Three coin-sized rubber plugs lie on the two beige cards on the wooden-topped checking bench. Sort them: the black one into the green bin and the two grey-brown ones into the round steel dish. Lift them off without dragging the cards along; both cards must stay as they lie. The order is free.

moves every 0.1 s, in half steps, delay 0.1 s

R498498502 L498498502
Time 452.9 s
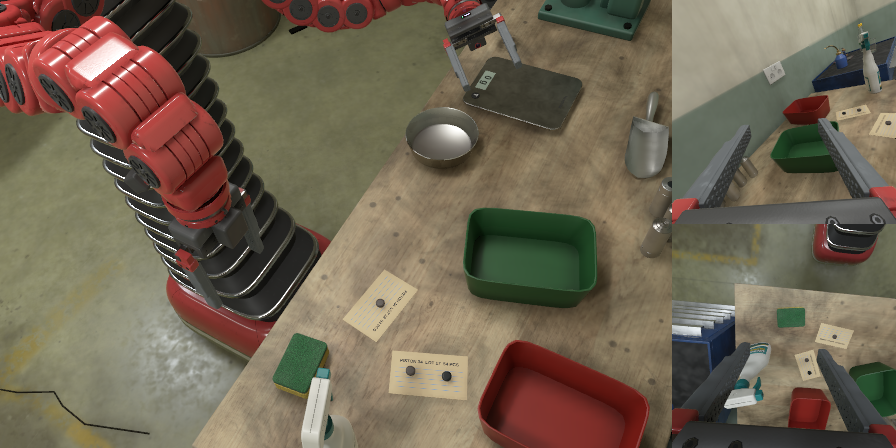C554 R452670351500600500551500586080e413608381 L548690454517507402407533486080e490701530

R505498503500498498500 L501496504
R515498503497498496500
R538498505494494491500e519516502 L504494507
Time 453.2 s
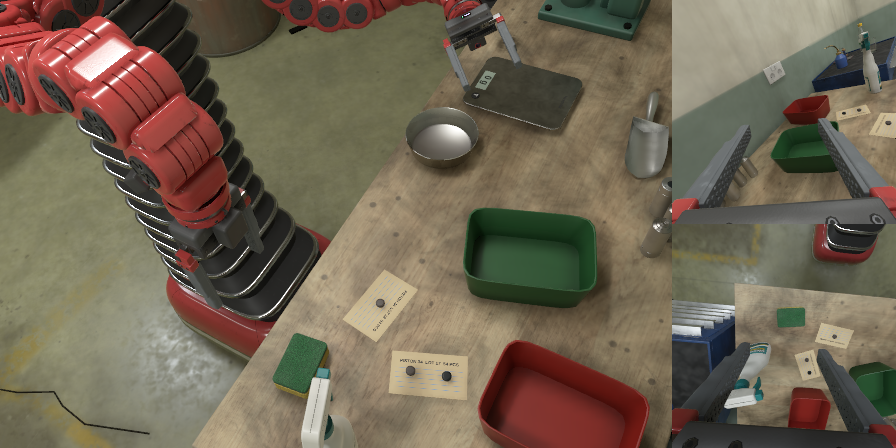C554 R452671351500600500551500586080e413608381 L548690454517507402407533486080e490701530

R564500506491490485500e530528506 L508494509e507498503
R598502509489486478500e543546510 L511492512e514494507
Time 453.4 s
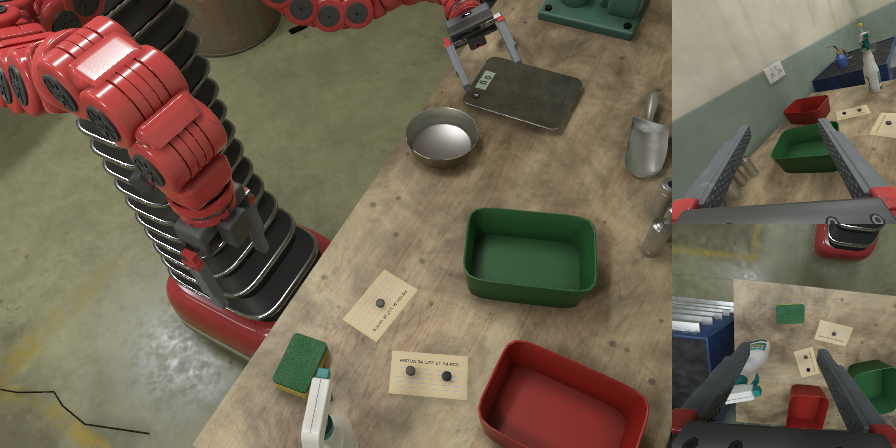C554 R455671351502600499550500587080e414609381 L549690454517507402407533486080e490701530

R625504514486484470500 L515492515
R645510522485486464500 L518490519
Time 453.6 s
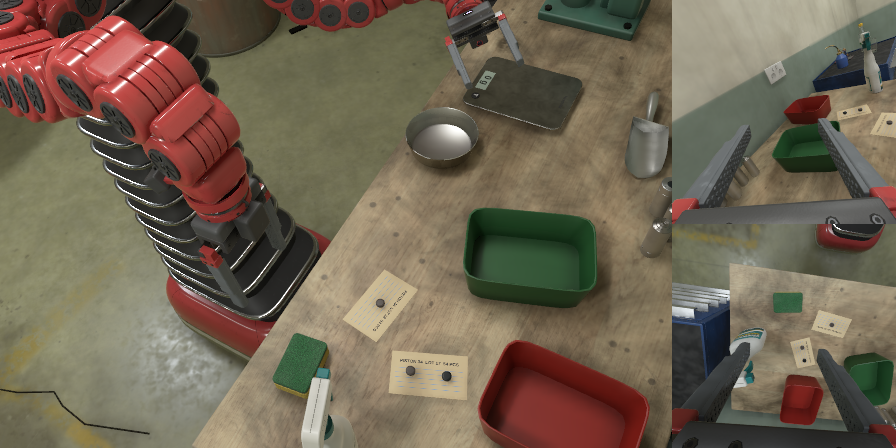C554 R462671351508600496547500588080e416611382 L549689455517507402407533486080e491701530

R654512526484488460500 L521490522
R645514530486490460500e547560533 L521488522e516490511
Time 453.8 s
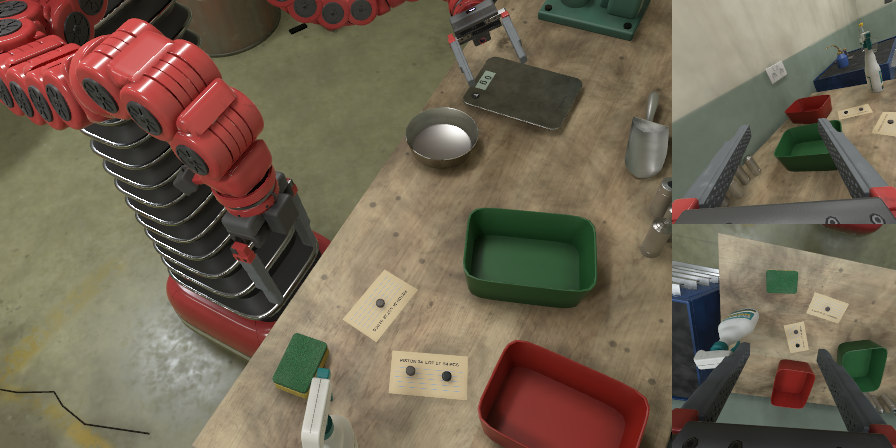C554 R473672352517598493543499590080e420615383 L551689456517507402407533486080e492700531

R620516531489494465500e553582538 L516490519e521488512
R597518528492498469500e558598546 L513490516
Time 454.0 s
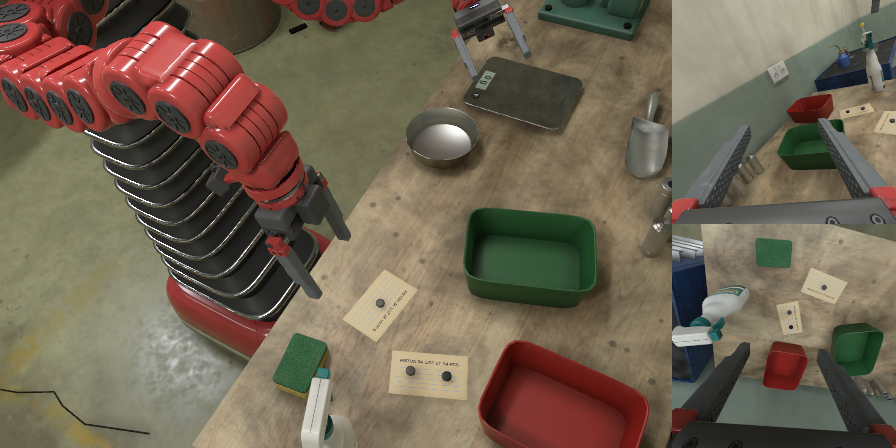C554 R484673355527596490540498591080e424618386 L553688458517507402407533486080e494699533

R580524525495502474460e563600553 L513492514
R573534526495504476460e572602567 L513492516
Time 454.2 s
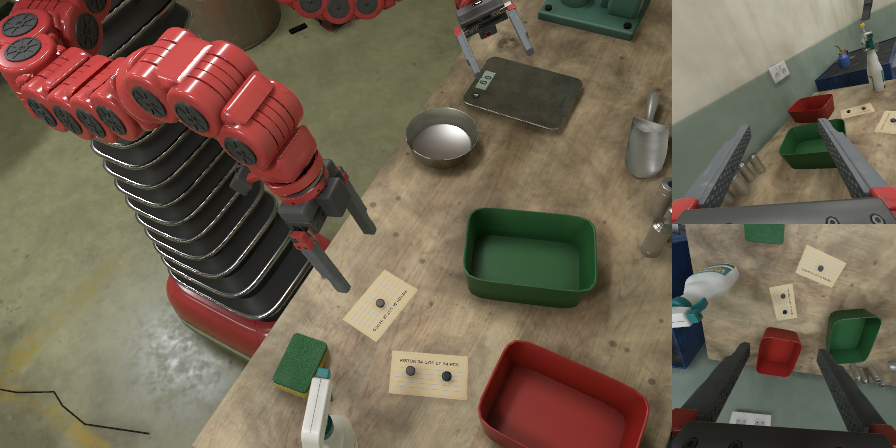C554 R492675357534593489539497592080e428625389 L554688459517507402407533486080e495698533

R568550533496506478460e578604582 L516490517
R565564538498510480460e578604593 L518488519
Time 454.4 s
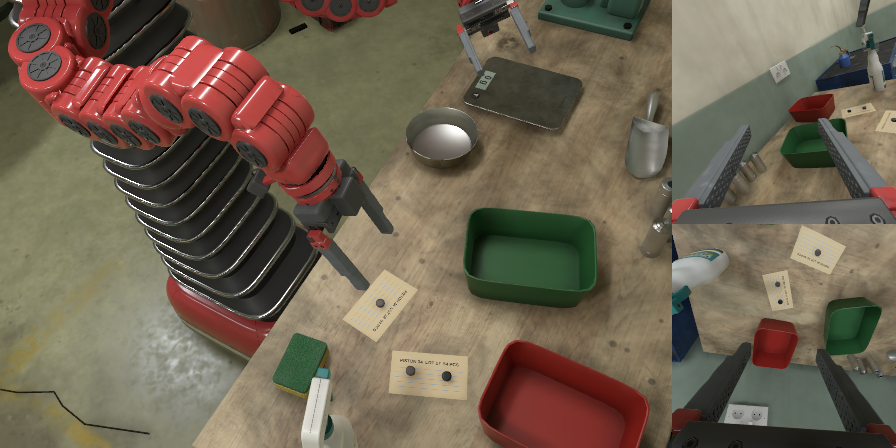C554 R498677358540591487540495592070e433633393 L555687460517507402407533486080e496698534

R554586546498514482473e577608609 L520488520
R541608553500516488500e577614619 L523486522
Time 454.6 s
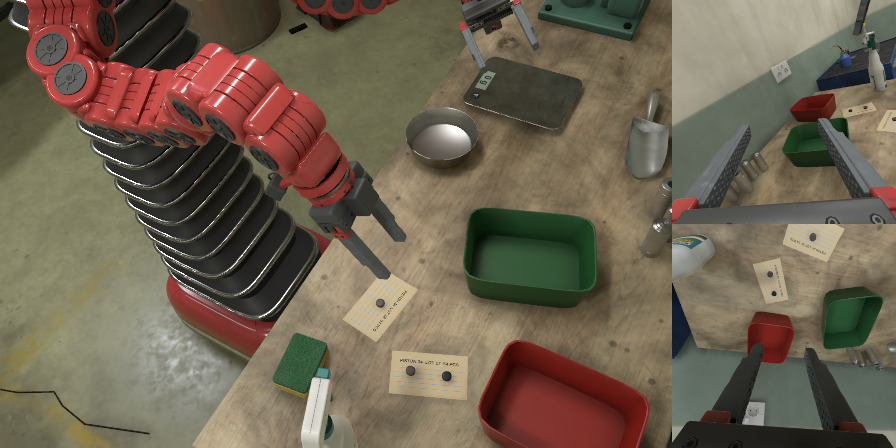C554 R503682361545588486542493591041e439640400 L557686461517507402407533486080e497697535

R522626559498518492500e574624626 L523486524
R500638561498520500500 L525486526
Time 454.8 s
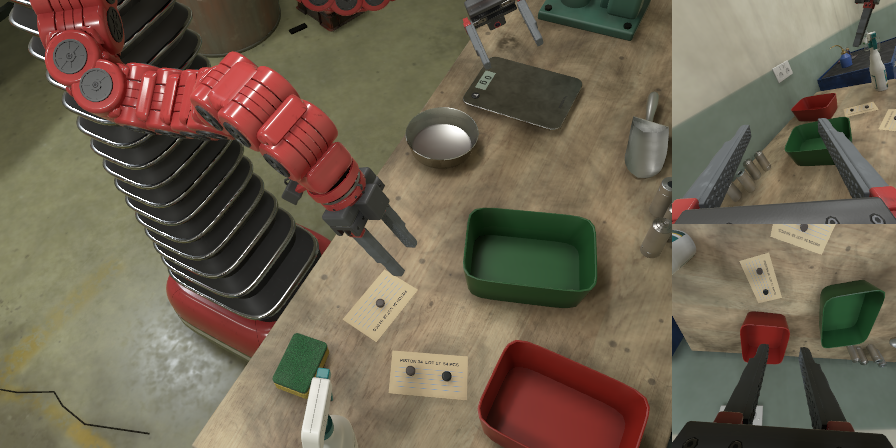C554 R507690365548587485545491589036e444649408 L558686463517507402407533486080e499696537

R480640563497520507500 L524488526
R461638563496520511500 L523486524
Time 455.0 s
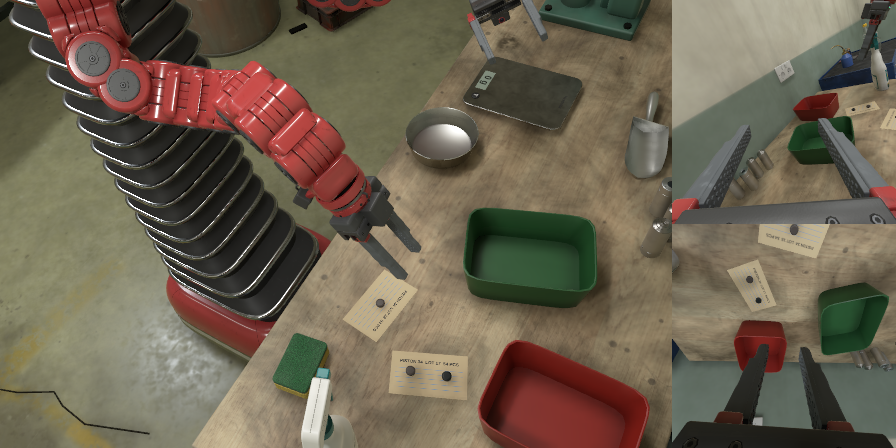C554 R507700369547586482549491586036e449658418 L561685464517507402407533486080e501694538

R451628561496516513500 L521486522
R444616556496514513500 L520486518
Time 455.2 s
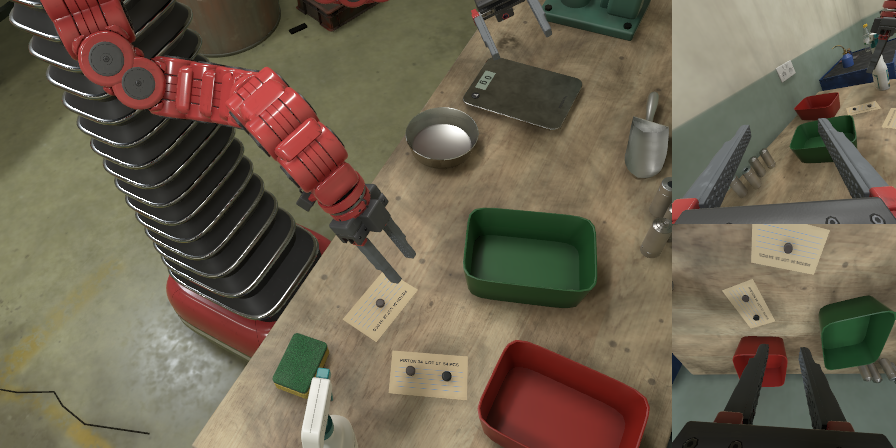C554 R504711374544588480554492584036e451666427 L562684466517507402407533486080e503693540

R446594545496512513500 L518490517
R448576537496510513500 L513492514
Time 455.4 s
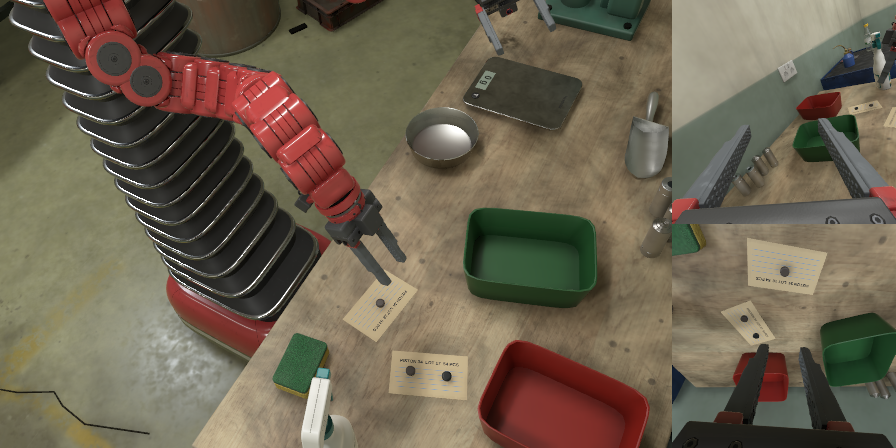C554 R500720379541589477557495582036e451672435 L564683468517507402407533486080e504692541

R459554529496506511500 L510494510
R467538521498504509500 L505494507
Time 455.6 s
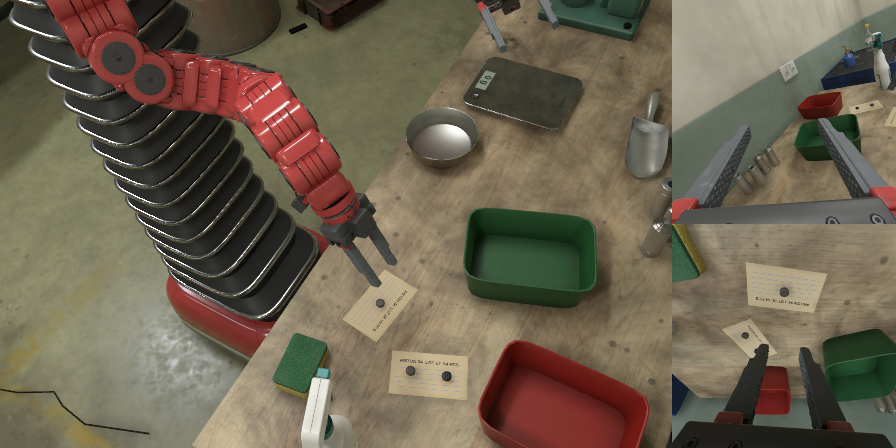C554 R496726381537590476559497581036e450676440 L566683469517507402407533486080e506691542

R480520510 L503494505
R487510505
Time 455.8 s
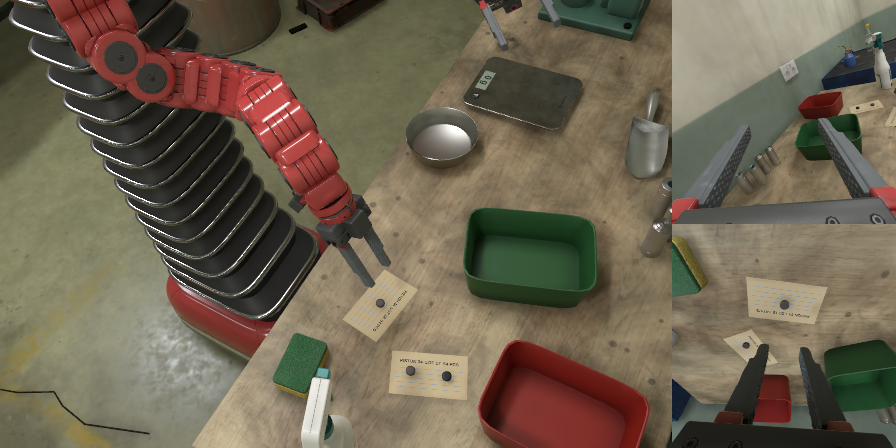C554 R494729383535590475560499580036e449679443 L566683469517507402407533486080e506690543

hold
R496500501
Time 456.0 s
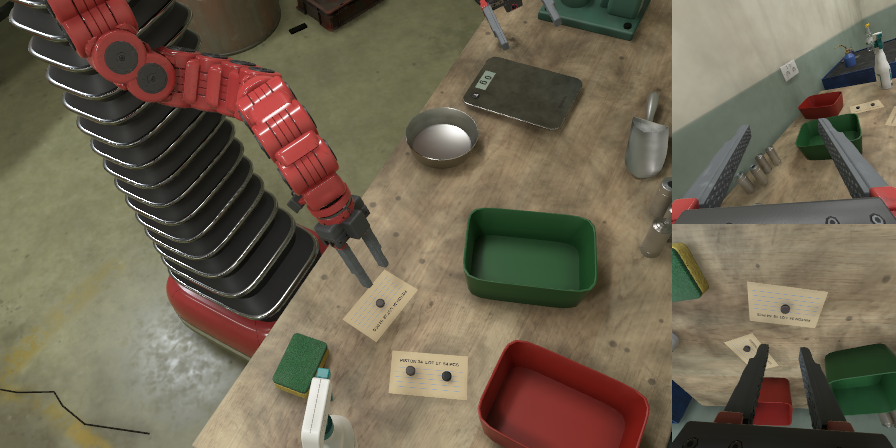C554 R493730383534591475560500580036e449679444 L566682470517507402407533486080e507690543

hold
hold
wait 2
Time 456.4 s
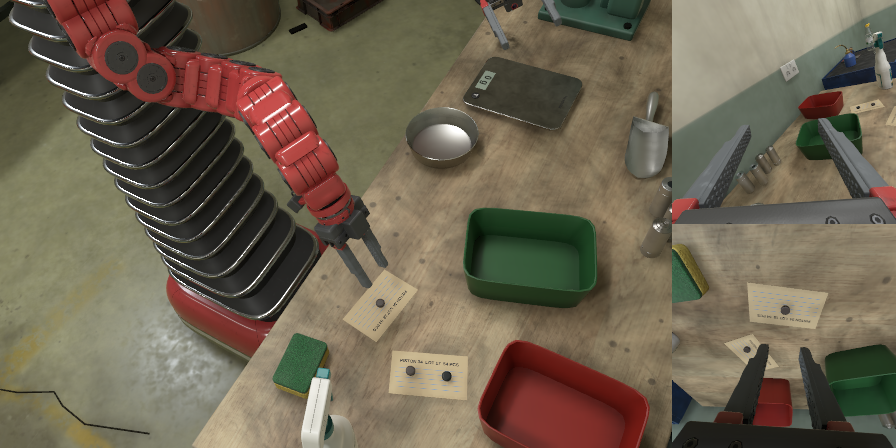C554 R493730383534591475560500580036e449679444 L566682470517507402407533486080e507690543

R496496501 L496496499
L494494499
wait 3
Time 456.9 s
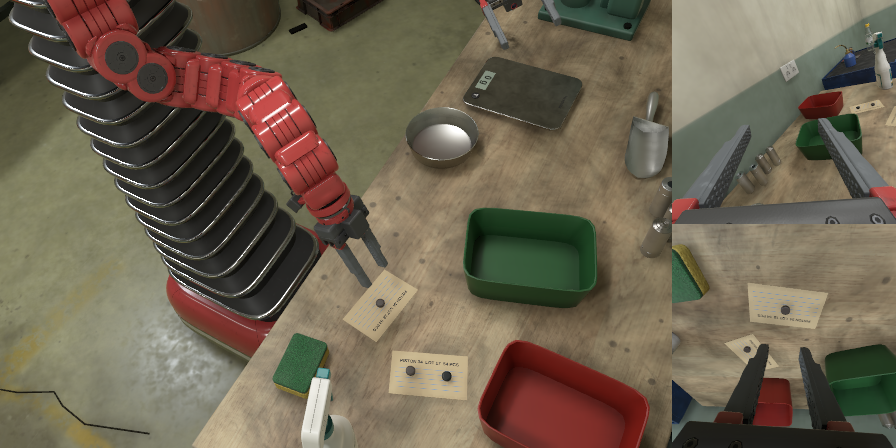C554 R493730384534591475560500580036e449679444 L566682470517507402407533486080e506690543

hold
R498502500e502506498 L498502500e504506499
R498516500e502520498 L498516500e504518499
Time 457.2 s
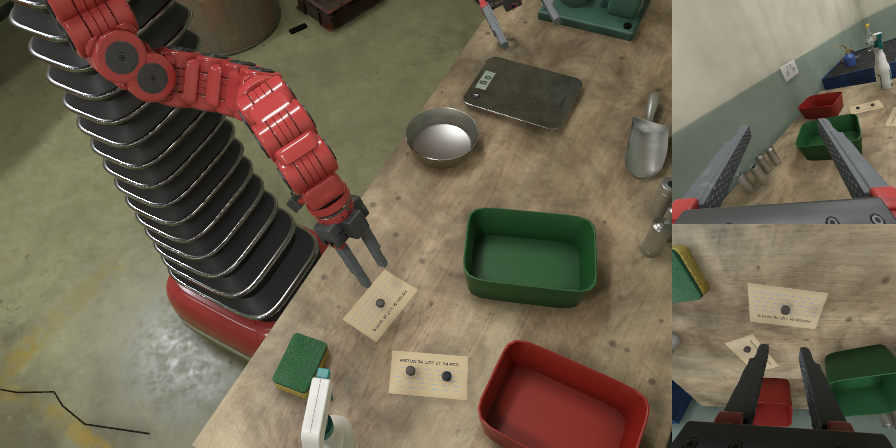C554 R493730384534591475560500580036e449679444 L566682470517507402407533486080e506690543

R498536498e502540498 L498536500e504538499
R498554500e500556498 L498554500e502554500
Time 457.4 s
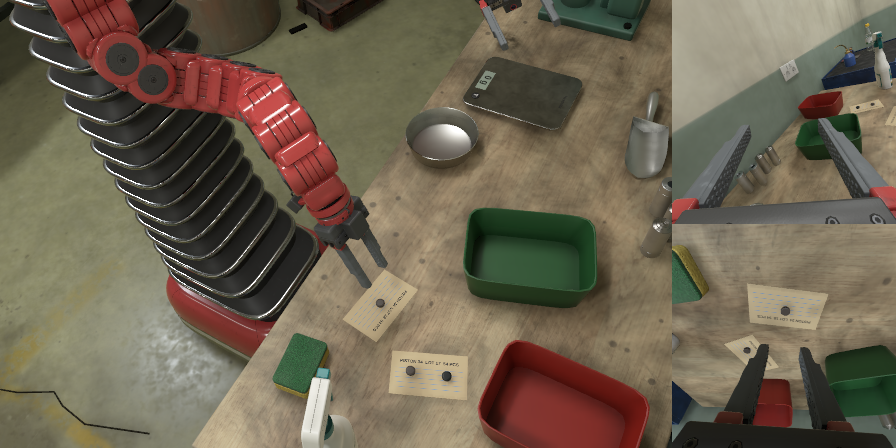C554 R493731384534591475560500580036e449680444 L566683470517507402407533486080e507691543

R498566498e500566498 L498566500e502564500
R498566500e500568498 L498566498e502566500
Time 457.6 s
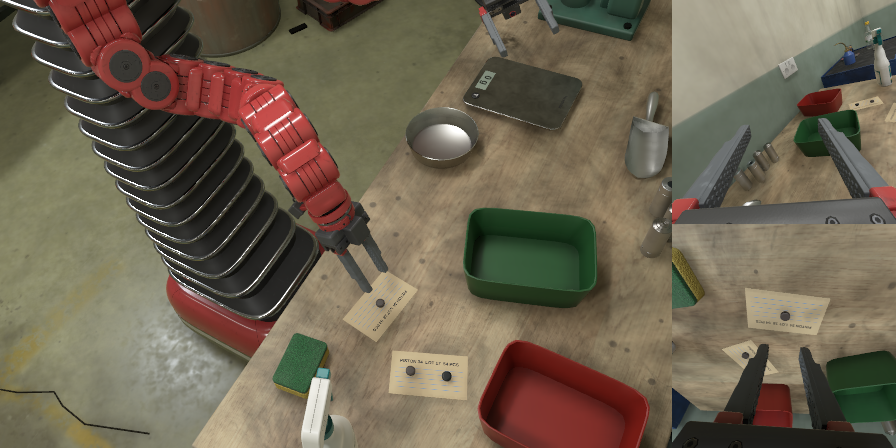C554 R493736384534591475560500580036e449684444 L566688470517507402407533486080e507694543

R498558500e502564498 L496558501e502562500
R498540500500502500500e502546498 L496540501e504546499
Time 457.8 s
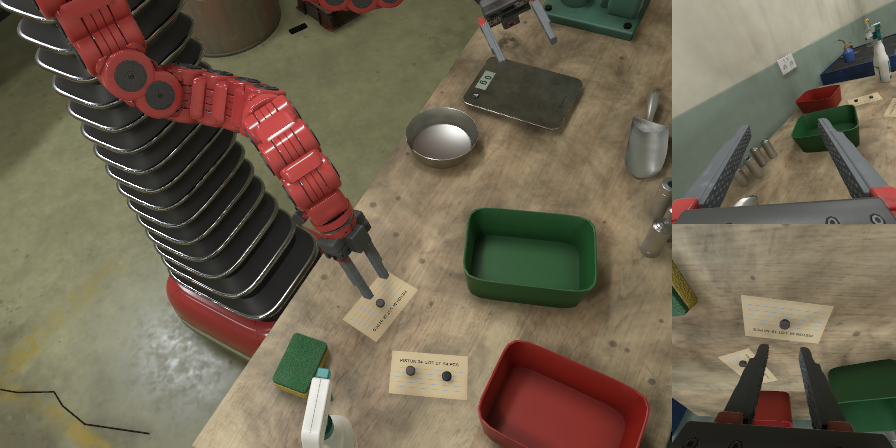C554 R493741383534591475560500580036e449689444 L566693470517507402407533486080e506699543

L496520501e502526500
Le504508499
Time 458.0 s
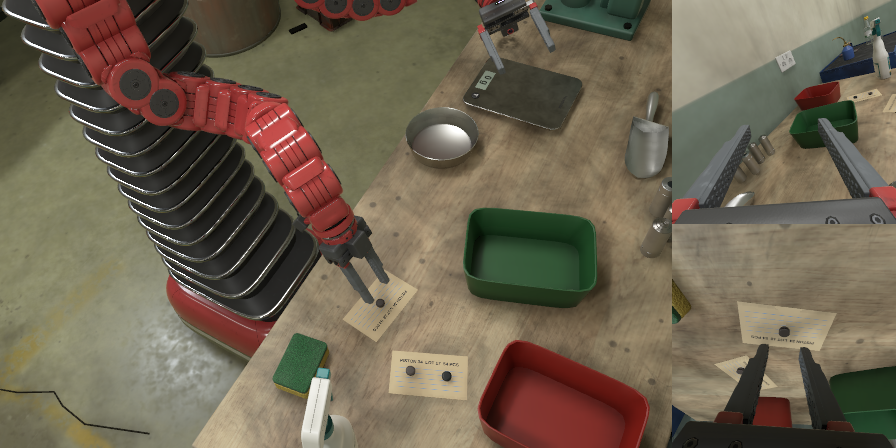C554 R493744384534591475560500580036e449693444 L566697470517507402407533486080e506704543

hold
R496500501
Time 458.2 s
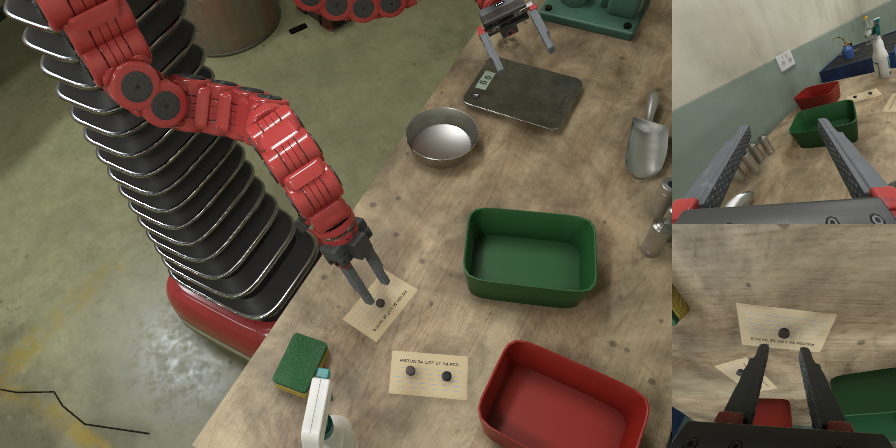C554 R493745384533591474561500579036e449695444 L566697470517507402407533486080e507705543

hold
hold
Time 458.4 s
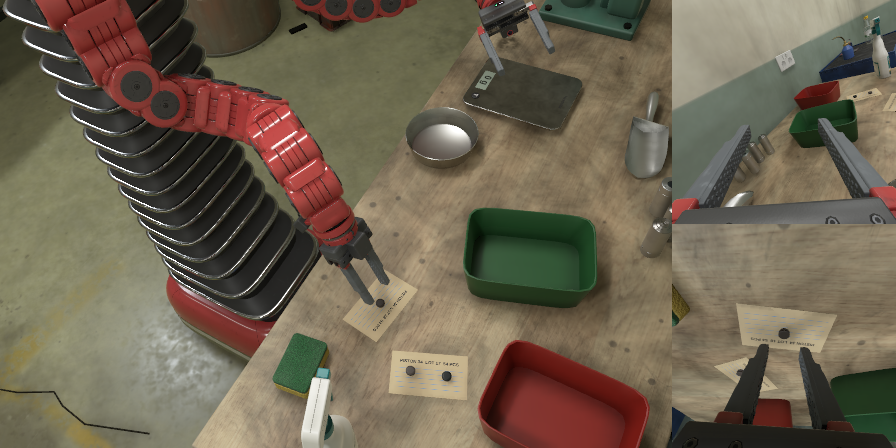C554 R493745384533591474561500579036e449695444 L566697470517507402407533486080e507705543

hold
R501506496
R503514493500498500500
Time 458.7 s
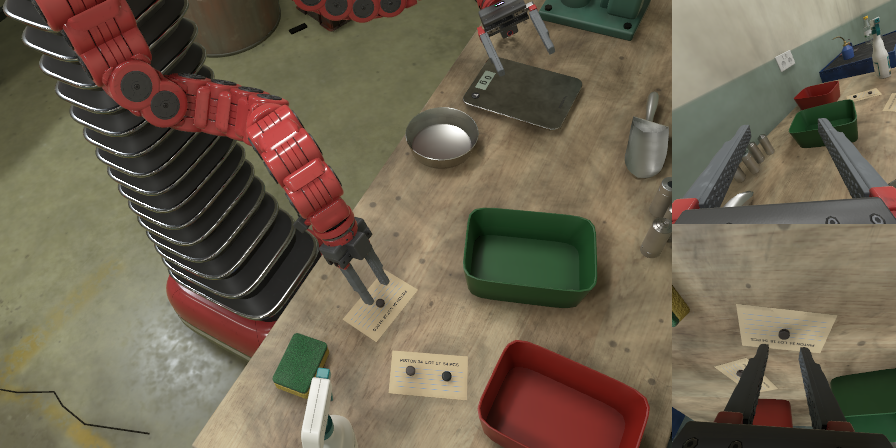C554 R493745384533591474561500579036e449695444 L566697470517507402407533486080e506705543

R506528491
R506536491
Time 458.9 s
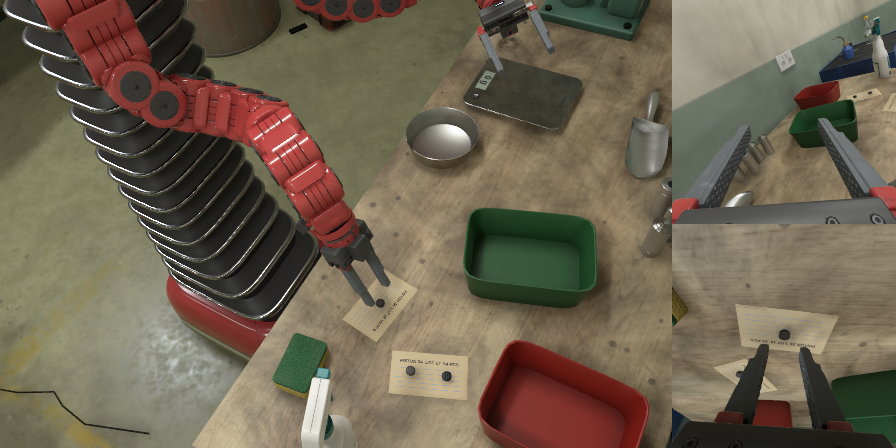C554 R493746383533591475560500580036e449695444 L566697470517507402407533486080e506705543

R505536493
R502532498
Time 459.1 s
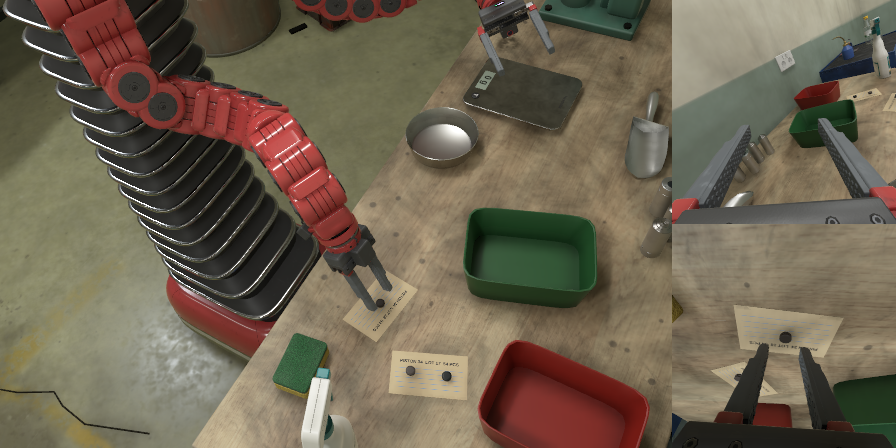C554 R494749382533591474560500580036e448696443 L566697470517507402407533486080e506705543

R500522500
R500514502
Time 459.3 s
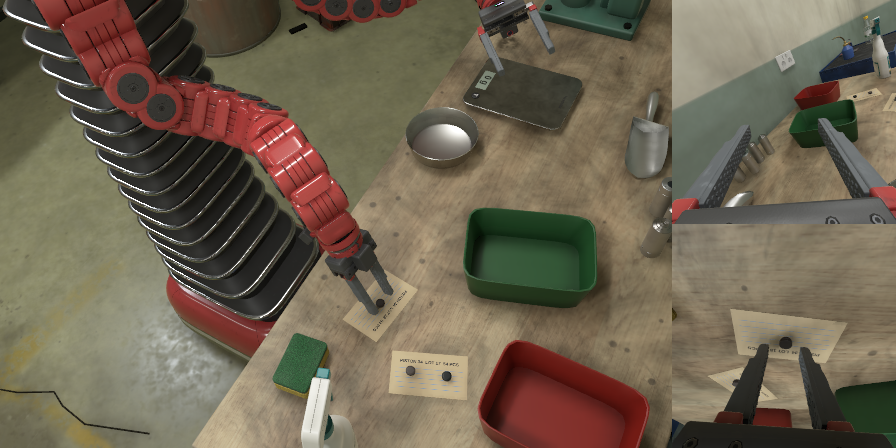C554 R494752382533591475560500580036e448698442 L566697470517507402407533486080e506705543

R498506500
hold
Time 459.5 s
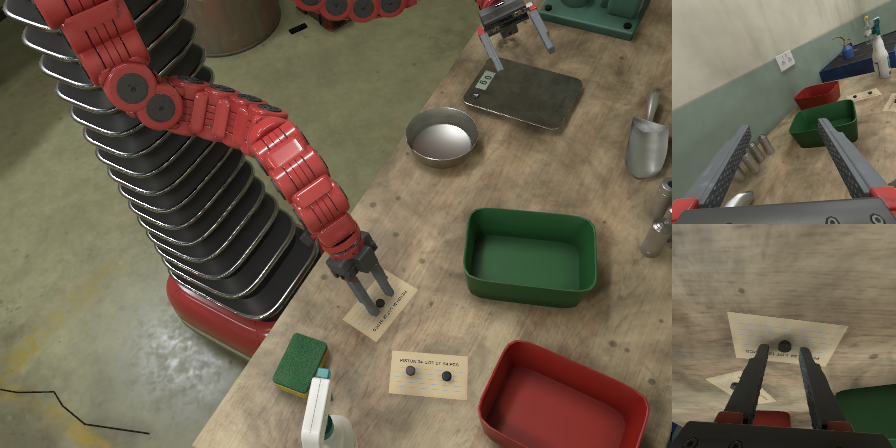C554 R495753382533591475560500580036e447699442 L566697470517507402407533486080e506705543

hold
R498498500500500498464
R498498500
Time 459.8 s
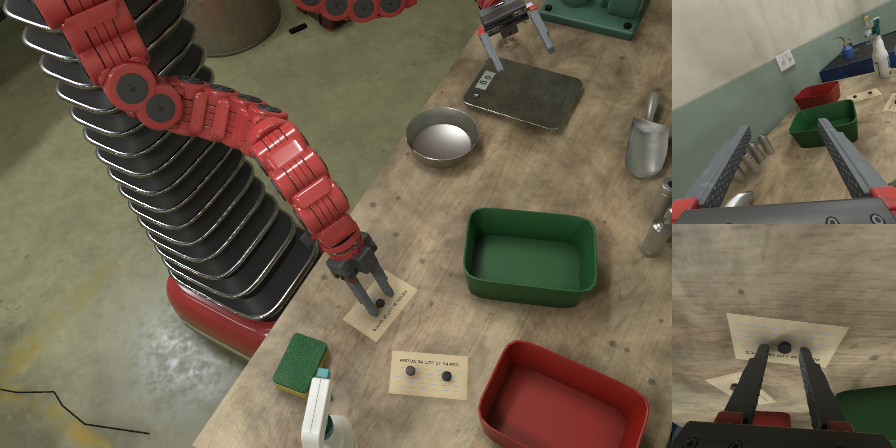C554 R495753382534591475560500580036e447699442 L566697470517507402407533486080e506705543

hold
R498498500500500500500
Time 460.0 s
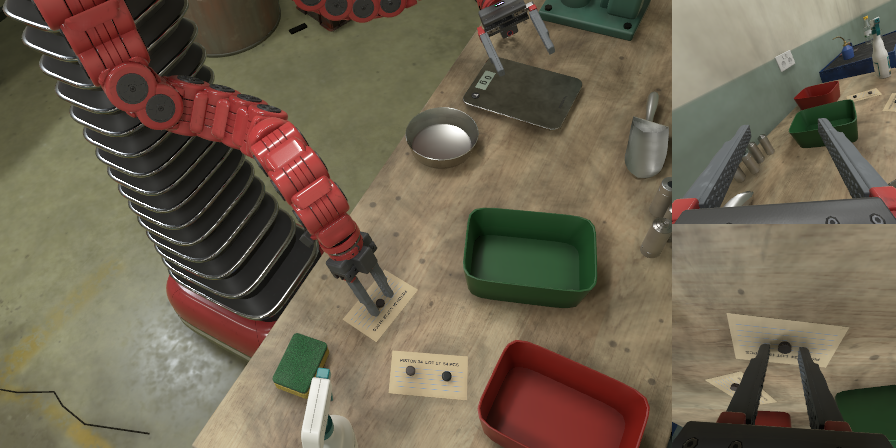C554 R495753382534591475560500580026e447699442 L566697470517507402407533486080e506705543

hold
hold
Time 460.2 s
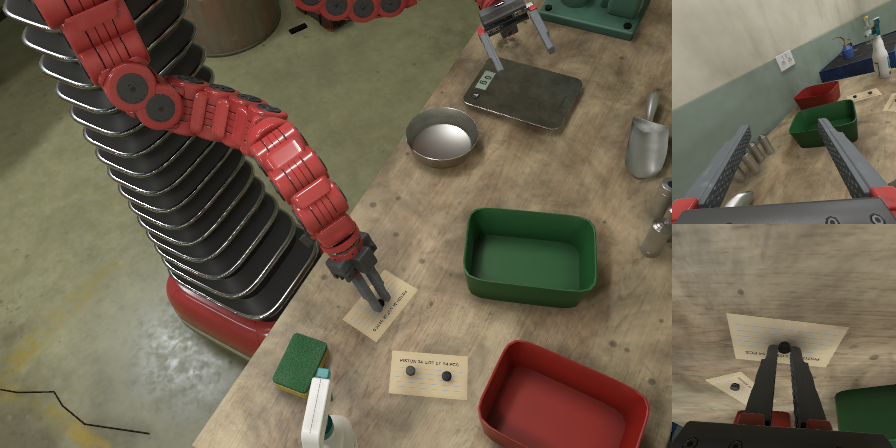C554 R495753382534590475560500580014e447699442 L566697470517507402407533486080e506705543

R498494500
R498484500
R498466500
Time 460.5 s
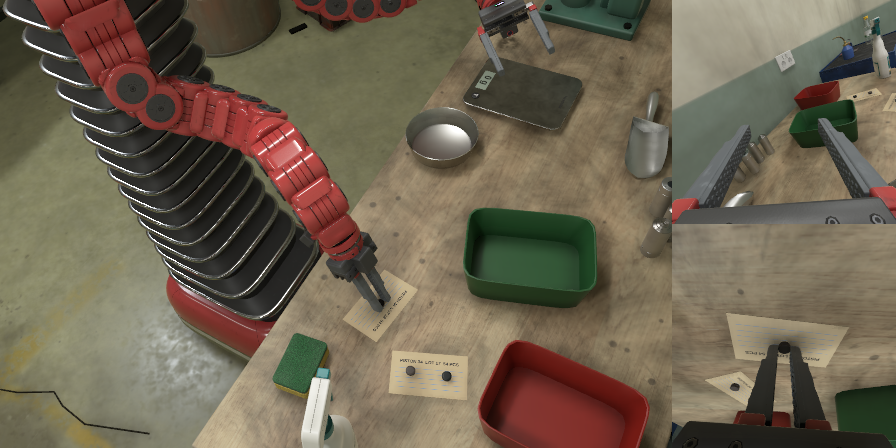C554 R495753382534591475560500580014e447699442 L566697470517507402407533486080e506705543

R498446500
R498438500
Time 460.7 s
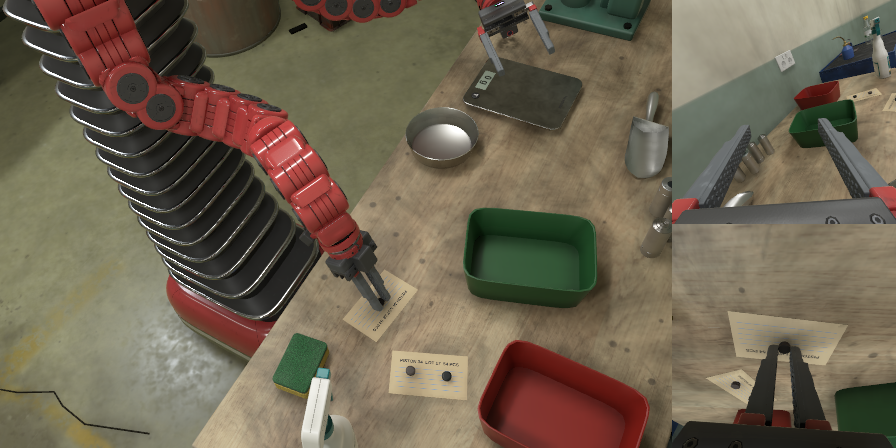C554 R495752382534591475560500580014e448698442 L566697470517507402407533486080e506705543

R498444500
R498458500
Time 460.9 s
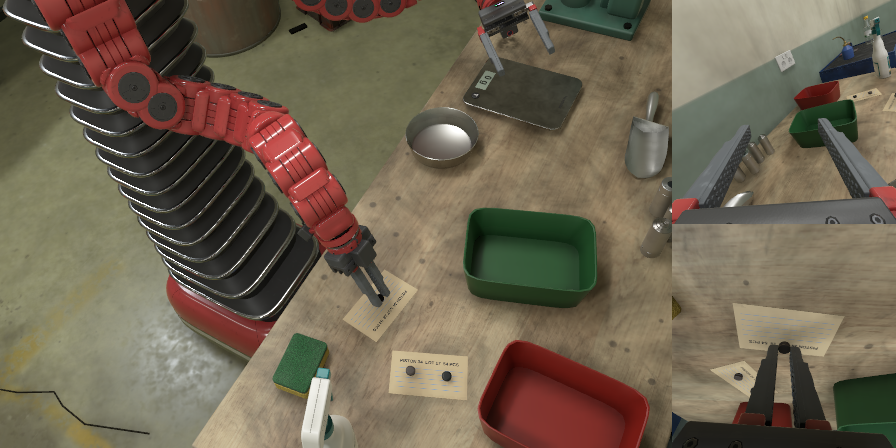C554 R495747382534590474560500580014e448696442 L566697470517507402407533486080e506705543

R498472498
hold
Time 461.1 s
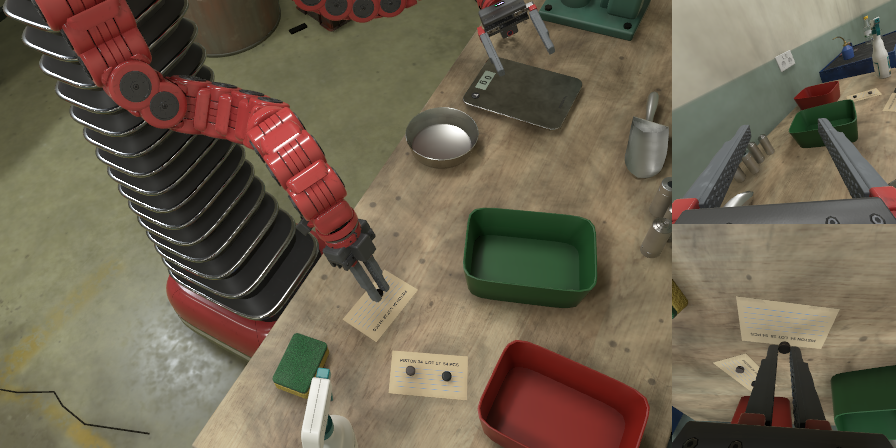C554 R495744382534591475560500580014e449694442 L566697470517507402407533486080e506705543

hold
hold
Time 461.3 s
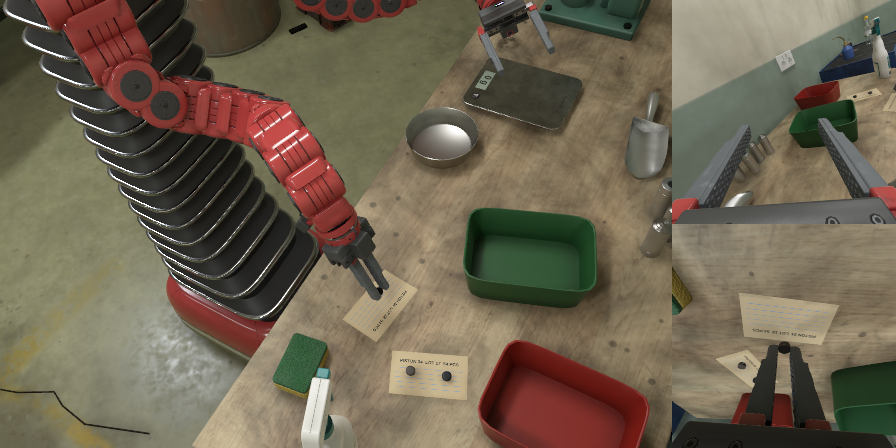C554 R495742382534591474560500580014e450693442 L566697470517507402407533486080e506705543

hold
R502494508
R505488517
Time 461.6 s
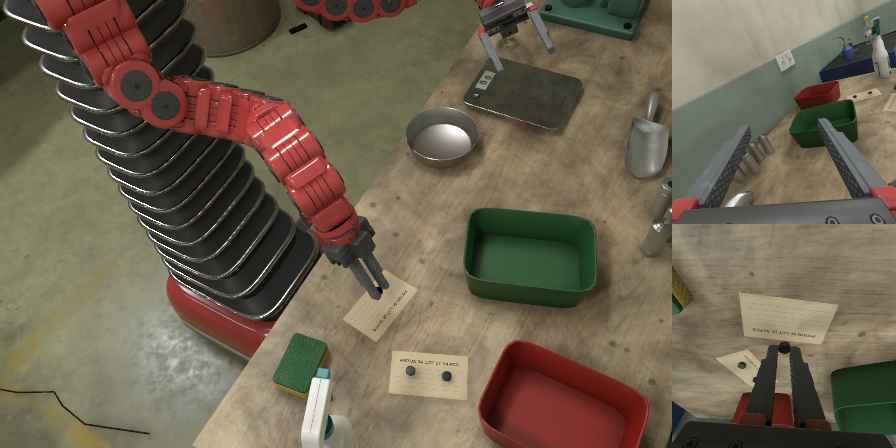C554 R495742382534591475560500580014e450693442 L566697470517507402407533486080e506705543

R516480538500498500500
R524474560500494500500
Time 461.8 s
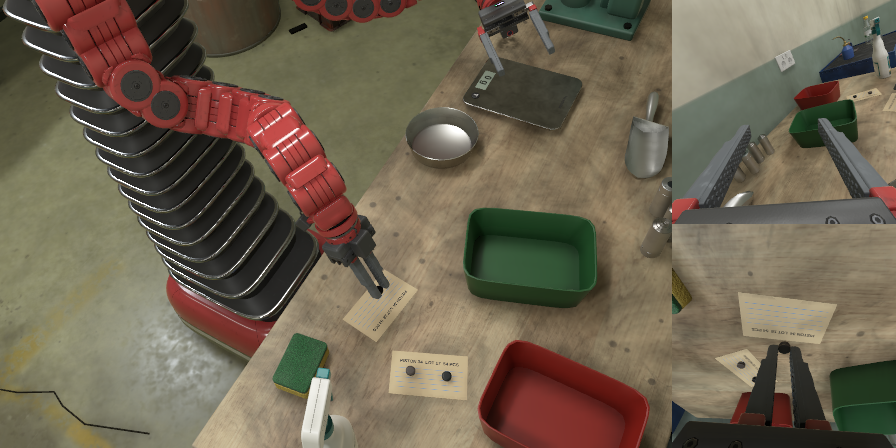C554 R495742383534591475560500580014e450693443 L566697470517507402407533486080e506705543

R536474589500488500500
R547476613500482500500e518482580
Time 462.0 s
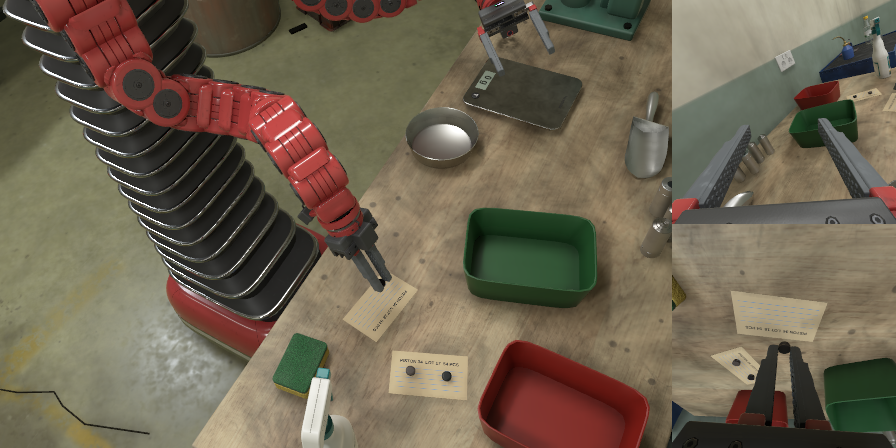C554 R496740386534591475560500580014e451692445 L566697470517507402407533486080e506705543

R554484628500476500500e514480591
R558488637500472500500e512484589
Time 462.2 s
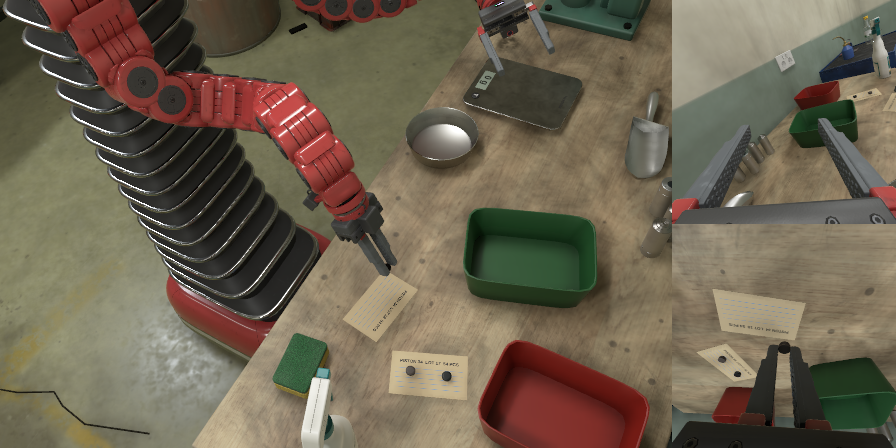C554 R500738394535591476556500583014e452691451 L566697470517507402407533486080e506705543

R559494641500466500500e506498580
R559496643500464500500e504504573
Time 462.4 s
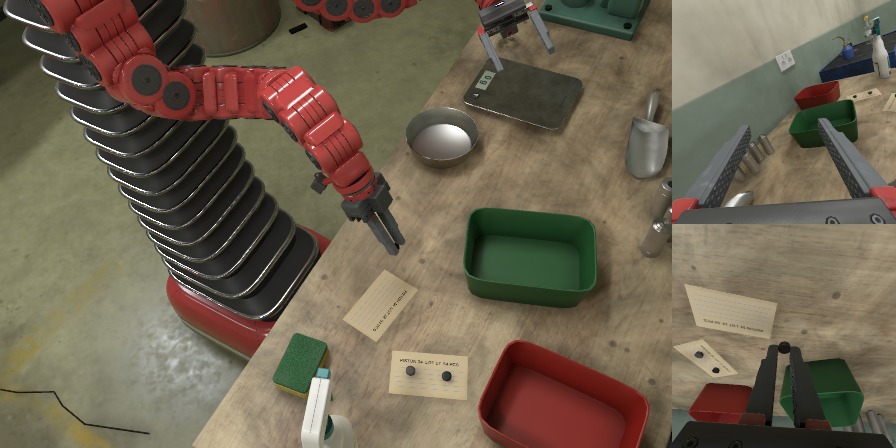C554 R504737404537590478551500586014e453689458 L566697470517507402407533486080e507705543

R559498643500460498500e503502567
R559498645500458498500
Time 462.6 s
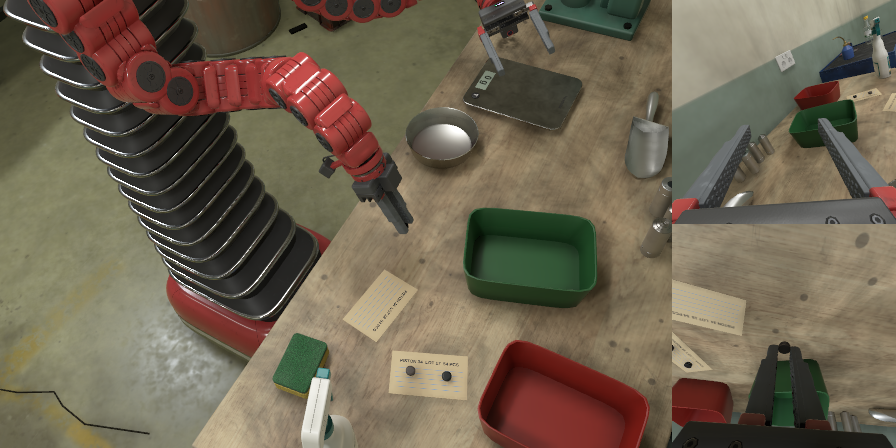C554 R509737415538591482543500591014e454690464 L566697470517507402407533486080e507705543

R559498645502458498500
R559496645502458498500e506498550
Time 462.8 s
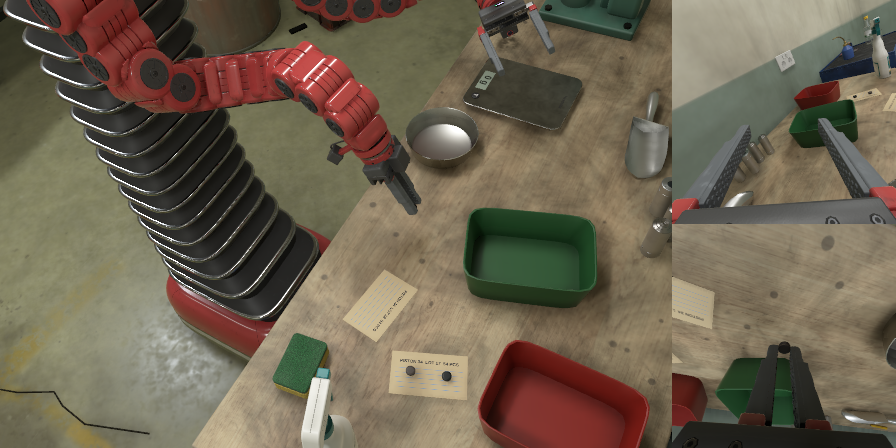C554 R514737425540590486533501594014e454689470 L566697470517507402407533486080e507705543

R559498643502460498500e507502544
R558500646500462500500
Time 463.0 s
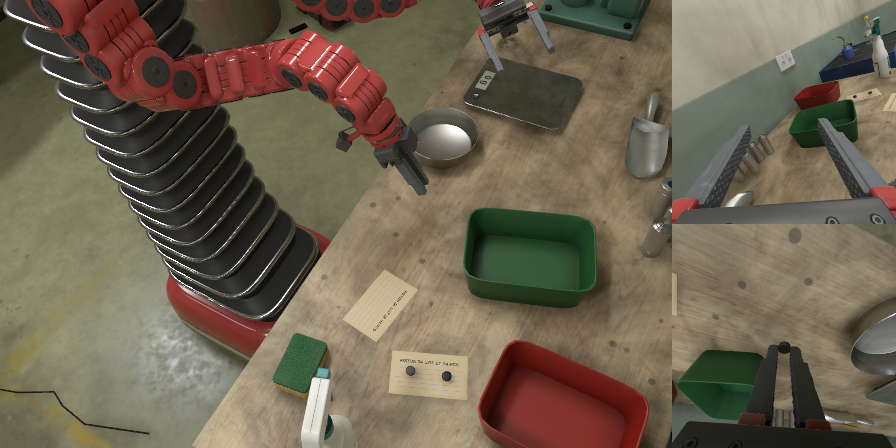C554 R519737436542590490522500597014e454689474 L566697470517507402407533486080e507705543

R557508644500464500500
R554514640500466498500
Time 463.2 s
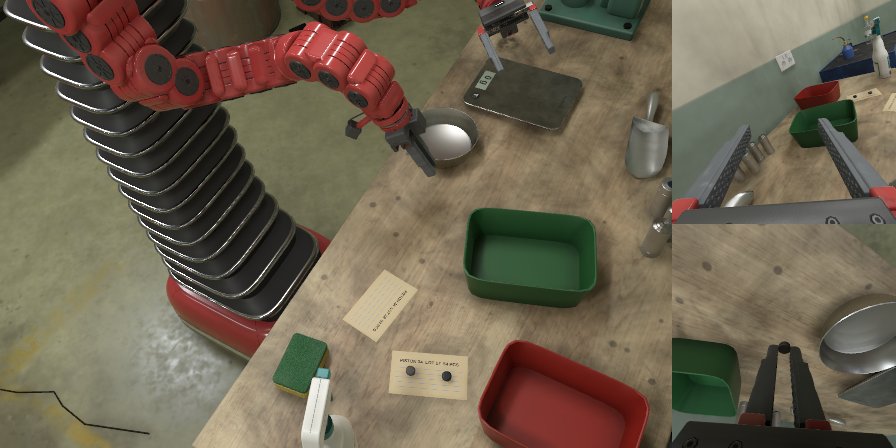C554 R523737447543590494512500599014e455689478 L566697470517507402407533486080e507705543

R549532625502472498500e512518520 Le502498498
R543544606502478498500e510528510 Le499498496
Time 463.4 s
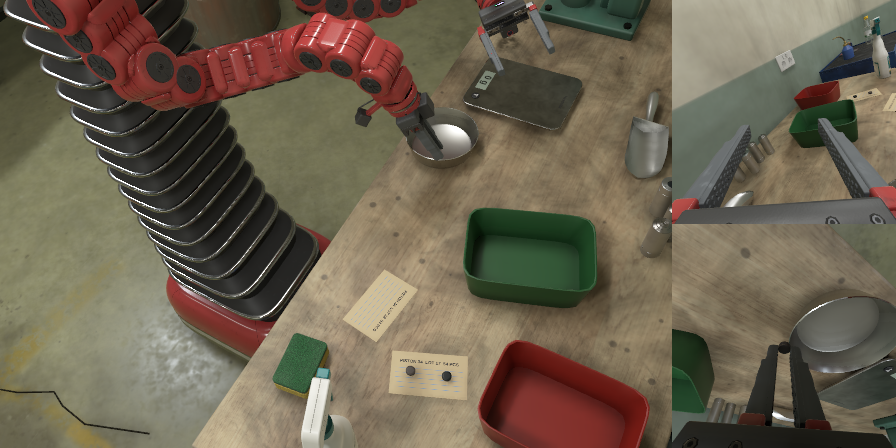C554 R528738458542591498503501600014e455689481 L566697470517507402407533486080e507705543

R532556579502486498500e509534502 Le504498499
R522558557e504530497 Le502498502
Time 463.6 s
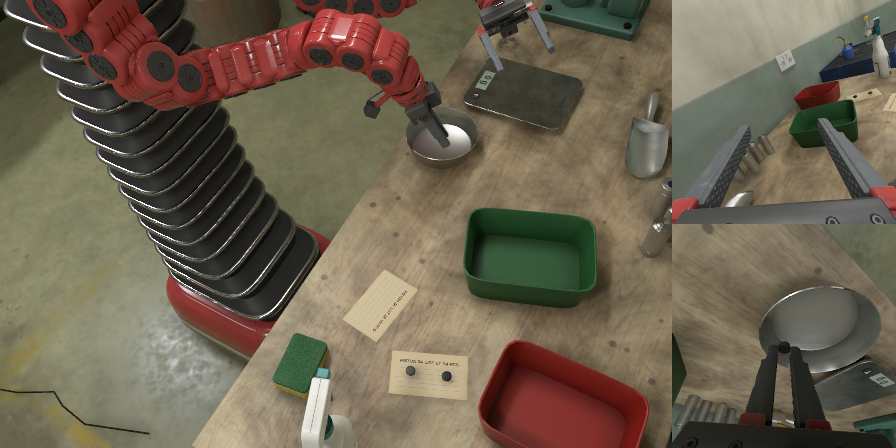C554 R532741467543590501496501600014e456690482 L566697470517507402407533486080e506705543

R511552535502496498500e499526496 L498496498e504498507
R506540519e498522492 Le504498509
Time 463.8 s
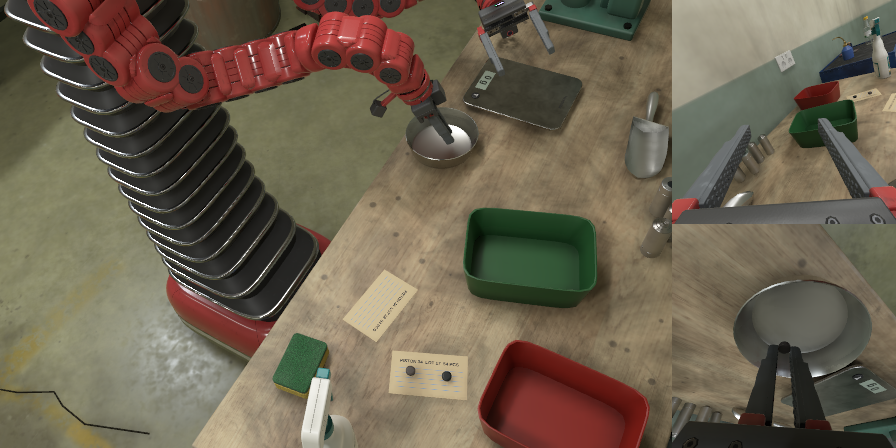C554 R534746473543590502493501600014e457693483 L566697470517507402407533486080e506705542

R502528512e500518492 L498496498e504500509
R501518506e502512491 Le504500509
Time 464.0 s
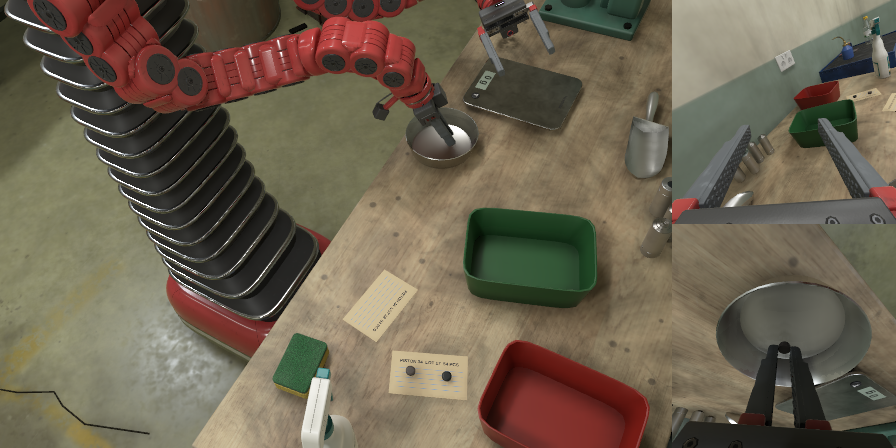C554 R535750475543590503493500600014e456695483 L566697470517507402407533486080e506705542

Re503506493
hold
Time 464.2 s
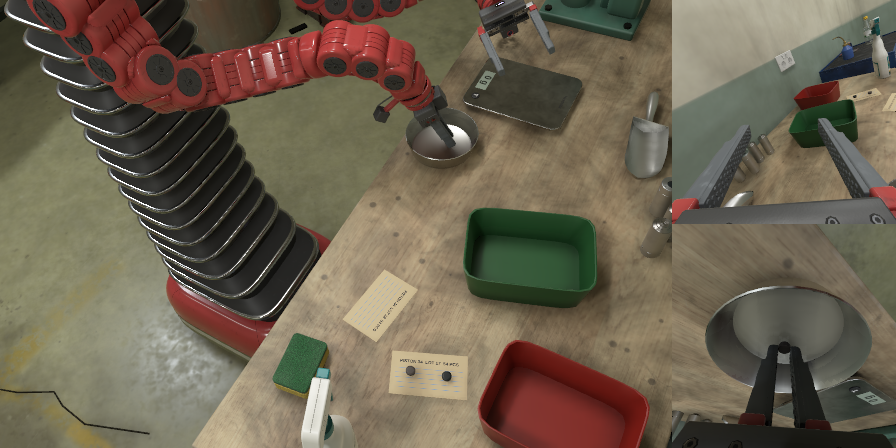C554 R535752476543590503492500600014e456696482 L566697470517507402407533486080e507705542

hold
R498498498
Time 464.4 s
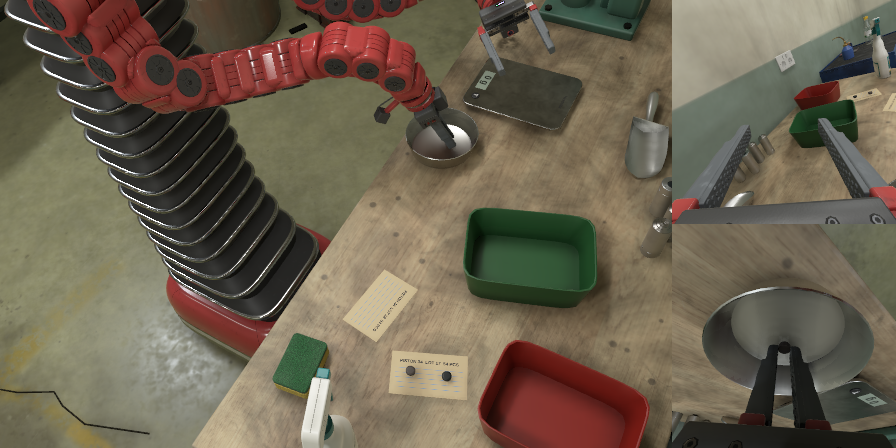C554 R535752476543590503492500600014e456696482 L566697470517507402407533486080e507705542

L496498501
hold
R498496498500500500522
hold
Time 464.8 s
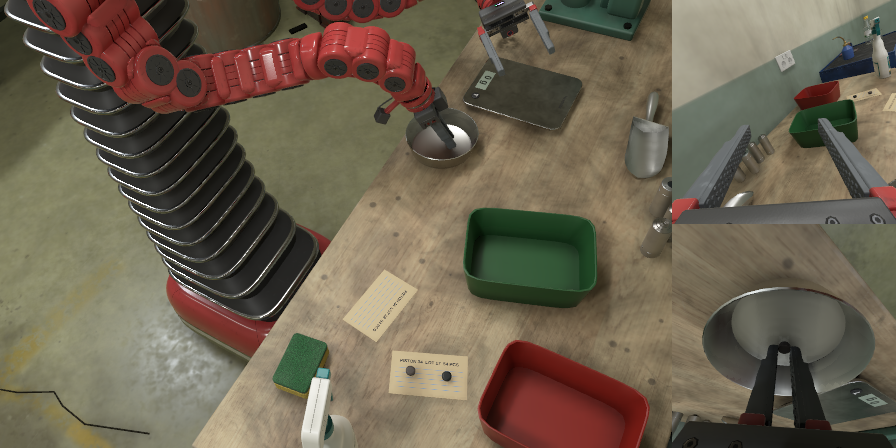C554 R535753476544590503493500600014e456696482 L566697470517507402407533486080e506705542

hold
hold
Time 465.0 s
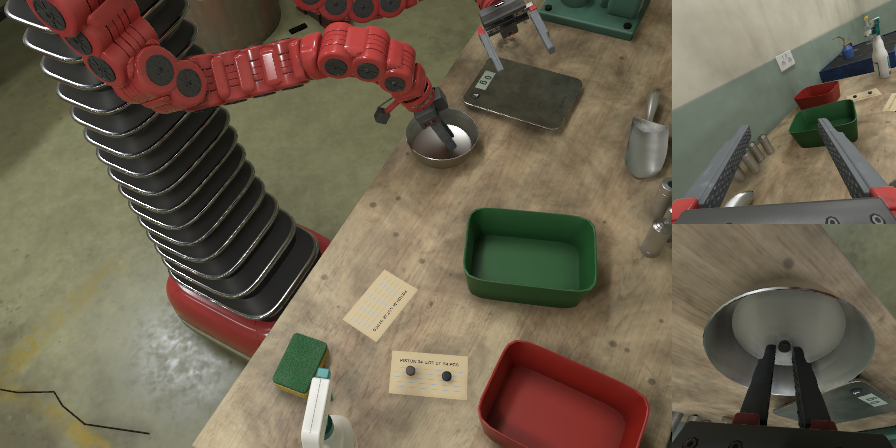C554 R535752476543590503493500600026e456696482 L566697470517507402407533486080e506705542

hold
R498498500
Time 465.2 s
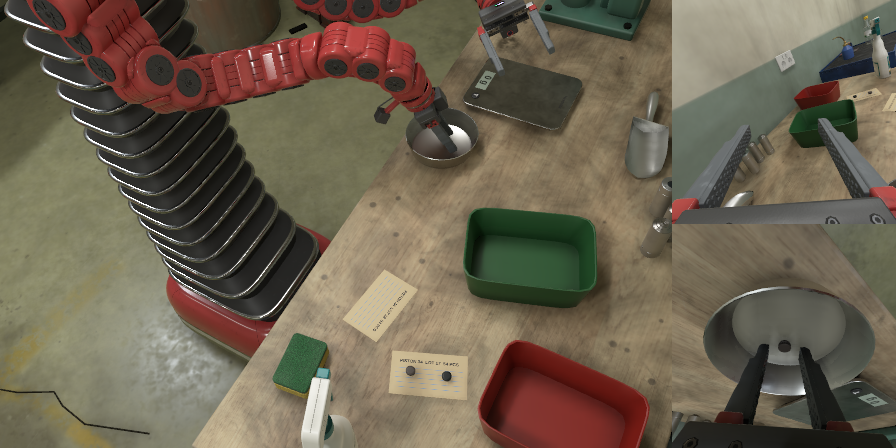C554 R535752476543590503493500600036e456696482 L566697470517507402407533486080e506705542

R498496500
R497488496
R496474493
R494450481500502500500
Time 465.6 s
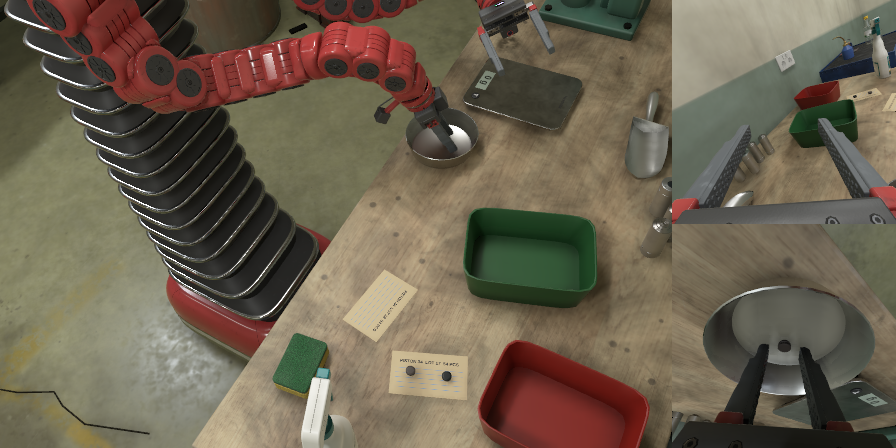C554 R535752476543590503493500600036e456696482 L566697470517507402407533486080e506705542

R493426467500504500500
R490408441500510498500
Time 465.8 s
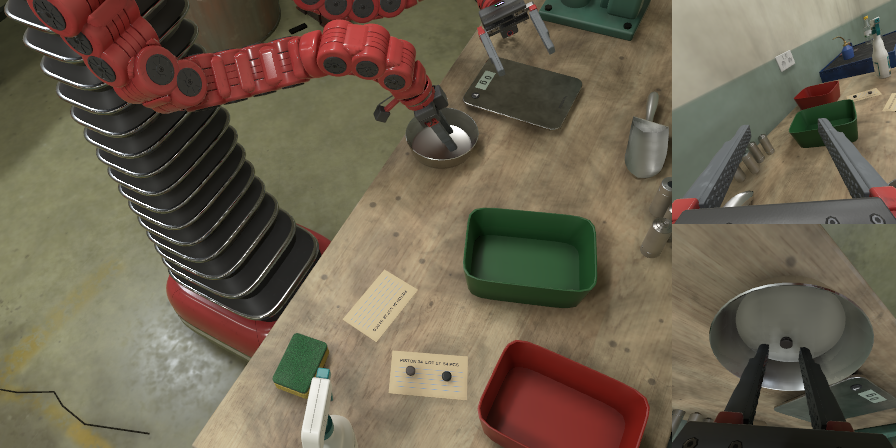C554 R535750475543590503493500600036e457695482 L566697470517507402407533486080e506705542

R487402413500514498500
R483416383500520498500
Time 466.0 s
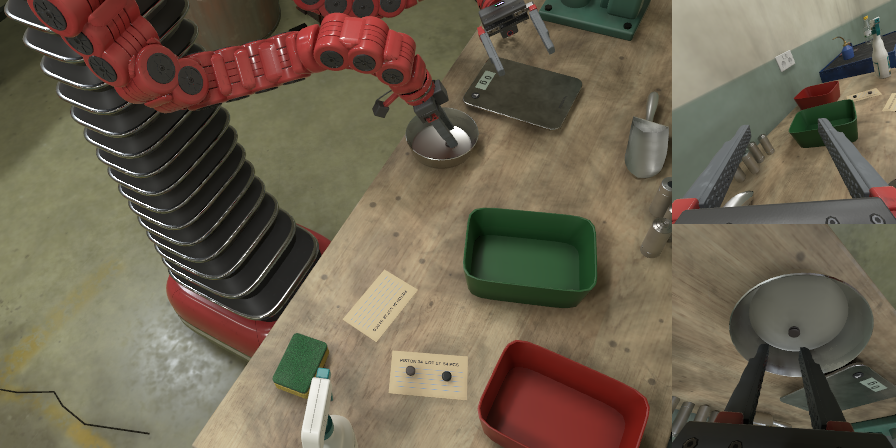C554 R535743471544590502494500600036e457692482 L566697470517507402407533486080e506705542

R478438360500524498500
R479462343500530498500
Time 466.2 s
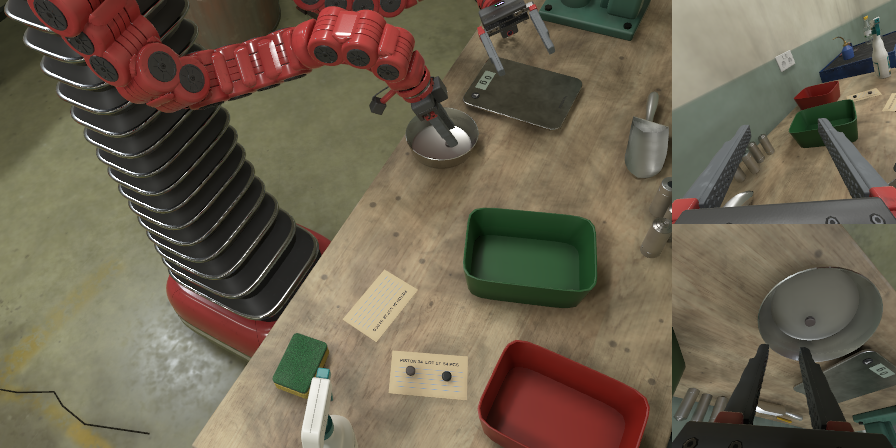C554 R534736464544590500499500600036e458689480 L566697470517507402407533486080e506705542

R475480336498532498500
R477490333497536496500
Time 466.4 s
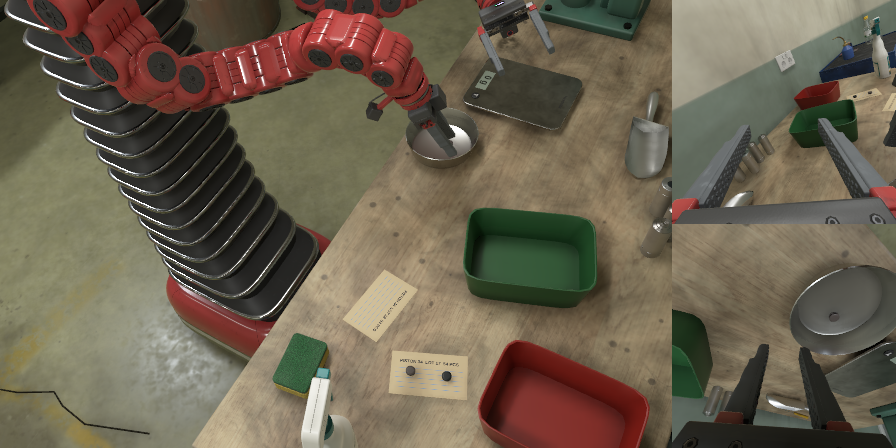C554 R532733453545589497506500600036e459688475 L566697470517507402407533486080e506705542

R477492333497536496500
R477496331497538496500
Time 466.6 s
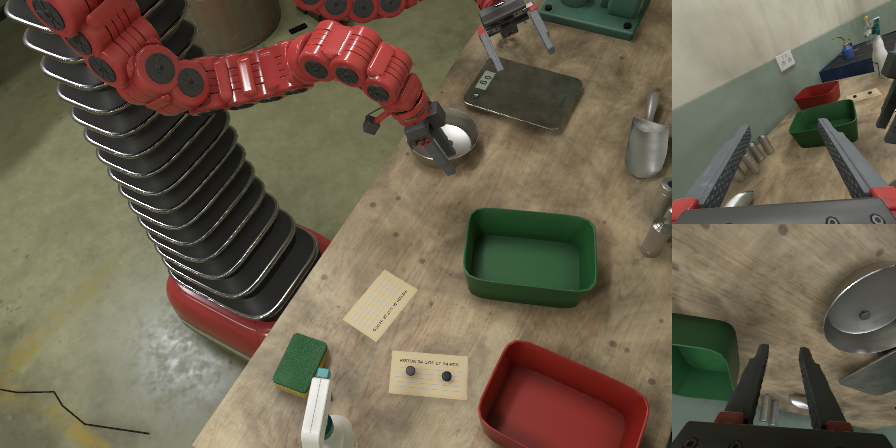C554 R531732440545589493514500599036e460688469 L566697470517507402407533486080e506705542

R475496332499538496500
R474496330499538494500
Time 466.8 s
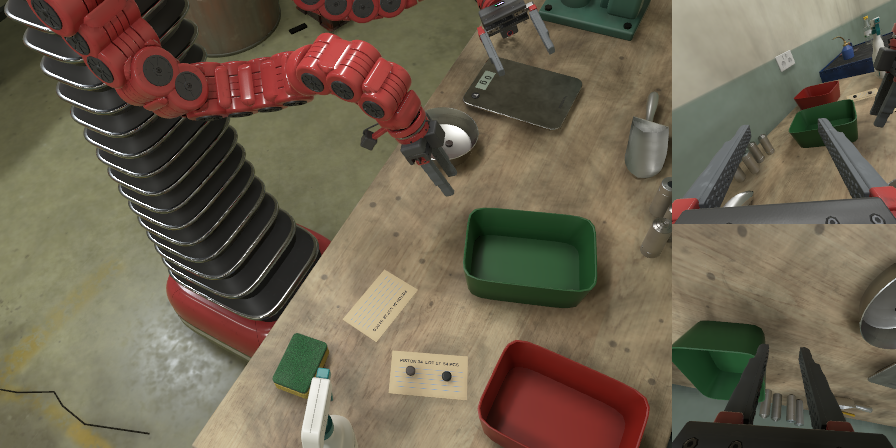C554 R529732428545589488524501597036e461689462 L566697470517507402407533486080e506705542

R474496330499538494500
R475498332497536495500
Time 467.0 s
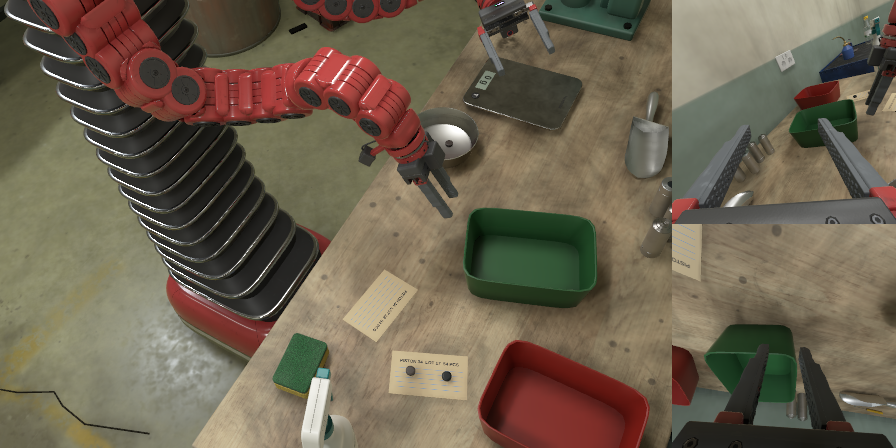C554 R528732415544588483534501594036e461689454 L566697470517507402407533486080e506705542

R473500334497536496500
R471502334497534496500
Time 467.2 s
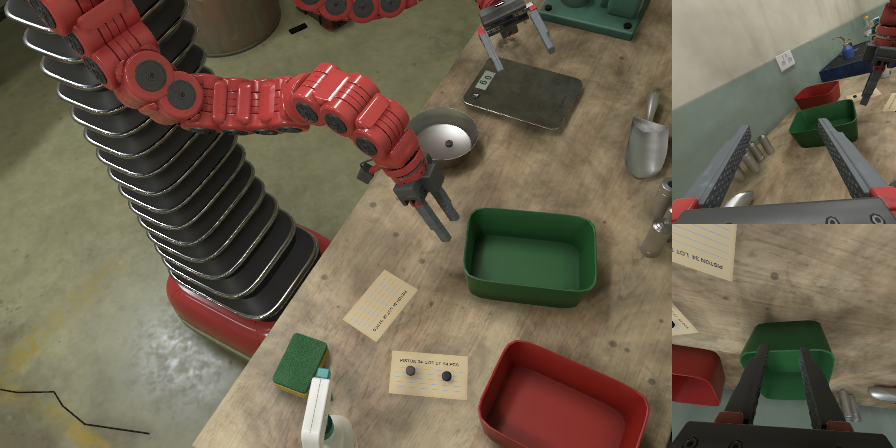C554 R526731402544587479543501590036e461689446 L566697470517507402407533486080e506705542

R473502336499532496500
R475514336499530496500
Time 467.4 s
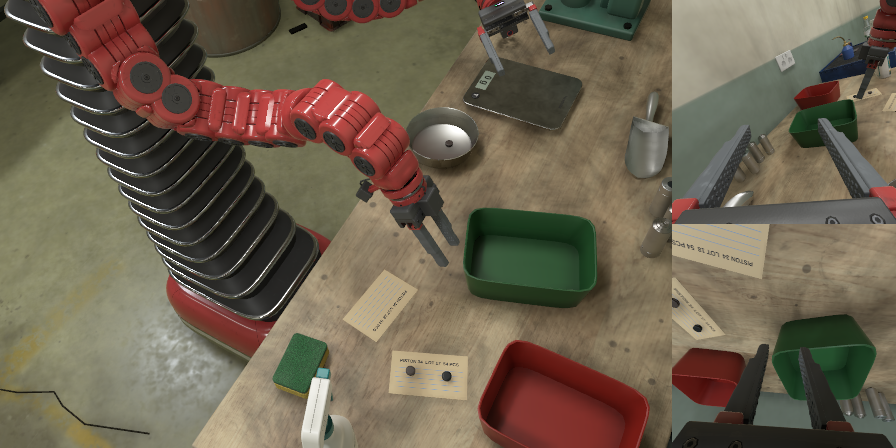C554 R525732390542587474551501586036e460689437 L566697470517507402407533486080e506705542

R475528342499526496500
R477540354499522496500
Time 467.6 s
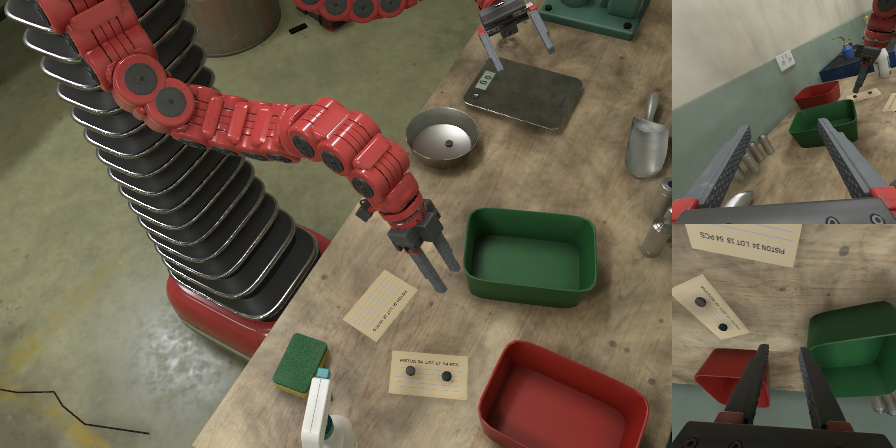C554 R523732377540587471558501582036e459688428 L566697470517507402407533486080e506705542

R478548368499516496500
R481550394e472482402
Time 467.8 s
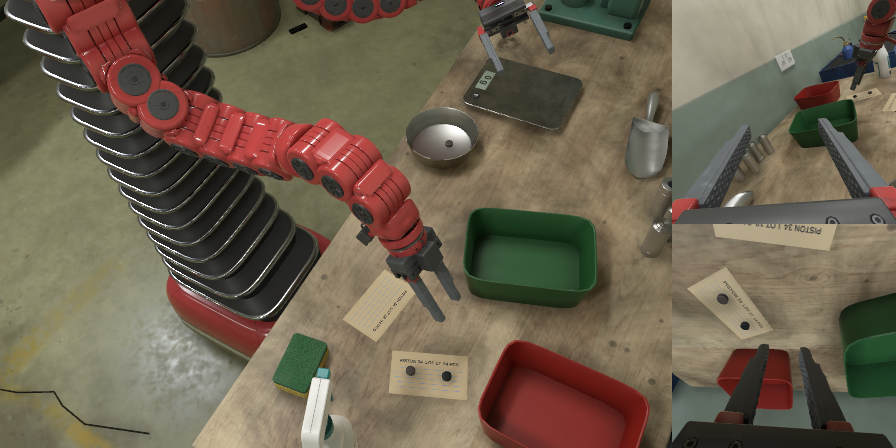C554 R521735365539586468563501578036e457687418 L566697470517507402407533486080e506705542

R483546416 Le504498507
R488538441
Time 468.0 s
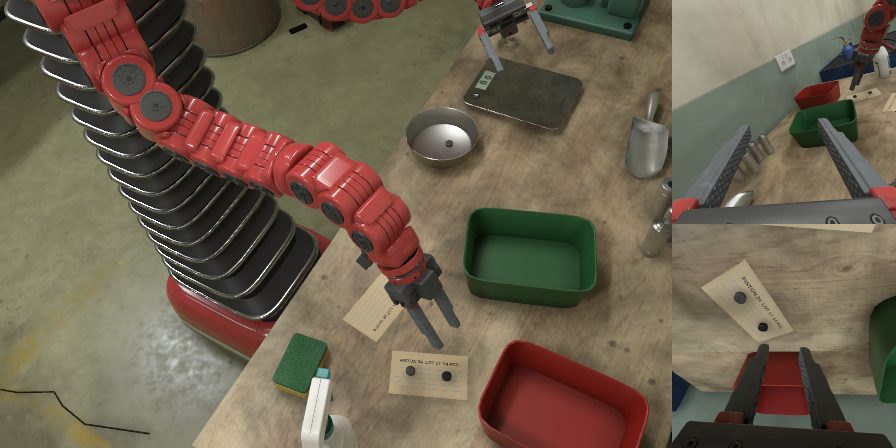C554 R520739356538586466566500575036e455686410 L566697470517507402407533486080e506705542

R493526463
R496516480
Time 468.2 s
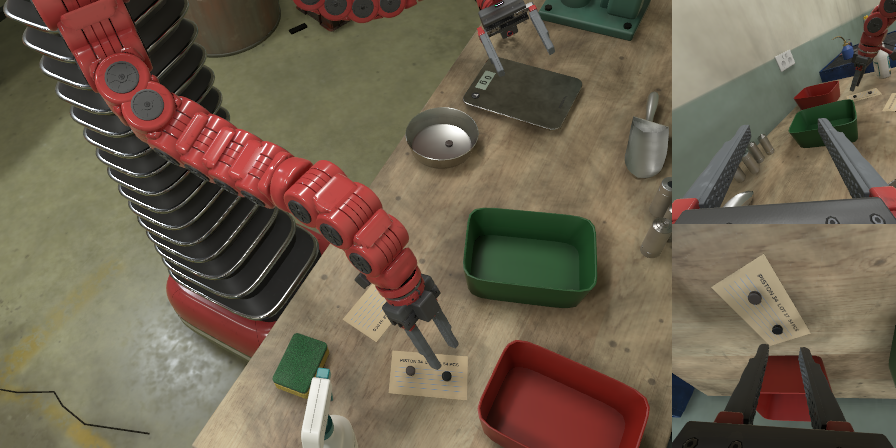C554 R519743350538586466566500575036e454685405 L566697470517507402407533486080e506705543

R498506492 L498496500
hold
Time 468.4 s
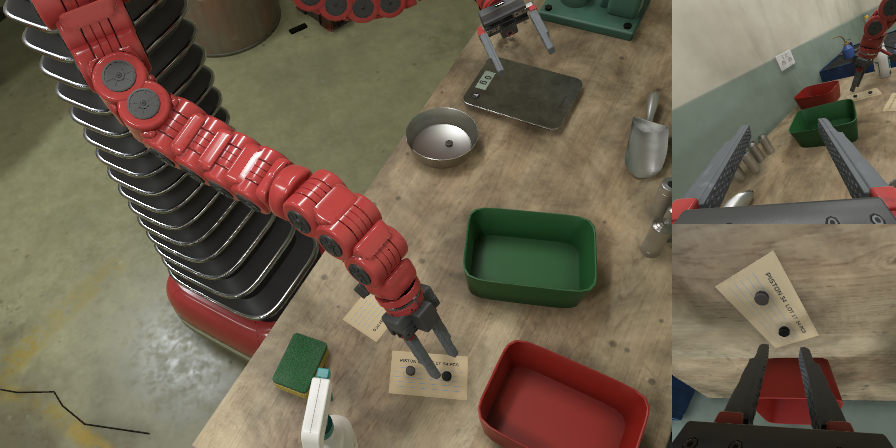C554 R519745348538586467566500575036e453684402 L566697470517507402407533486080e506705543

hold
hold
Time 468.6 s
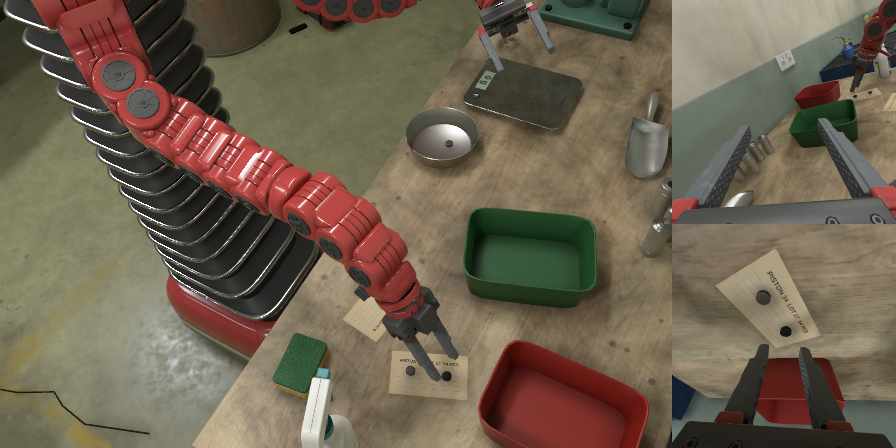C554 R519745347539586466566500575036e453684402 L566697470517507402407533486080e506705543

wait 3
R499498504
hold
hold
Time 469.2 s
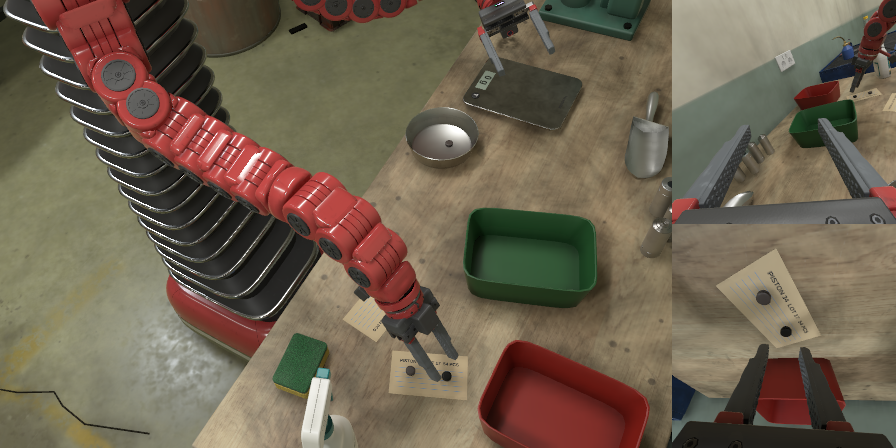C554 R519745347539586466566500575036e453684402 L566697470517507402407533486080e506705543

hold
R498496500
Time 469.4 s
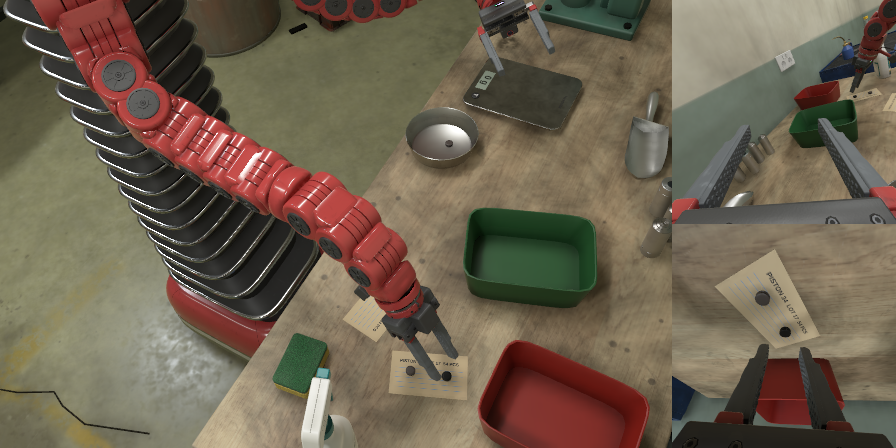C554 R519745348539586466566500575036e453684402 L566697470517507402407533486080e506705543

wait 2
R502504498
R503514495
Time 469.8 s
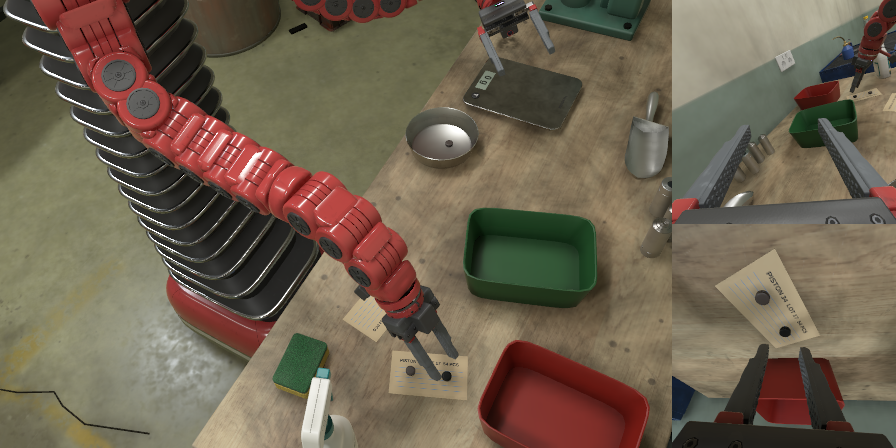C554 R519745348539586466566500575036e453684402 L566697470517507402407533486080e506705543

R507526495
R507534493498500500500
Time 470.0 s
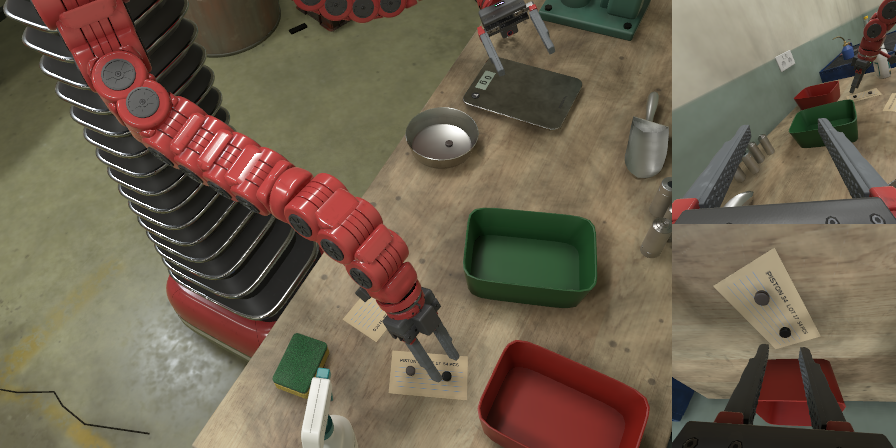C554 R519746347538586467566500575036e453684401 L566697470517507402407533486080e506705543

R507532495
R500532500
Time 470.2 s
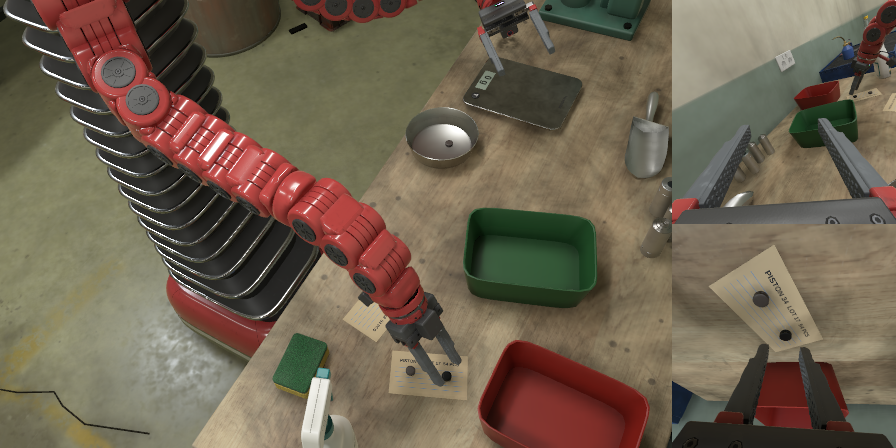C554 R520749346538586466566500575036e454683400 L566697470517507402407533486080e506705543

R500520500
R496512501
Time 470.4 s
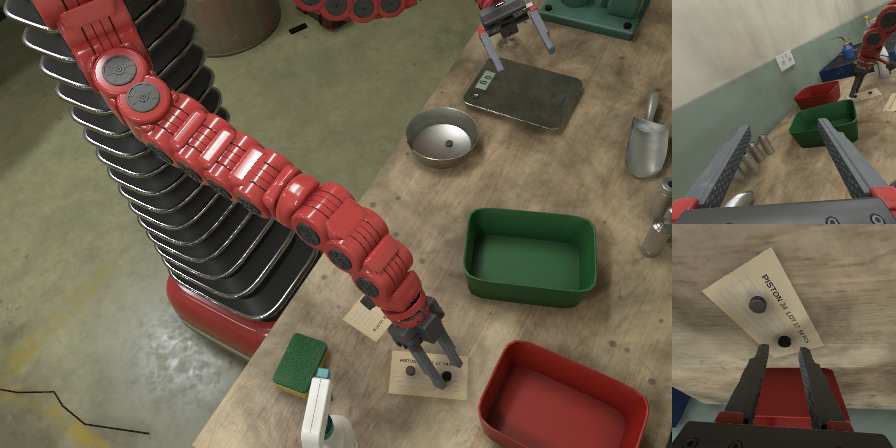C554 R521752346538586466566501575036e454683399 L566697470517507402407533486080e506705543

hold
R498500500
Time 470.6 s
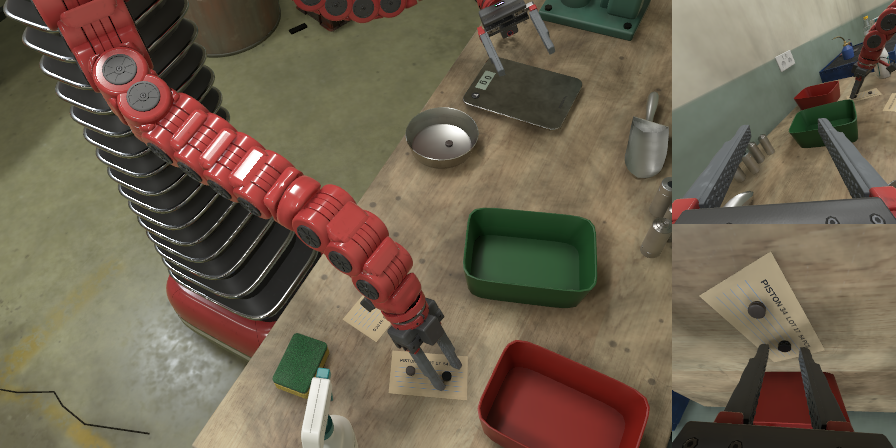C554 R520753346538586466566501575036e454683399 L566697470517507402407533486080e506705543

hold
R498496500500500498464
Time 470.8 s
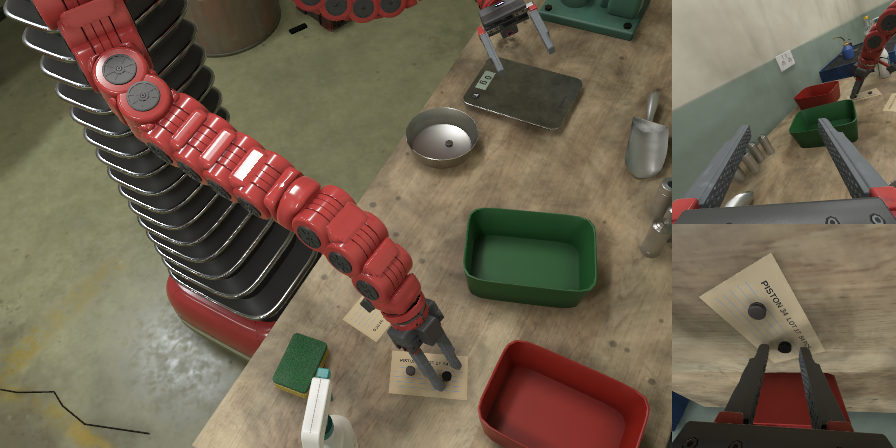C554 R520753346538586466566500575036e454683399 L566697470517507402407533486080e506705543

hold
R498496500
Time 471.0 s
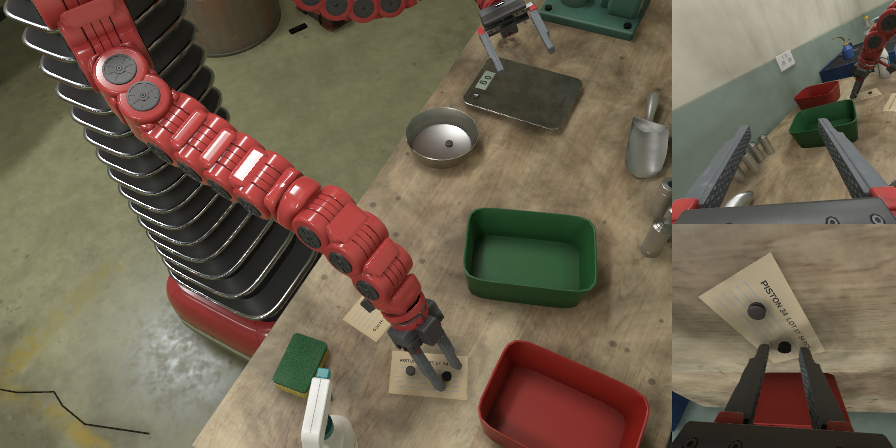C554 R521753346539586466566500575034e454683399 L566697470517507402407533486080e506705543

R498498502500500500500
hold
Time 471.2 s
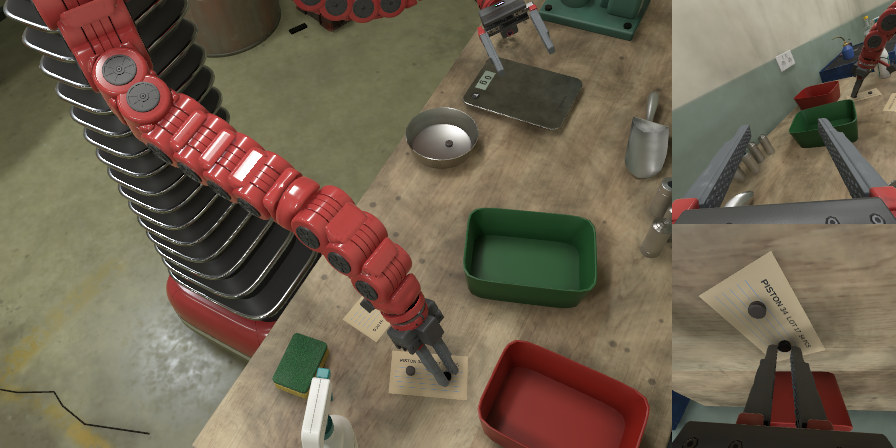C554 R521753346539586466566500575014e454683399 L566697470517507402407533486080e506705543

hold
R498494502
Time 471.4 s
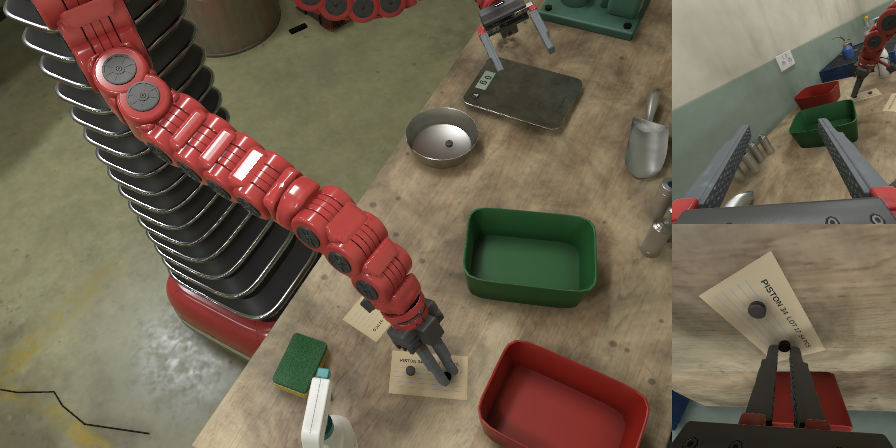C554 R521753346539586466566500575013e454683399 L566697470517507402407533486080e506705543

R498484502
R498466500
R496444501
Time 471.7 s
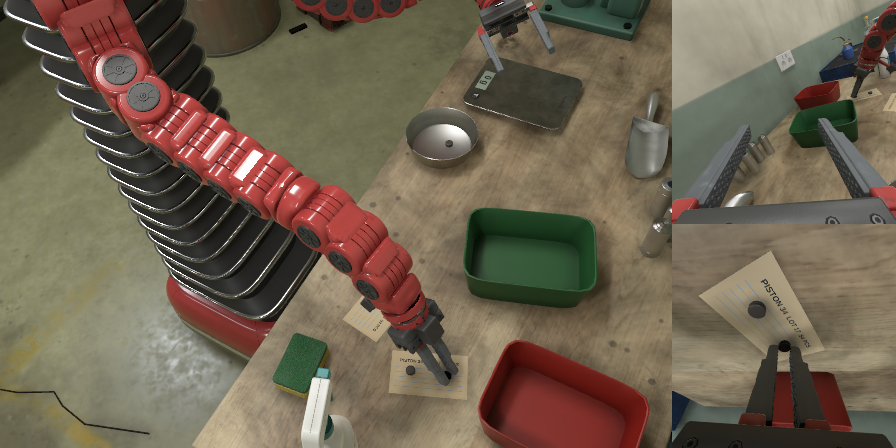C554 R521753346539586466566500575013e454683399 L566697470517507402407533486080e506705543

R494438501
R498442500
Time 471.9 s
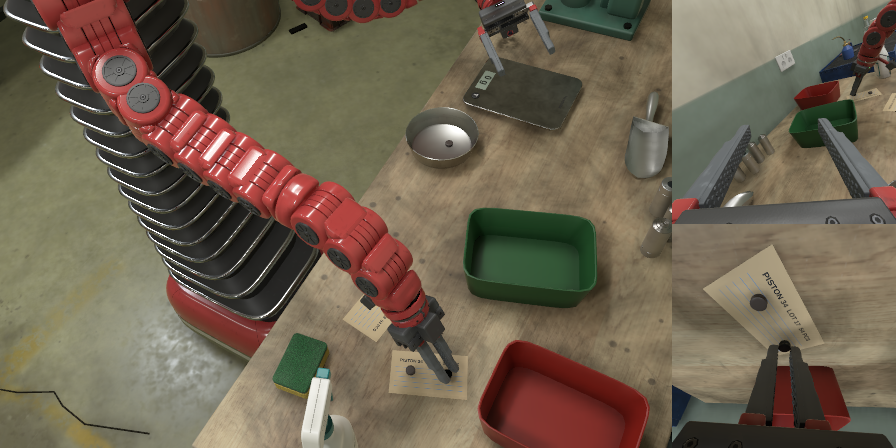C554 R521750346539586466566500575013e454683400 L566697470517507402407533486080e506705543

R496460503
hold
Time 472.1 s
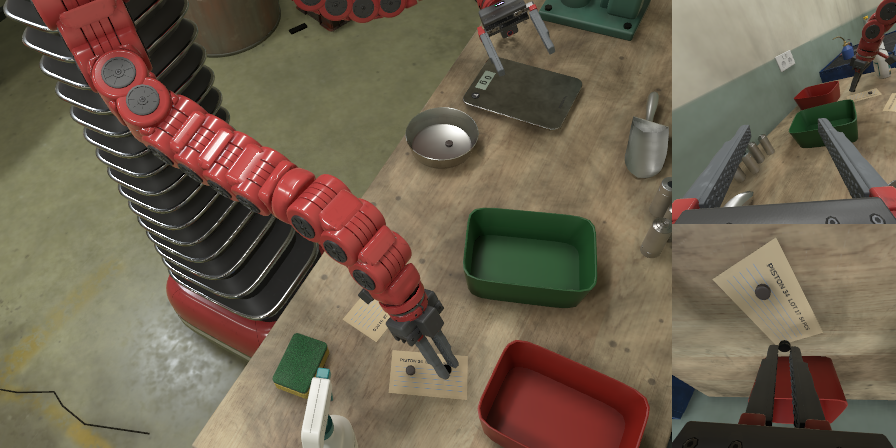C554 R520745346539586466566500575013e454682400 L566697470517507402407533486080e506705543

hold
hold
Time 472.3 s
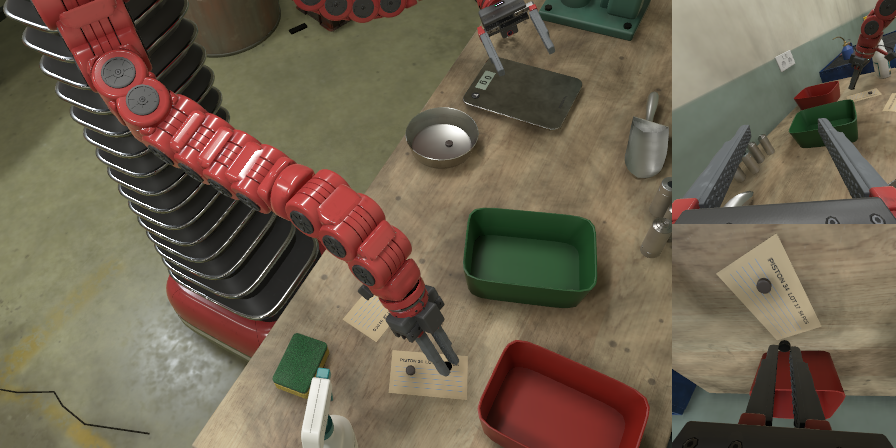C554 R521742346539586466566500575013e454681400 L566697470517507402407533486080e506705543

hold
hold
hold
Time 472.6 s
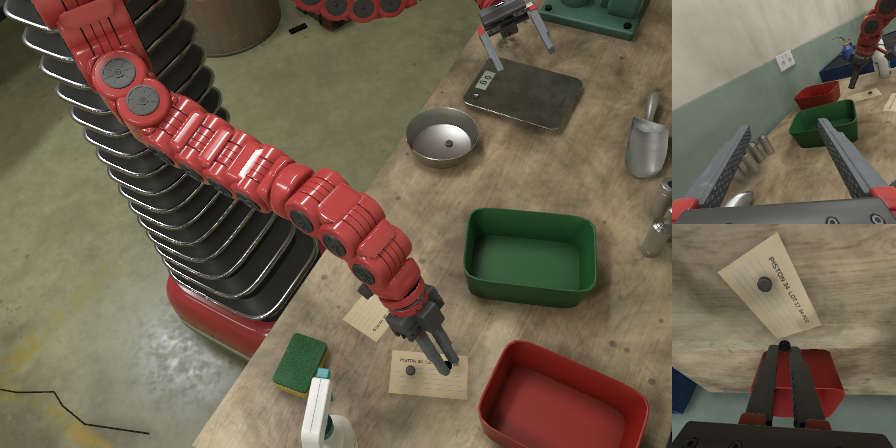C554 R520742346539586466566500575013e454681401 L566697470517507402407533486080e506705543

R502492508
R508484519
R522472536500498500500
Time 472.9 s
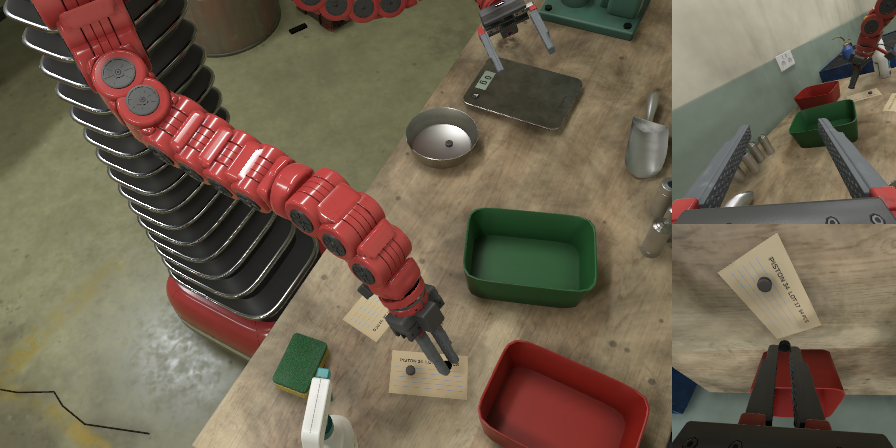C554 R521742347539586466566500575013e454681401 L566697470517507402407533486080e506705543

R534460557500494500500
R550446578500490500500
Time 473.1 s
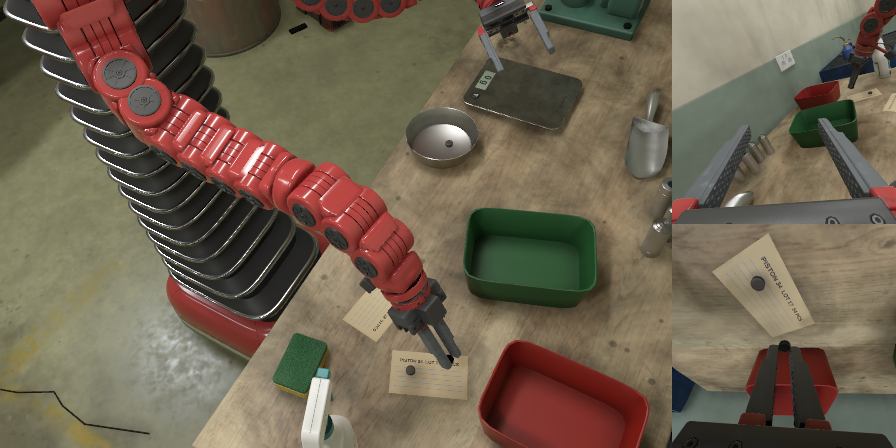C554 R522740349539586466566500575013e455681402 L566697469517507402407533486080e506705543

R563440600500484500500
R572446618500480500500
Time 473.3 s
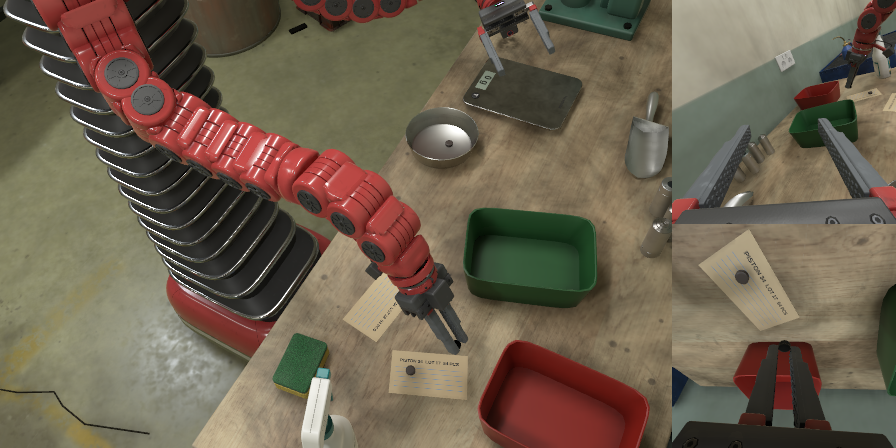C554 R526736355540586467564500577013e457680405 L566697470517507402407533486080e506705543

R578456627500476500500e543466555
R581470633500472500500e541466551
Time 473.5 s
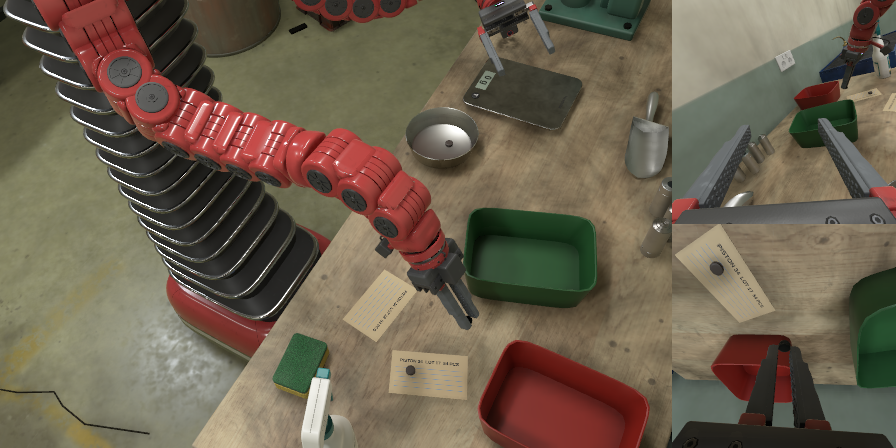C554 R531732364541586469560500580013e460679410 L566697470517507402407533486080e506705543

R582486635500470500500e540466545
R577516631500470500500
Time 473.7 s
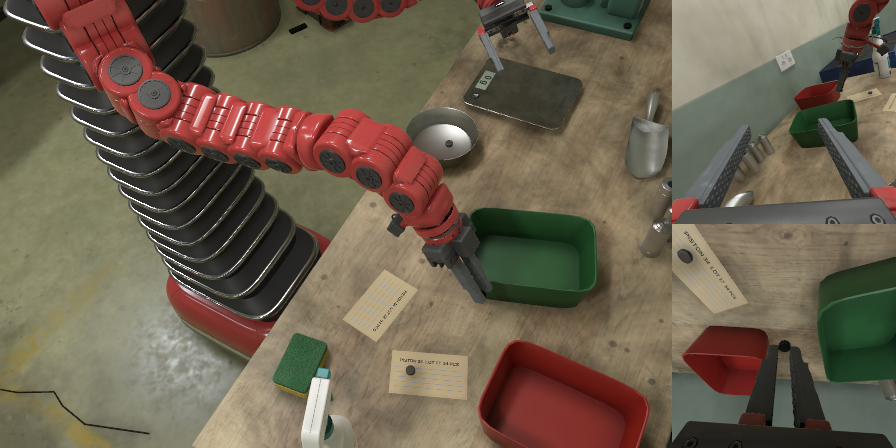C554 R538730373543586472554501584013e463676415 L566697470517507402407533486080e506705543

R574542626502472500500
R562566606502476500500
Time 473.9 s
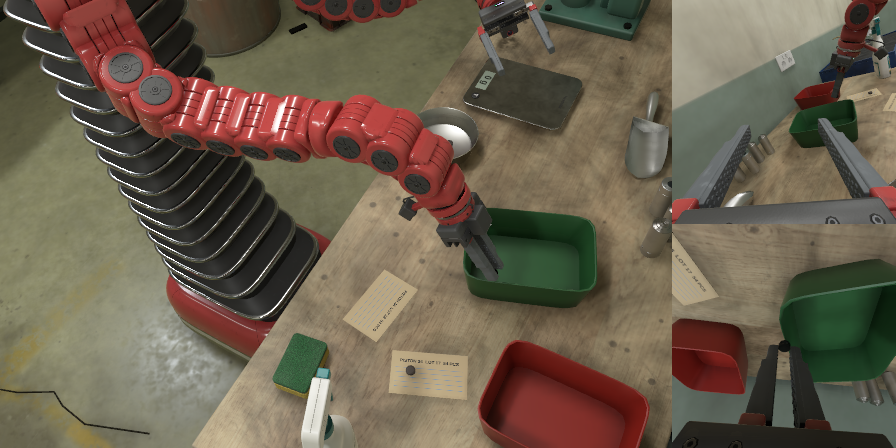C554 R544731384545586475547501588013e466674418 L566697470517507402407533486080e506705543

R548584586502480500500
R532586559500486498500
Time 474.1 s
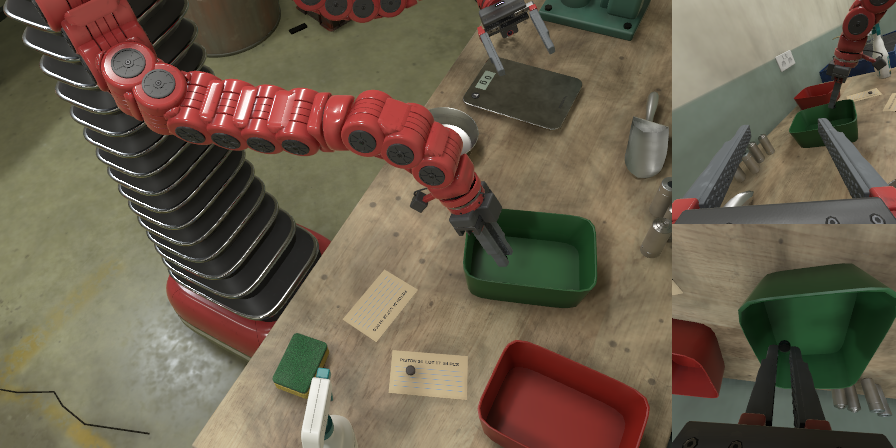C554 R550736392546586479541501591013e469674421 L566697470517507402407533486080e506705543

R522582540
R513564524500496498500
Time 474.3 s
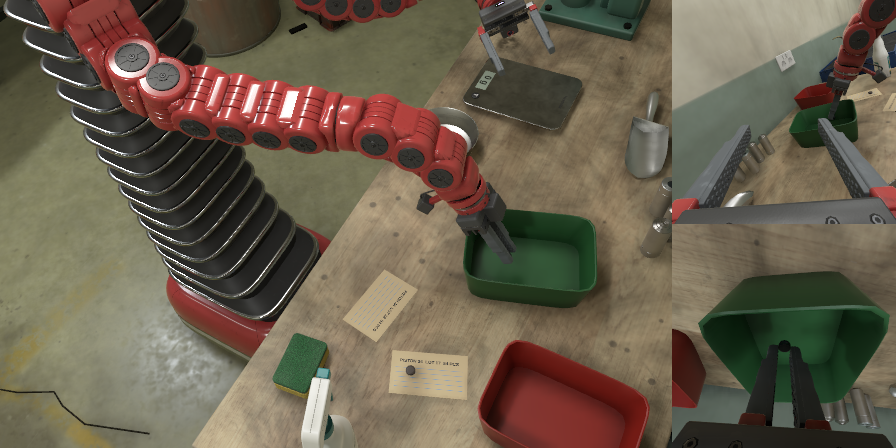C554 R552743397547586481537500593013e472674422 L566697470517507402407533486080e506705543

R505550515
R502530508
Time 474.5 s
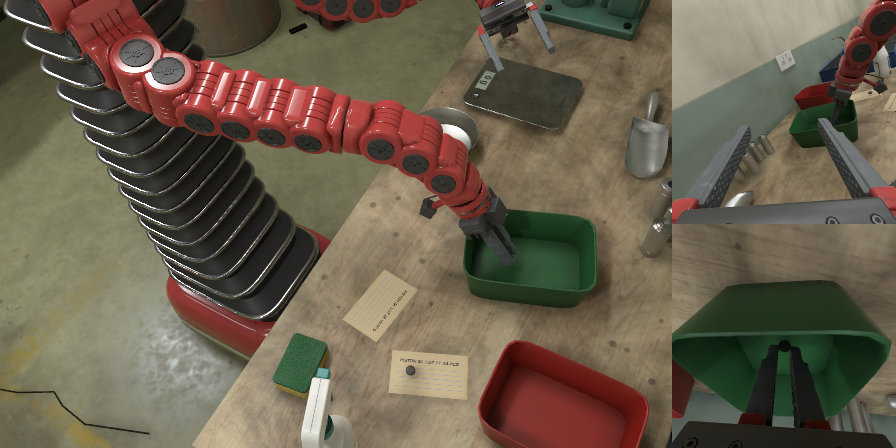C554 R554748399548586481536501593013e473675423 L566697470517507402407533486080e506705543

R497520507
R496508503
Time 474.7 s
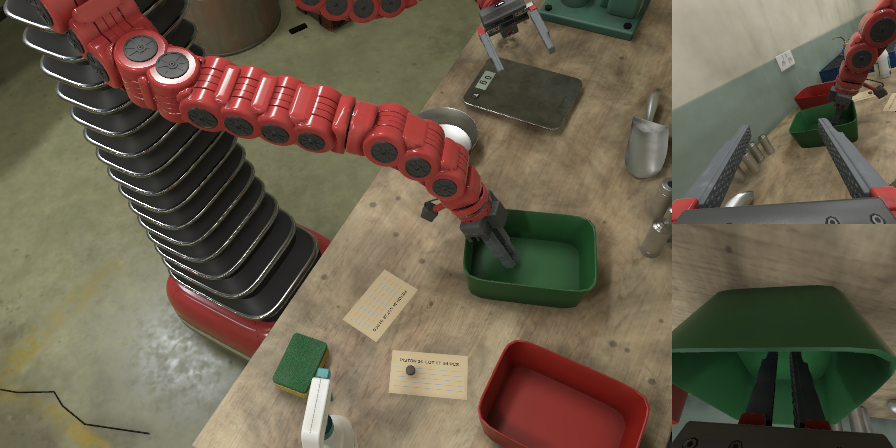C554 R554751399547586481536500593013e475676424 L566697470517507402407533486080e506705543

R496502503
hold
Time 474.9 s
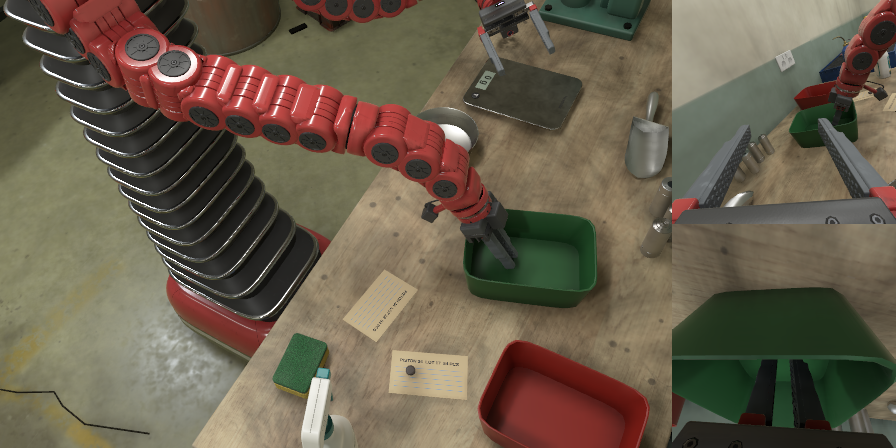C554 R554752400548586481536500593013e475676424 L566697470517507402407533486080e506705543

hold
hold
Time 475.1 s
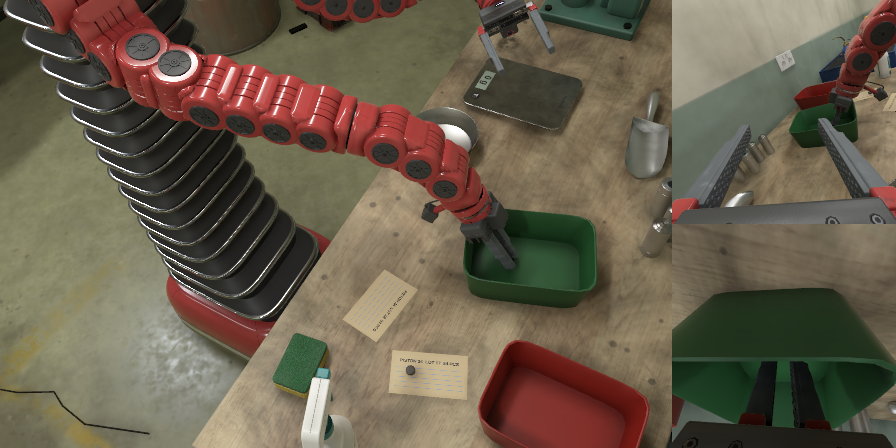C554 R554752400548586481536500593013e476676424 L566697470517507402407533486080e506705543

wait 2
R492498500
R492496500
hold
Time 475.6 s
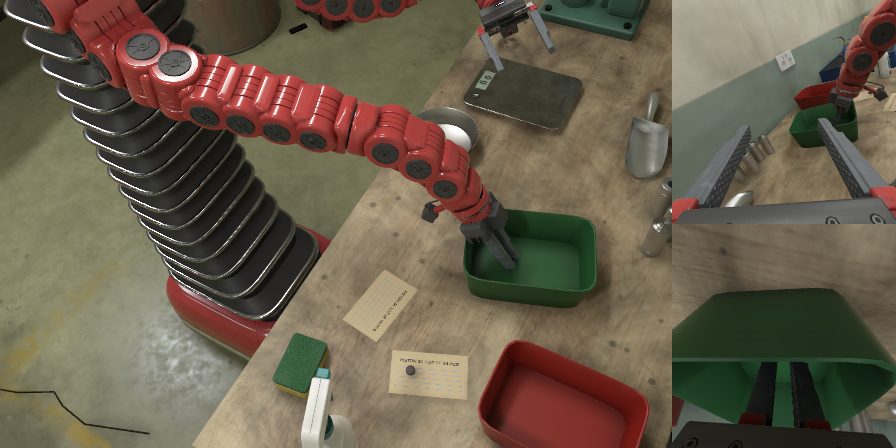C554 R554752400548586481536500593013e476676424 L566697470517507402407533486080e506705543

R492496500
R494496499
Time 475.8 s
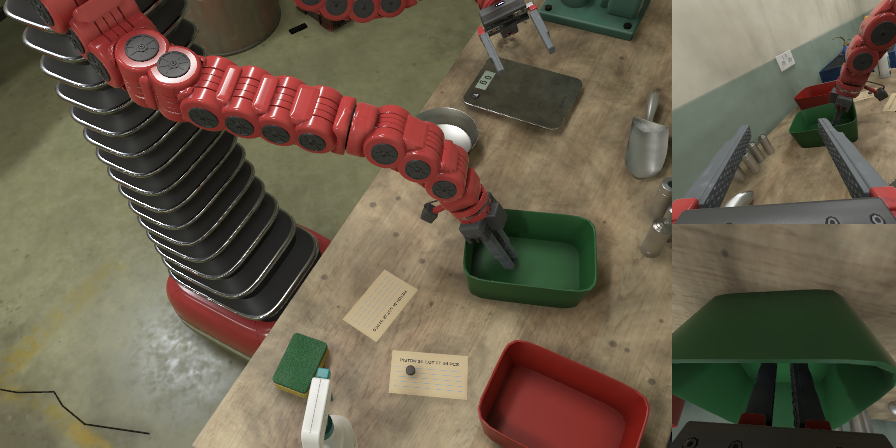C554 R554752399548586481537500593013e475676424 L566697470517507402407533486080e506705543

hold
hold
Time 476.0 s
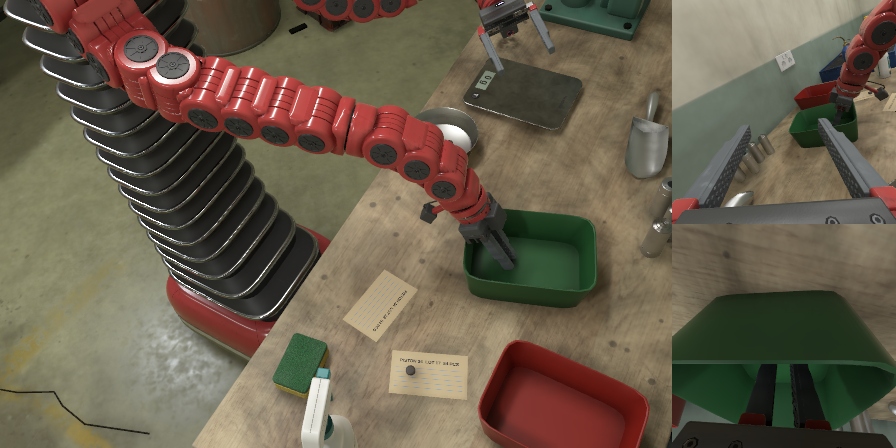C554 R554752399548586481537500593013e475676424 L566697470517507402407533486080e506705543

R496496501500500500523
hold
hold
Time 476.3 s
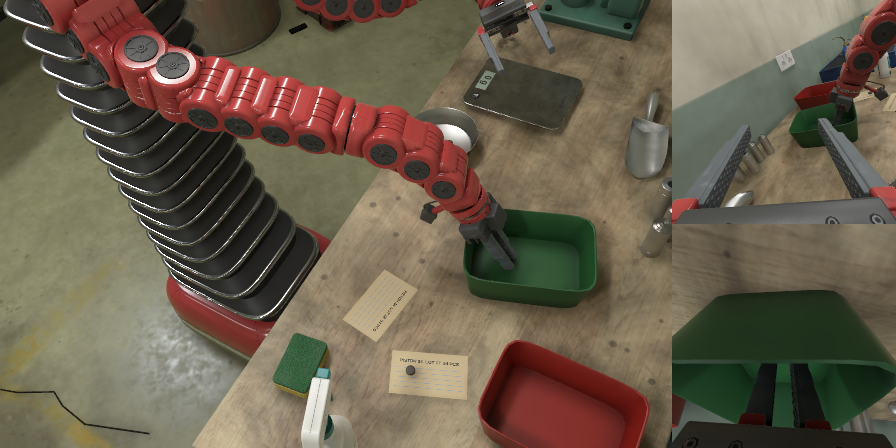C554 R554752399548586481537500593013e475676424 L566697470517507402407533486080e506705543

hold
hold
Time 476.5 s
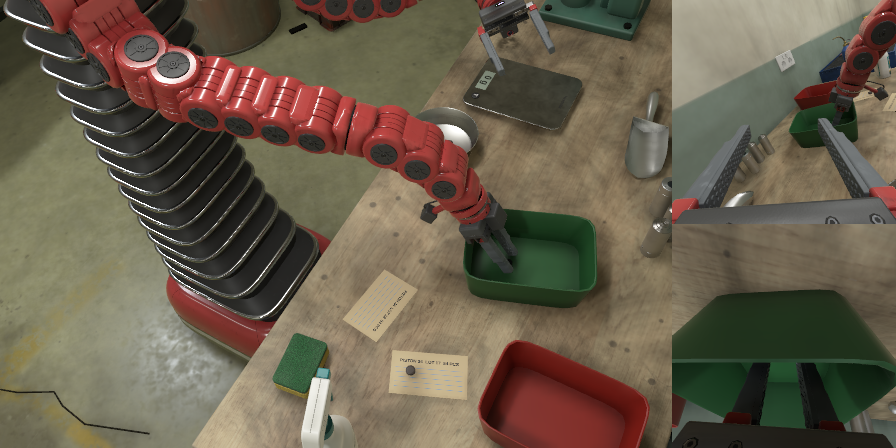C554 R554752399547586481537500593035e475676424 L566697470517507402407533486080e506705543

hold
R494494501
R492486500
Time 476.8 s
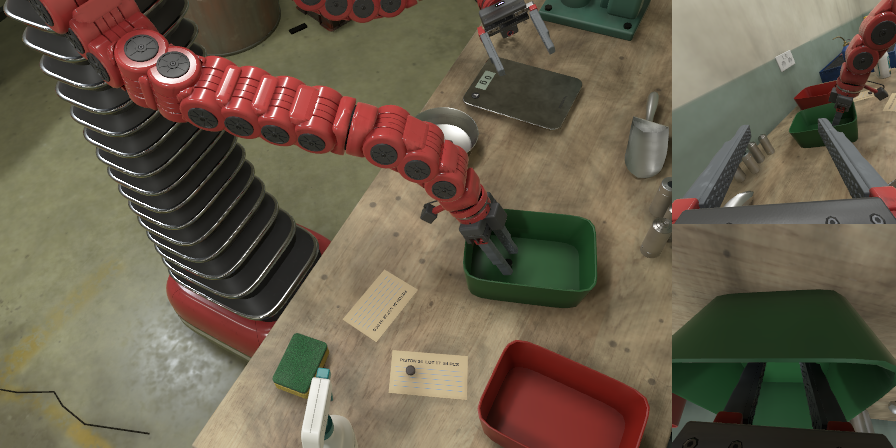C554 R554752399547586481537500593036e475676424 L566697470517507402407533486080e506705543

R489470494
R484446489500502500500e483478485
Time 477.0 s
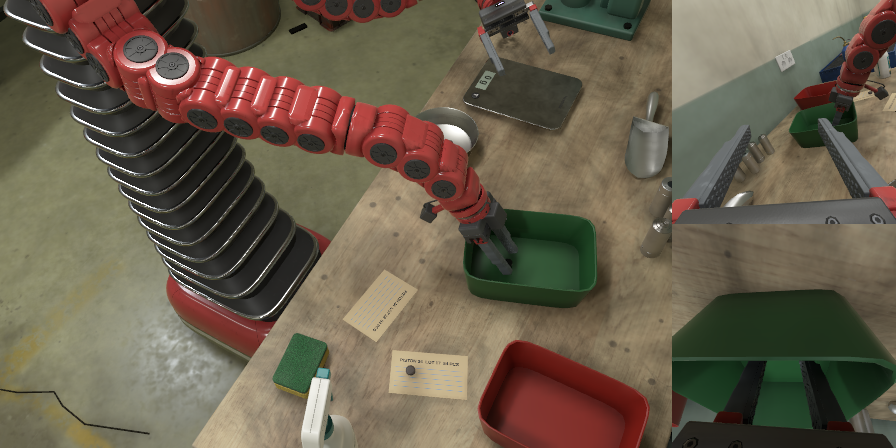C554 R554751399547586481537500593036e475676424 L566697470517507402407533486080e506705543

R473424477500506500500
R458404463502510502500
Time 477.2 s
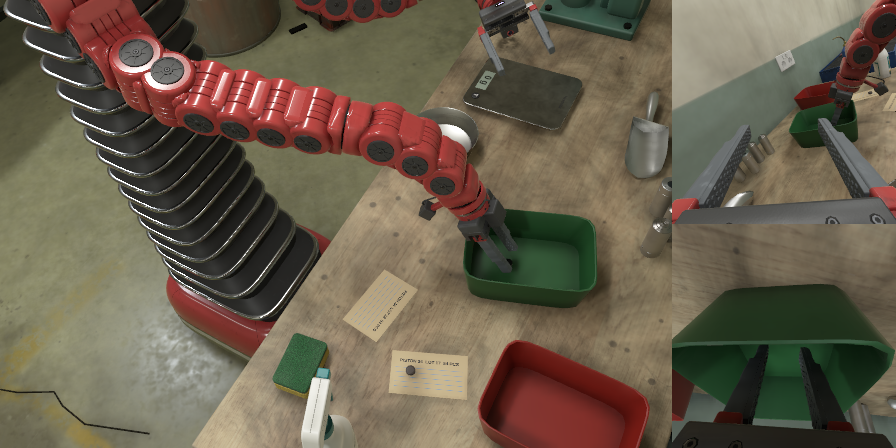C554 R553748398548586481537500593036e473676423 L566697470517507402407533486080e506705543

R440398445502516502500
R422404424503520504500
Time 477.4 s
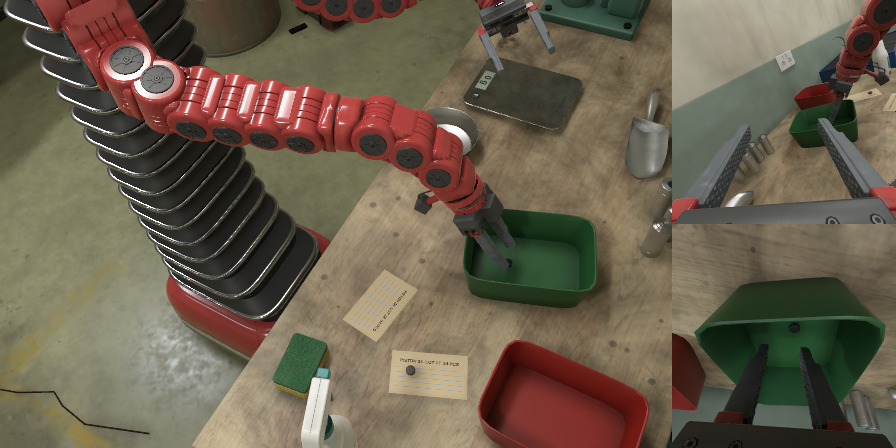C554 R550741396547586480540500592036e470674422 L566697470517507402407533486080e506705543

R405426411503524504500
R392454399505528505500
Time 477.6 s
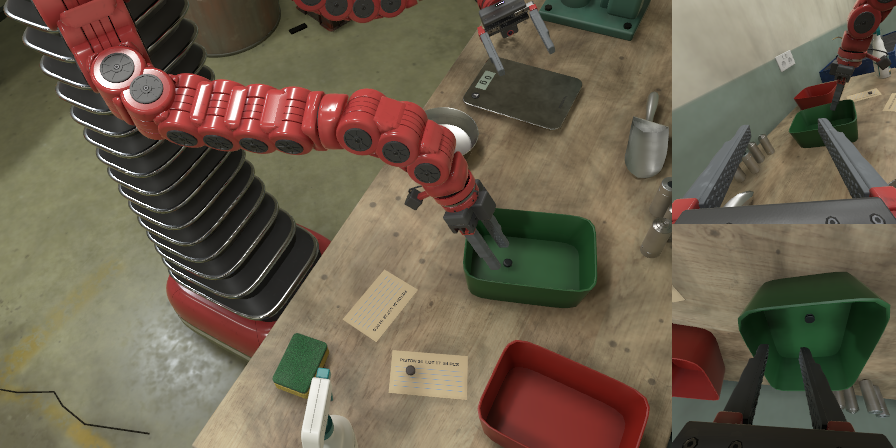C554 R545733390545586478544500590036e466672420 L566697470517507402407533486080e507705543

R387478392503528505500
R384500388503530505500
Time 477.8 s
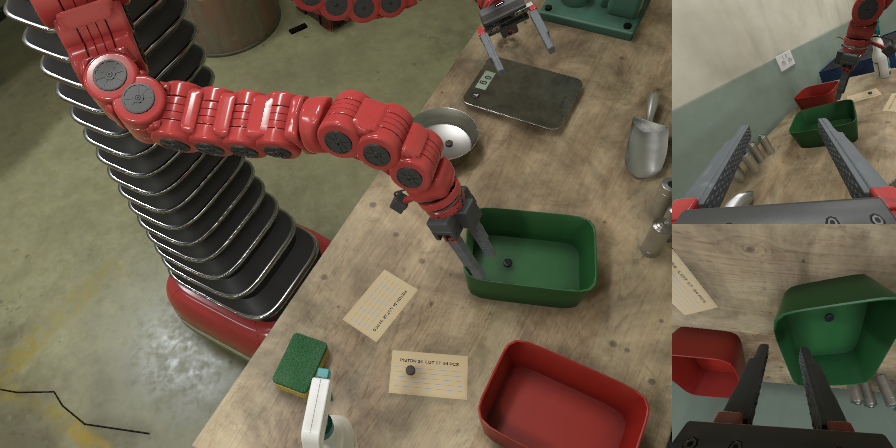C554 R537730383543587476550499586036e462672419 L566697470517507402407533486080e507705543

R384520390503528505500
R387534392503528505500
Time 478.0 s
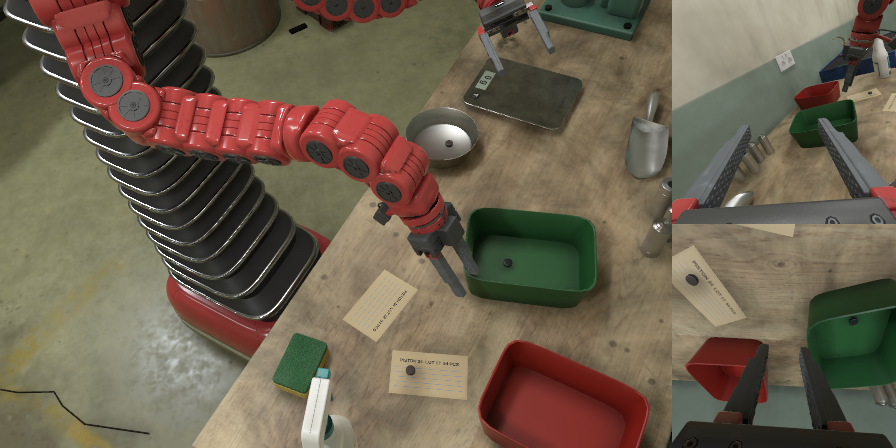C554 R529730375540588473557499582036e458674417 L566697470517507402407533486080e507705543

R392548399503524505500
R402556407501520504500
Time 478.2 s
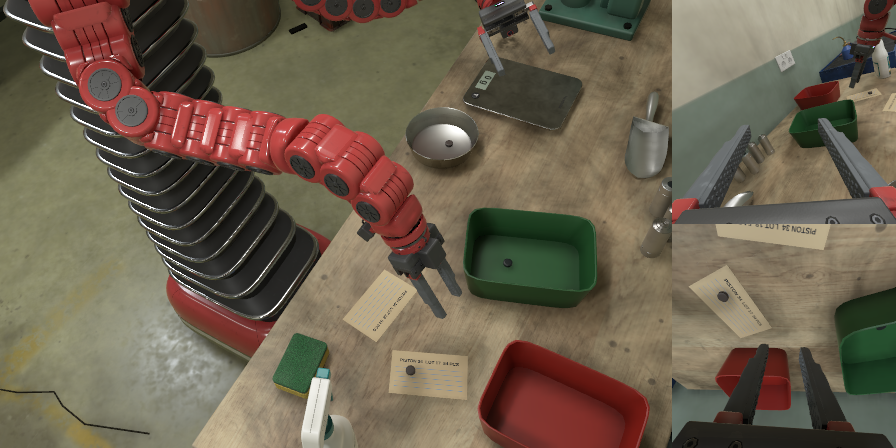C554 R520732366537588472562499578036e455677415 L566697470517507402407533486080e507705543

R415558423501516504500
R433554438500510502500
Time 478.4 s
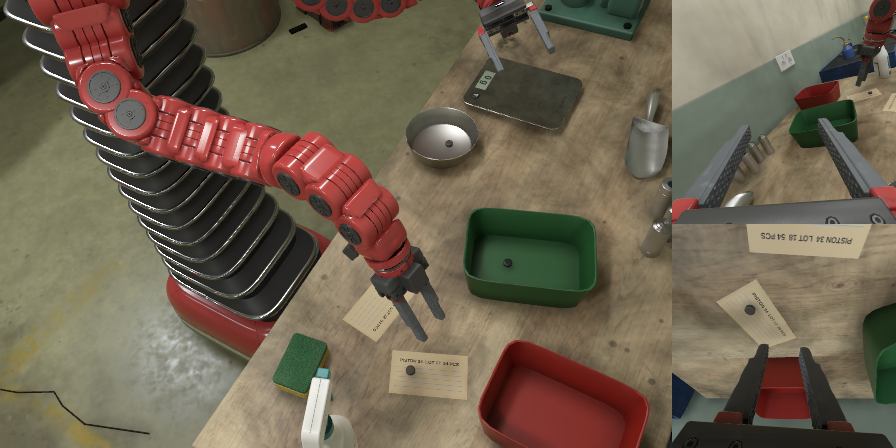C554 R513737359535589470566499575036e452680412 L566697470517507402407533486080e507705543

R447544451
R463532467
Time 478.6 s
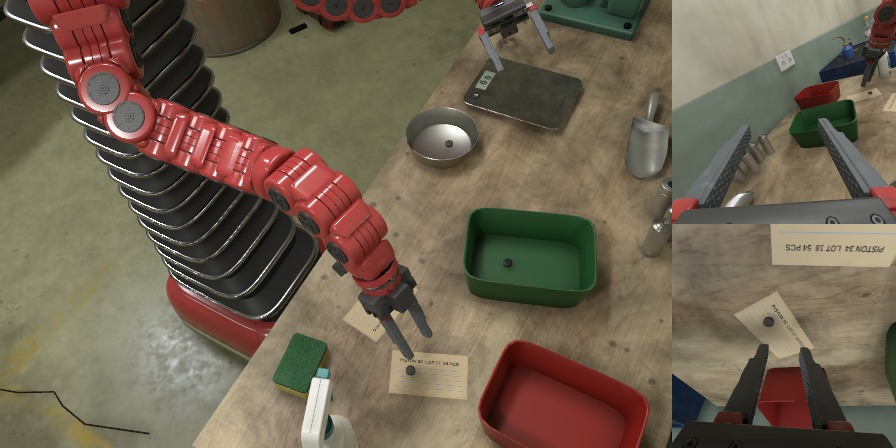C554 R508741354533589469569500573036e449683410 L566697470517507402407533486080e507705543

R476522480
hold
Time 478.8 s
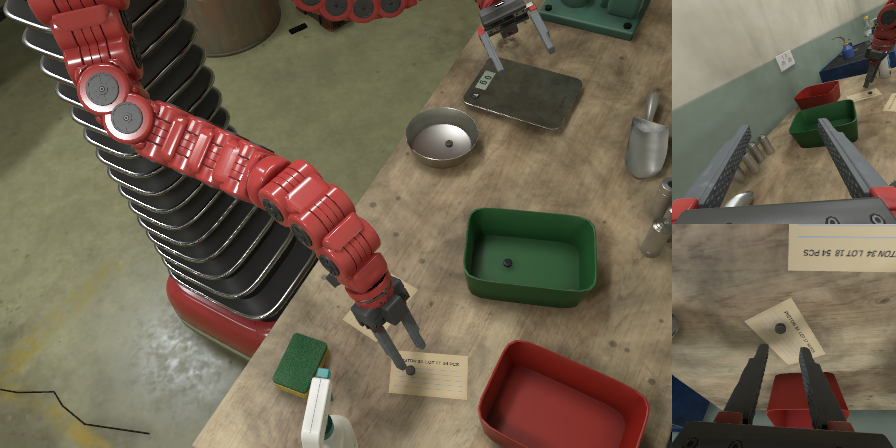C554 R505744352533589469569500573036e447685408 L566697470517507402407533486080e507705543

hold
hold
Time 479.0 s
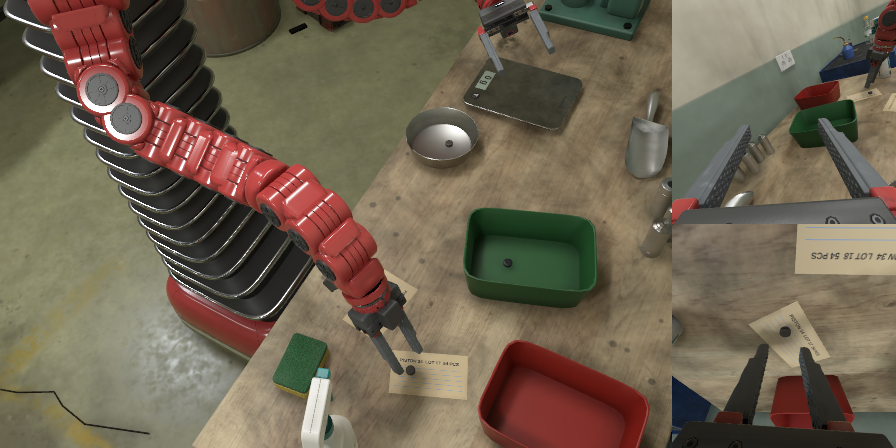C554 R504745351533589469569500572036e446686407 L566697470517507402407533486080e507705543

R496498501
hold
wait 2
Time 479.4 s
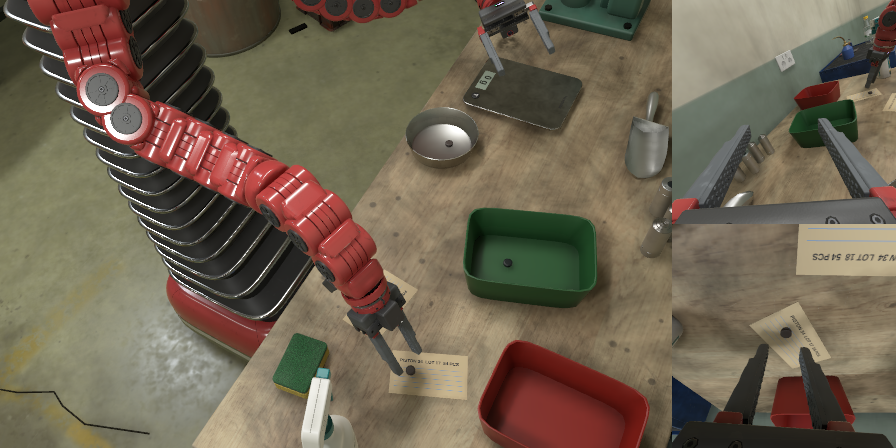C554 R504745351533589469569500572036e446686407 L566697470517507402407533486080e507705543

hold
R500498502
R502498502
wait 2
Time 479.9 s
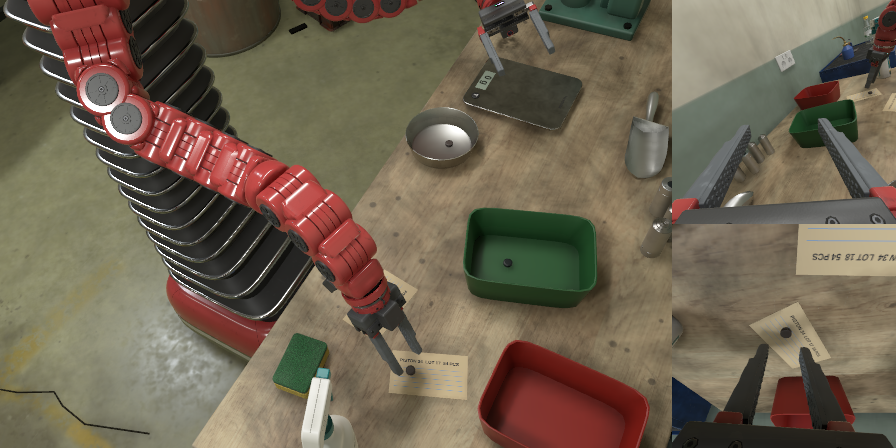C554 R504745351533589469569500572036e446686407 L566697470517507402407533486080e507705543

hold
R500504498
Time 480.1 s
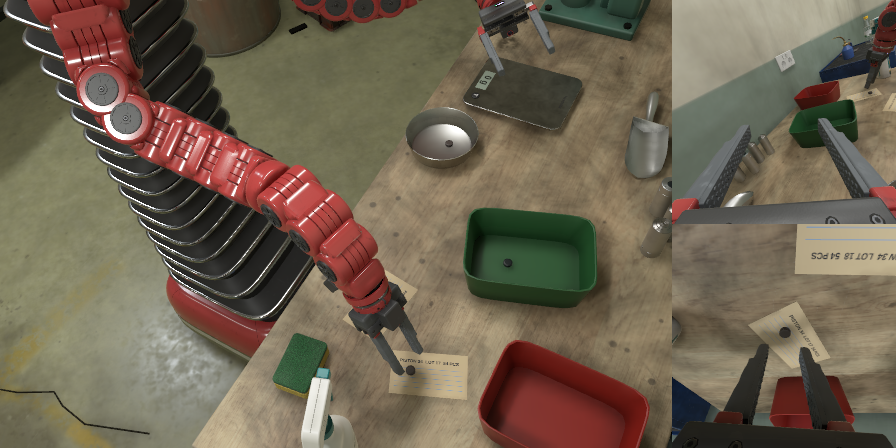C554 R505745351533589469569500573036e446686407 L566697470517507402407533486080e507705543

R504514497
R505528495
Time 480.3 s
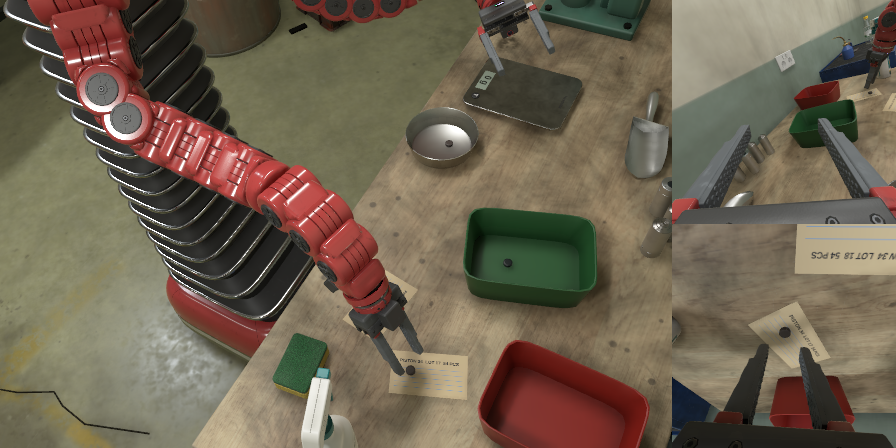C554 R505745351533589469569500573036e446686407 L566697470517507402407533486080e507705543

R505534495
R503534495500500500500
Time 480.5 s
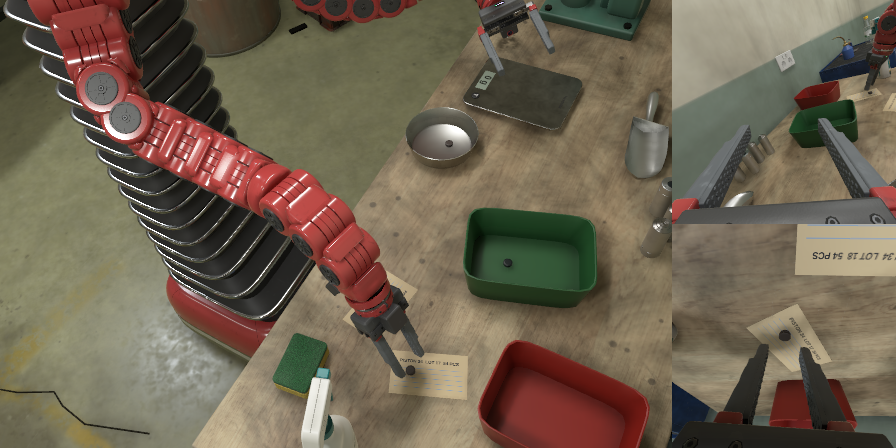C554 R505748350532589469569500572036e446687406 L566697470517507402407533486080e507705543

R502530498
R498522498
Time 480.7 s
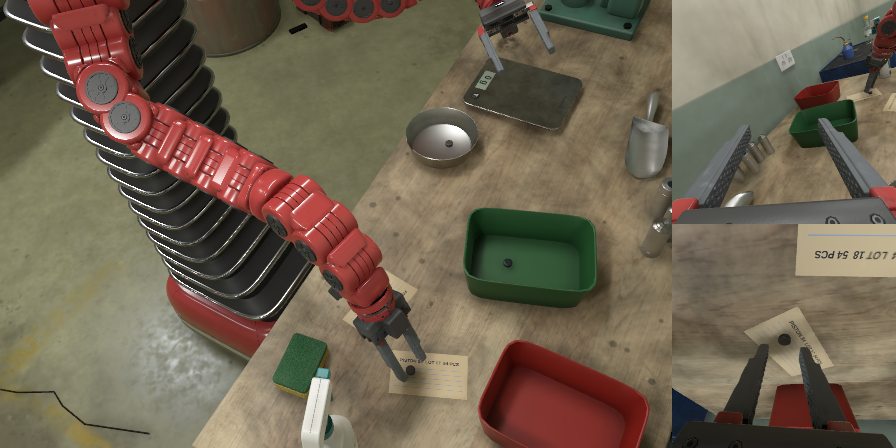C554 R506751350532589469569500572036e446687404 L566697470517507402407533486080e507705543

R498512500
hold
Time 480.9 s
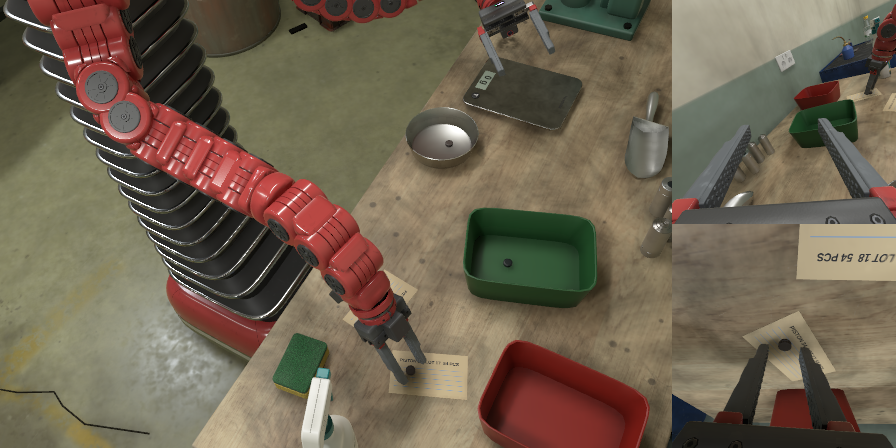C554 R506753349532590469569500572036e446688404 L566697470517507402407533486080e507705543

hold
R498498502500500500464
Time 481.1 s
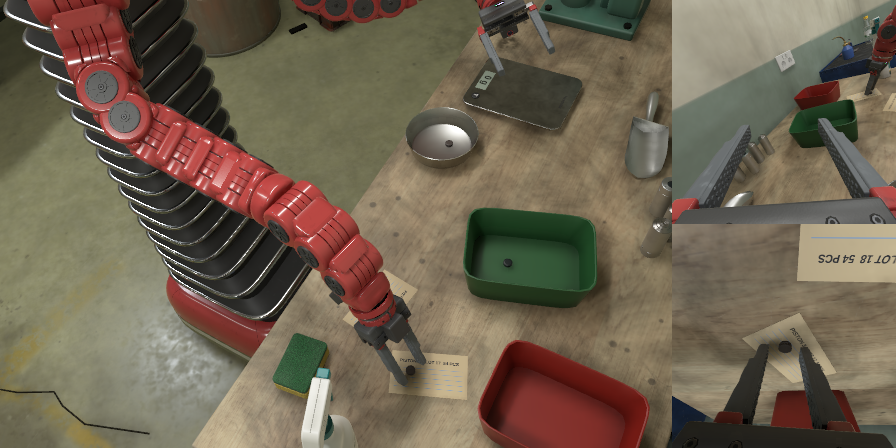C554 R506753350532590469569500572036e446688403 L566697470517507402407533486080e507705543

hold
hold
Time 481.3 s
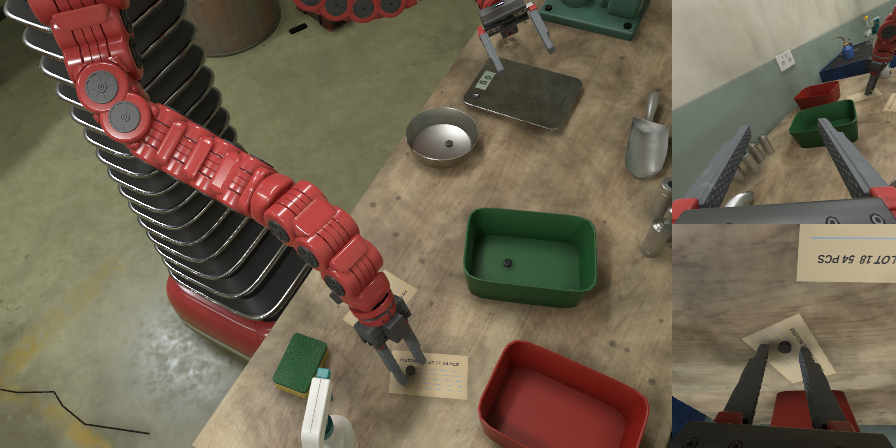C554 R506753350532590469569500572036e446688404 L566697470517507402407533486080e507705543

hold
hold
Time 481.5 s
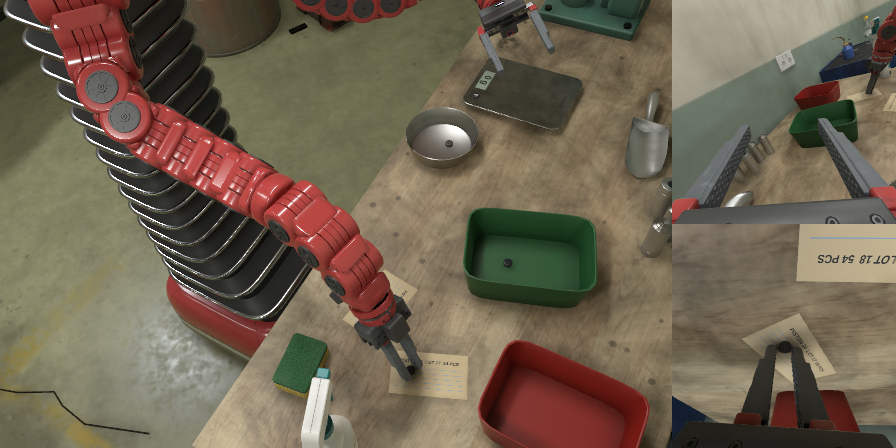C554 R506753350532590469569500572015e446688403 L566697470517507402407533486080e507705543

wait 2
R498488500e500488492
R498476500e499482494
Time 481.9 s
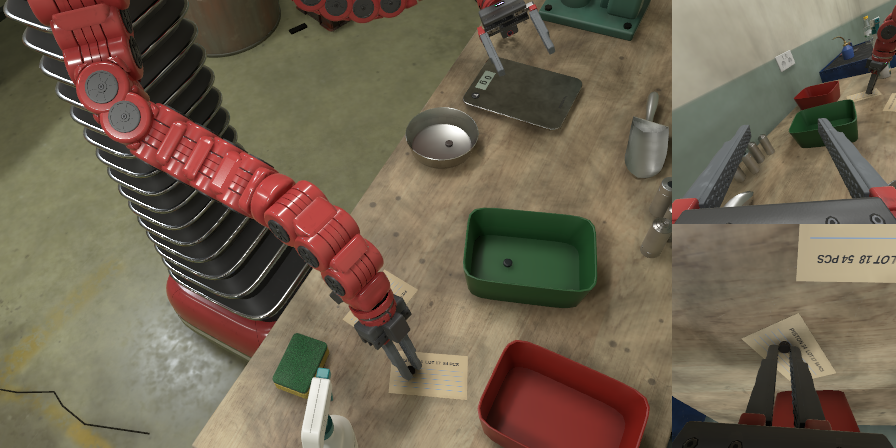C554 R506753350532590469569500572013e446688403 L566697470517507402407533486080e507705543

R498456500
R498440500
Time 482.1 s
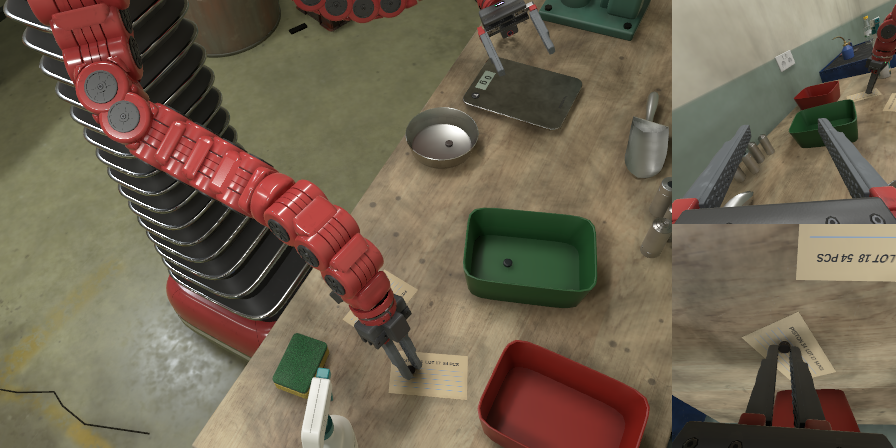C554 R506752350532590469569500572013e446687403 L566697470517507402407533486080e507705543

R498440500
R498448502
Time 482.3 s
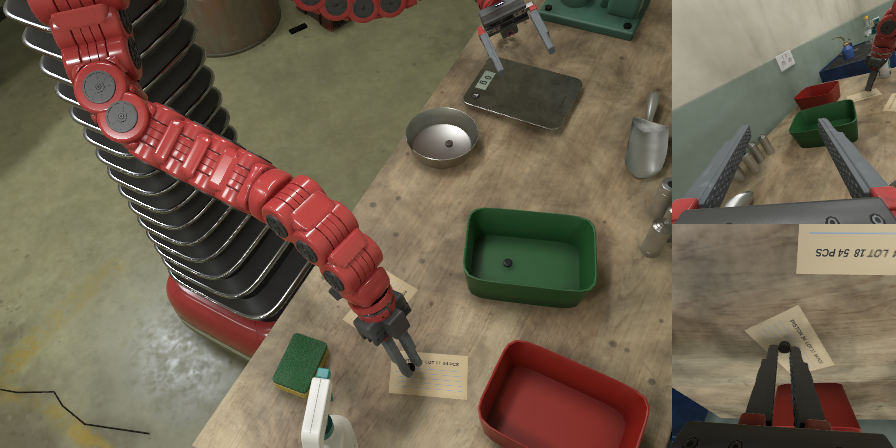C554 R506749349532589469569500572013e446686404 L566697470517507402407533486080e506705543

R498466502
hold
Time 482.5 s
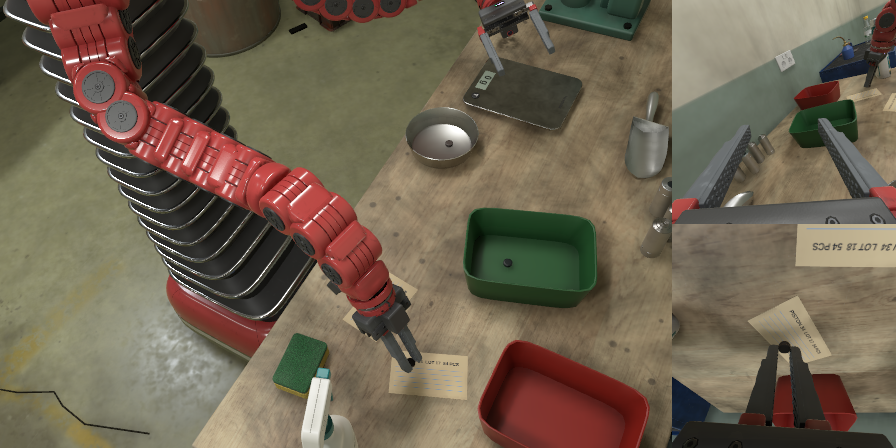C554 R506744350532589469569500572013e446683404 L566697470517507402407533486080e506705543

hold
hold
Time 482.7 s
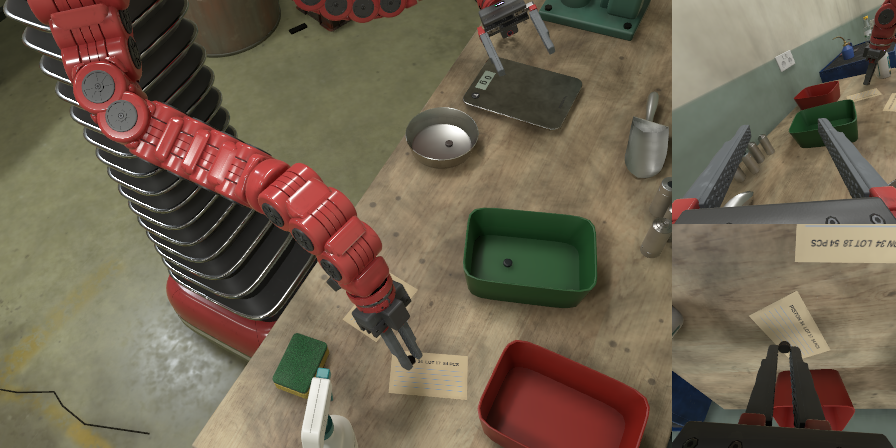C554 R506742350532589469569500572013e446683404 L566697470517507402407533486080e507705543

hold
R498492509
R500486520
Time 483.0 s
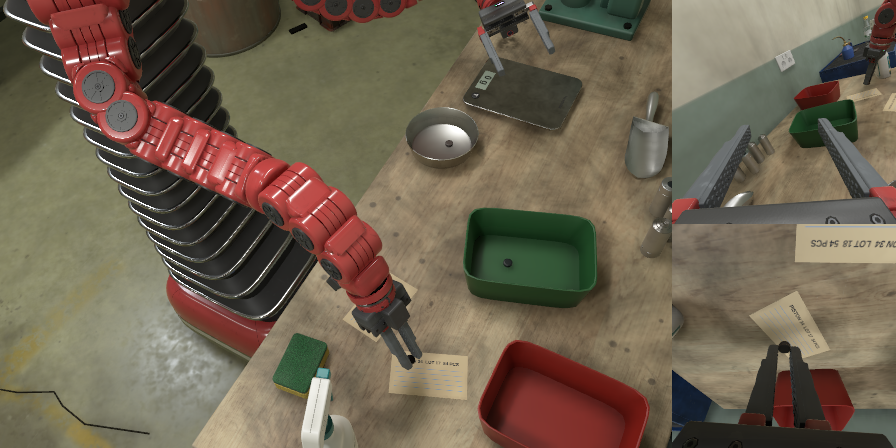C554 R506742350532590469569500572013e447683404 L566697470517507402407533486080e507705543

R504478542
R511474567500496500500
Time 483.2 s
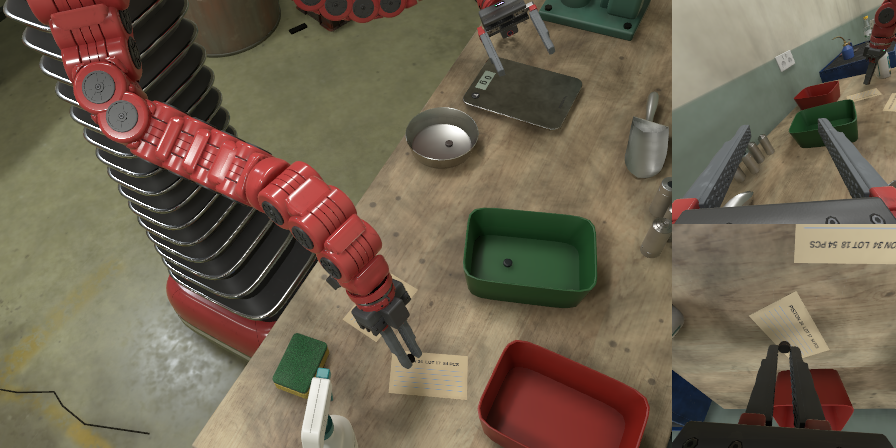C554 R506742350532590469569500572013e447683405 L566697469517507402407533486080e507705543

R519470596500492498500e534514597
R520476622500484500500e540520618
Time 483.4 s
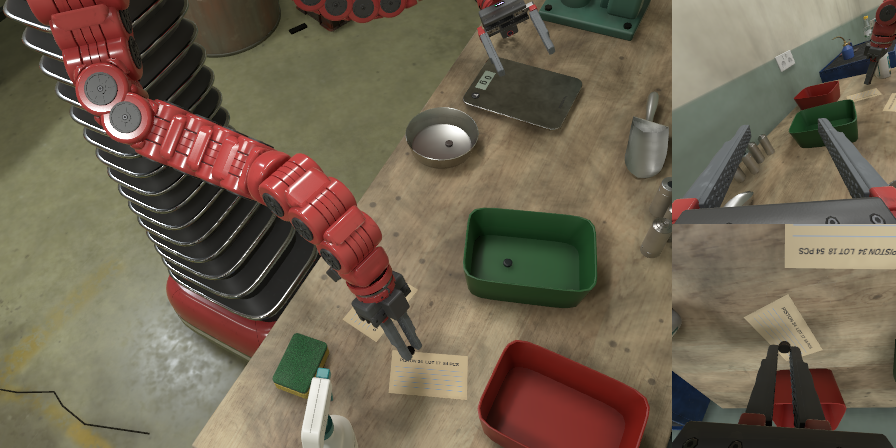C554 R507740354533589469569500573013e448683409 L566697469517507402407533486080e507705543

R522484640500480502500e543526632
R522490651500476502500
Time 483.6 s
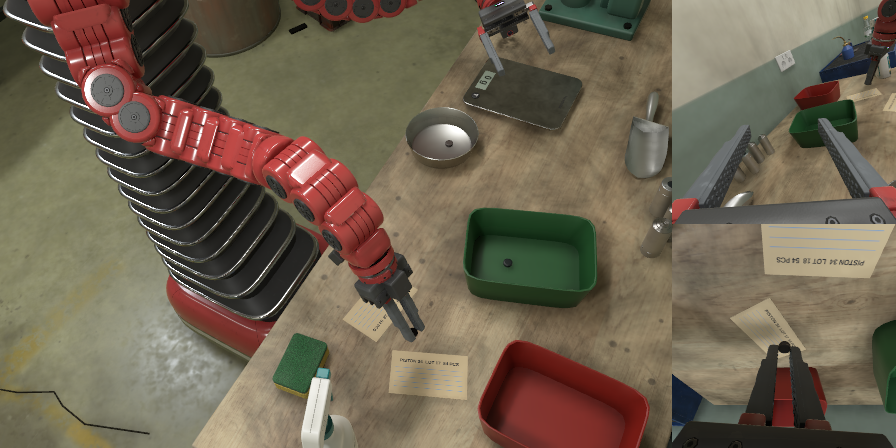C554 R508738362534589471566499575013e451685418 L566697470517507402407533486080e507705543

R523496655500472502500
R525498656500468502500e520516622 Le502498500
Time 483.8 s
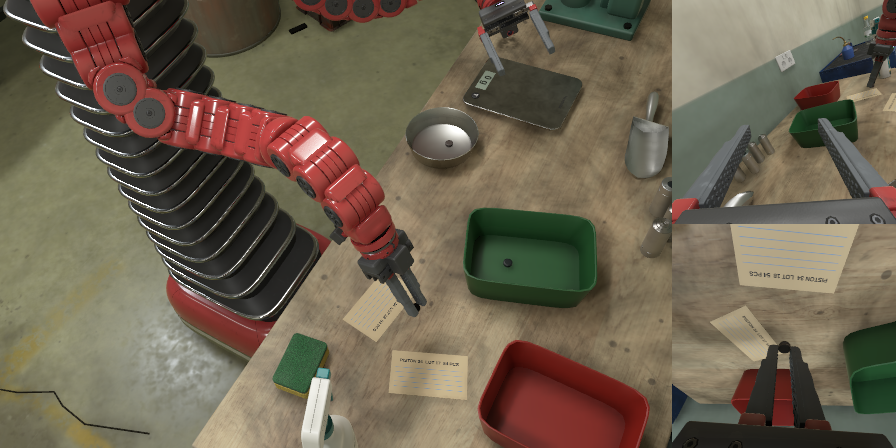C554 R510737373535589473562500579013e454687428 L566697470517507402407533486080e507705543

R525498658500464502500e514514613 Le502498498
R525498658500462502500
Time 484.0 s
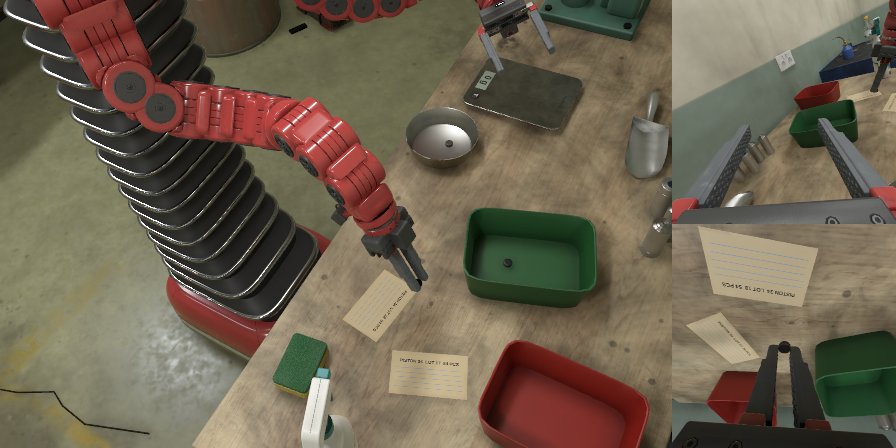C554 R512737385537589476556499583013e455688438 L566697470517507402407533486080e507705543

R525498658500460502500
R526498660500460502500
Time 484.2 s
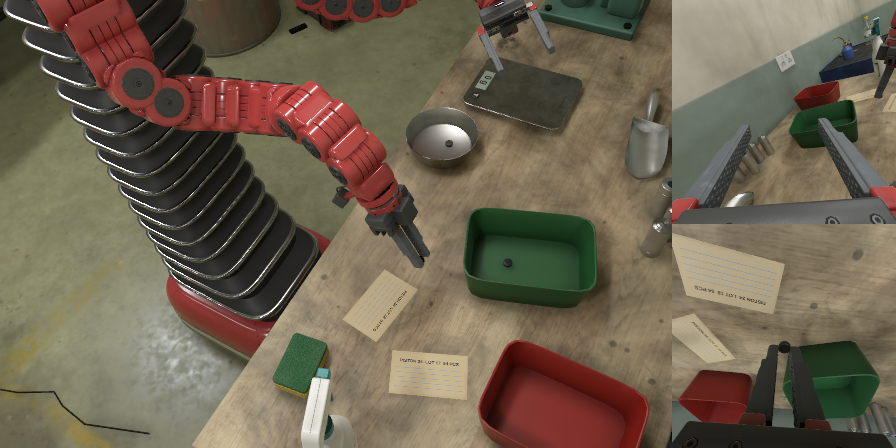C554 R514737396539590479548500588013e456689447 L566697470517507402407533486080e506705543

R525496658500460502500
R525498658500460502500e497504588
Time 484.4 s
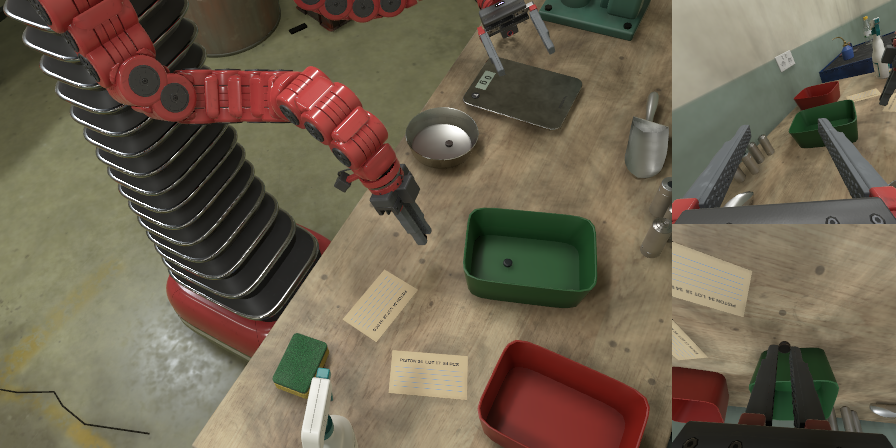C554 R516737408541590483538500592013e456689455 L566697470517507402407533486080e506705543

R523500657500460502500
R523500657500462502500
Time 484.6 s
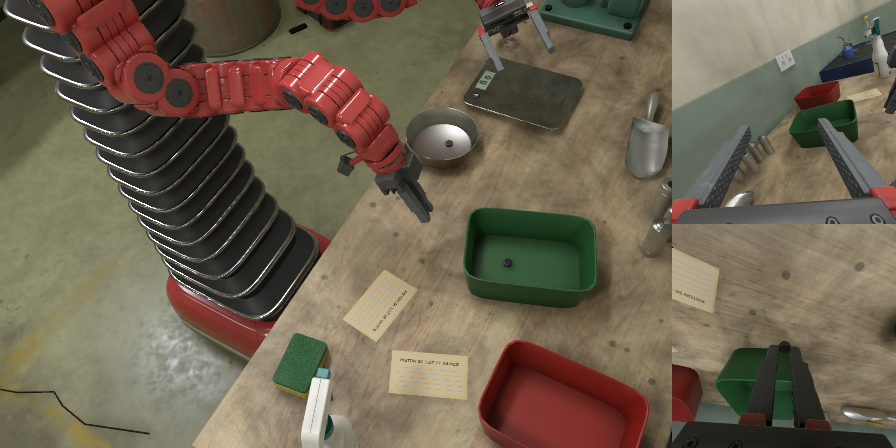C554 R518737420542590488528500596013e456689463 L566697470517507402407533486080e506705543

R523498655500464502500
R523498655500466500500
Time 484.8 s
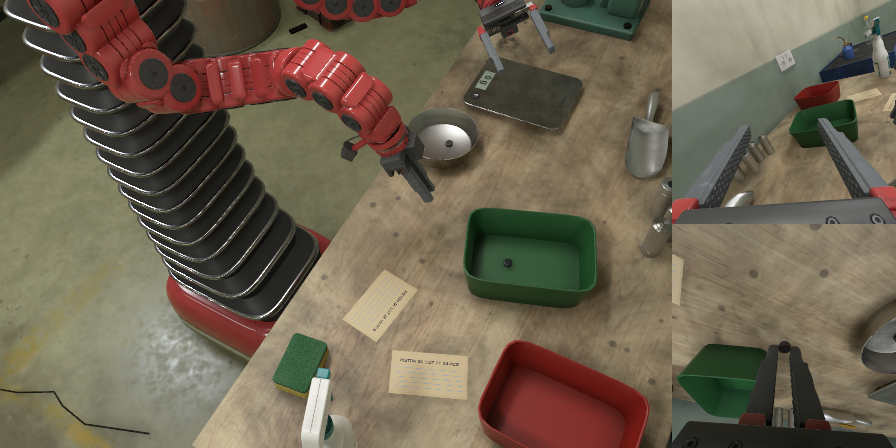C554 R520737432542590492518500598013e455689469 L566697470517507402407533486080e506705543

R521504655502468500500e491506569
R520514651502472500500e490512563
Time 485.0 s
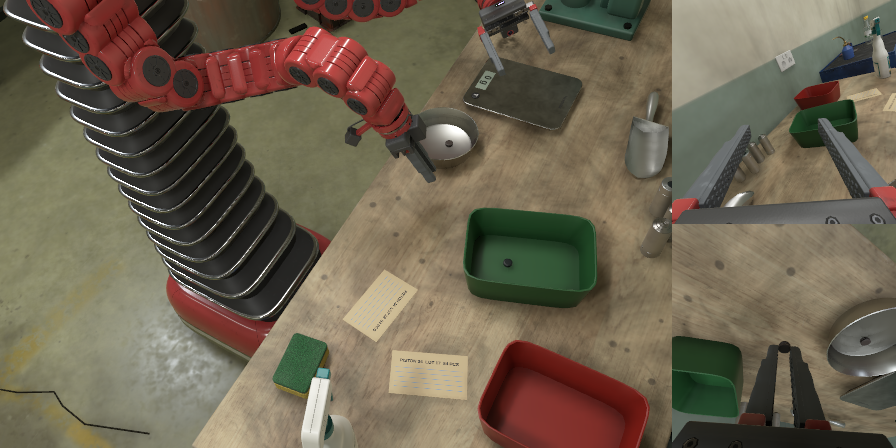C554 R522737444542591496509501600013e455689475 L566697470517507402407533486080e506705543

R517532637502476500500
R515548617500482500500
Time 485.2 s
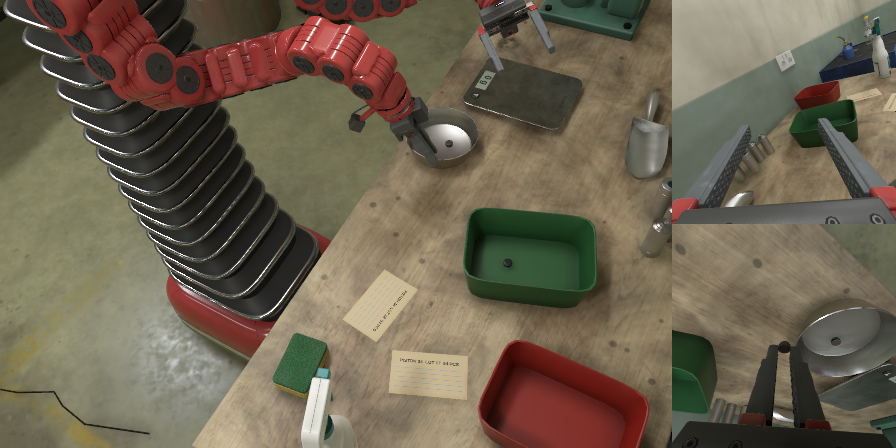C554 R524738456543590499501500600013e454689481 L566697470517507402407533486080e506705543

R512558589
R507560564
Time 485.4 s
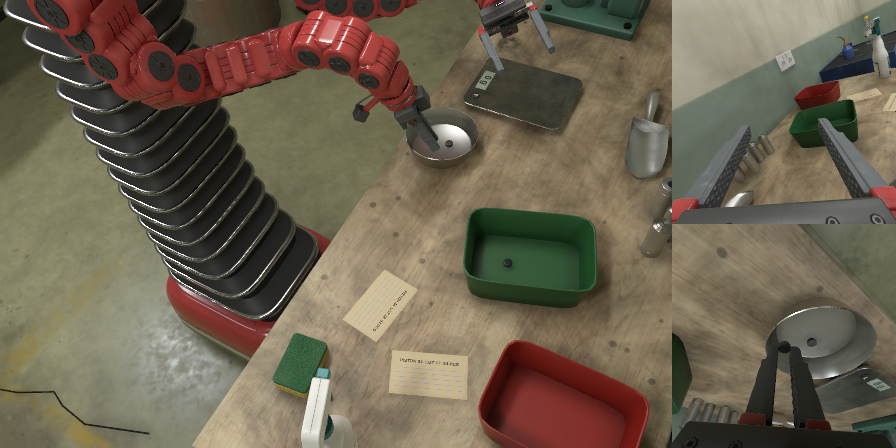C554 R526741465542591502496500600013e453691484 L566697470517507402407533486080e507705543

R503552538
R500544522
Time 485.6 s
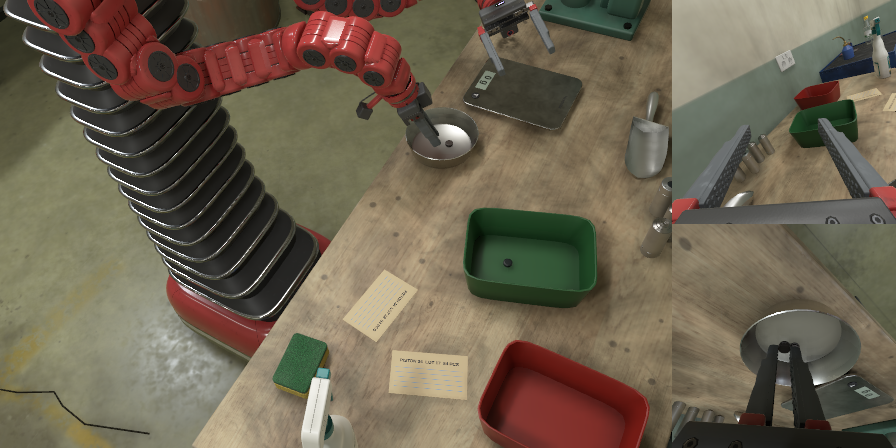C554 R527746472542591502493501600013e452693487 L566697470517507402407533486080e506705542

R500530512
R499518506502500500500
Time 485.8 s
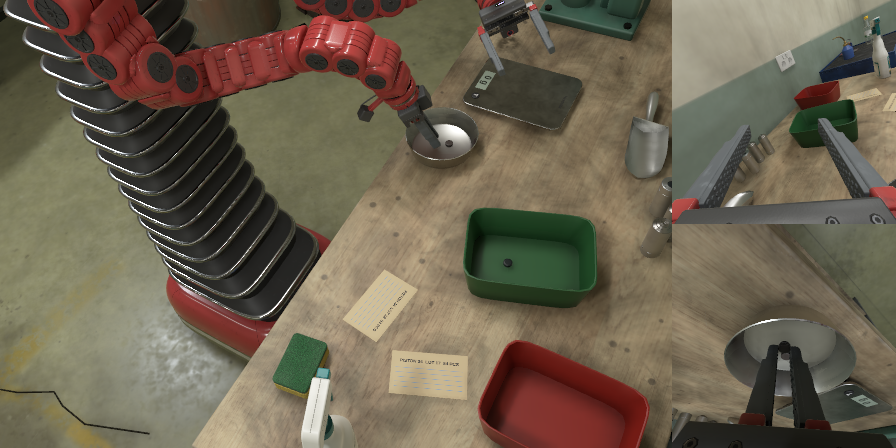C554 R527750474542591503493500600013e451695487 L566697470517507402407533486080e506705543

hold
hold
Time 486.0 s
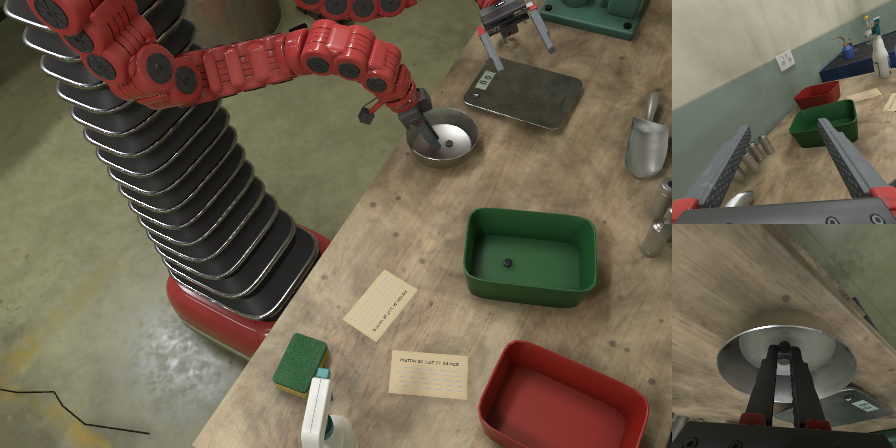C554 R527752475542591503493500600013e451696487 L566697470517507402407533486080e507705543

hold
hold
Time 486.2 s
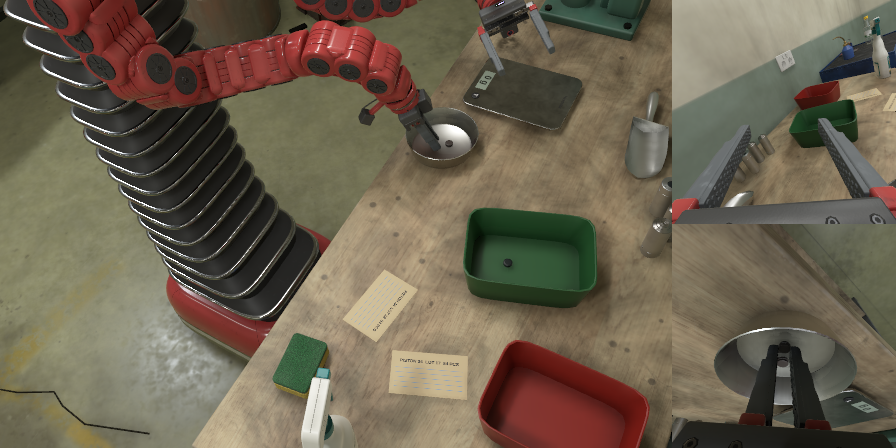C554 R527752475542591503493500600013e451696487 L566697470517507402407533486080e507705543

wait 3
R497496496
hold
hold
R498498498
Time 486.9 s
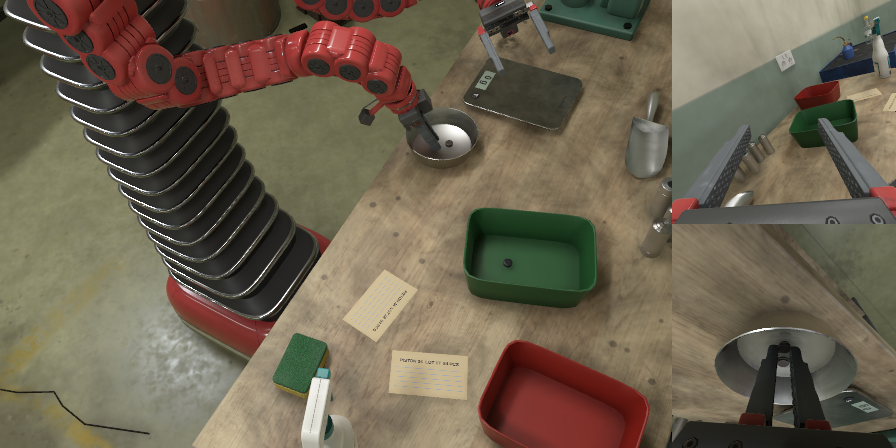C554 R527752475542591503493500600013e451696487 L566697470517507402407533486080e507705543

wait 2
R498498500500500500523
hold
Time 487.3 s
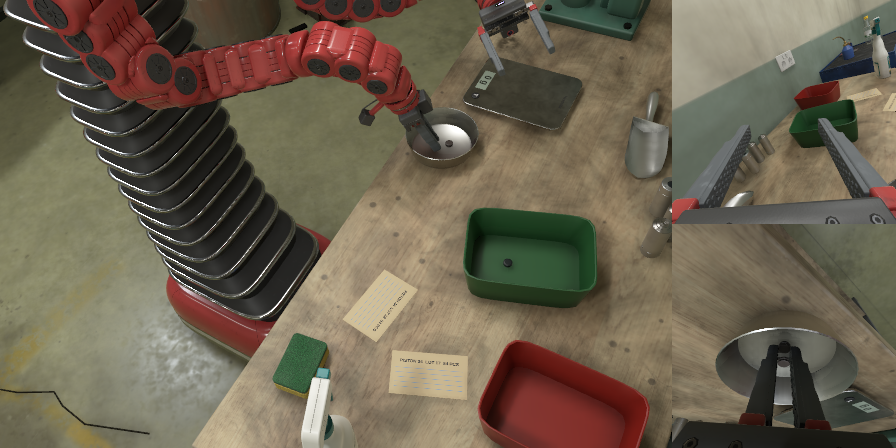C554 R527752475542591503493500600013e451696487 L566697470517507402407533486080e507705543

hold
hold
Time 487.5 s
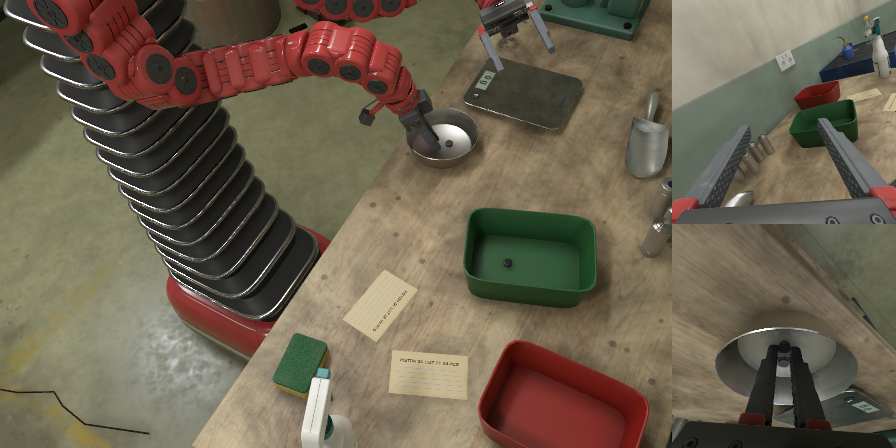C554 R527752475542591503493500600020e451696487 L566697470517507402407533486080e507705543

R496496499
hold
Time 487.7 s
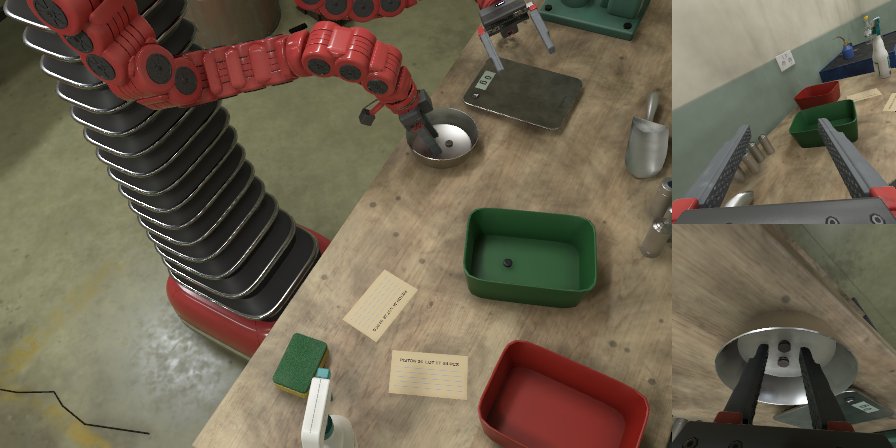C554 R527752475542591503493500600036e451696487 L566697470517507402407533486080e507705543

R496492499
R498482500
R498462500
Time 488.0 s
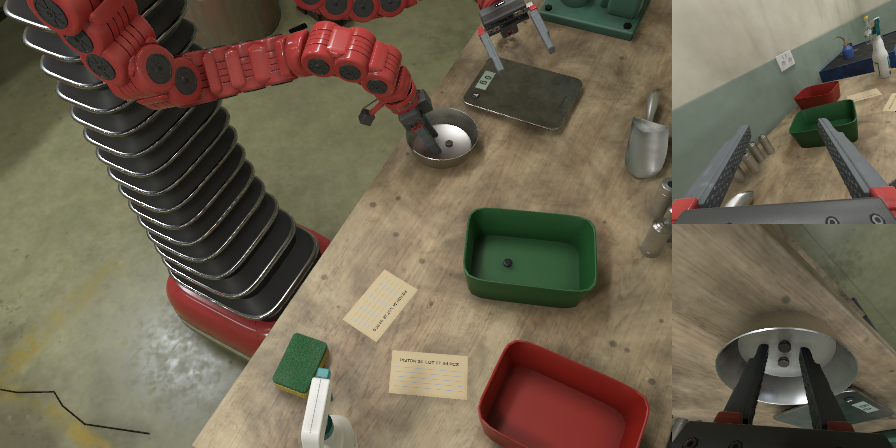C554 R527752475542591503493500600036e451696487 L566697470517507402407533486080e507705543

R498436500
R492406500500500500540
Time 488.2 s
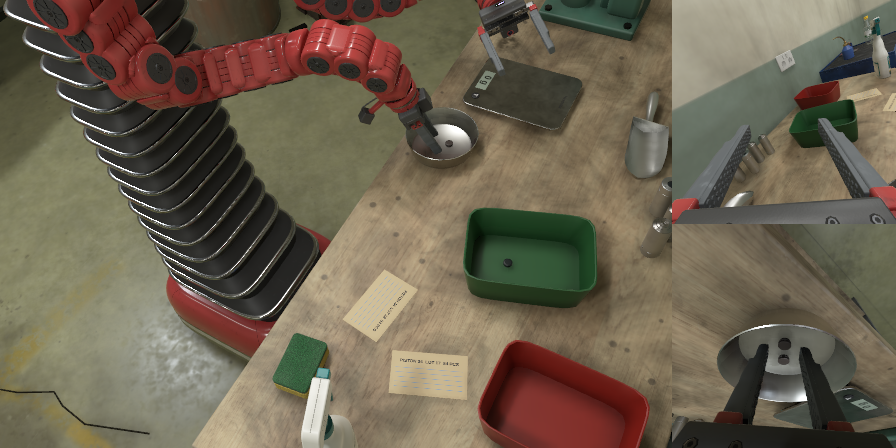C554 R527751475542591503493500600036e451695487 L566697470517507402407533486080e507705543

R484378499500500500540
R471368500500500500540
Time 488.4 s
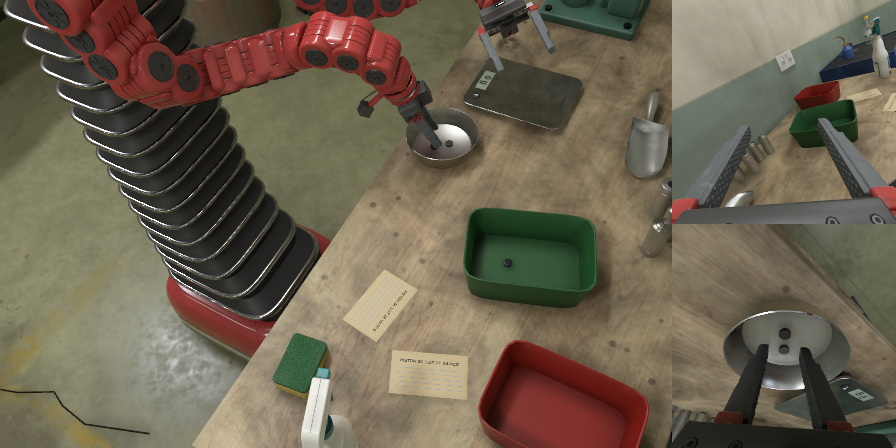C554 R527745474542591503493500600039e452692488 L566697470517507402407533486080e507705543

R461368498500500500527
R455382499
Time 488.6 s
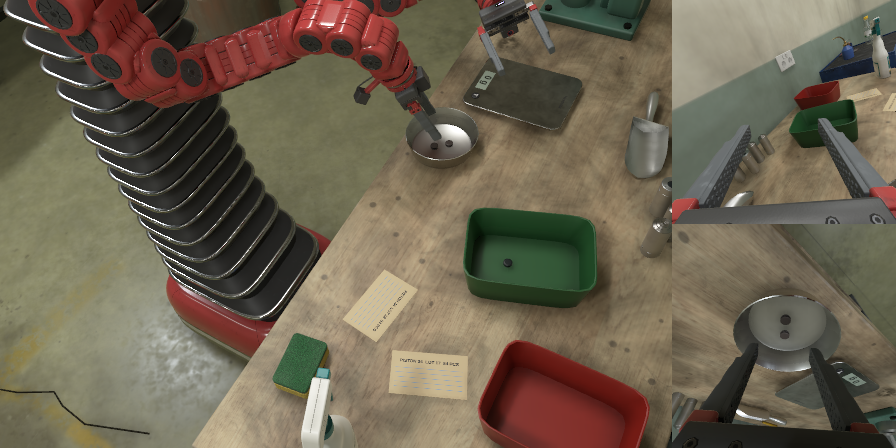C554 R526735474542590503493500600068e453687490 L566697470517507402407533486080e506705543

R455402497e500438529
R461424498e499446527
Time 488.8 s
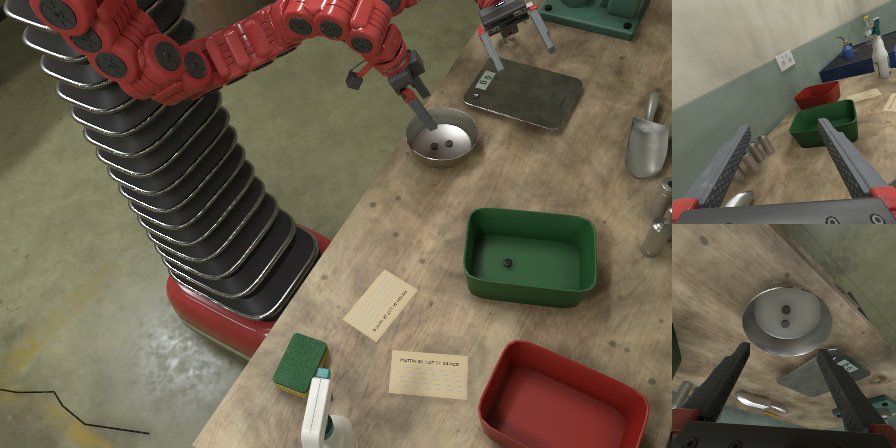C554 R523725474543590503493500600080e453682492 L566697470517507402407533486080e507705543

R467446500e498460521
R477466498e502474512
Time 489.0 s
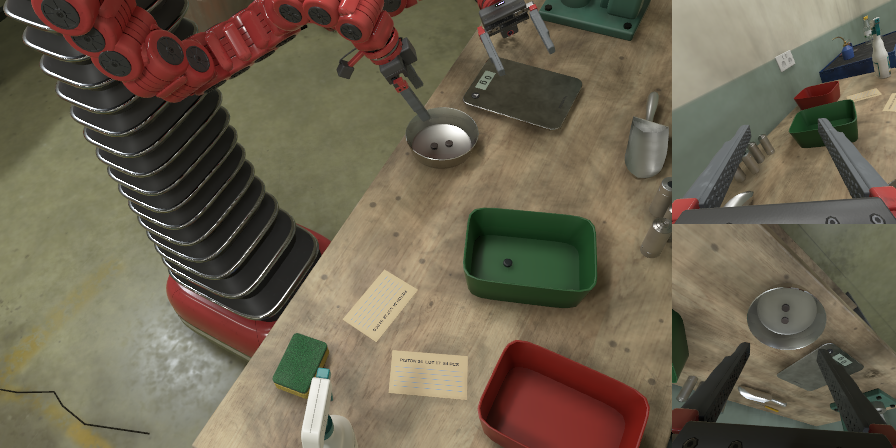C554 R520719474543590503493500600080e452678494 L566697470517507402407533486080e507705542

R485482499e503486505
hold
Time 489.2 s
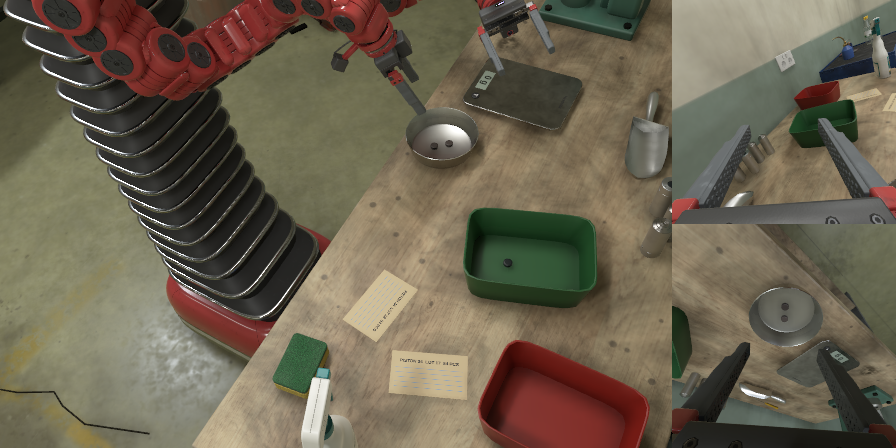C554 R518715474543590503493500600080e452676496 L566697470517507402407533486080e507705543

hold
hold
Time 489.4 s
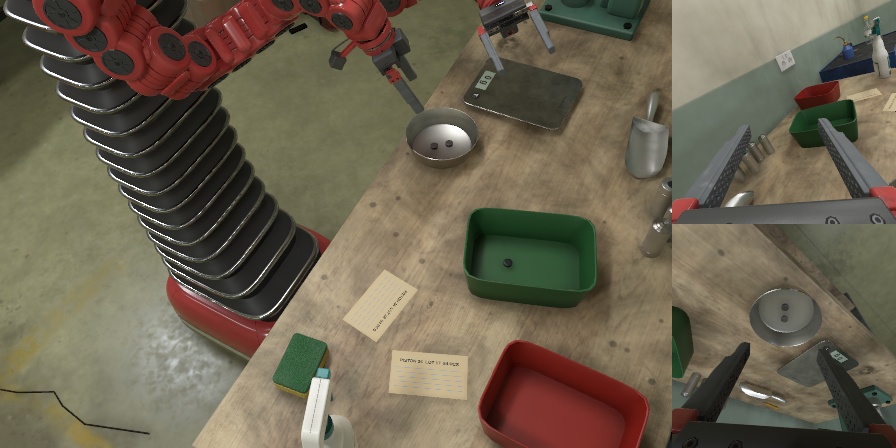C554 R517715474542591503493500600080e452675496 L566697470517507402407533486080e507705543

hold
hold
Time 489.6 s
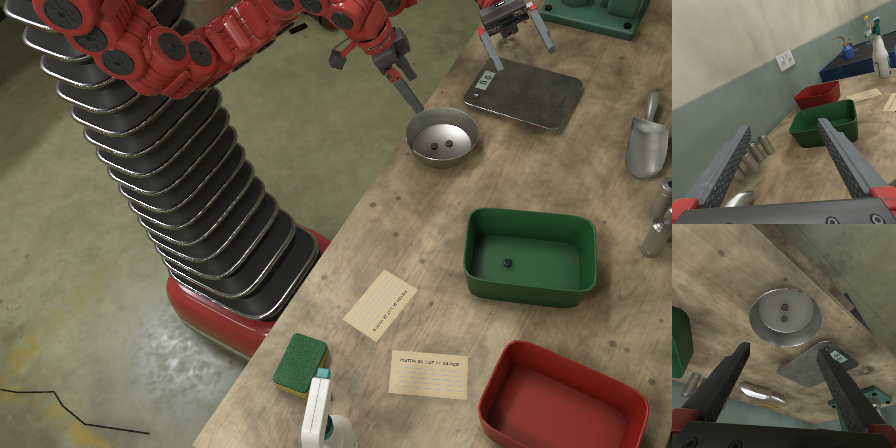C554 R517715474542591503493500600080e452675496 L566697470517507402407533486080e506705543

hold
hold
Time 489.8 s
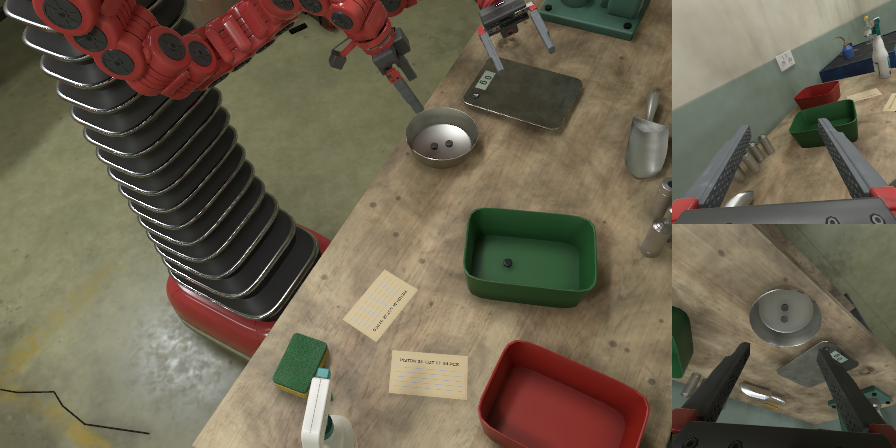C554 R517715474542591503493500600080e452675496 L566697470517507402407533486080e506705543

hold
hold
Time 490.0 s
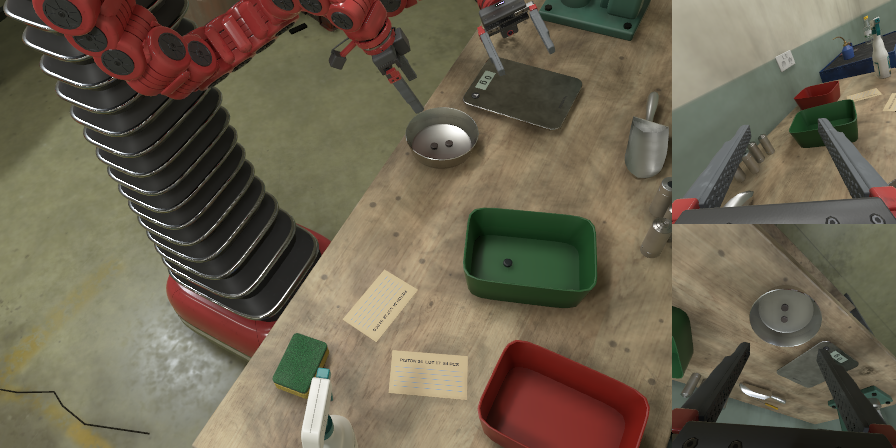C554 R517715474542591503493500600080e452675496 L566697470517507402407533486080e506705543

hold
hold
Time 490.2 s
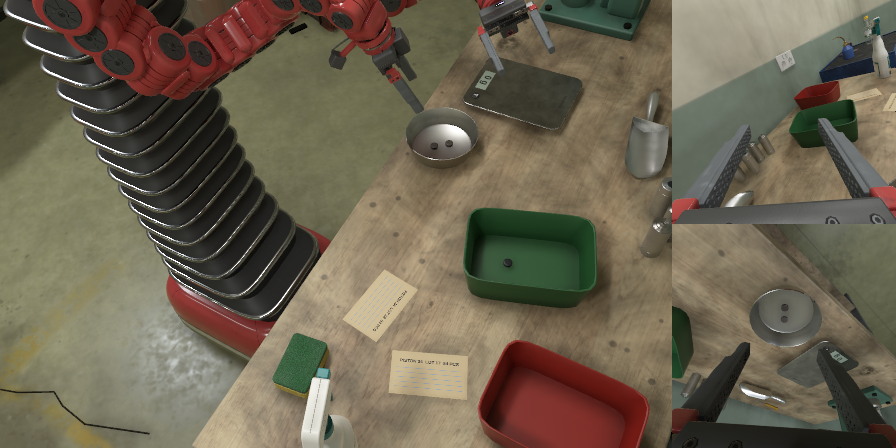C554 R517715474542591503493500600080e452675496 L566697470517507402407533486080e506705543

done
